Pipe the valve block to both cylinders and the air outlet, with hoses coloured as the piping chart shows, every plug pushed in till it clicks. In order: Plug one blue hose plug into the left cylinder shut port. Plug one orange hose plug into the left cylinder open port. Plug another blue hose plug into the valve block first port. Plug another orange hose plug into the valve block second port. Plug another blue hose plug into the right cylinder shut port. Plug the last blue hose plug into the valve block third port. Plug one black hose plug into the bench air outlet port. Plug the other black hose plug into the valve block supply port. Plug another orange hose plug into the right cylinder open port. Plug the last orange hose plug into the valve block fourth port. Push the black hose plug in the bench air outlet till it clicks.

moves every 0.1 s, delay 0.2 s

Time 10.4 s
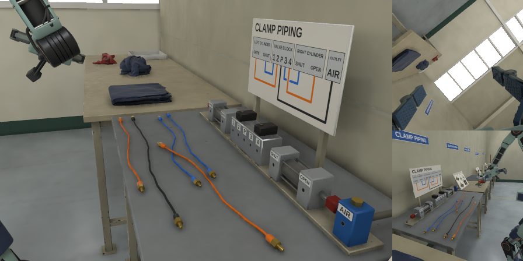C521 R396530485451511587418459459138e387447409

hold
R500500500500500499500
R501503499500500496500
R502507498500500492500
R505511496499499486500
R507515493499498480500
R509519491499497475500
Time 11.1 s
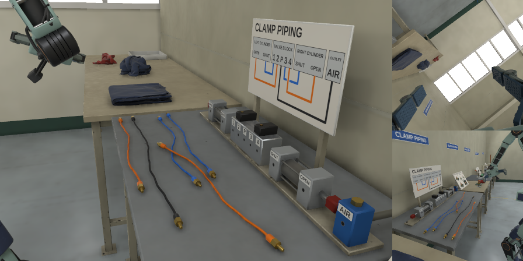C521 R396531484452513587416464459138e386447409

R513522488498496470500
R517524485497494466500
R521524481496491462500e482491505
R525524477495488458500e480491506
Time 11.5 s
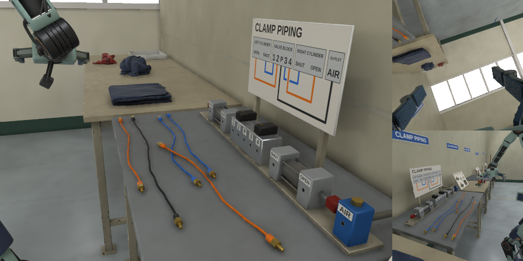C521 R400539480457531584410496456138e382445409

R529522474494486457500e479491504
R534519469492484456500e479491502
R536514466490481457500e478491502
R538509464488480458500e478492502
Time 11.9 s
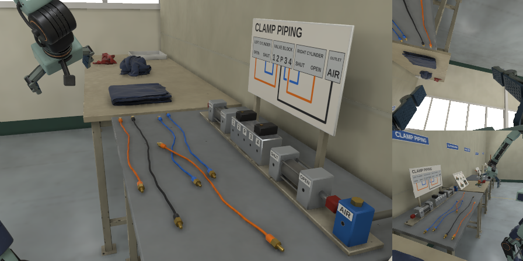C521 R411550471471559576432543441138e375442410

R539504463487479460500e477493502
R540499461485478462500e478494502
R539495462484478464500
R536491464483479468500
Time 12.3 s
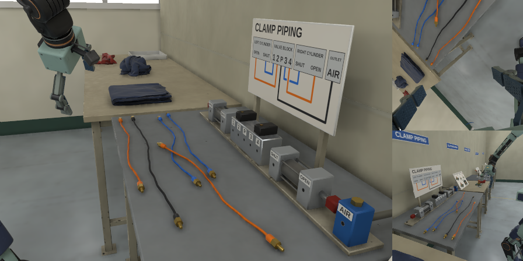C521 R427554455496580560488559420138e366438411

R533488467483480472500
R528486471484483476500
R523486475486486480500
R519486479488488484500
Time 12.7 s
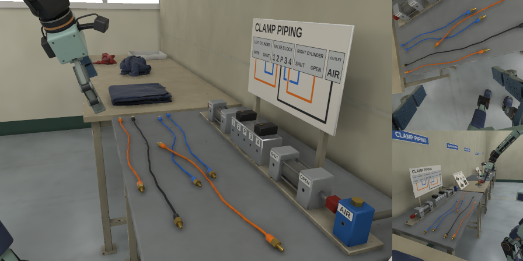C521 R444551440521588542540532414138e359436411

R515490484490492488500
R510493489493495493500
R504496495497497497500
R501499498499500499500
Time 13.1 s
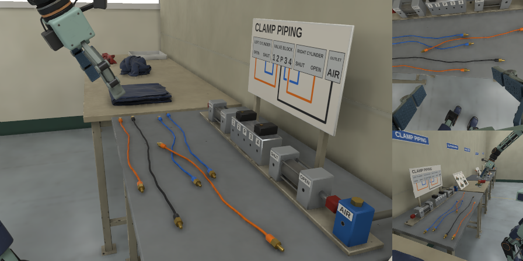C521 R452545430536588532560504420138e354436411

hold
R500500501
hold
B502501503
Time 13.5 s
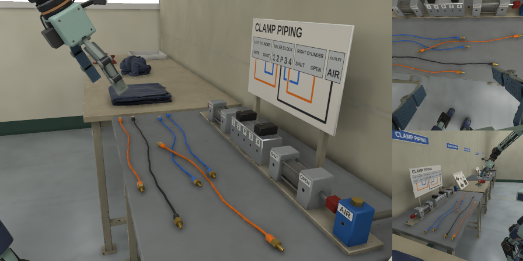C521 R453544429538588530561500421138e353435411

B510503513
B522507529
B534511544
B543515557
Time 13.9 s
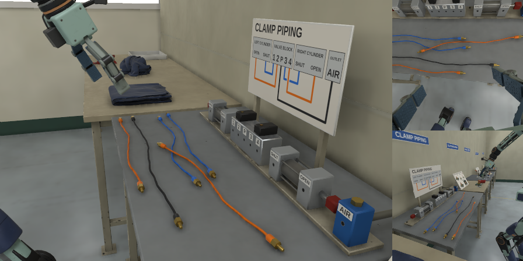C521 R454544431538587530563500422138e355435412

B548517565
B551518569
B552519569
B549518565
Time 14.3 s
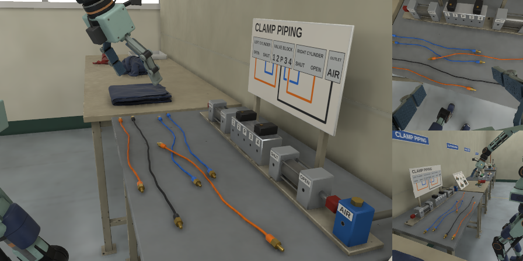C521 R468544455532588536574500433138e372435420

B542515557
B534512547
B523508531
B511503515
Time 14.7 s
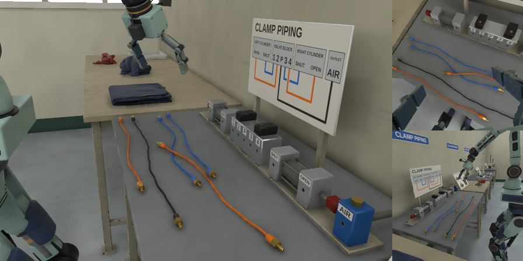C521 R479544487524588541586500449138e392435433

hold
hold
hold
hold
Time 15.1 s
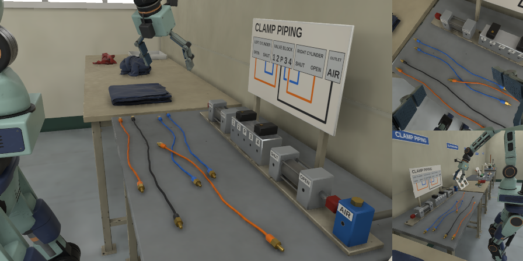C521 R481544496522588543589500454138e397435438

hold
hold
R500502500
R500506500e500506500
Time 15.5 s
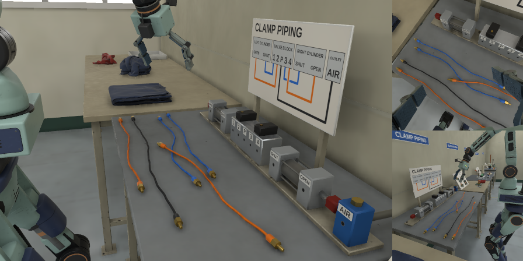C521 R481544496522588543589500454138e397435437

R500512500e499513500
R500518500e499519500
R500522500e501521500
R500526500e503521501
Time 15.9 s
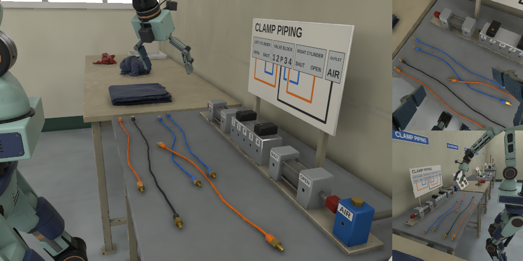C521 R481548496522588543589500454138e397438438

R500525500e503521501
R500522500e501521500
R500521500e500521500
R500519500e499520500
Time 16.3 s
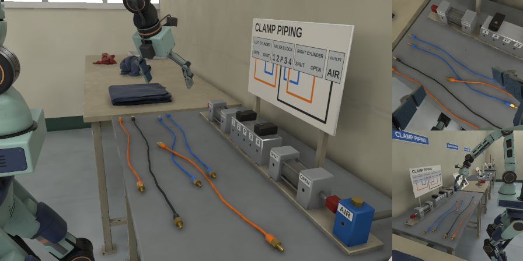C521 R481559496522588543589500454138e398447438

R500519500e499520500
R500520500e500521500
R500521500e500521500
R500520500e499521500
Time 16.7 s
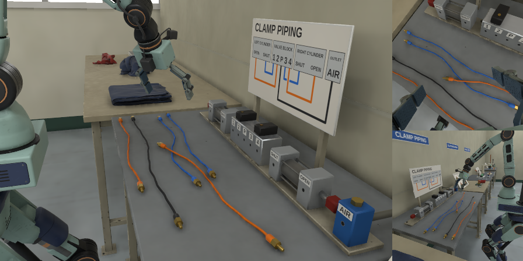C521 R481568496522588543589500454138e398456438

R500520500e499521500
R500521500e500521500
R500521500e500521500
R500520500e500520500
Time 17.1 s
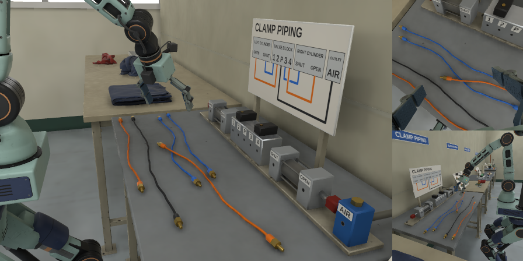C521 R481577496522588543589500454138e398465438

R500520500e500520500
R500520500e500520500
R500520500e499520499
R500517500e498521499
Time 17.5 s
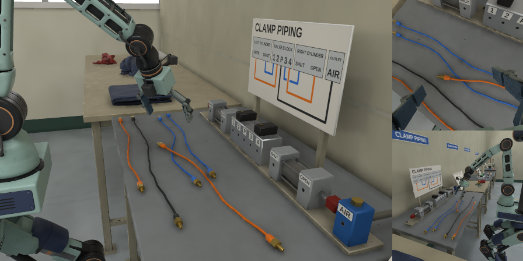C521 R481586496522588543589500454138e398474438

R500511500e496517499
R499505500e497509499
R500502500
hold
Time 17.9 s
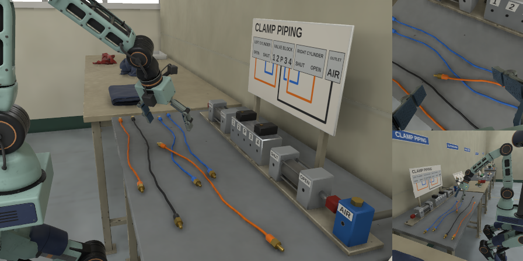C521 R481592496522588543589500454138e397483438

R500501500
hold
R500500500500500500460
R500500506500499500460
R499500515500497500460
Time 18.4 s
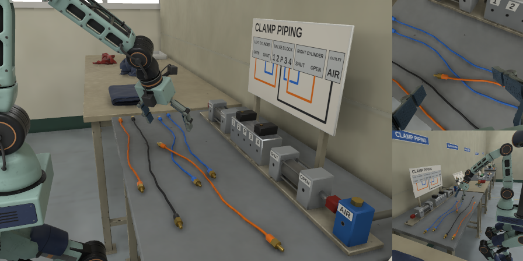C521 R481592496522588543589500454138e397483438

R498501529500493500460
R496501542500490500460
R496501549501488500460
R495500552501488500460
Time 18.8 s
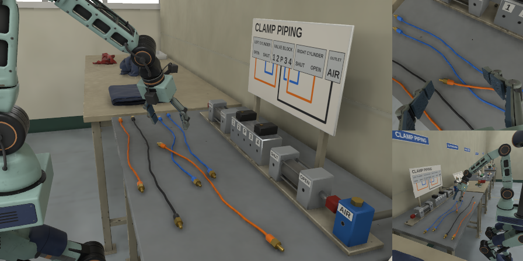C521 R480592505519588544592500461101e400484439

R496500553501488500460
R496500554501487500470
R496501552501487499500
R495501552502488499500
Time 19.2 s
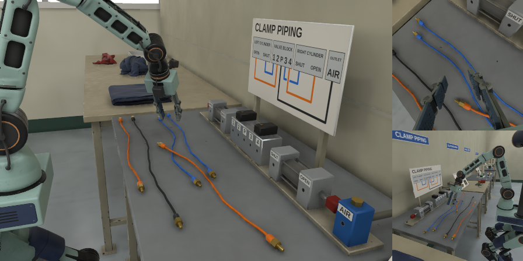C521 R478592528510588547598501478042e410487446

R495501553502488500500
R496504552501488500500
R496507552501488500500
R496509551501488499500
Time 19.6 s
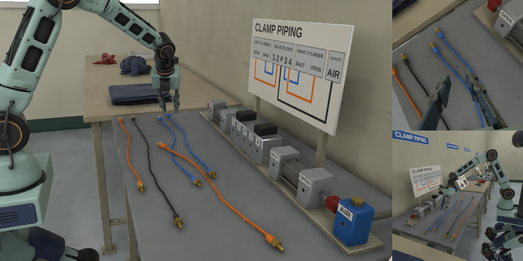C521 R476592550501587549600501497034e420492457

R496511552502487499500
R495513550502488500500
R496514547501488500500
R496514543501490500500
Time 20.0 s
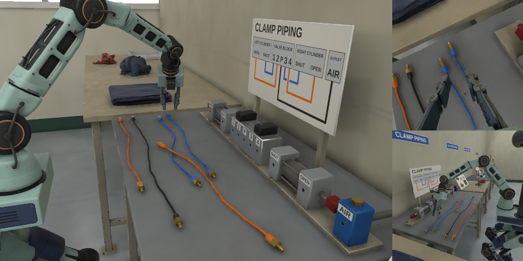C521 R474596570493587549599500514034e430503470

R497510533502492500500
R498506520502495499500
R500502509501498499500
hold
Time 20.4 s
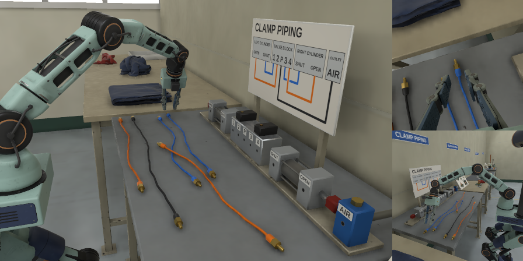C521 R473602589484586548595501530034e437518484

hold
hold
R499504502
R498509505
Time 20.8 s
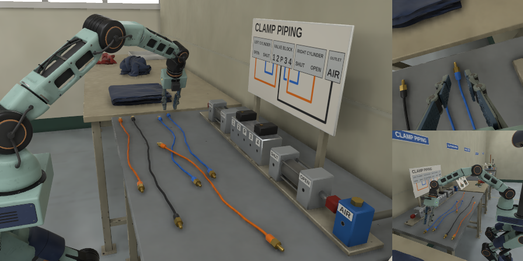C521 R473602590484586548595500531034e438520485

R497514507501500500500
R497517507
R498516505
R498514504
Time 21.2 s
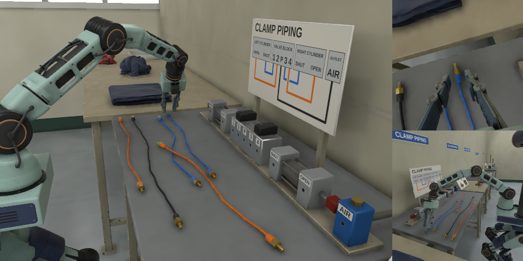C521 R472607593484586549595500531034e438522487

R499510503
R499507502
R500503501
hold
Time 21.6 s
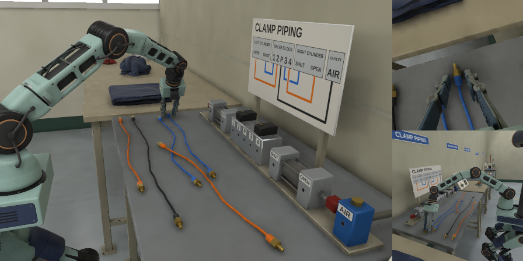C521 R471612594484586549595500531034e439525488

R500501500500500500466
hold
hold
hold
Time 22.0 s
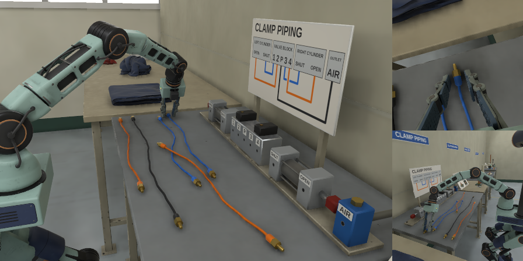C521 R471612594484586549595500531031e439525488

R500501500
hold
hold
hold
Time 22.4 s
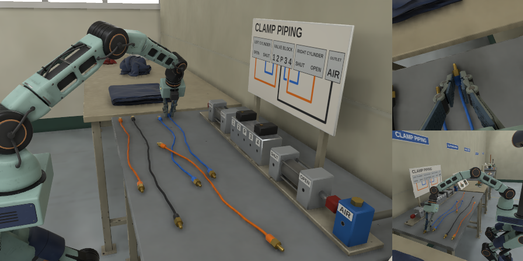C521 R471612594484586549595500531015e439525488

R500495500
R501489499499501500500
R505482492500506500500e491484494
R509480484500511500500
R511480477500515500500
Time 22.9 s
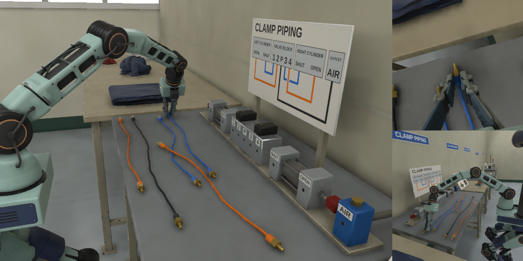C521 R471610594484586549595500530014e439524488

R514482473500518500500
R515485471499519500500
R516487470499519501500
R516491470499519500500
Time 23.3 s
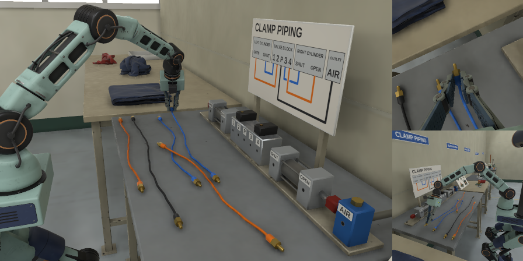C521 R476602585495585552600500509014e433512481

R517494468499519500500
R516496468499518500500
R517498467500518500500
R517499466500519500500
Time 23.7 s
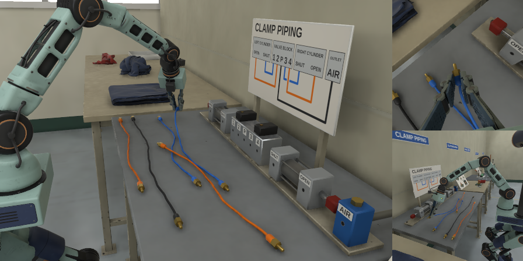C521 R482598574508586551599500484014e426503474

R518499465499519500500
R517499466499519500500
R517499467499519500500
R518499468499519500500
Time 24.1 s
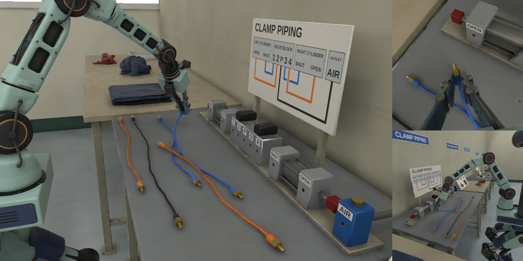C521 R491597557523586546589501454014e420497469

R518500470499519500500
R518501476499518500500
R519502482499519500500
R520504491500519500500
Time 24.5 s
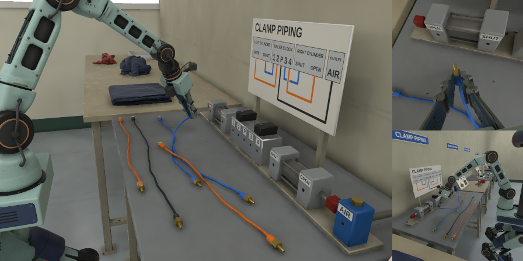C521 R498597543535586537572501431014e414495468

R520505497500519499500
R520506502499518499500
R518506505499517500500e496519532
R514505504500512499500e497516524
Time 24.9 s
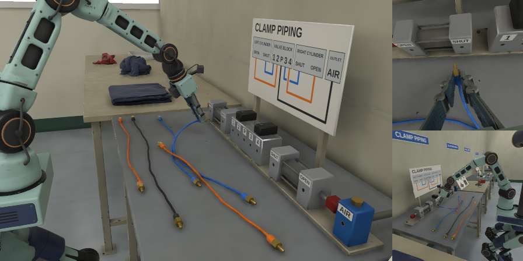C521 R507598538544586526550501413014e412498476

R508502503500508499500
R504500501
R501500501
hold
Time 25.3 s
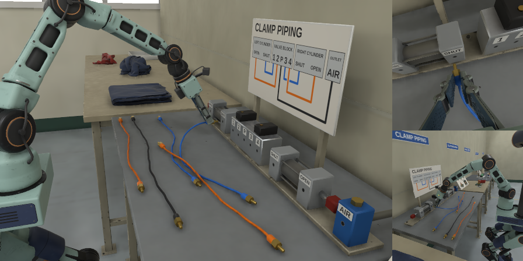C521 R513601540548586516532500405014e411504486

hold
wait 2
R503500500501501500500
R506500499501502499500
R508501500
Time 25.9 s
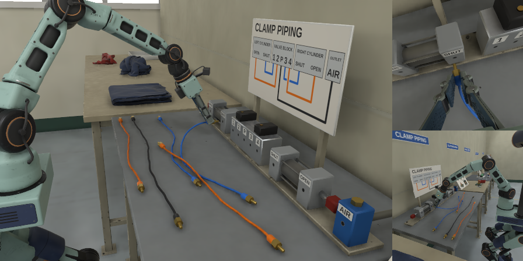C521 R513601540548586516531500405014e411505487

R508501501
R508500502
R509499503
R510500503
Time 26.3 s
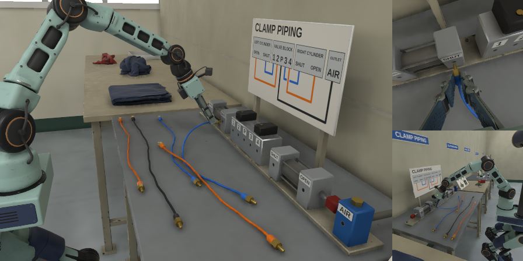C521 R516601540549586515530500404014e413506488

R511500504
R513500504
R512500504
R512500504
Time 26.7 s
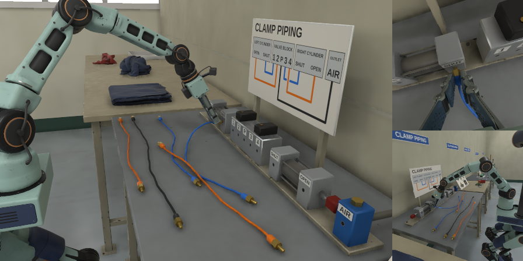C521 R519601541548586515530500404014e416508489

hold
R504499501
R501499500
R498499499
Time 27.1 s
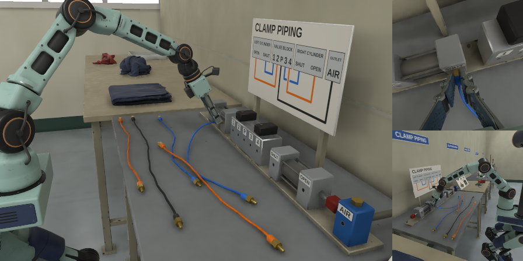C521 R521601542547587515530500404014e418510489

R496499499500501499500
R495499498
hold
hold
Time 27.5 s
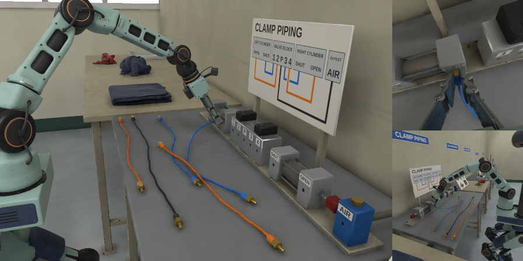C521 R521601541549586515529500404014e416508489

R496499498500500501519
hold
R497499499
hold
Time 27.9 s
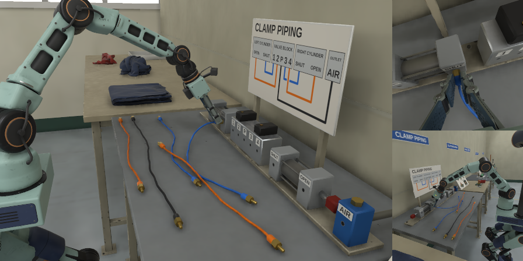C521 R521601541550585516529500404016e416508489

R499500500
R497495499
R494490498
R490484496500499500500
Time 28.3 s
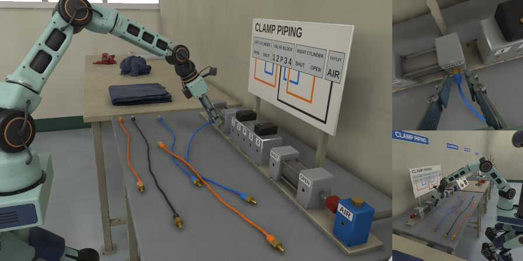C521 R520601541549586515529500404033e415508488

R486482494500496500500
R485485491500491500500
R484493489499486501500
R485498487500483501500
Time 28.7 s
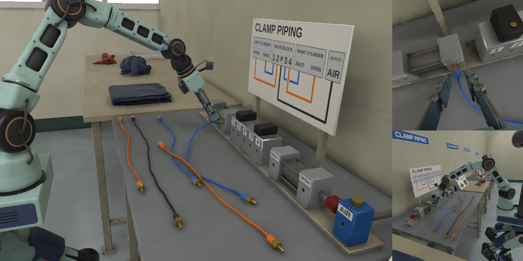C521 R516594539549585517532500405033e412503484

R485500487500481500500
R485500486500481500500
R484500486500480500500
R484500486500480501500
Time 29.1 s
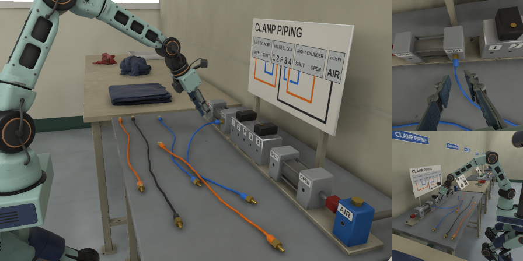C521 R509593534544585528554500416033e412495471

R484500486500480501500
R485500487501481501500
R485500487501481500500
R485500487500481500500
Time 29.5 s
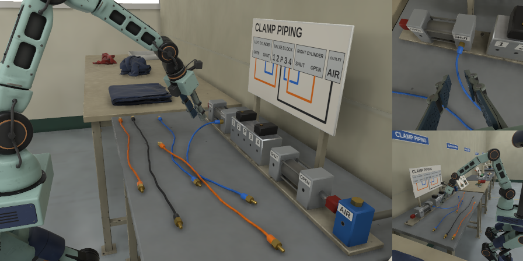C521 R502592528534585540576500435033e414491458

R484501486500480500500
R484502486500480501500
R485502487500481501500
R485503487500480500500
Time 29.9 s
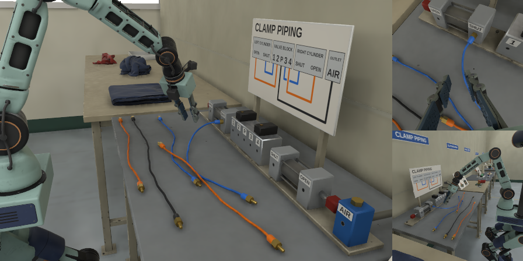C521 R495592522522585548591500459033e415489449

R485505487500481500500
R485507487500481500500
R485507487500480500500e508503499
R485508487500480500500
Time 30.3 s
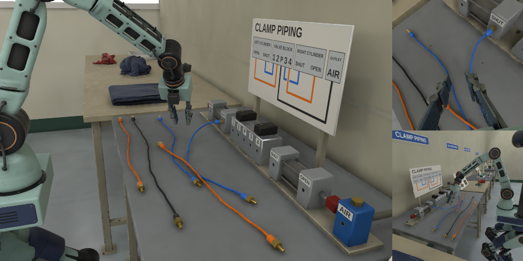C521 R489594516507585553599500487033e417489445

R486509488500481500500
R486510487500481501500
R486510487500481501500
R487510488500482500500
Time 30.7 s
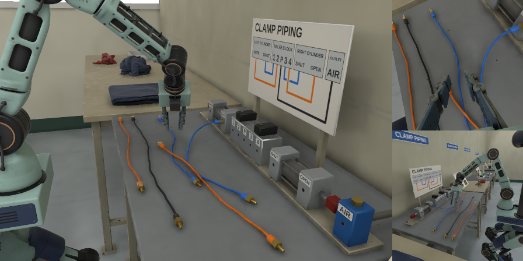C521 R482597511492585553599500516033e421490444

R489508490500484500500
R492506492500489500500
R495503495500493500500
R497501498
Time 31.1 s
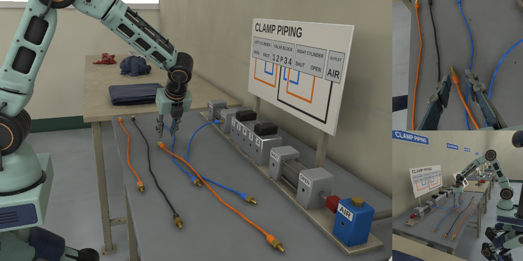C521 R477601506478584549591500542033e425492443

hold
hold
R499502501500499500497
R499505502
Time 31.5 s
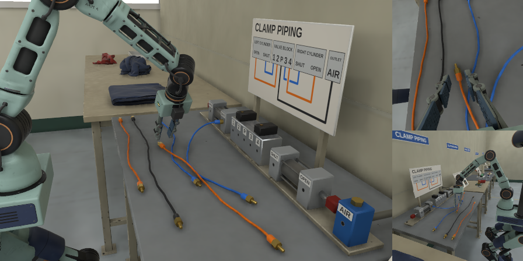C521 R475602505475584548588500547033e426493443

R498508503500499500500
R497511504500499501500
R498512505500498500500
R498513505
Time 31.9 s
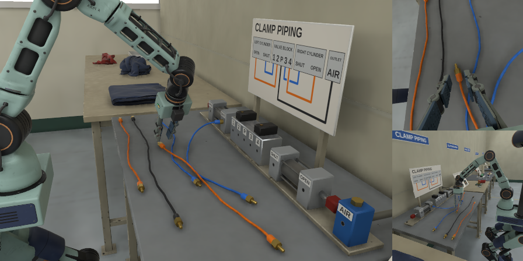C521 R475604505474584547588500548030e428493444

R497513504
R498512503
R499510502
R499507501
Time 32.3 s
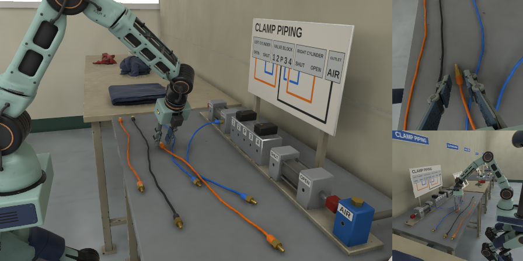C521 R474609507473584547587500550030e431495445

R500503501
hold
hold
R500501500500500500469
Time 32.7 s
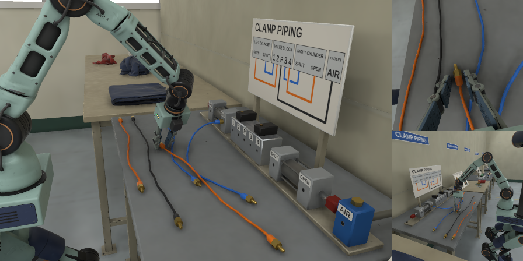C521 R473612508473584547587500550031e432496445

hold
hold
hold
hold
hold
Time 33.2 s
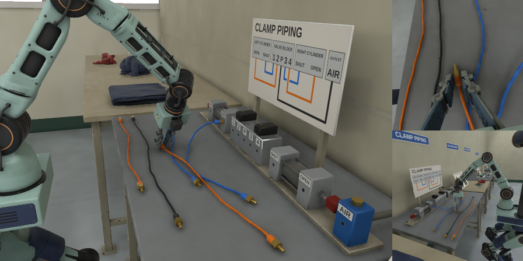C521 R473612508473584547587500550016e432496445

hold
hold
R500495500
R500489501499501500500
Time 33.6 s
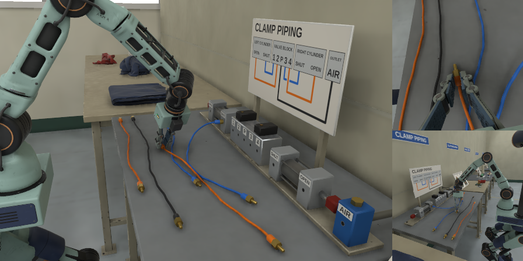C521 R473612508473584547587500550014e432496445

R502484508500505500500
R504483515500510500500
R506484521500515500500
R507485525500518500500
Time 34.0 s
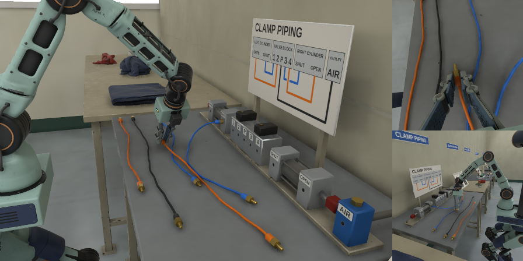C521 R474607510476584548589500545016e430495445

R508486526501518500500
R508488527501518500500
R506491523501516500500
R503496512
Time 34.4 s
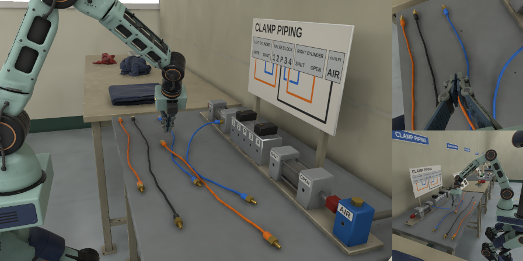C521 R477601521488584552598500521000e424492447

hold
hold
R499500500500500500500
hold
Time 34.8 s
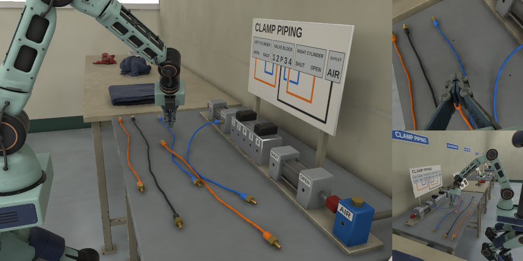C521 R478600525494584554599500511000e421491448

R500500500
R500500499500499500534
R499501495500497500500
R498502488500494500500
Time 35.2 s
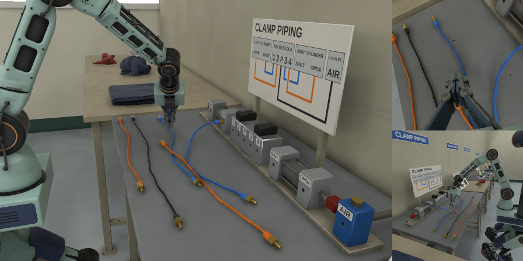C521 R478600525494584554599501511000e421491448

R498503479500489500500
R497504473500485500500
R497504472500484500500
R497504475499486500500
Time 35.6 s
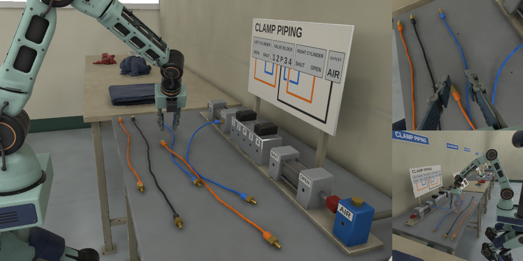C521 R477600518487584553597500523034e423491447

R498502482499490500500
R499501490500494500500
R499501496500497500500
hold
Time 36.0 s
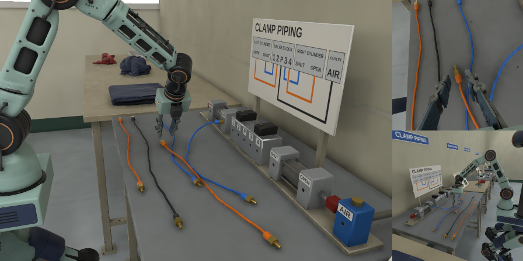C521 R476601509479584549592500540034e426492444

hold
hold
R500502501500500500490
R499504502
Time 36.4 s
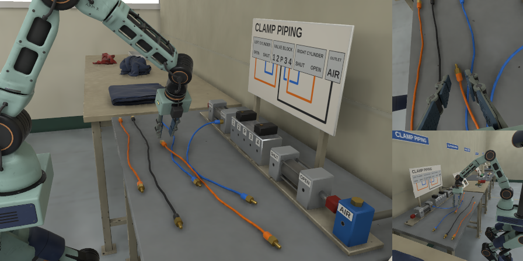C521 R476602509478584549591500542034e426493444

R498508503500499500500
R497511503
R497512504500499500500
R498512504500499500500
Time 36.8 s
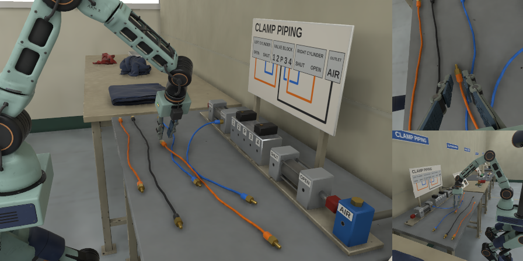C521 R475604509477584549590500543024e427493444

R499513504
R498513503
R499510503
R499506502
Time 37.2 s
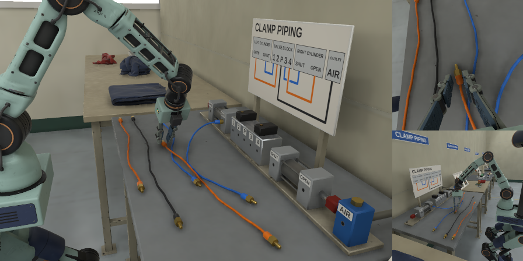C521 R474610511476584548590500544024e430495445

R499503501
hold
R500500500
R501500500500500500476
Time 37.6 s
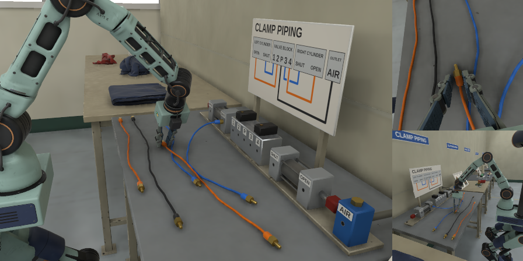C521 R474612512477584548590500543024e432496446

hold
hold
hold
hold
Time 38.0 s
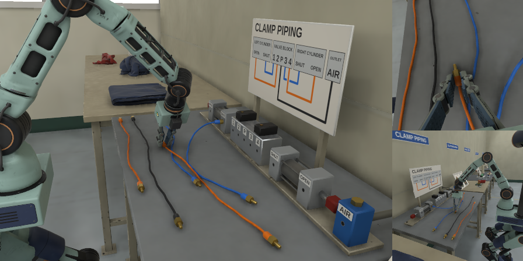C521 R474612512477584548590500543015e432496446

hold
hold
hold
R500494500
R500488502500501500500
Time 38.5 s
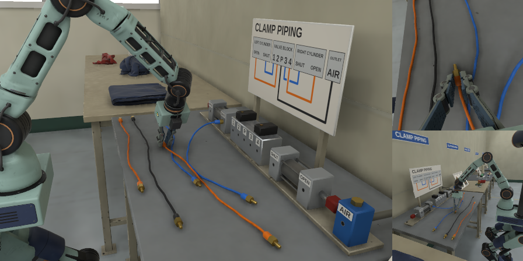C521 R474612512477584548590500543014e432496446

R502484508500506500500
R504483516500511500500
R506483522500515500500
R507485525500518500500
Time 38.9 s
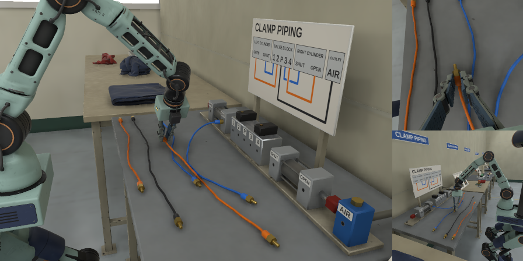C521 R475607514480584550593500538014e429495446

R508486527500519500500
R508488528501519500500
R508490529501519499500
R508492529500519499500
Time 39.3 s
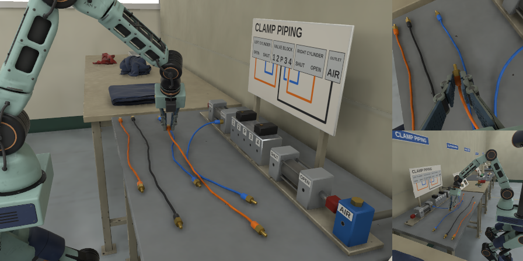C521 R478601525493585553599501513014e423492448

R509495530500519500500
R509497530501519500500
R509498532501520499500
R508499531500519499500
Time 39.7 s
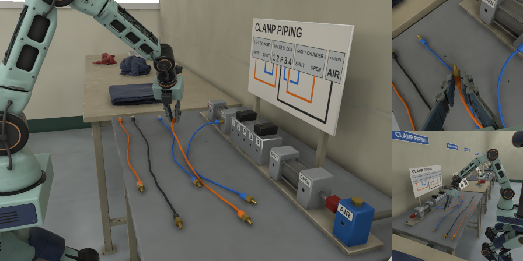C521 R482598538508585553599501484014e419491453

R508499531500519500500
R509499531500519500500
R509499531500519500500
R509499531500519499500
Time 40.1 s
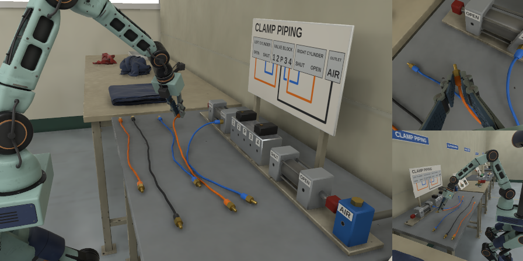C521 R485598551522585548590501457014e416493463

R509500528500519499500
R511500525501519499500
R513501521501519499500
R514503517500520500500e483523537
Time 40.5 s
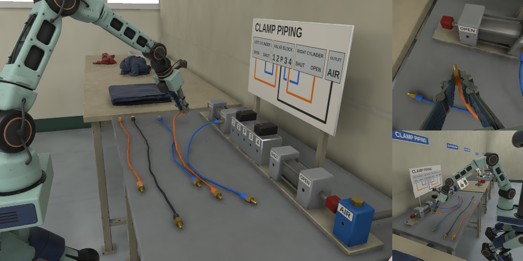C521 R489598564535585540575500434014e410499479

R515504512500519499500e485525534
R516504509501519499500
R517505506501518499500
R516506505500516500500
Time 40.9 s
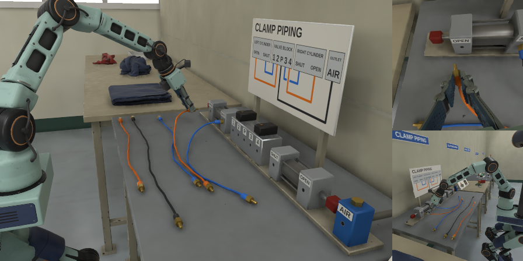C521 R495599570544585530556500417014e404508494

R512505503500513500500
R507502502500508499500
R503500501
R501500501500501500500
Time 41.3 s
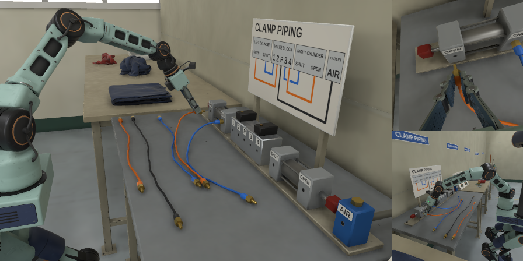C521 R502601573550585518533500405014e403519503

R500500500
hold
hold
R503500500
R506501500500501500500
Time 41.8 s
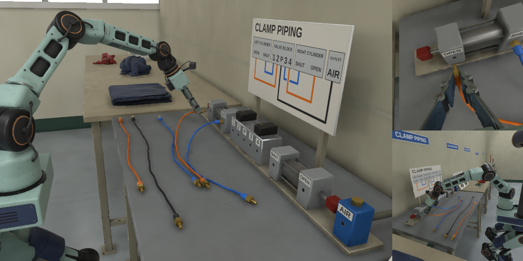C521 R502601573551584517531500405014e403520504

R508501500
R509500501500501499500
R510500501
R509500502
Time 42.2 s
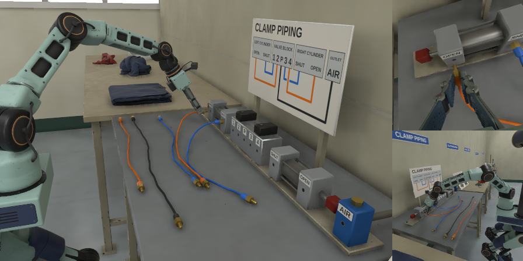C521 R504601573551584516530500405014e405521505

R510500503
R512501503
R514501504
R513501504
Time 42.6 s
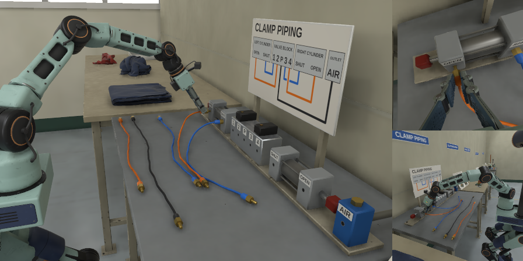C521 R508601574551584516529500404014e408524506

R512501504501500499500
R510501503
R505501501
R503501500
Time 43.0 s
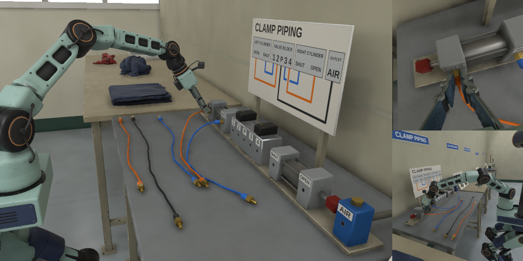C521 R511601575550585515529500404014e412526506

R499501499
R497501498
R496500498
hold
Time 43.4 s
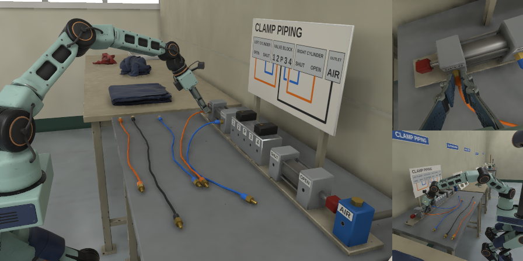C521 R511601575551584516530500404014e410525506

hold
R497500498499501501519
hold
R498500500500500500500
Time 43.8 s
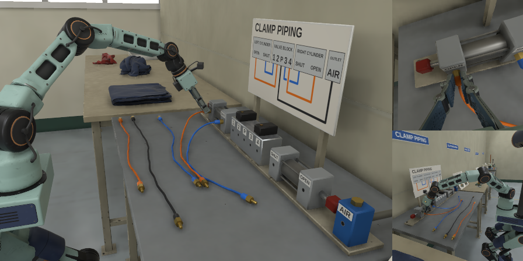C521 R510601574552584517530500405014e410525506

hold
R500500500
hold
R499498500
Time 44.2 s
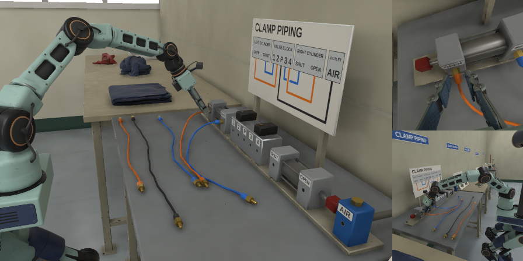C521 R509601574552584516529500404033e409524506

R496494499
R493487495500501500500
R490481491
R493482480500504501500
R500489466500508501500
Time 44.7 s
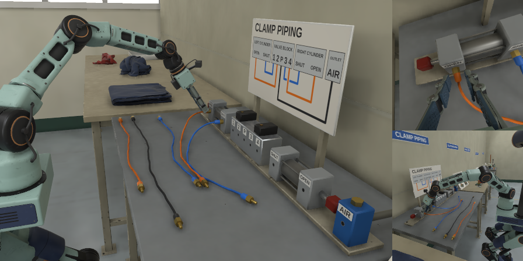C521 R508599573552584516529500404033e407522505

R506495454500511501500
R509498449500513501500
R510499447500514501500e493489493
R510500447499513501500
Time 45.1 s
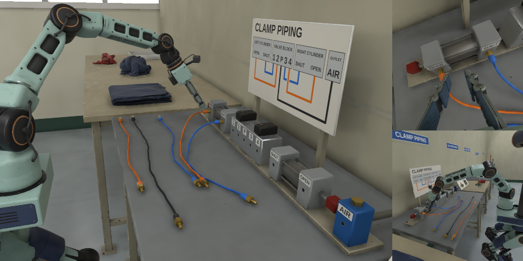C521 R507593563552584512521501402033e403514500

R510499447499513501500
R511499446500514500500
R511499447500514500500
R510499447499514501500
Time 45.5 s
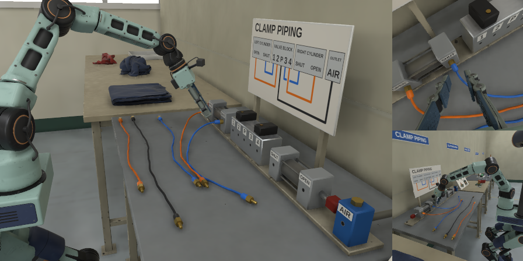C521 R512593537553585501500501400033e401509496

R511500446499514501500
R511500446500513501500
R510500447500513501500
R510500447499514501500
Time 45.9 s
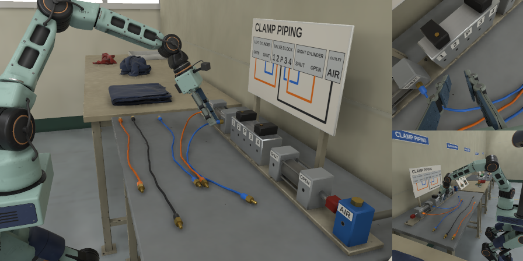C521 R516593514551585490479501402033e402506492

R510502448499513501500e510502498
R510503447500513501500e512503498
R510505447500513500500
R510506447500514500500
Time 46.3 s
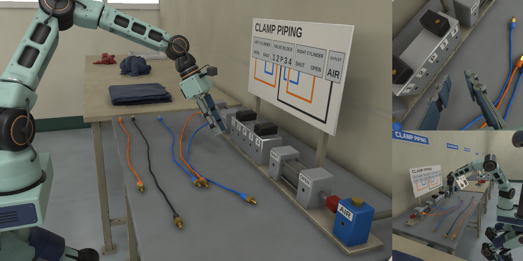C521 R521593491547586480460501408033e406505489

R510508447500514501500
R510508449500513501500
R510509449500513500500
R510510447499513500500
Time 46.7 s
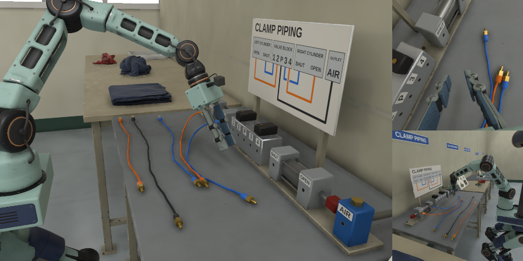C521 R525596467541587472442501418033e414506487

R510511449499512501500
R509509456500511501500
R506508463500510500500
R504505475500506500500
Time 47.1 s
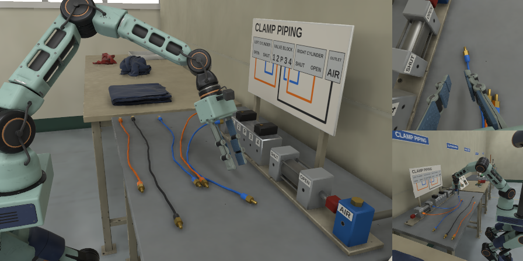C521 R529599448535587465430500429033e424509485

R502502487500503500500
hold
R501500499
hold
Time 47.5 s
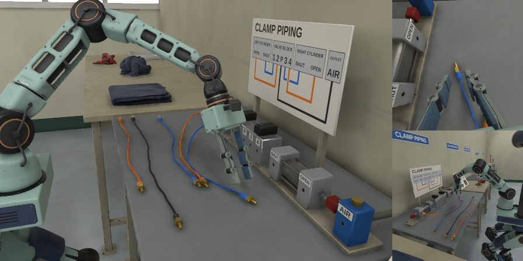C521 R532602434530587462421500438033e431512482

R500500500
R500502500
R501506499500499499500
R503512497500497500500
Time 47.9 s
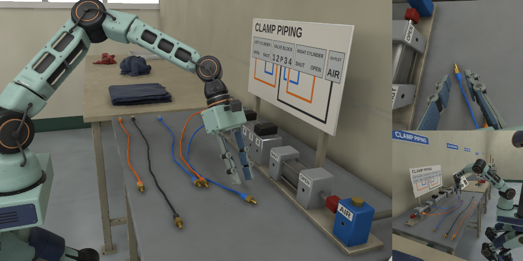C521 R532602433530587461421500438033e431512482

R504516495500496500500
R504518495
R503516496
R502512497
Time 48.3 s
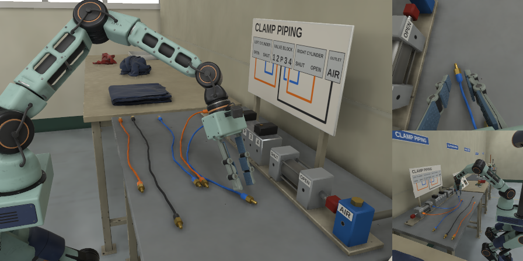C521 R533607432531587463423500436033e433513481

R501508498
R501505500500499500500
R500502500
hold
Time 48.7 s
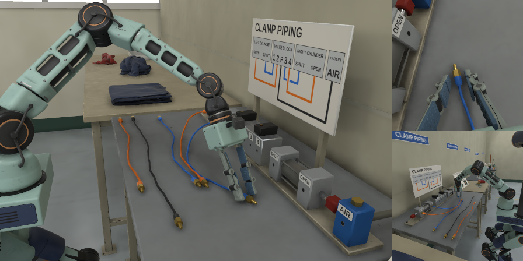C521 R534612431532587463424500435033e436515481

R500500500
R500500500500500500466
R500500500
hold
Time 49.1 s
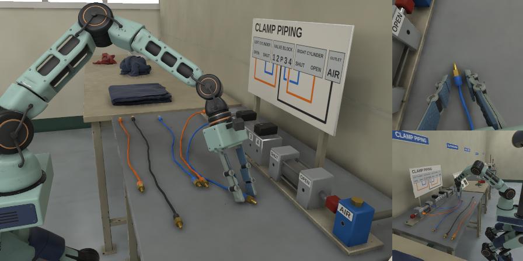C521 R534613431532587463424500435033e436515481

hold
hold
hold
hold
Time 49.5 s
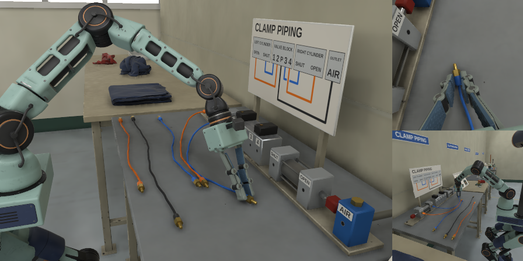C521 R534613431532587463424500435015e436515481

hold
R500495500
R499488502
R497481511500496500500
R494478522500491500500
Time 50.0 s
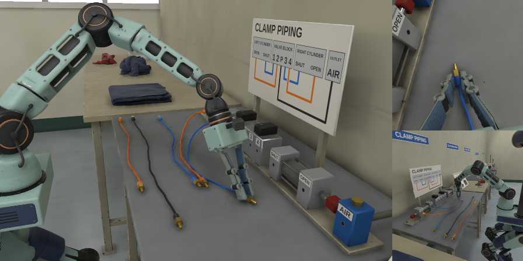C521 R534612431532587463424500435014e436514481

R490476532500488500500e472482503
R488478538500486500500
R487483543499485501500
R487488545500484501500
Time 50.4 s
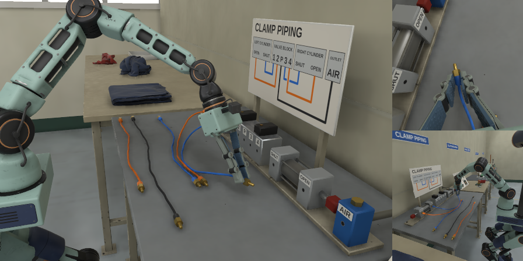C521 R532603439537587467432501426014e427508481

R486495547500484501500
R486498549500484500500
R485499549500485500500
R485499550501485501500
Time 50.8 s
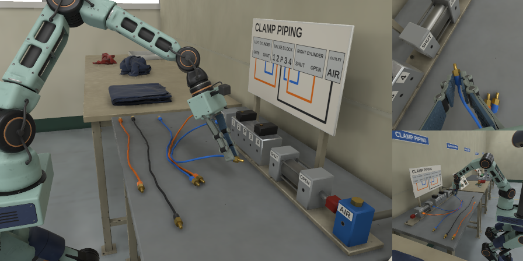C521 R526597459543587476452500412014e415501480

R485500550501484501500
R485500551501484500500
R485499549500484500500
R486499548500484501500
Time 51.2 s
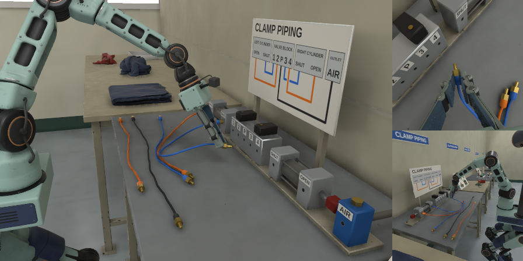C521 R519597481547587487474500403014e407498479

R487500548501484501500
R490501545501484500500
R499503537501484500500
R509505528501484500500
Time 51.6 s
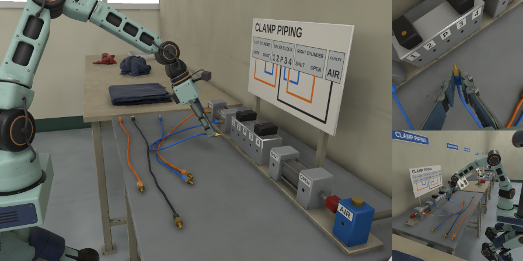C521 R513597502549587499497500400014e404497479

R518507517501485501500
R521507511501487500500
R518506506500490500500
R511503503500494500500
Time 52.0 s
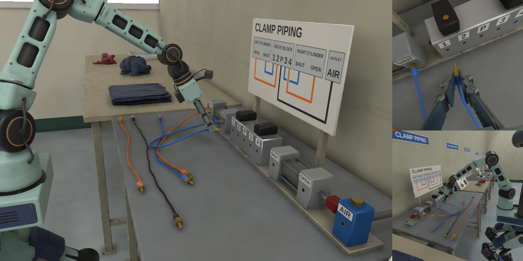C521 R515599515547588510521500402014e410498478

R505501501501497500500
hold
hold
hold
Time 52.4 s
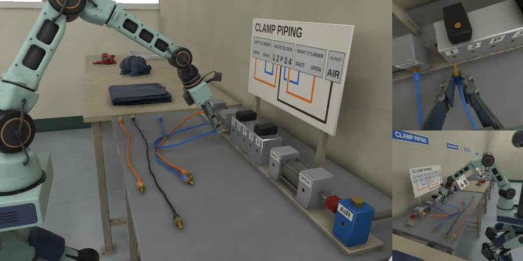C521 R521601517546588515531501405014e417499476

R503500500
R506500500500500499500
R508500500
R509500501
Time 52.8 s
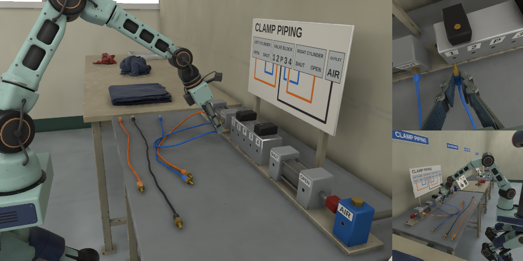C521 R522601517546587516531501405014e417499476

R509500501
R509500502
R510500503e505507506
R512500504
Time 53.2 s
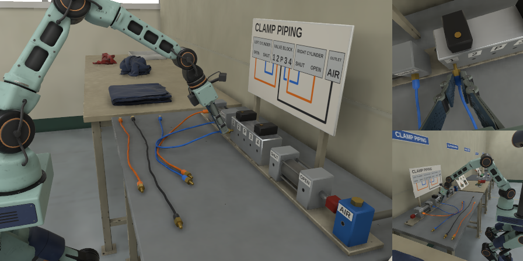C521 R525601517546587516531501405014e420501476

R513500504
R513500504
R513500504
hold
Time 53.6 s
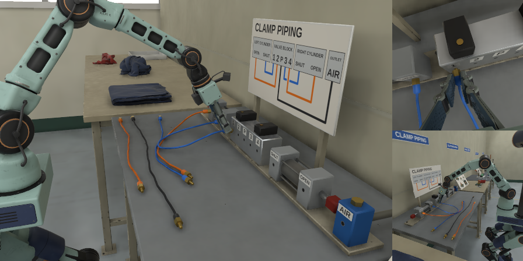C521 R528601518545588515531501405014e422503478

R506500502
R503500501
R499500500
R497500499
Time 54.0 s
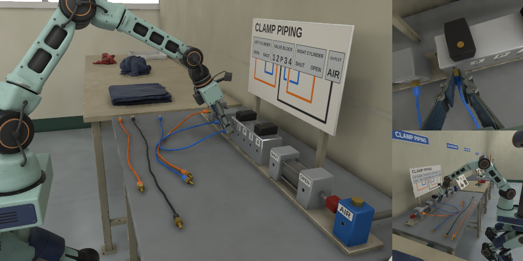C521 R529601518545588516531501405014e423504479

R496500499
hold
hold
R497500499499500501519
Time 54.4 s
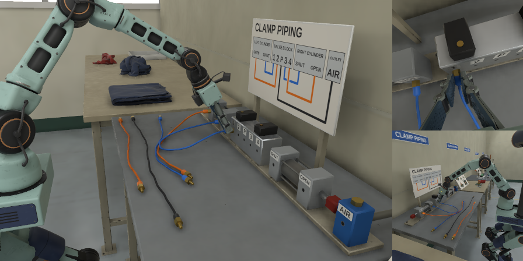C521 R529601518547587516531501405014e421503478

hold
hold
hold
hold
hold
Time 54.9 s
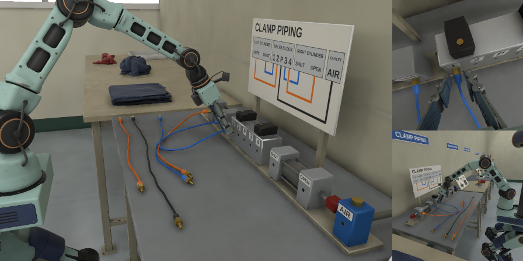C521 R528601518547587516531500405034e421503478

R498497499
R496493498
R492486496
R488481493500502500500
R484483486500506500500
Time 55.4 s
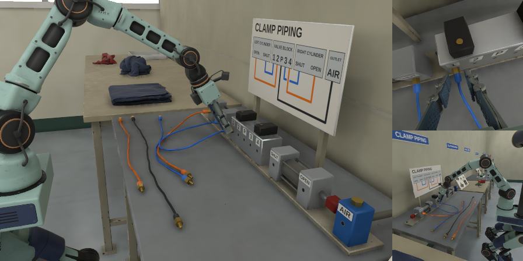C521 R527599518547587516531500405033e420502478

R481489477500512500500
R479496470500516500500
R479498467500518501500
R478500465500519501500
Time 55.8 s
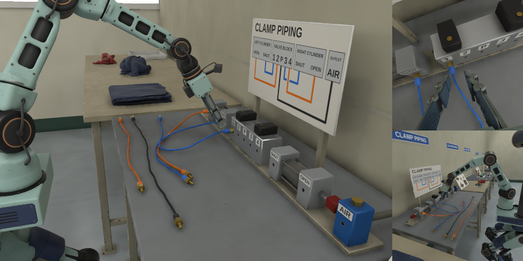C521 R520593511548587511522501402033e412497474

R479500465499519500500
R479500466499519500500
R478501466499520501500
R478504466499520501500e481502509
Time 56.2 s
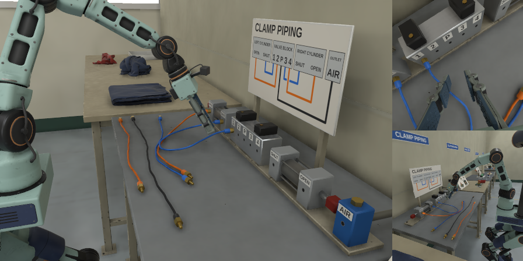C521 R511592497549587499495501400033e401493473

R479507467499519501500e483504512
R480510468499519500500e486505512
R480513467499519500500e489507513
R481514469499518501500
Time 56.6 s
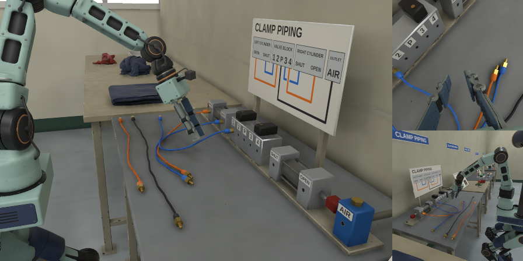C521 R502594482546587485467501405033e393493475

R482515471499517501500
R485512478499514500500
R490508486500509500500
R495504492500505500500
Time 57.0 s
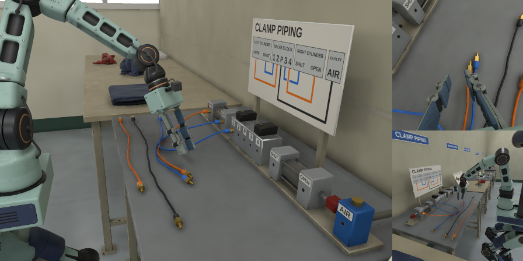C521 R494599470541587474445500416033e389496481

R499502497
R499501500
hold
hold
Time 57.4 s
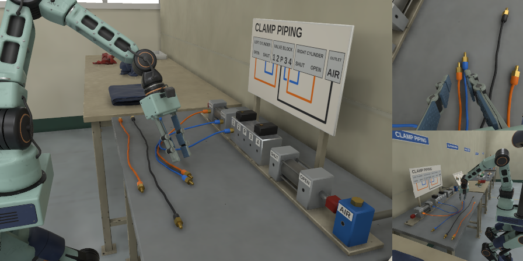C521 R491602464538587469436500423033e388497483

R502501499500503501486
R503504497500506501500
R506507495500510500500
R507508493500512500500
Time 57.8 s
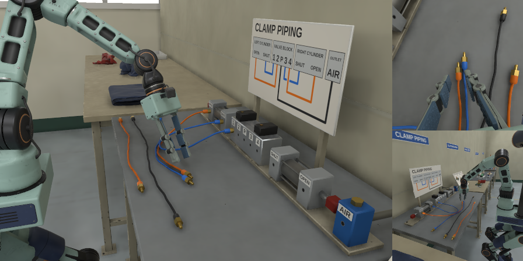C521 R491603464536588467433499425030e389498483

R507510493500512500500
R506511494500510500500
R505511497
R505510499
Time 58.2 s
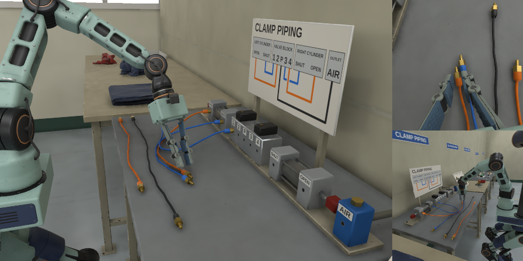C521 R494607461530587462422499438019e395503490

R506506503
R507503506500500500500
R504503507
R500505506
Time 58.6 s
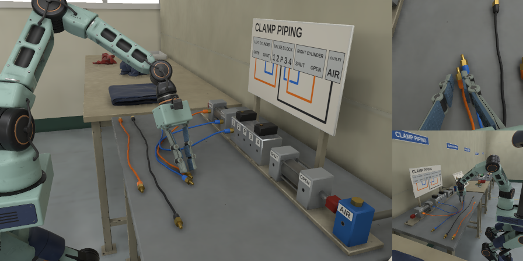C521 R496610461529587461420499440019e399506493

R498506505
R497506503
hold
R499501501
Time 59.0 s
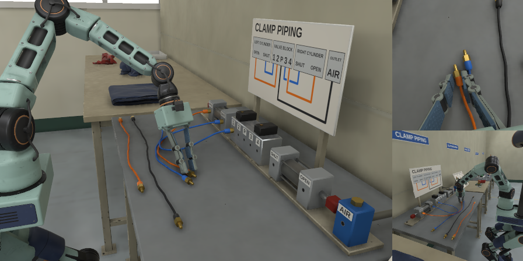C521 R496612464528587461420499440019e400508495

hold
R500500500500500500480
hold
hold
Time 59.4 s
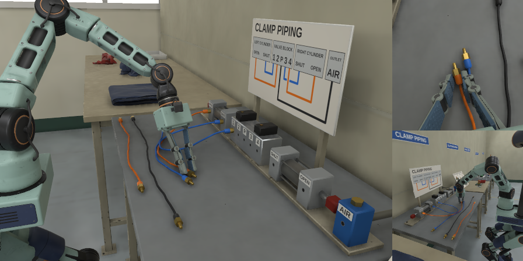C521 R496613464528587461420499440019e400508495

hold
hold
hold
hold
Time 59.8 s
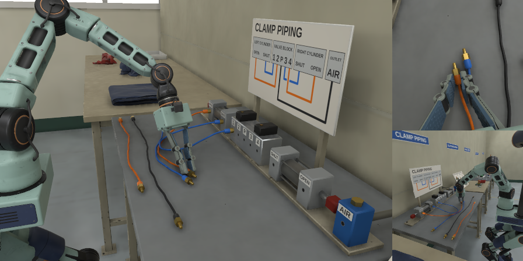C521 R496613464528587461420499440014e400508495

hold
R500494500
R500488501500499500500
R503483508500495500500
R507481515500490500500
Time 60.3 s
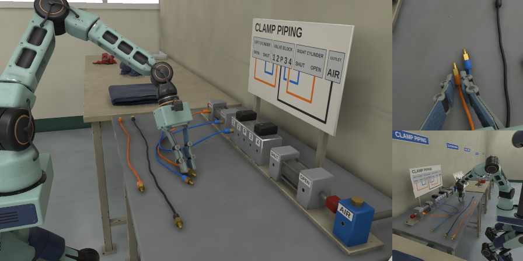C521 R496611464529587461420499440014e399508495

R510482521500485500500
R511484523500483500500
R512485526500481500500
R512487527500481500500
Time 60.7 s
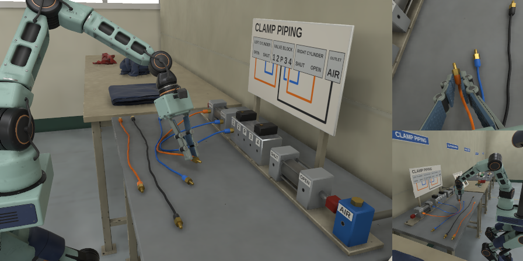C521 R499604471535588466432499427014e397504490

R513490528501482500500
R514492529501482500500
R513495529500482500500
R514497531500481499500
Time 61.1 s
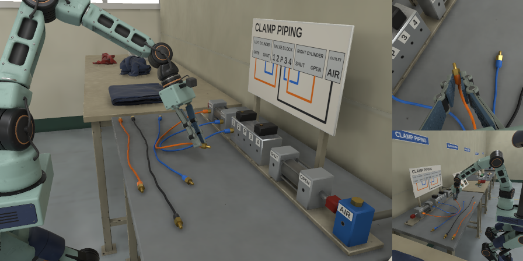C521 R505598483542588477454499411014e397499485

R515499530501481500500
R516500527501481500500
R516502522501482500500
R516503519501481500500
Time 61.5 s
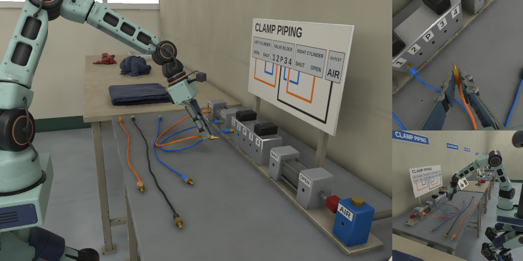C521 R511597496547588490481499402014e401498481

R517504514501481500500
R518505510501482500500
R518505507500482500500
R517505506500483500500
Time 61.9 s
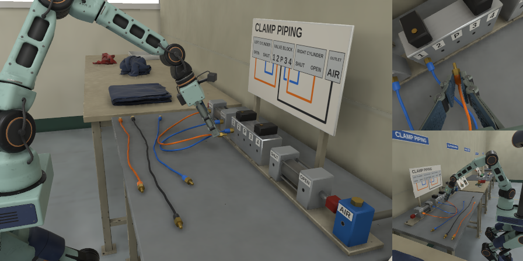C521 R518599503548588504508500400014e409497477

R512504504501488500500
R507502502501493500500
R503500501501496499500
hold
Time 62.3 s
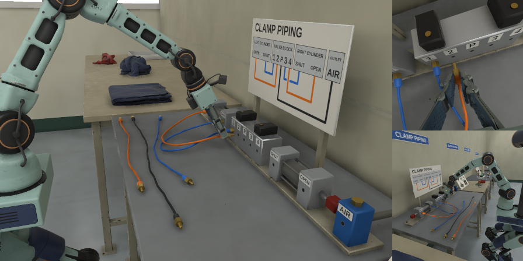C521 R524601505546588513528500404014e419498471

R499500500500500500500
hold
hold
R503501500500501500500
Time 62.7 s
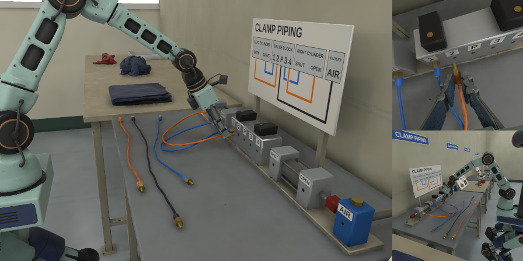C521 R525601506546587516531500405014e420497469

R506501500
R507501500
R508500501500501500500
R509500502
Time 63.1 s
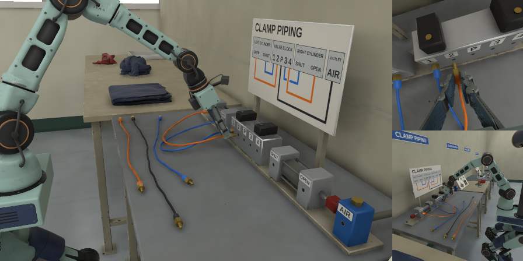C521 R526601506546587515530500405014e421498470

R509500503
R510500503
R512500504
R514500504
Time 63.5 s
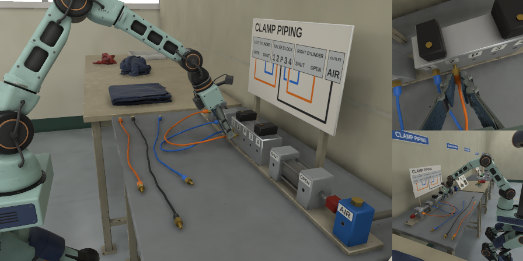C521 R529601507546588514530500404014e423500471

R514500504
R513500504
hold
R506500501
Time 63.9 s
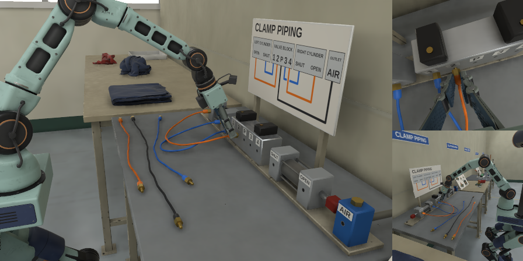C521 R532601507544589514530500404014e426502472

R503500500
R500500499
R497500499
hold
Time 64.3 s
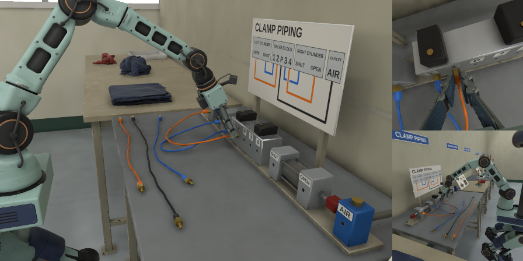C521 R532601507545588514530500405014e426502472

R497500498
hold
hold
R497500499499500501519
hold
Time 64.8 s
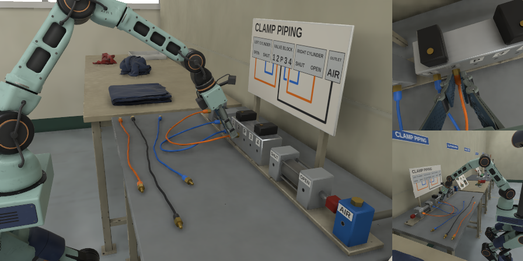C521 R532601507547587515530500405014e425501472

hold
hold
hold
hold
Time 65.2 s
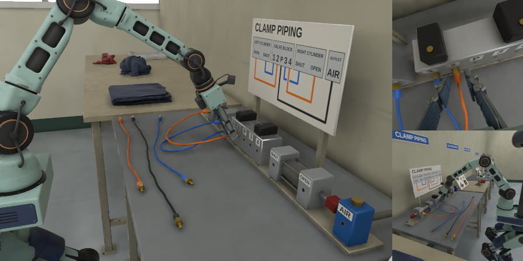C521 R531601507546588514530500405033e424501472

R499497499
R496493498
R492487497501501500500
R488482494500502500500
R485482489500506500500
R484488483500512500500
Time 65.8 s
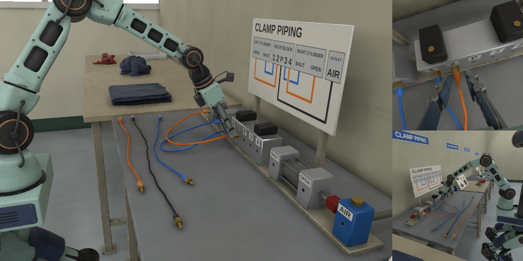C521 R529598506546588514529500404033e422499470

R483496478500516500500
R483499476499517500500e478496509
R483500474499518500500
R482500474499519500500
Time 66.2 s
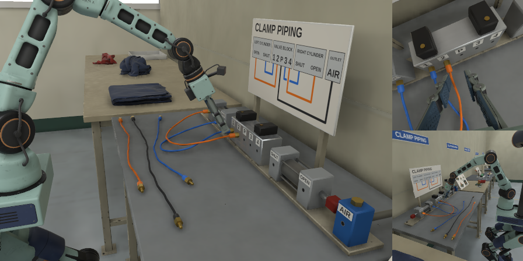C521 R522593499548587507514501401033e413495469

R482500474500520500500
R482500475500520501500
R483500475499519501500
R483501475499518500500
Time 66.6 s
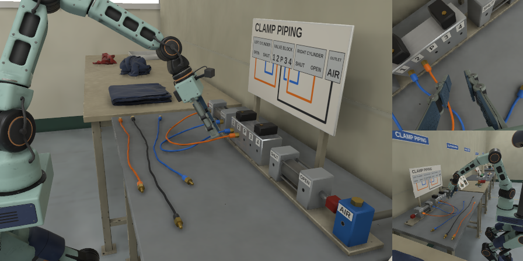C521 R515593488549587494486500401033e404494473

R482503475499519500500
R483505476499519500500
R484507476499519500500
R483508476500518500500
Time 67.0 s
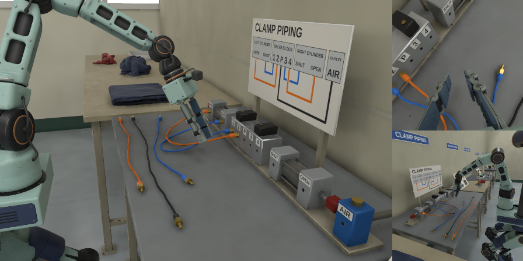C521 R508593478545587482462500407033e398494476

R483511476500519501500
R484512477499519501500
R485513479499518500500
R486511480500516500500
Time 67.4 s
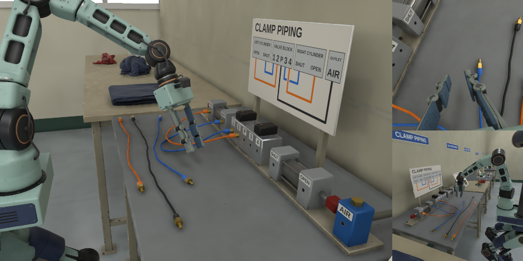C521 R500597466537587469435500424033e396497481

R488509483500513500500
R492507488499510500500
R496504495499505500500
hold
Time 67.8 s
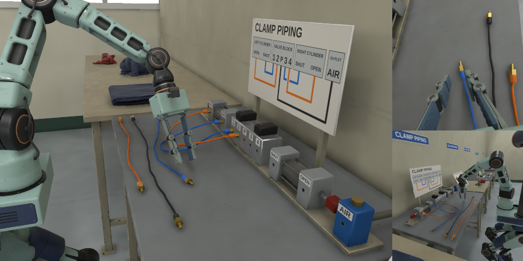C521 R494602458528587460419500442033e396500486

hold
hold
R501504499
R501509496501499500500
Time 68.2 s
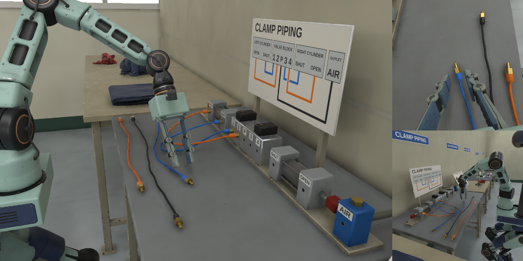C521 R493603456526587458416499445033e396502488

R502514494
R503517494500498500500
R504517496
R503514496
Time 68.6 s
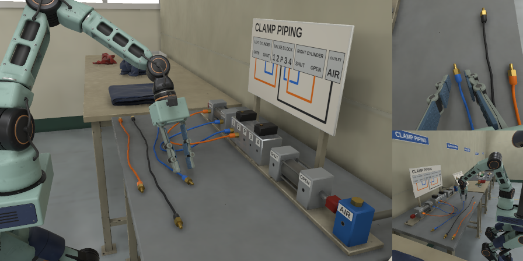C521 R493607455527587459417500445033e398502488

R501510497
R501506499
R500503500
hold
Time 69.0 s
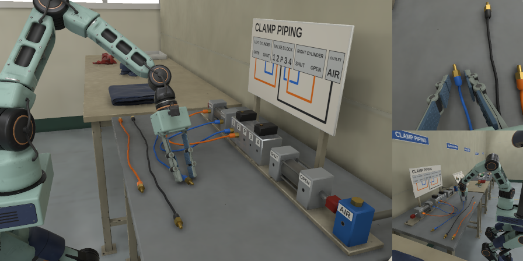C521 R495613453527587459417499444033e402504490

R500501499501500500490
R500501499501500500490
R500501500500500500490
R501500501500500500476
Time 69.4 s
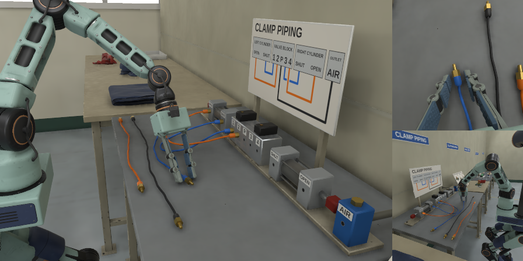C521 R494613453527587460417500444032e402504490

hold
hold
hold
hold
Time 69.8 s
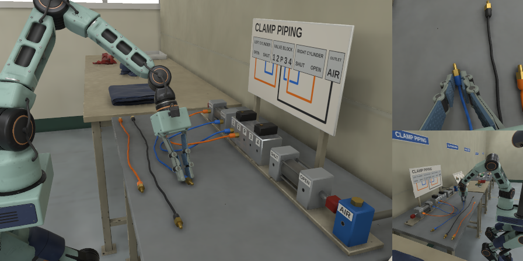C521 R495613453527587460417500444015e402504489

hold
hold
R500495499
R501488499500499500500
R508483498500494500500
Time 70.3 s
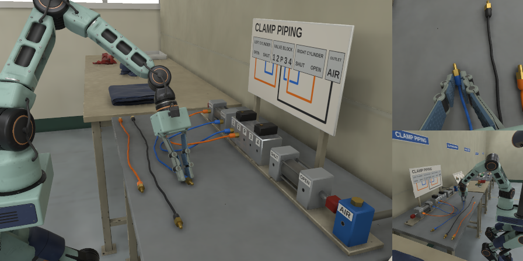C521 R495613453527587460417500444014e402504489

R515481497499489500500
R520480495499485500500
R523481495500482500500
R526484495500481500500
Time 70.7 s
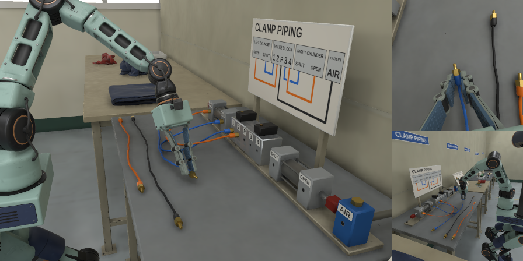C521 R498606452531587462423499436014e401500485

R526487494500481500500
R527490494500481500500
R529491494501481500500
R530495494501481500500
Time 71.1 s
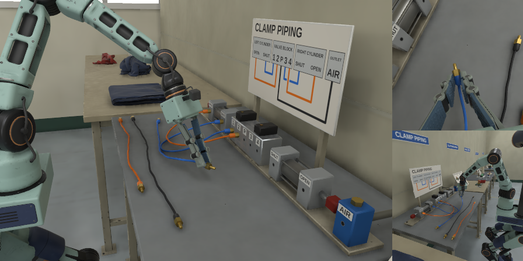C521 R508599450539587472443499418014e405494473

R530497493500481499500
R530498494500481499500
R528500497500481500500
R526502498501481500500
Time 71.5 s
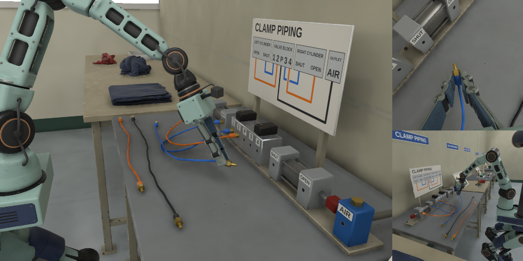C521 R522597447546588484469499405014e414492461

R523503500501481500500
R521504503501480499500
R520506505500480500500
R517506506500482500500
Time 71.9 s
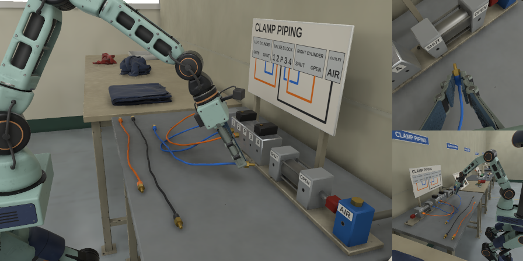C521 R533597447548588498496500400014e423493451

R515506506501483500500
R511504504501487500500
R507503503500492500500
R504501502500496499500
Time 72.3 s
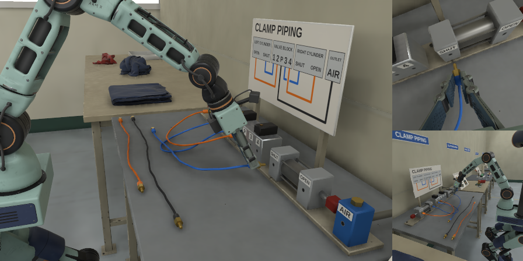C521 R541599449547588511524500403014e432495443

hold
hold
hold
hold
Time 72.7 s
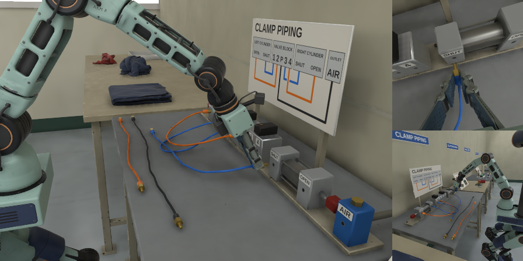C521 R543600450546587515531500405014e434497441

hold
hold
hold
R502501500
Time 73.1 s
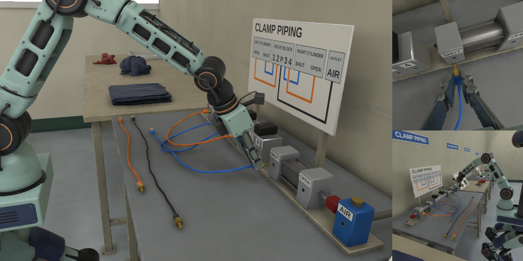C521 R543600450546587515531500405014e434497441

R505501500500501500500
R508501501
R508500502
R508500502
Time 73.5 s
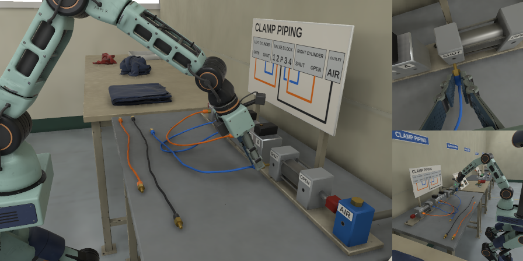C521 R544600450546587515531500405014e435497441

R509500502
R510500503
R512500504e508507507
R514500504
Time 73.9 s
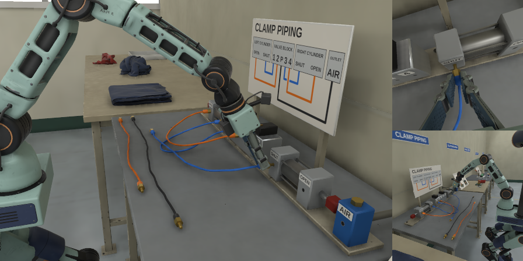C521 R548601451546588515530500405014e437499442

R512500504
R512500504
hold
R505500501
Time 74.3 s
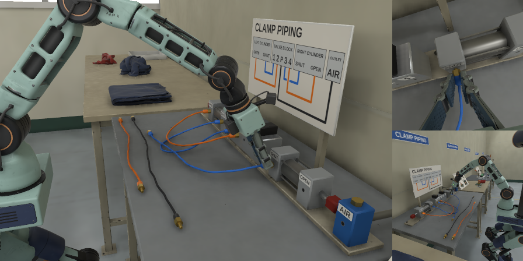C521 R550600451545588515531501405014e440501444

R501500500
R498499500
R496499499
R495499499
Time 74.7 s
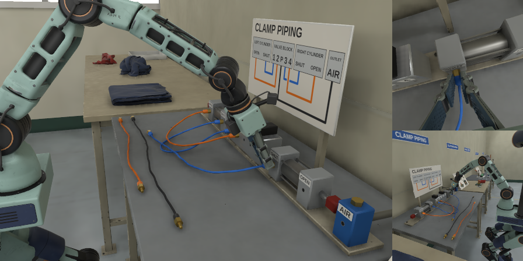C521 R551601452546588515531500405014e440501444

hold
hold
hold
hold
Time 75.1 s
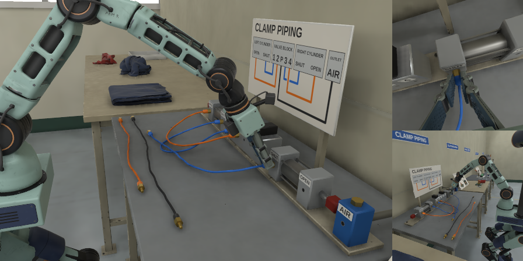C521 R551601452547587515530500405014e439500443

hold
R496500499500500502519
hold
R497499499
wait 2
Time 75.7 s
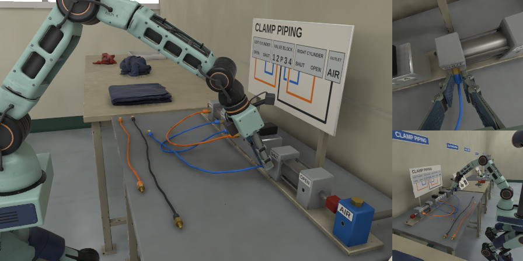C521 R550601451546587515530500405025e439500443

hold
R499499500
R497495499
R494489499
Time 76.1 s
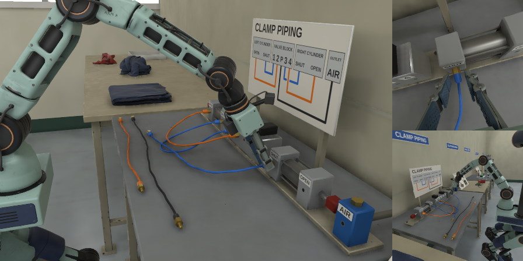C521 R549600451546588515530500405033e439500443

R488482500500499500500
R482481504500496500500
R476487514500490500500
R473494524500486500500
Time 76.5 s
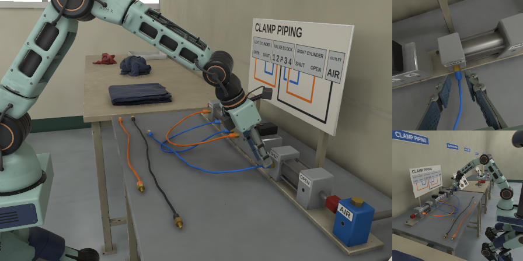C521 R547596451546588515531500405033e435498443

R470498529499483500500
R468500532499481501500
R468501533500481501500
R468500533500482501500
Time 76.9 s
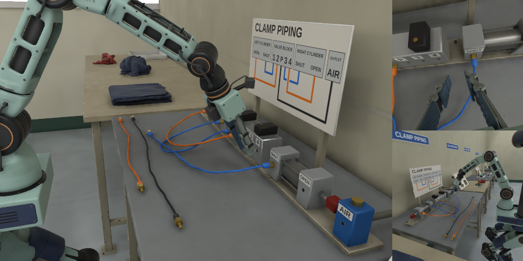C521 R535592460543587523548499413033e426492440

R467500532500482501500
R467500532500481501500
R468500533501481501500
R468500533500481501500
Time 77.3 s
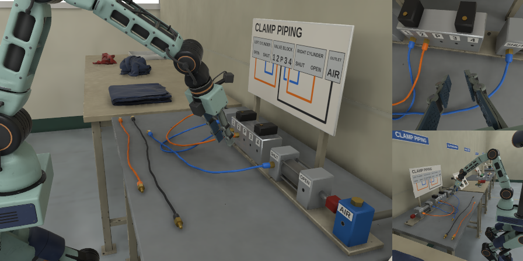C521 R521592474535588533570499429033e420489439

R468501532500481501500
R468501532500481500500
R468501532500481500500
R468502532500482501500
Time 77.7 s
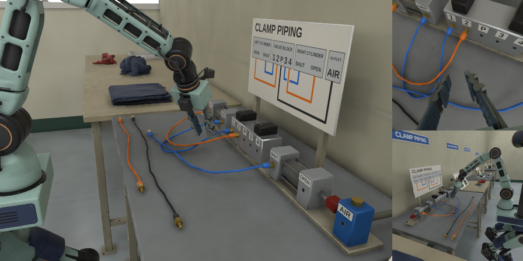C521 R507592488523588541588499452033e416488439

R468503532500482501500
R468505532500482501500
R468506531500481501500
R468507532500481501500
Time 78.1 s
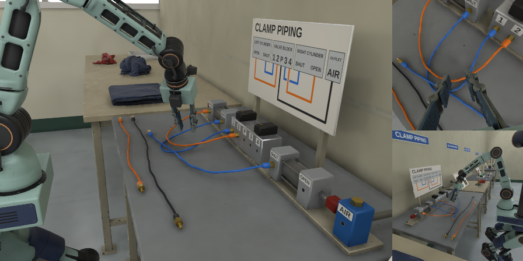C521 R492593502511588546598499478033e415488441

R469508531501482500500
R469509531501482500500
R468510531500481500500
R469510530500482500500
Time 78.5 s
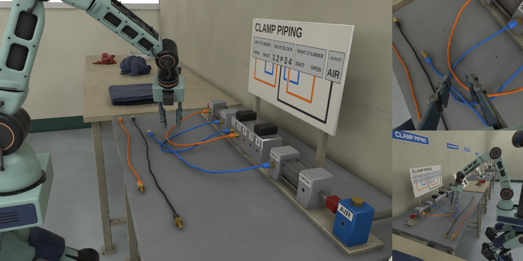C521 R479596516498588547600500505033e416488443

R471509529500483501500
R477507523500486501500
R483506517500490500500
R490503509500494500500
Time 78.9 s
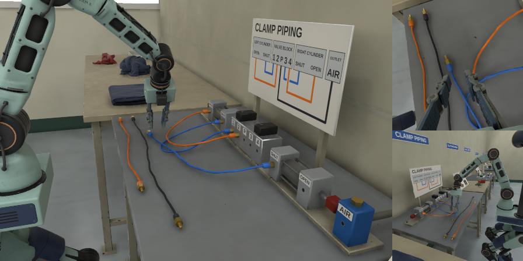C521 R465600528485588544595500532033e421491448

R495501504
hold
hold
hold
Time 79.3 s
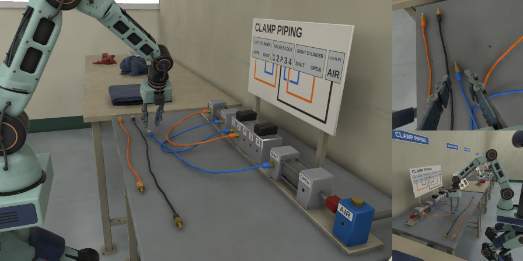C521 R460602533480588542591500542033e423492451

R500502501500500500490
R500504502
R500507503e502502505
R499510504501499500500e503503506
R499513505e506504505
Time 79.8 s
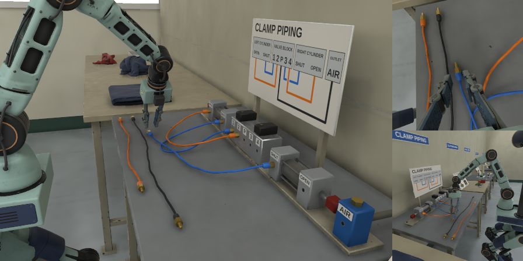C521 R460603534480588542591500542023e423493451

R499513504
R498513504
R498513504
R499510503
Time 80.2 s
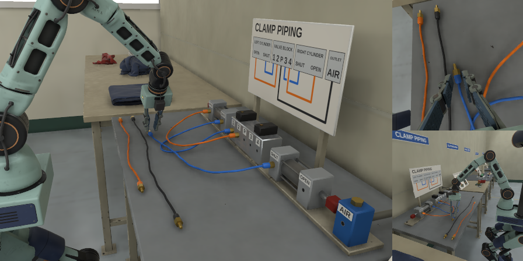C521 R460607535480588543590500543023e426494454

R500506501
R500503500
hold
hold
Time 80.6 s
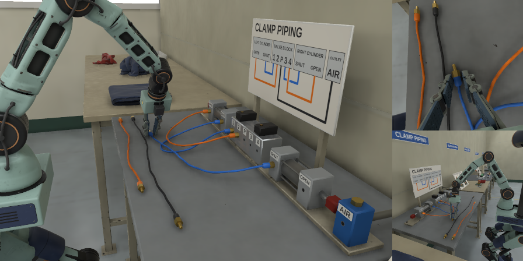C521 R459612537479588543590500543023e428496455

R500500500500500500477
hold
hold
hold
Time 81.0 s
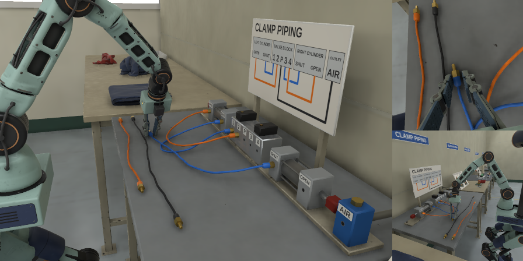C521 R459612537480588543590500543023e428496455

hold
hold
hold
hold
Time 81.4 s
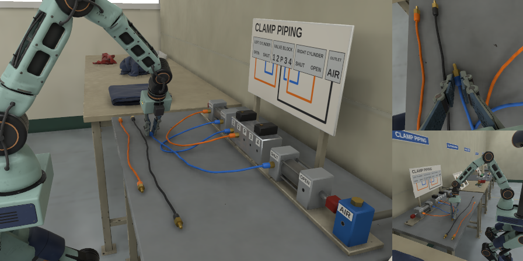C521 R459612537480588543590500543015e428496455

R500495500
R502488499500501500500
R508482493500506499500
R515480486500511500500
R520480481500515500500
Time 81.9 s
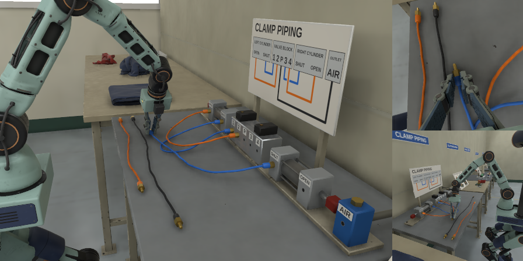C521 R459610537480588543591500542014e427495454

R524482478500517501500
R526484476500519500500
R527487475500519500500
R528492474499518500500
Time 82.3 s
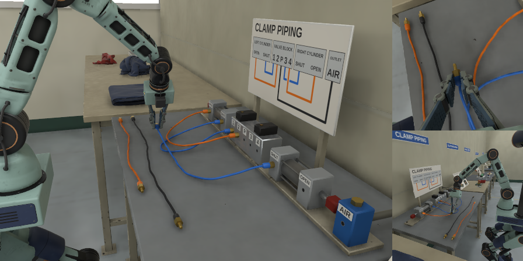C521 R467602529489588546597500523014e420491449

R530495472499519500500
R530497472500519500500
R530499472500518500500
R530500472500519500500
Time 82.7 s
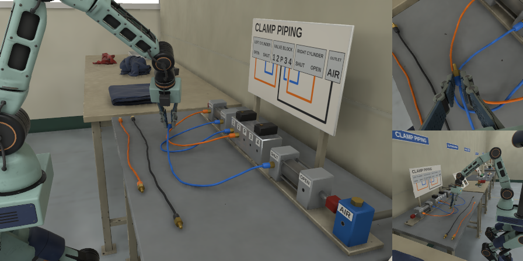C521 R478598519501588547600500498014e416488445

R531500471499519500500
R530499471499519500500
R531499471500519500500
R531499471500519499500
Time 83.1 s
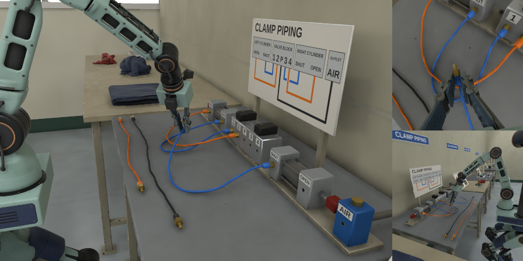C521 R493597506515588545594501466014e415488443

R530499471499519499500
R529499472499518500500
R530500473500519500500
R530501477500519500500
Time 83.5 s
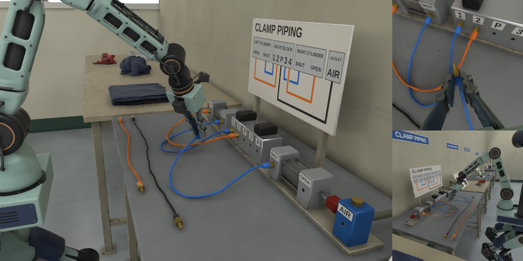C521 R506597493527588538581501441014e417488442

R528502482499519499500
R527503490499519499500
R525505497500519500500
R523506502500518500500
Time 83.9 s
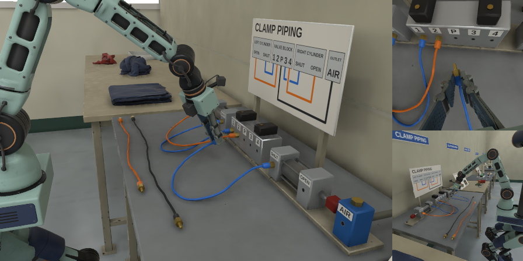C521 R519597483536588529561501421014e421490444

R521506505500517499500
R515504505500512499500
R509502503500508499500
R504501501
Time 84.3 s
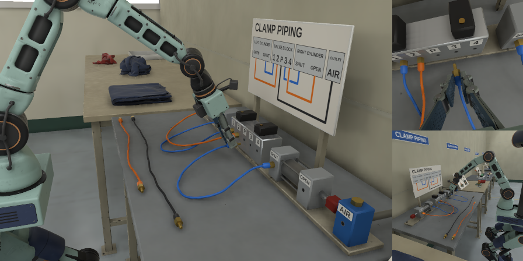C521 R529600483543589518538501407014e425494453

hold
hold
hold
R502500500500501500500
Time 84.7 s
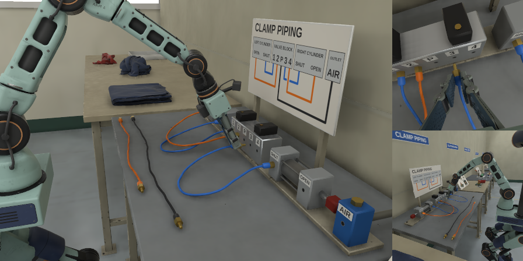C521 R532600484544588515531501405014e426495456

R506501500500501499500
R508501501
R508500501
R508500502
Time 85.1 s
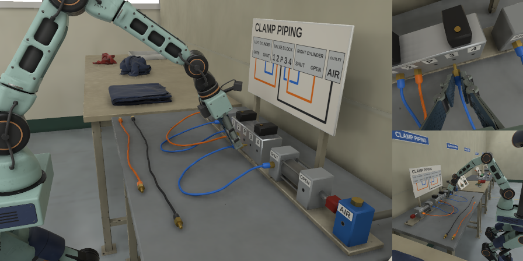C521 R534601484545588515530500405014e427496457

R509500503
R510500503500501500500
R511500504
R513500505
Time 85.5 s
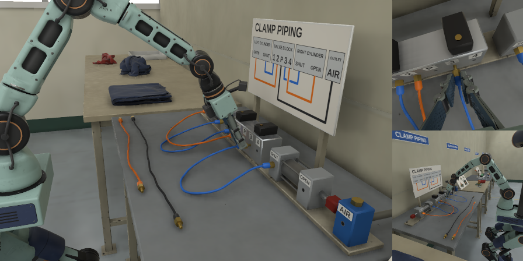C521 R537601485545588515530500405014e430498458

R513500504
R512500504
hold
R505500502501500497500
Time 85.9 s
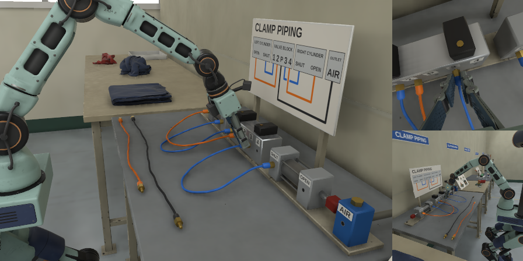C521 R539600486544589514529500404014e432500459

R502500501
R499499500
R496499499
hold
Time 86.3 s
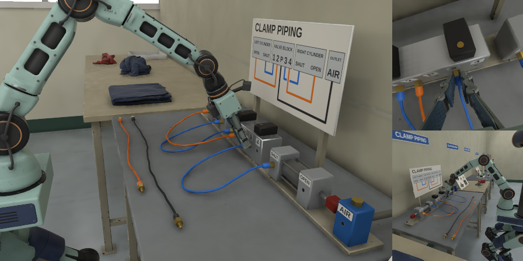C521 R540601486545588515530500405014e432499459

R496500499
hold
hold
R496500499500500501519
hold
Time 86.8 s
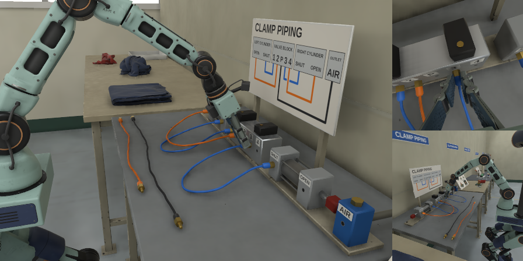C521 R540601486547587515530500404014e431499458

hold
hold
hold
hold
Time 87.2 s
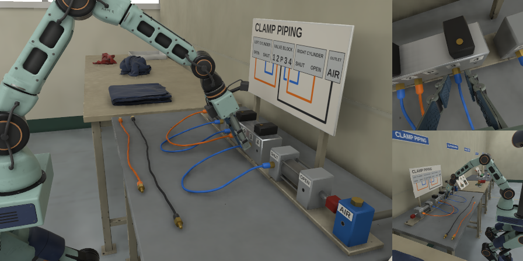C521 R538601485546587515530501404033e430498458

R499497499
R497493499
R492487497
R488482494500502500500
R485482487500506500500
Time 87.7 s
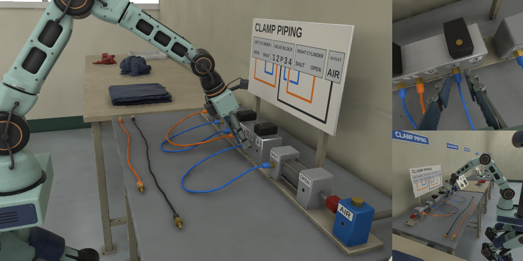C521 R538599485546587515530501404033e430498458

R484488479499511500500
R482495474499515500500
R482498471500517500500
R482500469499519500500e480495507
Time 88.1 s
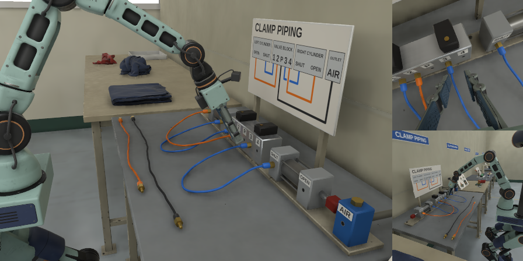C521 R531592478548587509519500402033e421493456

R482500468499519500500e481496509
R482500470499518499500
R482499468499519499500
R482500470499519500500
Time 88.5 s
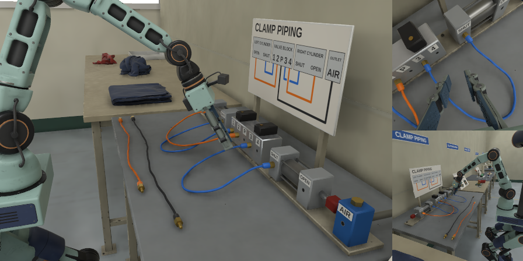C521 R523592465549587496491500400033e413490458

R482500470499518500500
R482500469499518500500
R481501469499519500500
R482502470499519500500
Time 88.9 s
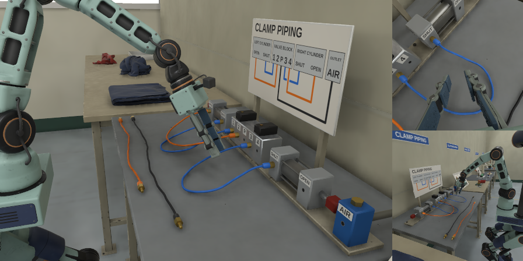C521 R515592451547587482464500407033e406489459

R482503471499518500500
R482505470499518500500
R482507470499519499500
R482508471499519499500
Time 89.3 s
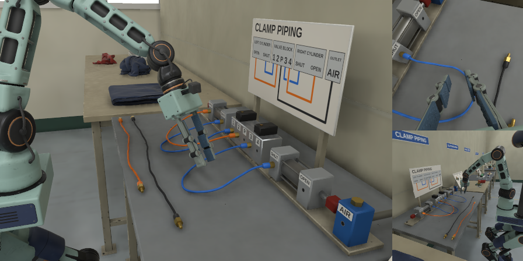C521 R507593438540586469440499420033e403489462

R482509471499518500500
R482510471499518500500
R483511471499519500500
R484511473499518500500
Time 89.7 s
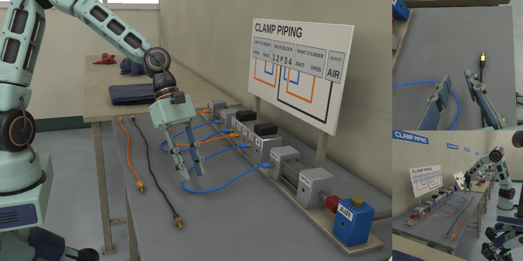C521 R499597425531586458420499440033e403491467

R484511475499516500500
R487508480499513499500
R491505487500509499500
R496503493500504500500
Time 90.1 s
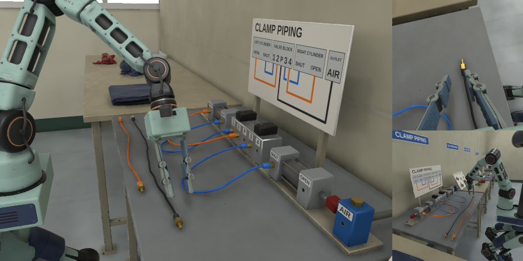C521 R492601414519585451407499462033e408495473

hold
R500500500
hold
hold
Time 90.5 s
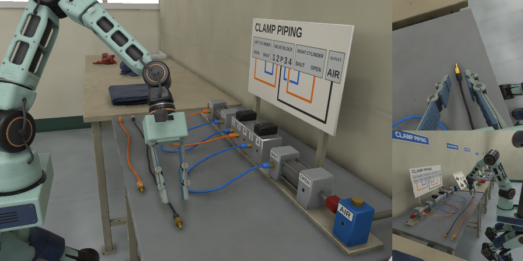C521 R491603411517585450405500467033e410496474

R501504498
R501509496
R502515493
R503517493
R502517494
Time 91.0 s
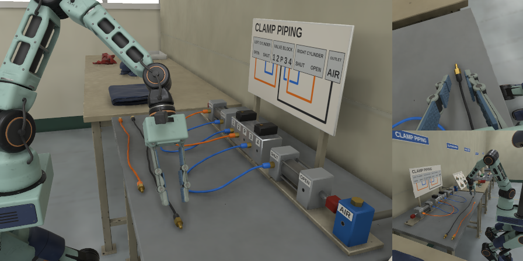C521 R491604410517585450405499467033e412497474

R501514496
R501510497
R500507498
hold
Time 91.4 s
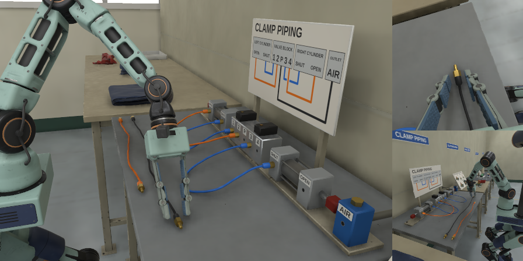C521 R492611408517585449405499467033e417499475

R500501500
hold
R500501500500500500490
R500501500500500500490
R500501500500500500490
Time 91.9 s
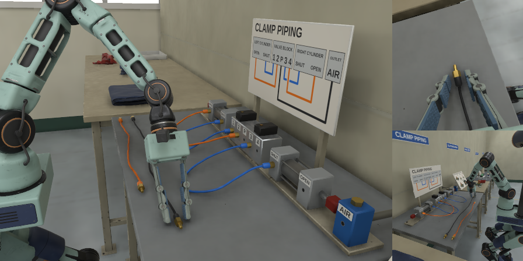C521 R492613407517585450405500467033e419500475

R501501500500500500472
hold
hold
hold
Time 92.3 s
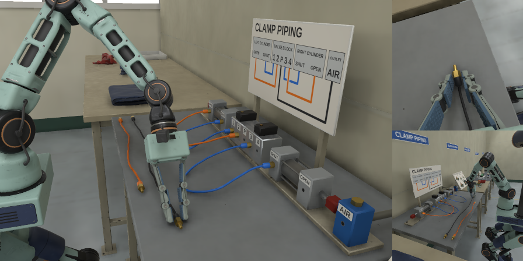C521 R492613407517585449405500467018e419500476

R500501500
hold
hold
R500495500
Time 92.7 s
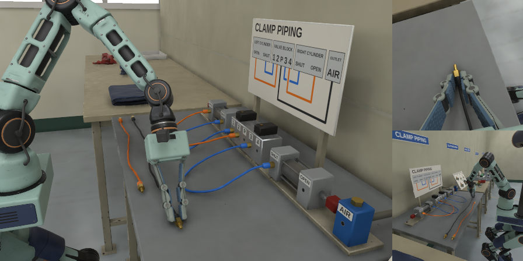C521 R492613407517584449405500467014e419500476

R501489499500499500500
R509482496500494500500
R517480492500489500500
R523479489500485500500
R527480488500483500500
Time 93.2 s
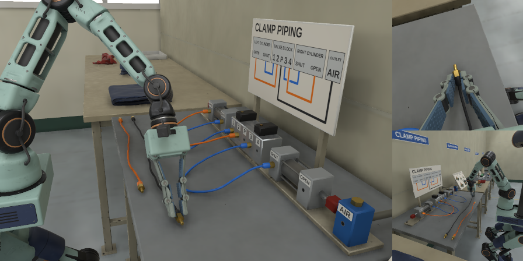C521 R493609407519584450407500464014e416498473

R529483487500482500500
R530486486500481499500
R532489485500480499500
R533493485500481499500
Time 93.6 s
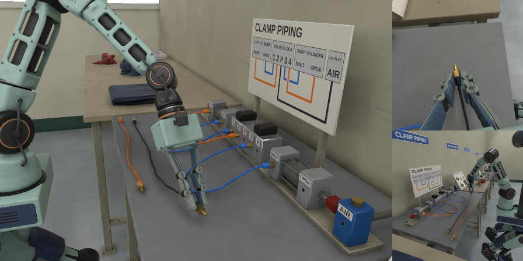C521 R505600402530585456418499442014e416492461

R535496485500481500500
R535498485500481500500
R536499484500481499500
R536499484501481499500
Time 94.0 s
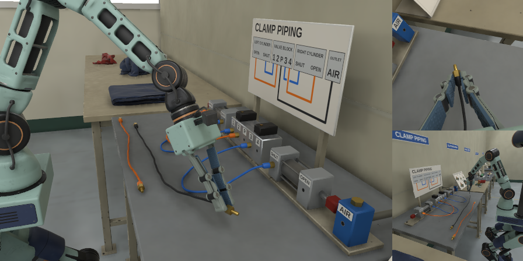C521 R519597395541585467438499422014e421491447

R535499485501481499500
R536499484500480499500
R535500485500481499500
R534501487501481499500
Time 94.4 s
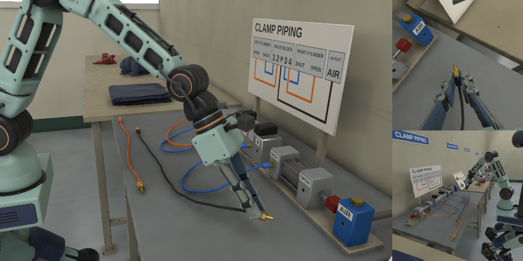C521 R535596388549585480462500407014e429494431

R532502491501481499500
R530503494500481499500
R527505499500481500500
R524507503501481500500
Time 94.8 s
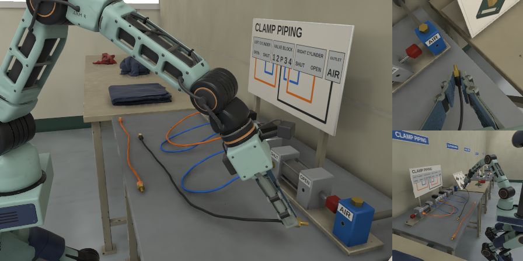C521 R550596383553585495490500400014e438501415

R522507505500482499500
R519507506500484499500
R514506506500488499500
R509504503500493499500
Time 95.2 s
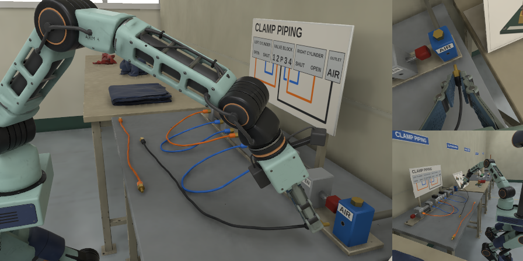C521 R560598383553585510518500402014e445511405

R504501502500496500500
hold
hold
hold
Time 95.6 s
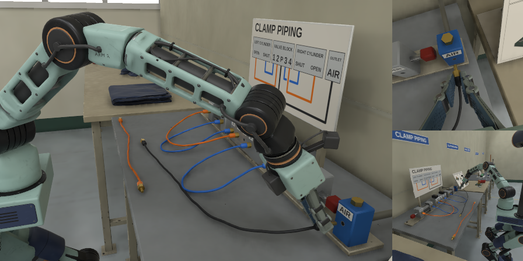C521 R565600385551584517531500405014e449517401

R503500500
R506500500
R508501501
R508501502
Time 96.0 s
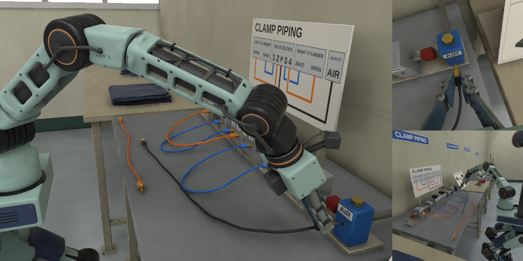C521 R566600385551584517531500405014e450518401

R508500502
R509500502
R510500503
R512499504
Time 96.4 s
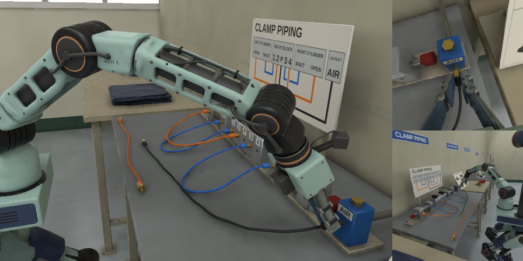C521 R569600385551585517531500405014e452521401

R513500505
R513500505
hold
hold
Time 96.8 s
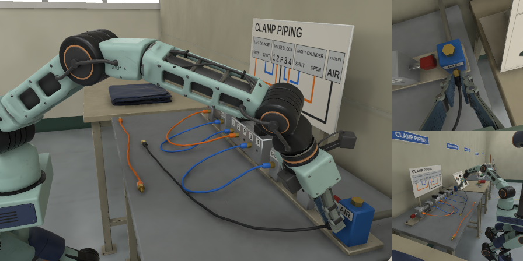C521 R571600386549585517531500405014e455524402

R508499503
R505499502
R502499501501501497500
R499499501
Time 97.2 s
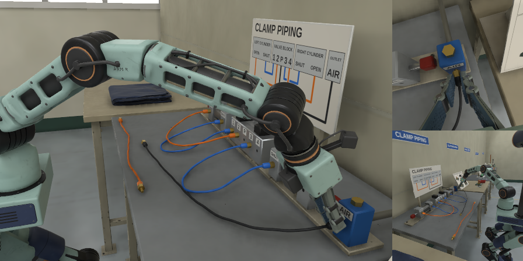C521 R572600386549586517531500405014e456525402

R499499501
hold
hold
R498499500
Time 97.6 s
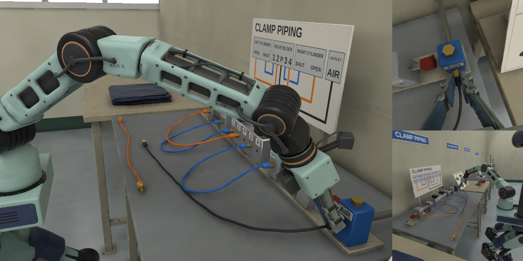C521 R572600386551584517531500405014e454523402

R497499499
hold
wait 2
R497499499500500500519
hold
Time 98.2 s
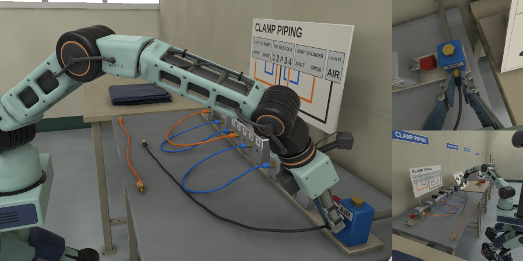C521 R571600386552584517531500405014e454522402

hold
hold
hold
R500500500
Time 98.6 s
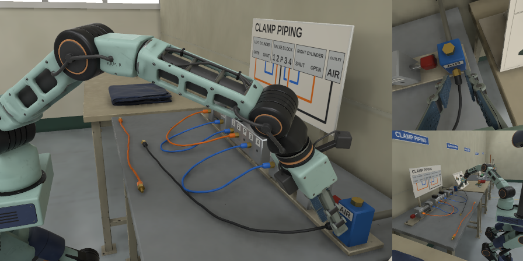C521 R571600386552584517531500405033e453522402

R499498500
R496494499
R491487499500499500500
R486482500500498500500
R479483508500495501500
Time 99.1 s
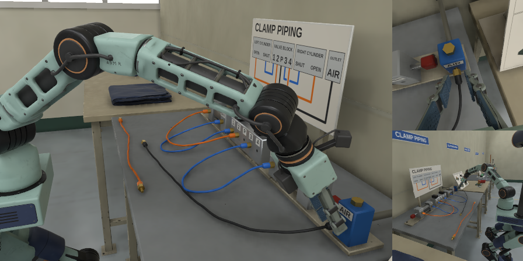C521 R570599386552584517531500405033e453521402

R473489522499491501500
R469495533499488501500
R466499538500486501500
R466500539500484501500
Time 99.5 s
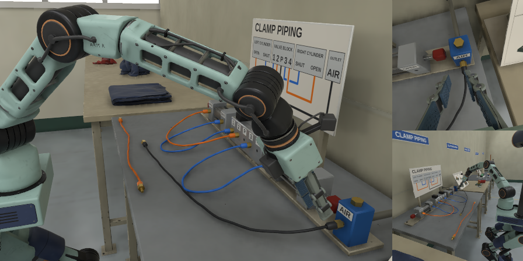C521 R561592390550584520538500407033e445512402

R465500541500484501500
R465500541500484501500
R465500541500484501500
R466500541500484501500
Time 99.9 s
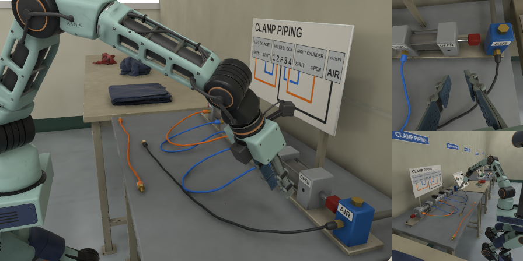C521 R546592407544585529557499418033e435502405

R466500540499484501500
R466500540499484501500
R465500540500484501500
R465500540500484502500
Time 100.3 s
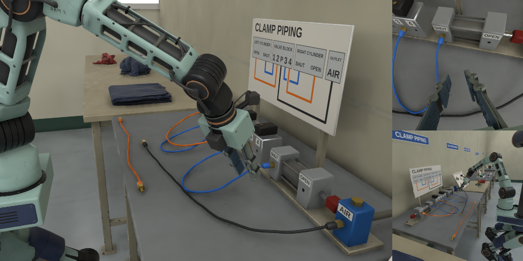C521 R531592424536585538575498434033e427496409

R465500541500484501500
R465500542500484501500
R465501540500484501500
R465502540499484501500
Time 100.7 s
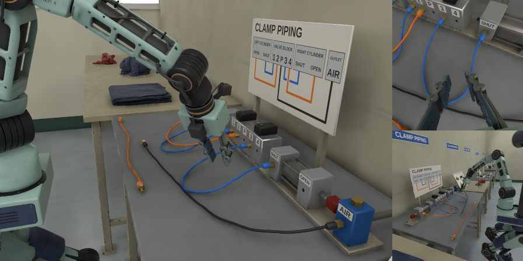C521 R516592442526586544588498453033e420491414

R465503540499484501500
R465504541500484501500
R466505540500485501500
R466505540500485501500
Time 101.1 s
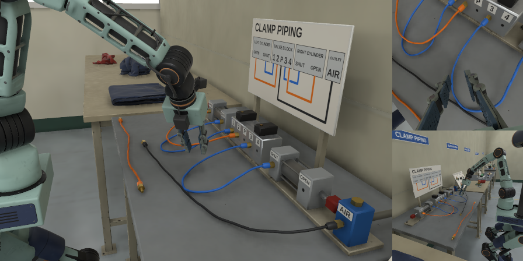C521 R502593457516587547596498472033e414488420

R466506540499484501500
R466507538499484501500
R465508539500484501500
R465509540500485501500
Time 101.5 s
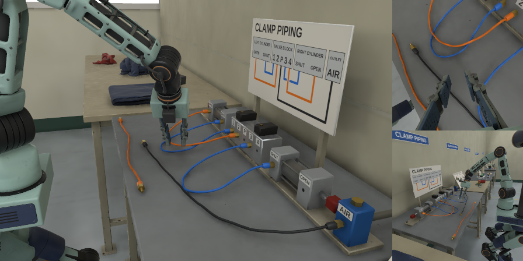C521 R485595477502587549600498498033e412487424

R466509540500485501500
R467508538500485500500
R470508534500486500500
R476506527500489501500
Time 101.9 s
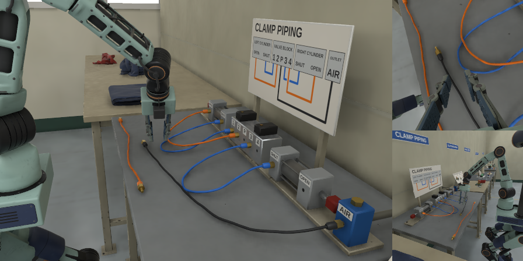C521 R470599494490588547598499521033e413487428

R485504518500493501500
R492502509500497500500
R497500504
hold
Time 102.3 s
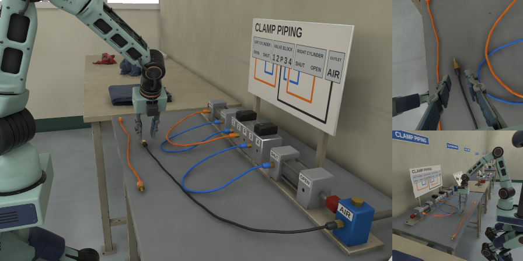C521 R459602506482588544593500537033e417488431

hold
hold
R500504502500499500500
R499509506
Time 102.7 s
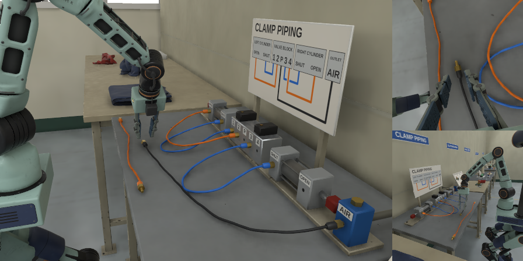C521 R459602507482588544593500538033e417488431

R498514509
R498517510
R498517508
R498514505
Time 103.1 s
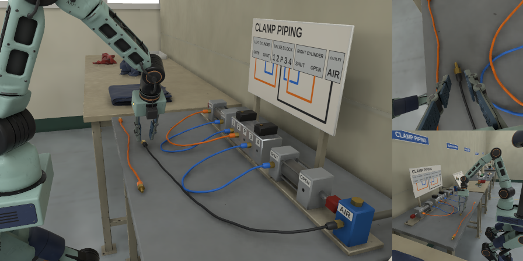C521 R458605509482588544592500539033e420489431

R499511503
R499507502
R499503500
R499501500
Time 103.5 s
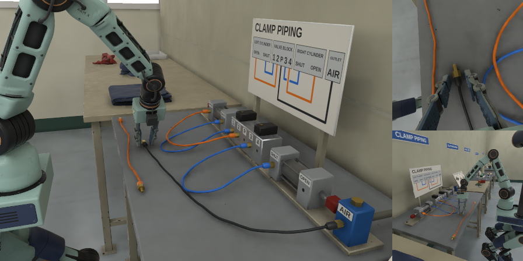C521 R458612512482588544592500539033e426492432

hold
R500501500500500500490
R500501500500500500490
R500501500500500500490
R500501500500500500476
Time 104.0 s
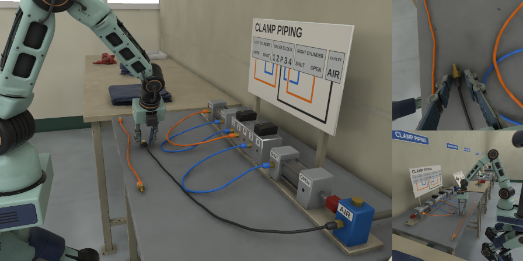C521 R457612512482588544592500539032e427492432

hold
hold
hold
hold
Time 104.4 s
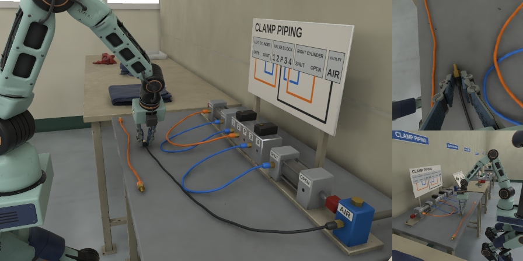C521 R457612512482588544592500539017e427492432

hold
hold
R500496501
R501490500500501500500
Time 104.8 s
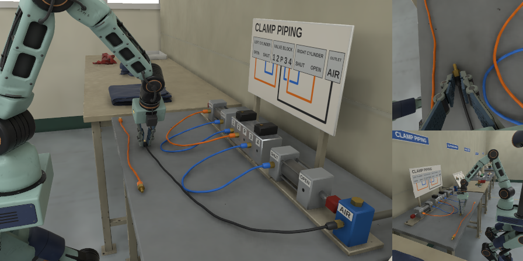C521 R457612512482588544592500539014e426492432

R507484498500505500500
R515482495500510500500
R521482493500515500500
R524484492500517500500
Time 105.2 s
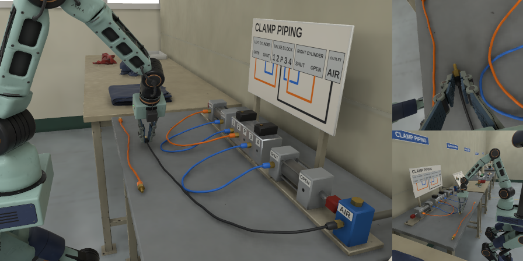C521 R460607511484588545594500533014e423491432

R527485491500518500500
R528487490500518500500
R528489490500519500500
R529492490500519500500
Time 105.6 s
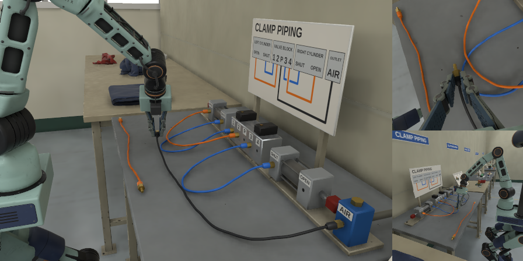C521 R470600507496588547600500509014e416488432

R530495490500518499500
R531497489500518499500
R531498489500518500500
R532499488500518500500
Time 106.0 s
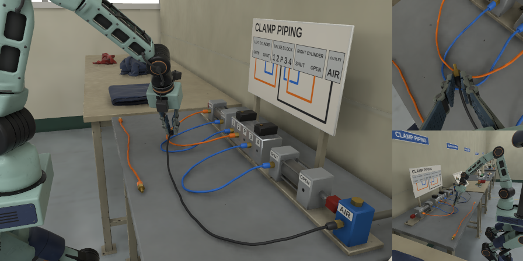C521 R483597503509588547598500481014e414487432

R532499488500518500500
R532499489500519499500
R531499489500518499500
R532499489499518499500
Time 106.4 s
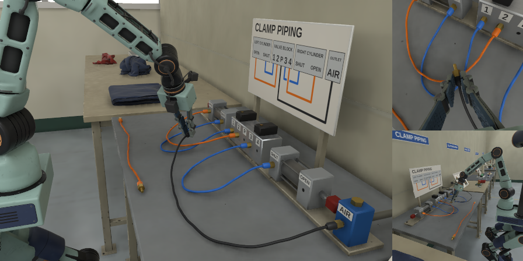C521 R497597498521588543589501455014e417488433

R530500490499518500500
R529500492500519500500
R526501495500519499500
R524503498500518499500
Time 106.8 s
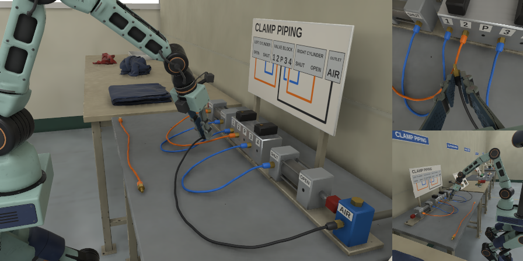C521 R511597494532588535574501432014e420489436

R522504501500518500500
R521505502500519500500
R519505504499518499500
R516505505499516499500
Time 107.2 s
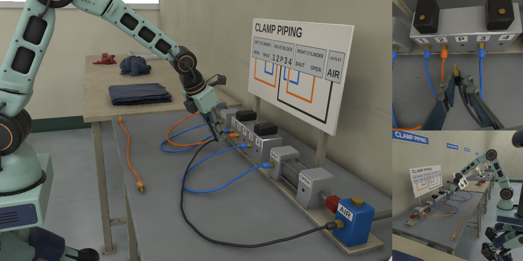C521 R521598493540588525552501415014e424492442

R512503504500512499500
R507502502500508500500
R503501500500504500500
hold
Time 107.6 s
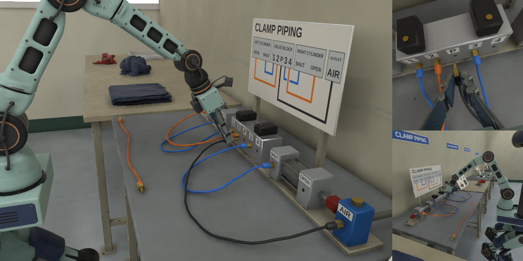C521 R527600495545588516533500406014e427494452

hold
hold
R503500501501500499500
R506500501501501499500
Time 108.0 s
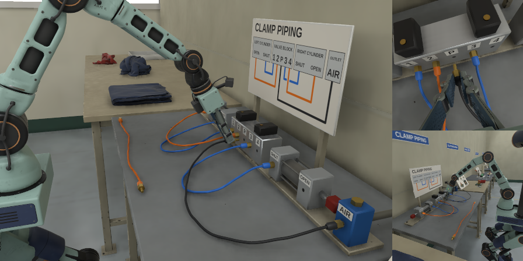C521 R528600495545588515531500405014e427495453

R508500501
R508500502500501499500
R508500502
R509500503
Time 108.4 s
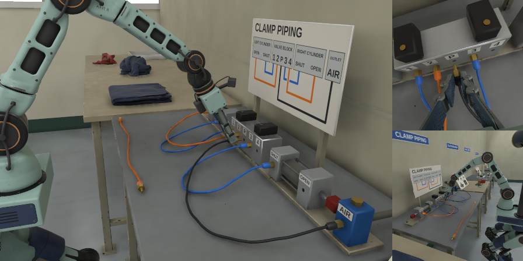C521 R531600495546587515530500405014e428496454

R511500503
R512500504
R513500504
R512500504
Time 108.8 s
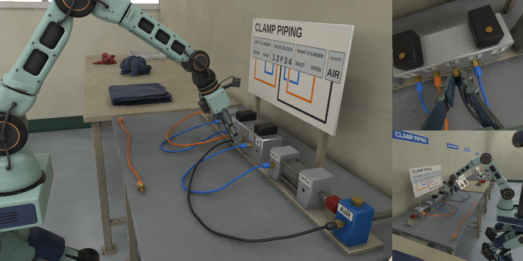C521 R534600496546588514530500404014e431497455

R512500504
R511500504
R506500502
R502499501
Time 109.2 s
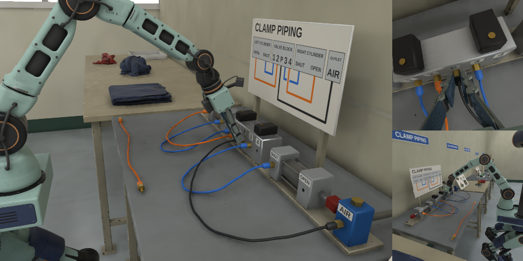C521 R536600497545588514530500405014e433499456

R498499500
R496499499
R495499499
hold
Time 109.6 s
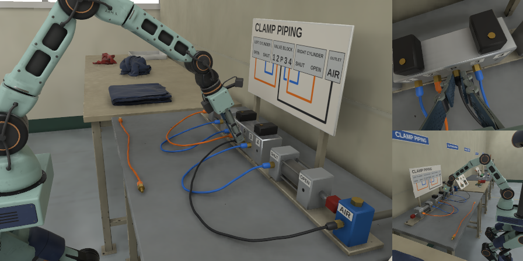C521 R536601497547587515530500405014e432499456

hold
R496499499500500501519
hold
hold
hold
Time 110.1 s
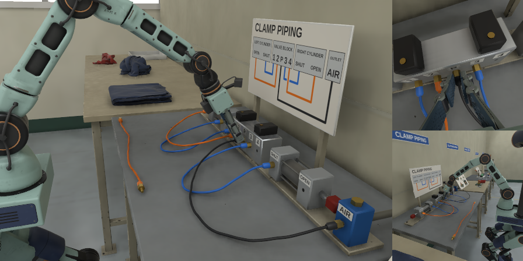C521 R536601497547587515530500405016e431498455

hold
hold
R499498500
R496494499
R492487497
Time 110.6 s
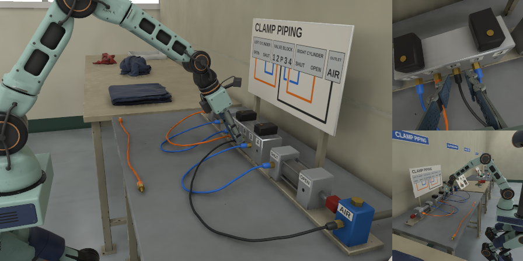C521 R535600497547587515530501405033e431498455

R487481494500502500500
R482482491500506500500
R477489487500511500500
R474495483500515500500
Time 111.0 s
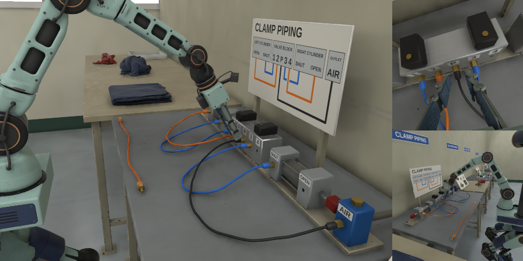C521 R532595495547587515529501404033e427495453

R473499481499517500500
R472500479499519500500
R472500479499519500500
R472500480500519500500
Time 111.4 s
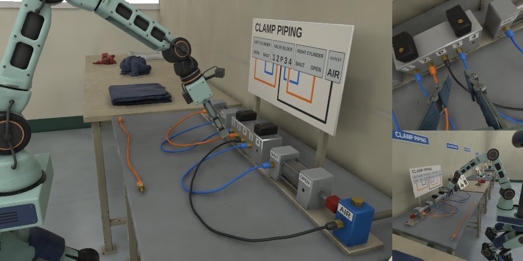C521 R521592488550587505509500400033e415490454

R472501480500519500500
R473500480499518500500
R472500480499518501500
R471501480500519501500
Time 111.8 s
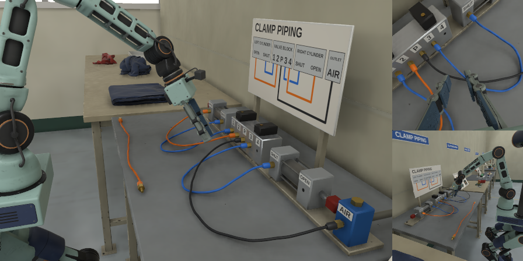C521 R508592479550586491481501402033e406487453

R472502481500519500500
R472502480499519500500
R472503481499519500500
R472505481499519501500
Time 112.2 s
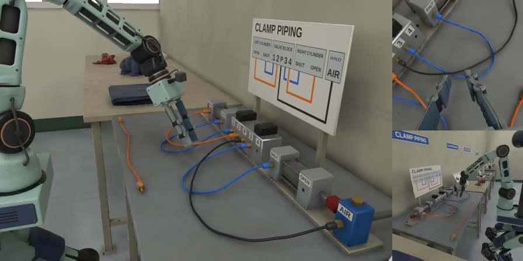C521 R496592470545586478455501411033e400485449

R472507481500519501500
R473508481500518500500
R473509480500519500500
R473510481499519500500
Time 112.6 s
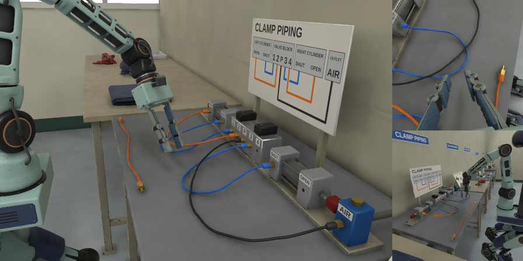C521 R486594463538586467435500424033e397484447

R473511482499519501500
R474512483500518501500
R476511484500516500500
R481508487500513500500
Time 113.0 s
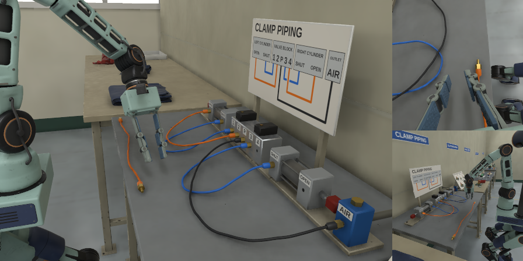C521 R474598455528586457416500446033e396484446

R488505492500508500500
R493503495500505501500
hold
hold
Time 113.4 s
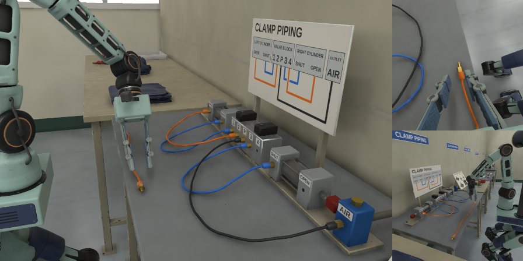C521 R465602448518586452406501465033e396484446

hold
R500504498
R501509496
R502514494
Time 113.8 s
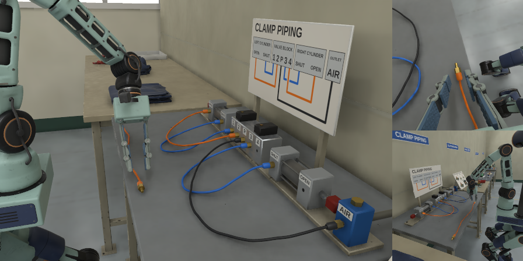C521 R463602448516586452405500468033e397484446

R502517494
R502516495500499499500
R501513496
R501509497
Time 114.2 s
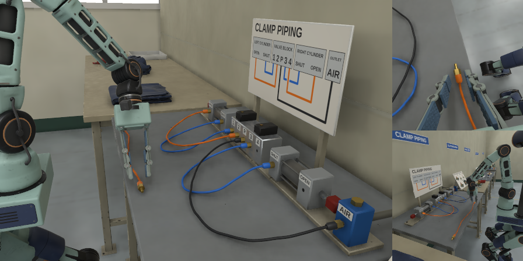C521 R464608445516586451405500468033e399485450

R501507498
hold
hold
R500501500500500500467
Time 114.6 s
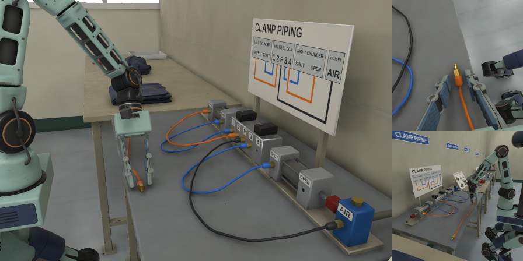C521 R464612444517586451406500467033e401486453

hold
R500501500
hold
hold
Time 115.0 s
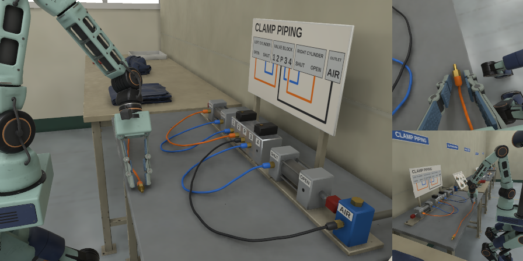C521 R464613444517586451406500467024e401486453

hold
hold
hold
R500494500
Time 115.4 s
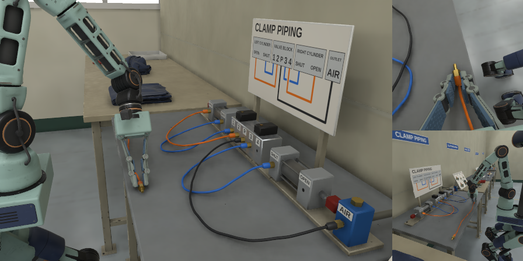C521 R464613444517586451406500467015e401486453

R502488499500499500500
R511482495500495500500
R521479491500489500500
R529477488500485500500
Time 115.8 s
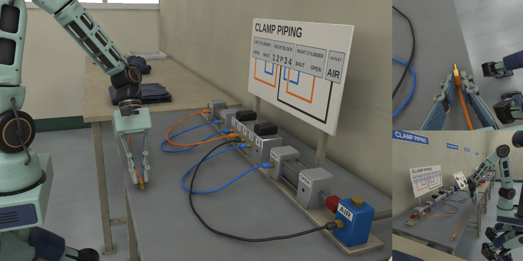C521 R465609444518586452406500466014e400485450

R533479486499482500500
R537483485499481500500
R539488484500482499500
R541492484500481499500
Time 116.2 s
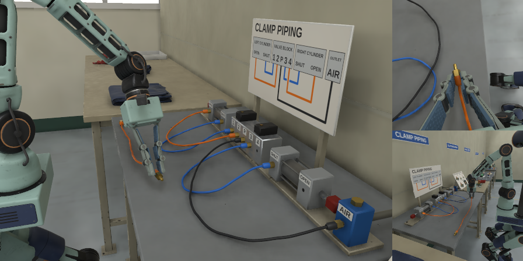C521 R478600438528586457417500444014e397484442

R542495483499480499500
R541498483499481499500
R542499483500481499500
R543500483500481500500
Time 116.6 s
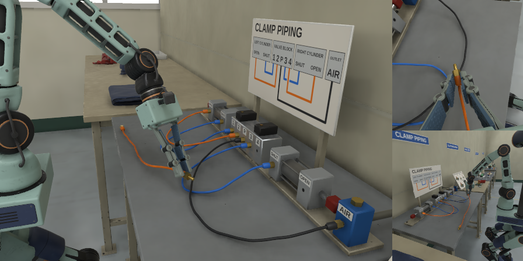C521 R496597431539586467436500424014e399484441

R543499483500481500500
R543499483500481499500
R543499483500481499500
R543500483500481499500
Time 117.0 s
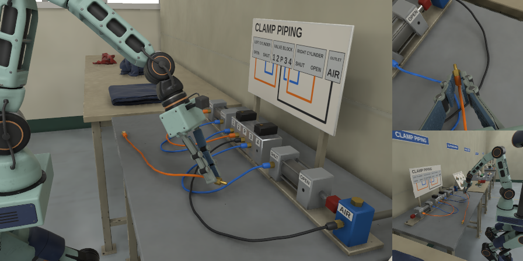C521 R515597424546586479459499409014e409486443

R542500483501481500500
R541500485501480500500
R539502490501481499500
R534504496501481499500
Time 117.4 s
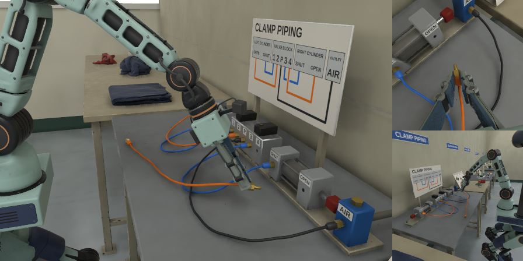C521 R533596416550586493487499401014e422490435

R532506501501481499500
R528507505501481499500
R523507508500483499500
R516505506500488499500
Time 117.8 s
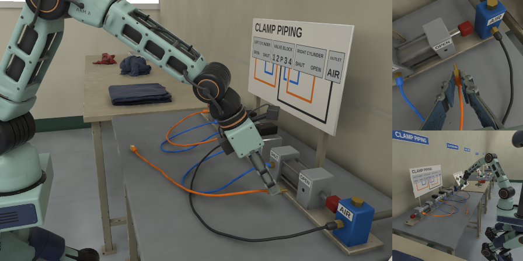C521 R546598414551586506511500401014e434497422

R510504504500492500500
R505502502
hold
hold
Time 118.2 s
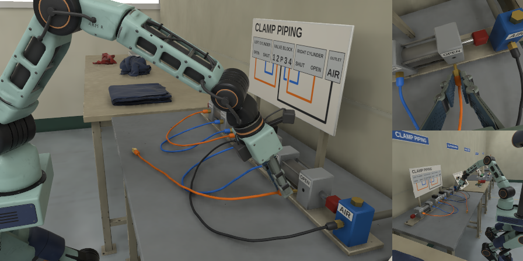C521 R554600417549586516531500405014e440503415

hold
R502500500
R505501500500501500500
R508501501
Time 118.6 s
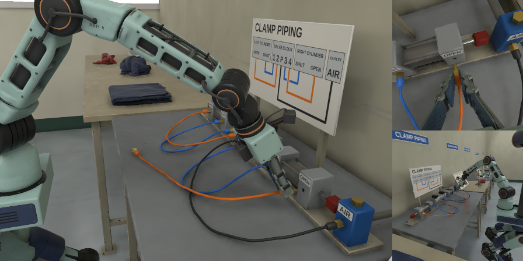C521 R554600417549586516531500405014e441504415

R508500502
R508500502
R509500502
R510500503
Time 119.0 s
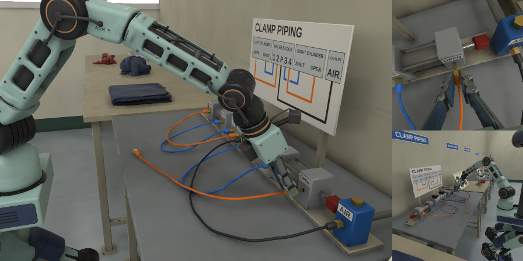C521 R558600417549586515530500405014e443505416

R512501504
R513501504
R513501504
R513501504501501498500
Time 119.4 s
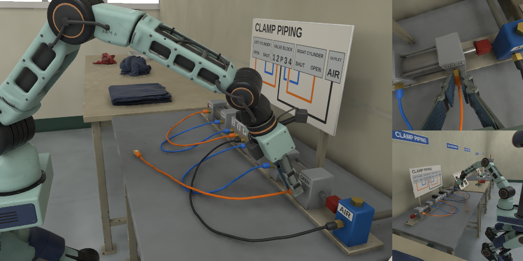C521 R561600418548586515531500405014e446508416

hold
R505500502
R502500501
R499500500
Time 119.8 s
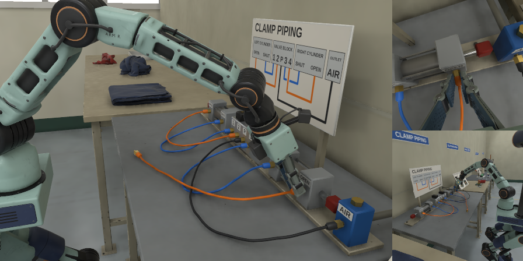C521 R562600419548587516530501405014e447509416

R496500499
hold
hold
R497500499500500501519
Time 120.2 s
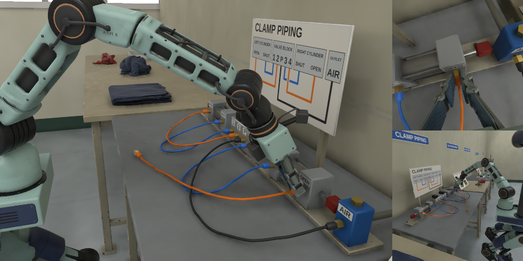C521 R562601419550585516530500405014e446508416

hold
hold
hold
R499499500
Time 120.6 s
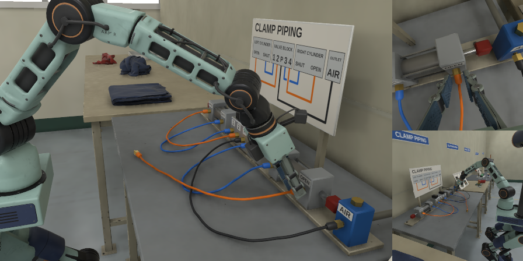C521 R561600418550585516530500405033e446507416

R497495499
R494490499
R489484499500498500500
R483482501500496500500
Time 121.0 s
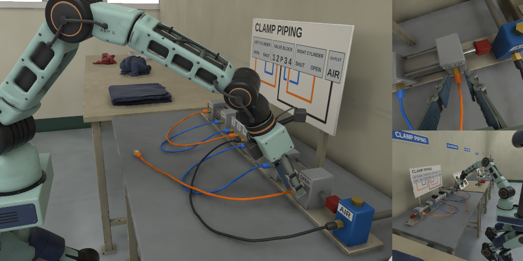C521 R560599418549586516530500405034e445507416

R476486508499492500500
R471493517499487501500
R468497523500484501500
R466499524500482501500
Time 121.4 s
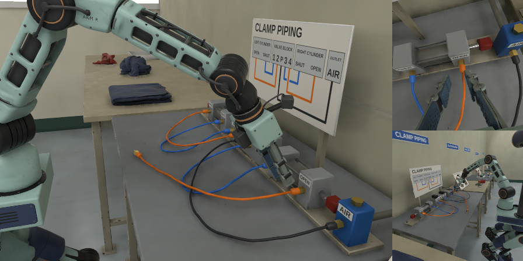C521 R551593420548586519538499408034e438501415

R465500525500481501500
R466501525500481501500
R467500524500481501500
R466500525500481501500
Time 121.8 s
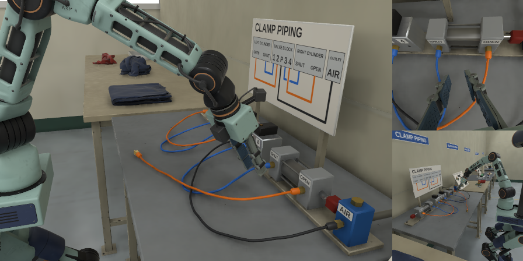C521 R537592431541586531561499421034e429496414

R466500525500482501500
R465500525500482501500
R465500525500481501500
R466500524499481501500
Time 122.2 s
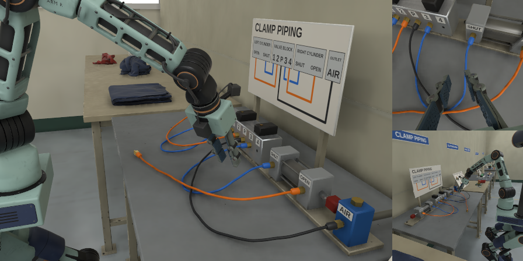C521 R522592442531586540581498441034e422493414

R465500525499481501500
R465501525500481501500
R465502525500481501500
R466503524500482501500
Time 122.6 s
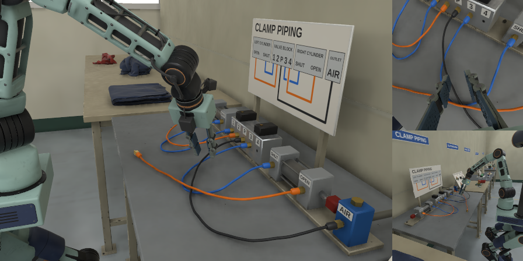C521 R506592452518587546594498466034e417490416

R466504525500482501500
R466505524500481501500
R466506524500481501500
R466507524499481500500
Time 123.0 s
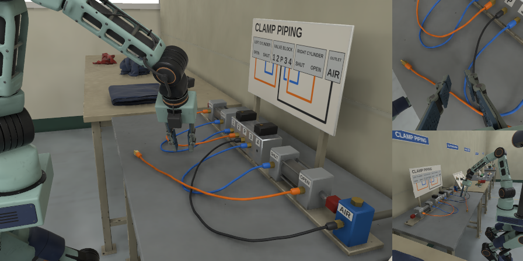C521 R491594463505587549600499492033e413488419

R466508524499482500500
R466508524500482501500
R467509524500481501500
R468510522500482501500
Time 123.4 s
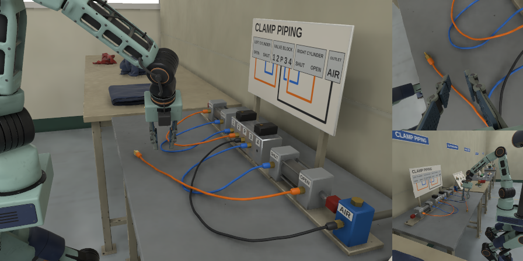C521 R476597473491588547598499520034e411487422

R469509522500483501500
R472508519499485500500
R480505514499489500500
R488503508500493500500
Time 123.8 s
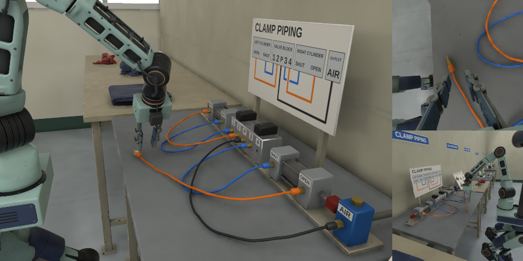C521 R462601483479588543589500545034e413487424

R495502503
hold
hold
hold
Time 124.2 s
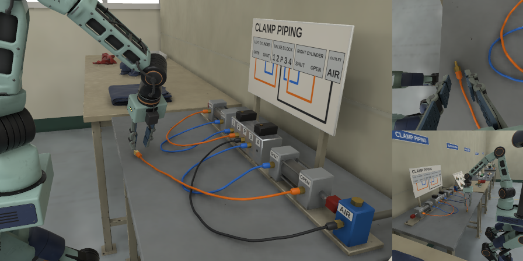C521 R458602486475588540585500553034e413487425

R499504503500499500500
R498509505500498500500
R498513506500497501500
R498515506
R498515505500499500500
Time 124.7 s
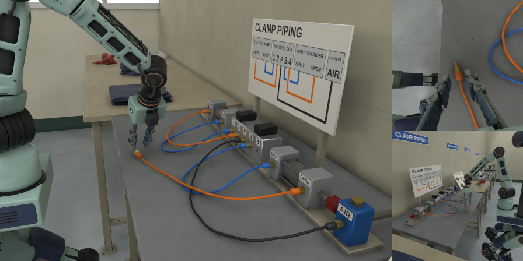C521 R457604487475588540584500554034e416488424

R497513504
R498510502
R499507501
hold
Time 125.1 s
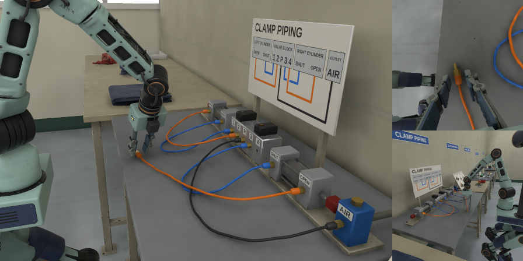C521 R456610489473588539583500556033e422491423

hold
R500500500500500500466
hold
hold
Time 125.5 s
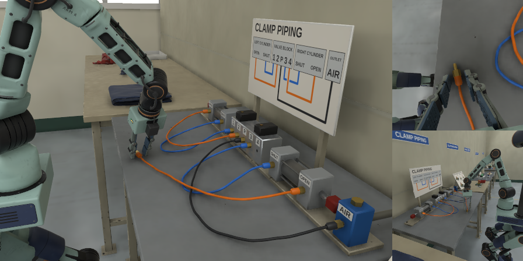C521 R456612489473588539583500556034e423491423

hold
hold
hold
hold
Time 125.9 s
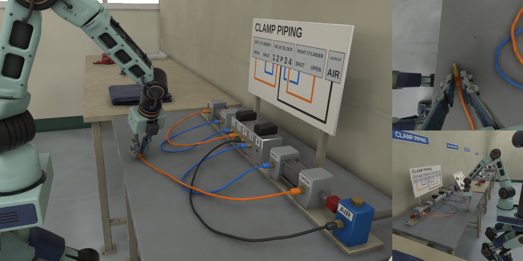C521 R456612489473588539583500556015e423491423

hold
R500494500
R502488500500501500500
R508483498500506500500
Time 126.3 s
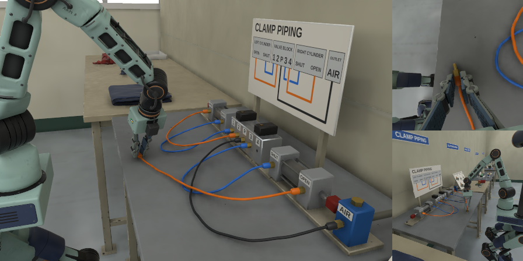C521 R456612489473588539583500556014e423491423

R516483496500511500500
R522483494500515500500
R526484492500518500500
R526486492500519500500
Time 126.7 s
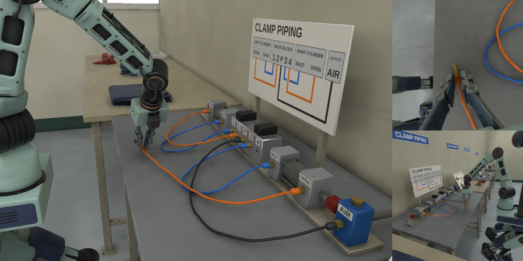C521 R461605488478588542589500546014e418489424

R528488492500519500500
R529490492500519500500
R530493491500518500500
R531495490500519500500
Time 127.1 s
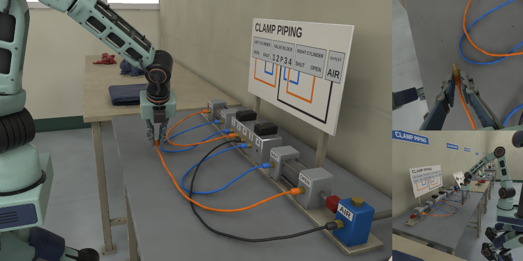C521 R473599485490588546598500520014e413487425

R531497491500519500500
R532499491499519500500
R533499491499519499500
R533499490500519499500
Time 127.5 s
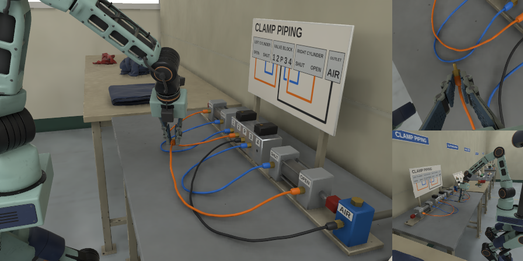C521 R484597481501588547600501495014e414487424

R532499490500518499500
R533500490500519500500
R532499490500519500500
R532499490499519500500
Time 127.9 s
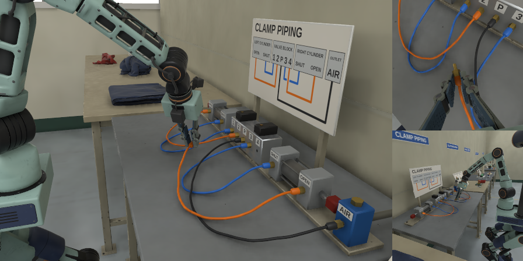C521 R499597477515588545594501467014e417489424

R532499490499519499500
R531500492500519499500
R529501493500519499500
R528502495499519500500
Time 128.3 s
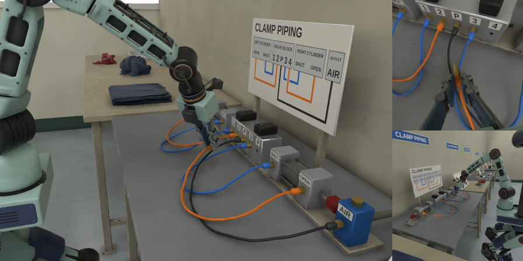C521 R515597472528589537579501439014e422490426

R525502499499519500500
R522504501499519499500
R520505503500519499500
R519505504500518500500
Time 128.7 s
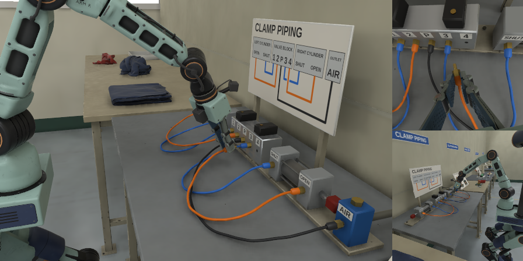C521 R526598471537589528559501419014e426492430

R517505505500517500500
R512503504499513499500
R507502502499508499500
hold
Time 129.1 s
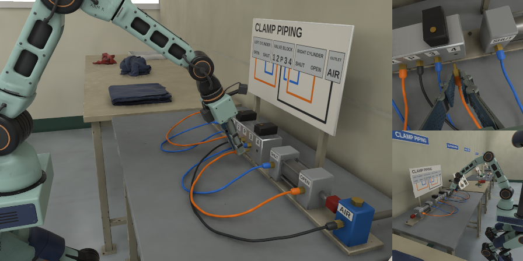C521 R534600473542589517536501407014e430495439

hold
R500500500
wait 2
R503500500501501499500
R506500500501502498500
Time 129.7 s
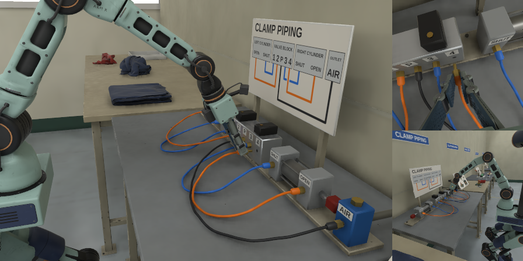C521 R536600473544589515532500405014e431495442

R507501501
R508501502500501499500
R509500502500501499500
R509499502
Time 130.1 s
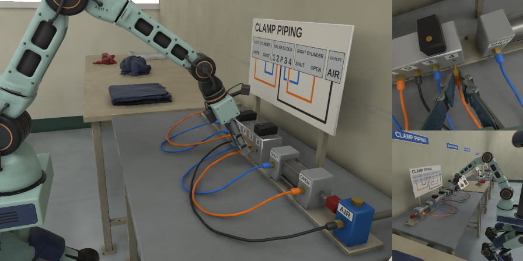C521 R538600474546588515530500405014e432496443

R509500503
R512500504
R514500505
R513500505
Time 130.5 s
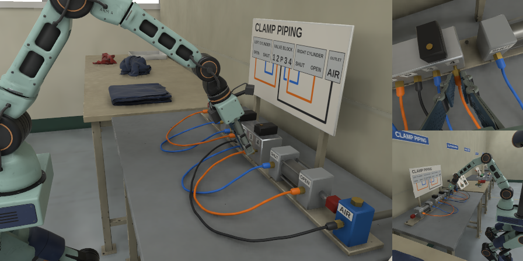C521 R541600474546588514529500404014e434497444

R513500504
hold
R506500502
R503500501
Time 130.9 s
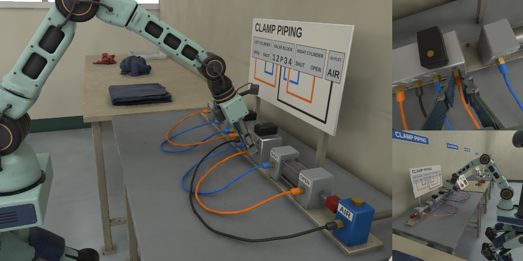C521 R543601475544588514529500404014e437499445

R500500500
R497500500
R497500499
hold
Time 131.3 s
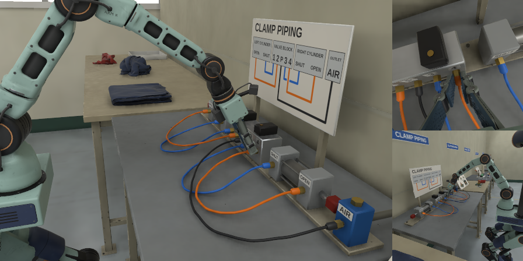C521 R543601475546588514530500404014e436499444

hold
R497500500500500501519
hold
hold
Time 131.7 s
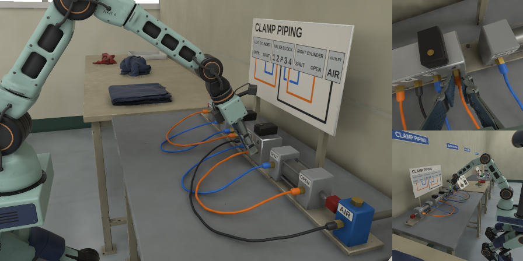C521 R543601475547587515530500404014e435498444

hold
hold
hold
R499497499
R496493498
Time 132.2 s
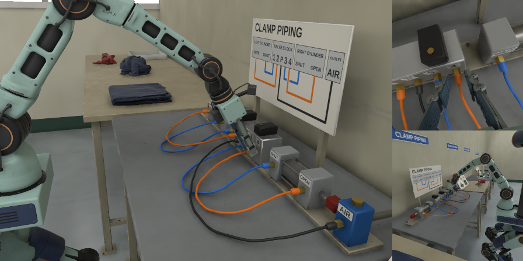C521 R542601475546587515529500404034e435498444

R493486496
R491481491
R494480480
R500485466500500500500
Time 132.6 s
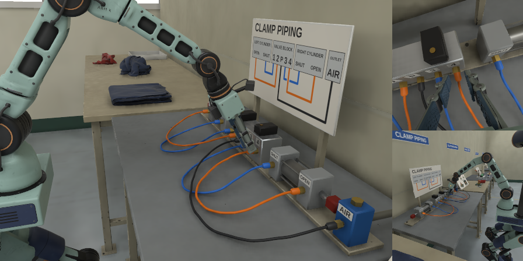C521 R540596474547587515530500404034e433496443

R506490456
R509493450501500499500
R511493448
R511494447500500499500
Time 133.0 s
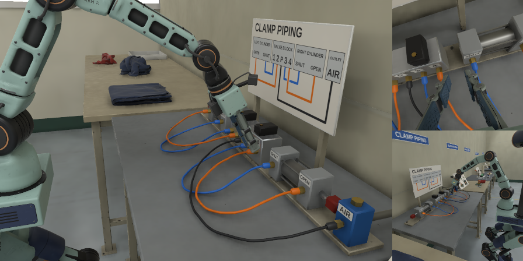C521 R541590458547587515530500404034e429493437

R512495447500499499500
R514496448
R516498449500500499500
R518499450500500499500
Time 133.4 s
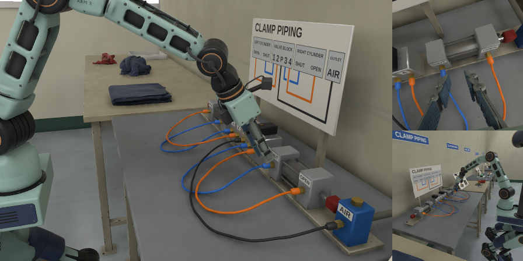C521 R546588436548586516530500405034e430494427

R519501450500500499500
R520502451500500499500
R521503452500500499500
R523503451500500498500
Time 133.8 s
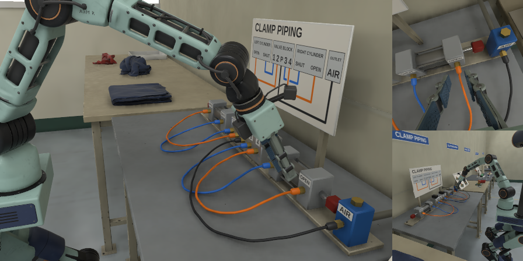C521 R554587414549586516531501405034e436500417

R522503455
R520503458
R517503466500500499500
R512502477
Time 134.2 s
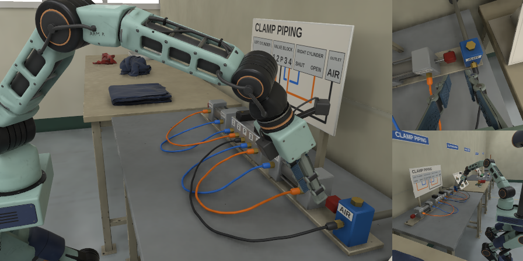C521 R564588394550585517531501405034e445510406

R506500489
R502500496
R501500499500500499500
hold
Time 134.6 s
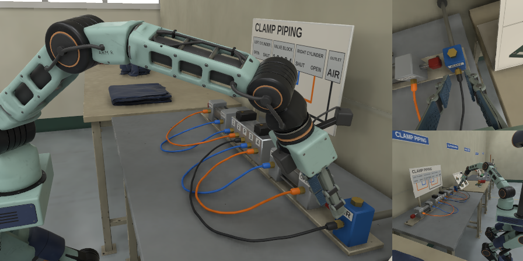C521 R568589385551584517531501405034e450518401

hold
R501505501
R502510501
R504516502
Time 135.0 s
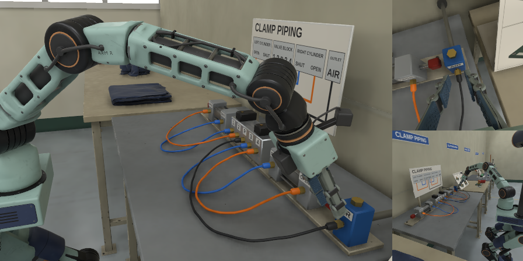C521 R568589385551584517531501405034e450518401

R506518502
R506518502499500500500
R504515502
R503510502
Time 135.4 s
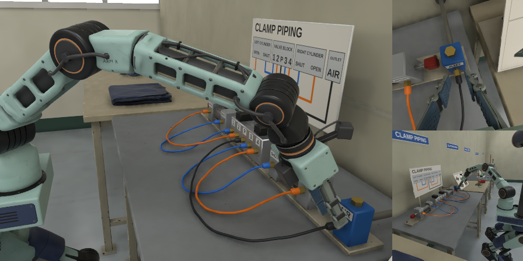C521 R570596385551584518531501405034e452521400

R502507501
hold
hold
hold
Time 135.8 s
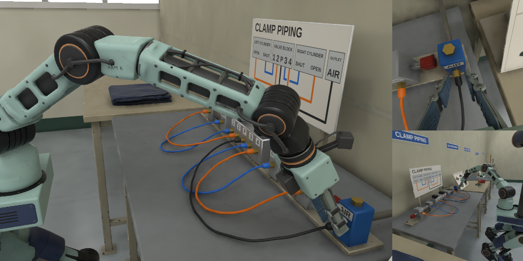C521 R571600386551584517531500405034e454523400

R500500500500500500466
hold
hold
hold
R500500500
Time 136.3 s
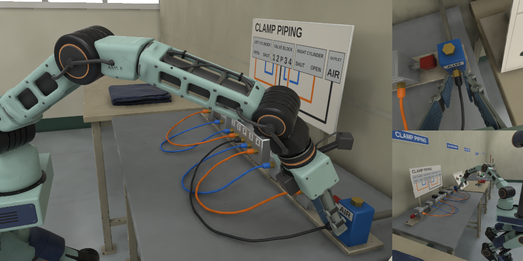C521 R571600386551584517531500405021e454523400

hold
hold
hold
R502500501
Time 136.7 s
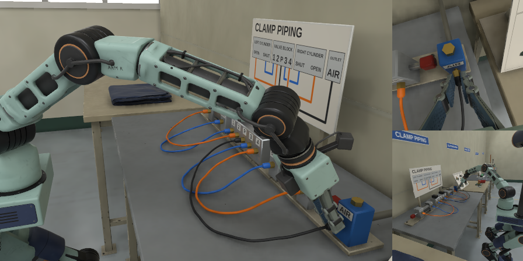C521 R571600386551584517531500405014e454523400

R504501502
R508501503
R511502504
R513502504
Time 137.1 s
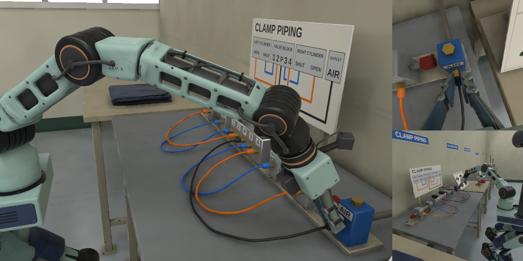C521 R571600386550585517532500405014e454524400

R513503505
R510503504
hold
hold
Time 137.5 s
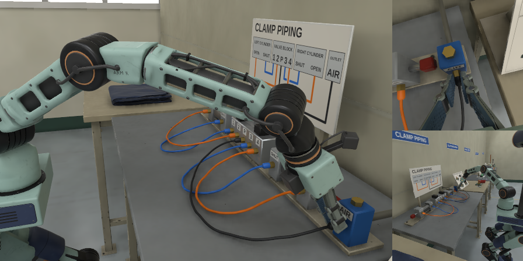C521 R573600386549585517532500405014e456526401

R508502503
R506502503
R502502501
R499501500
R497501500
R496500499
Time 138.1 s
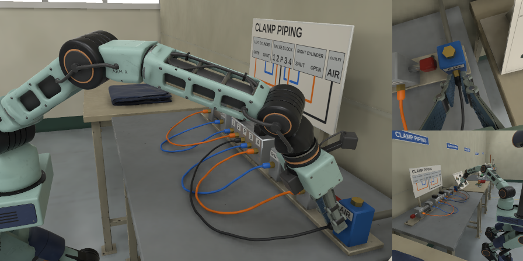C521 R573600386550585517532500405014e455525401

R496500499
hold
hold
R496500499500500501519
hold
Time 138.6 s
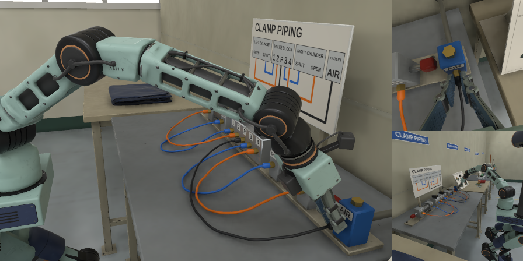C521 R572600386552584517531500405014e454523400

hold
hold
hold
hold
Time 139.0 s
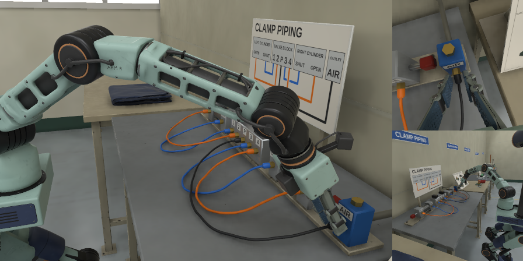C521 R571600386552584517531500405032e453523400

R499498500
R496495499
R492488497
R488481496
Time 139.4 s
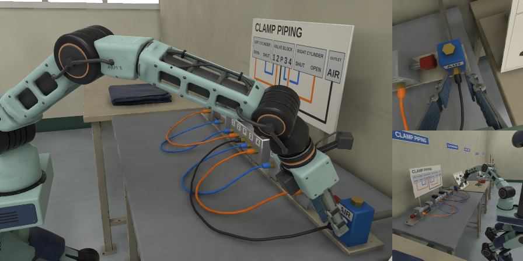C521 R571600386551584517531500405033e453523400

R483476495500500500536
R478473493
R473471491
R468468489
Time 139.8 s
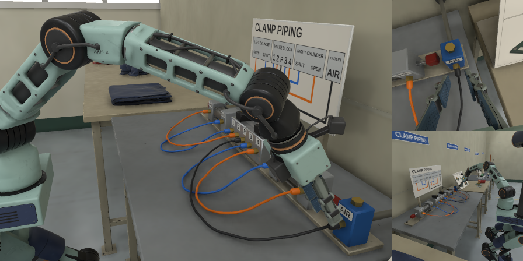C521 R565591384552584516531500405040e448517400

R466469489
R466469489
R468471490
R473475491
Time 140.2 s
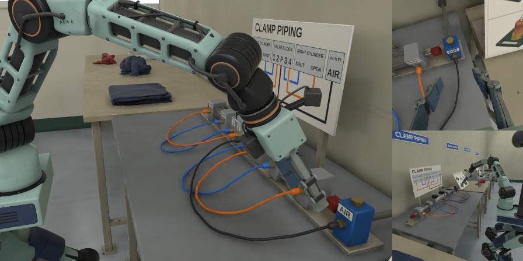C521 R551578379552584516531499405069e437506401

R479482493
R487489496
R494494498
R498497499
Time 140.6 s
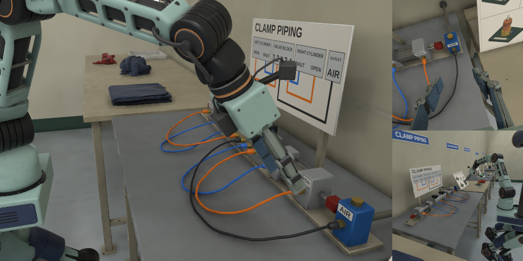C521 R540568376552584516531500405069e426498402

hold
hold
R500501500
hold
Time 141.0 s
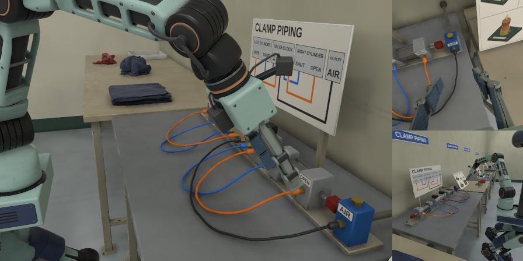C521 R539567376551584517531500405069e425498403

hold
hold
hold
hold
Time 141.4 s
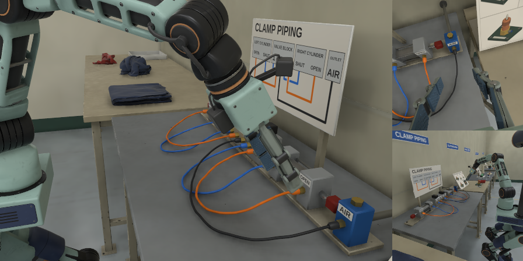C521 R539567376551584517531500405069e425498403

hold
hold
hold
hold
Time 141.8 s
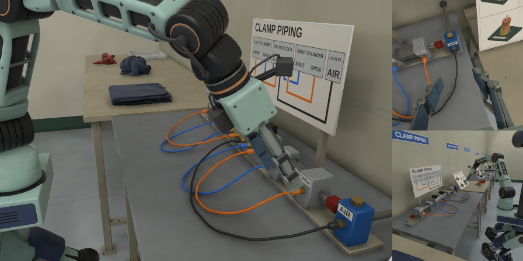C521 R539567376551584517531500405069e425498403

done
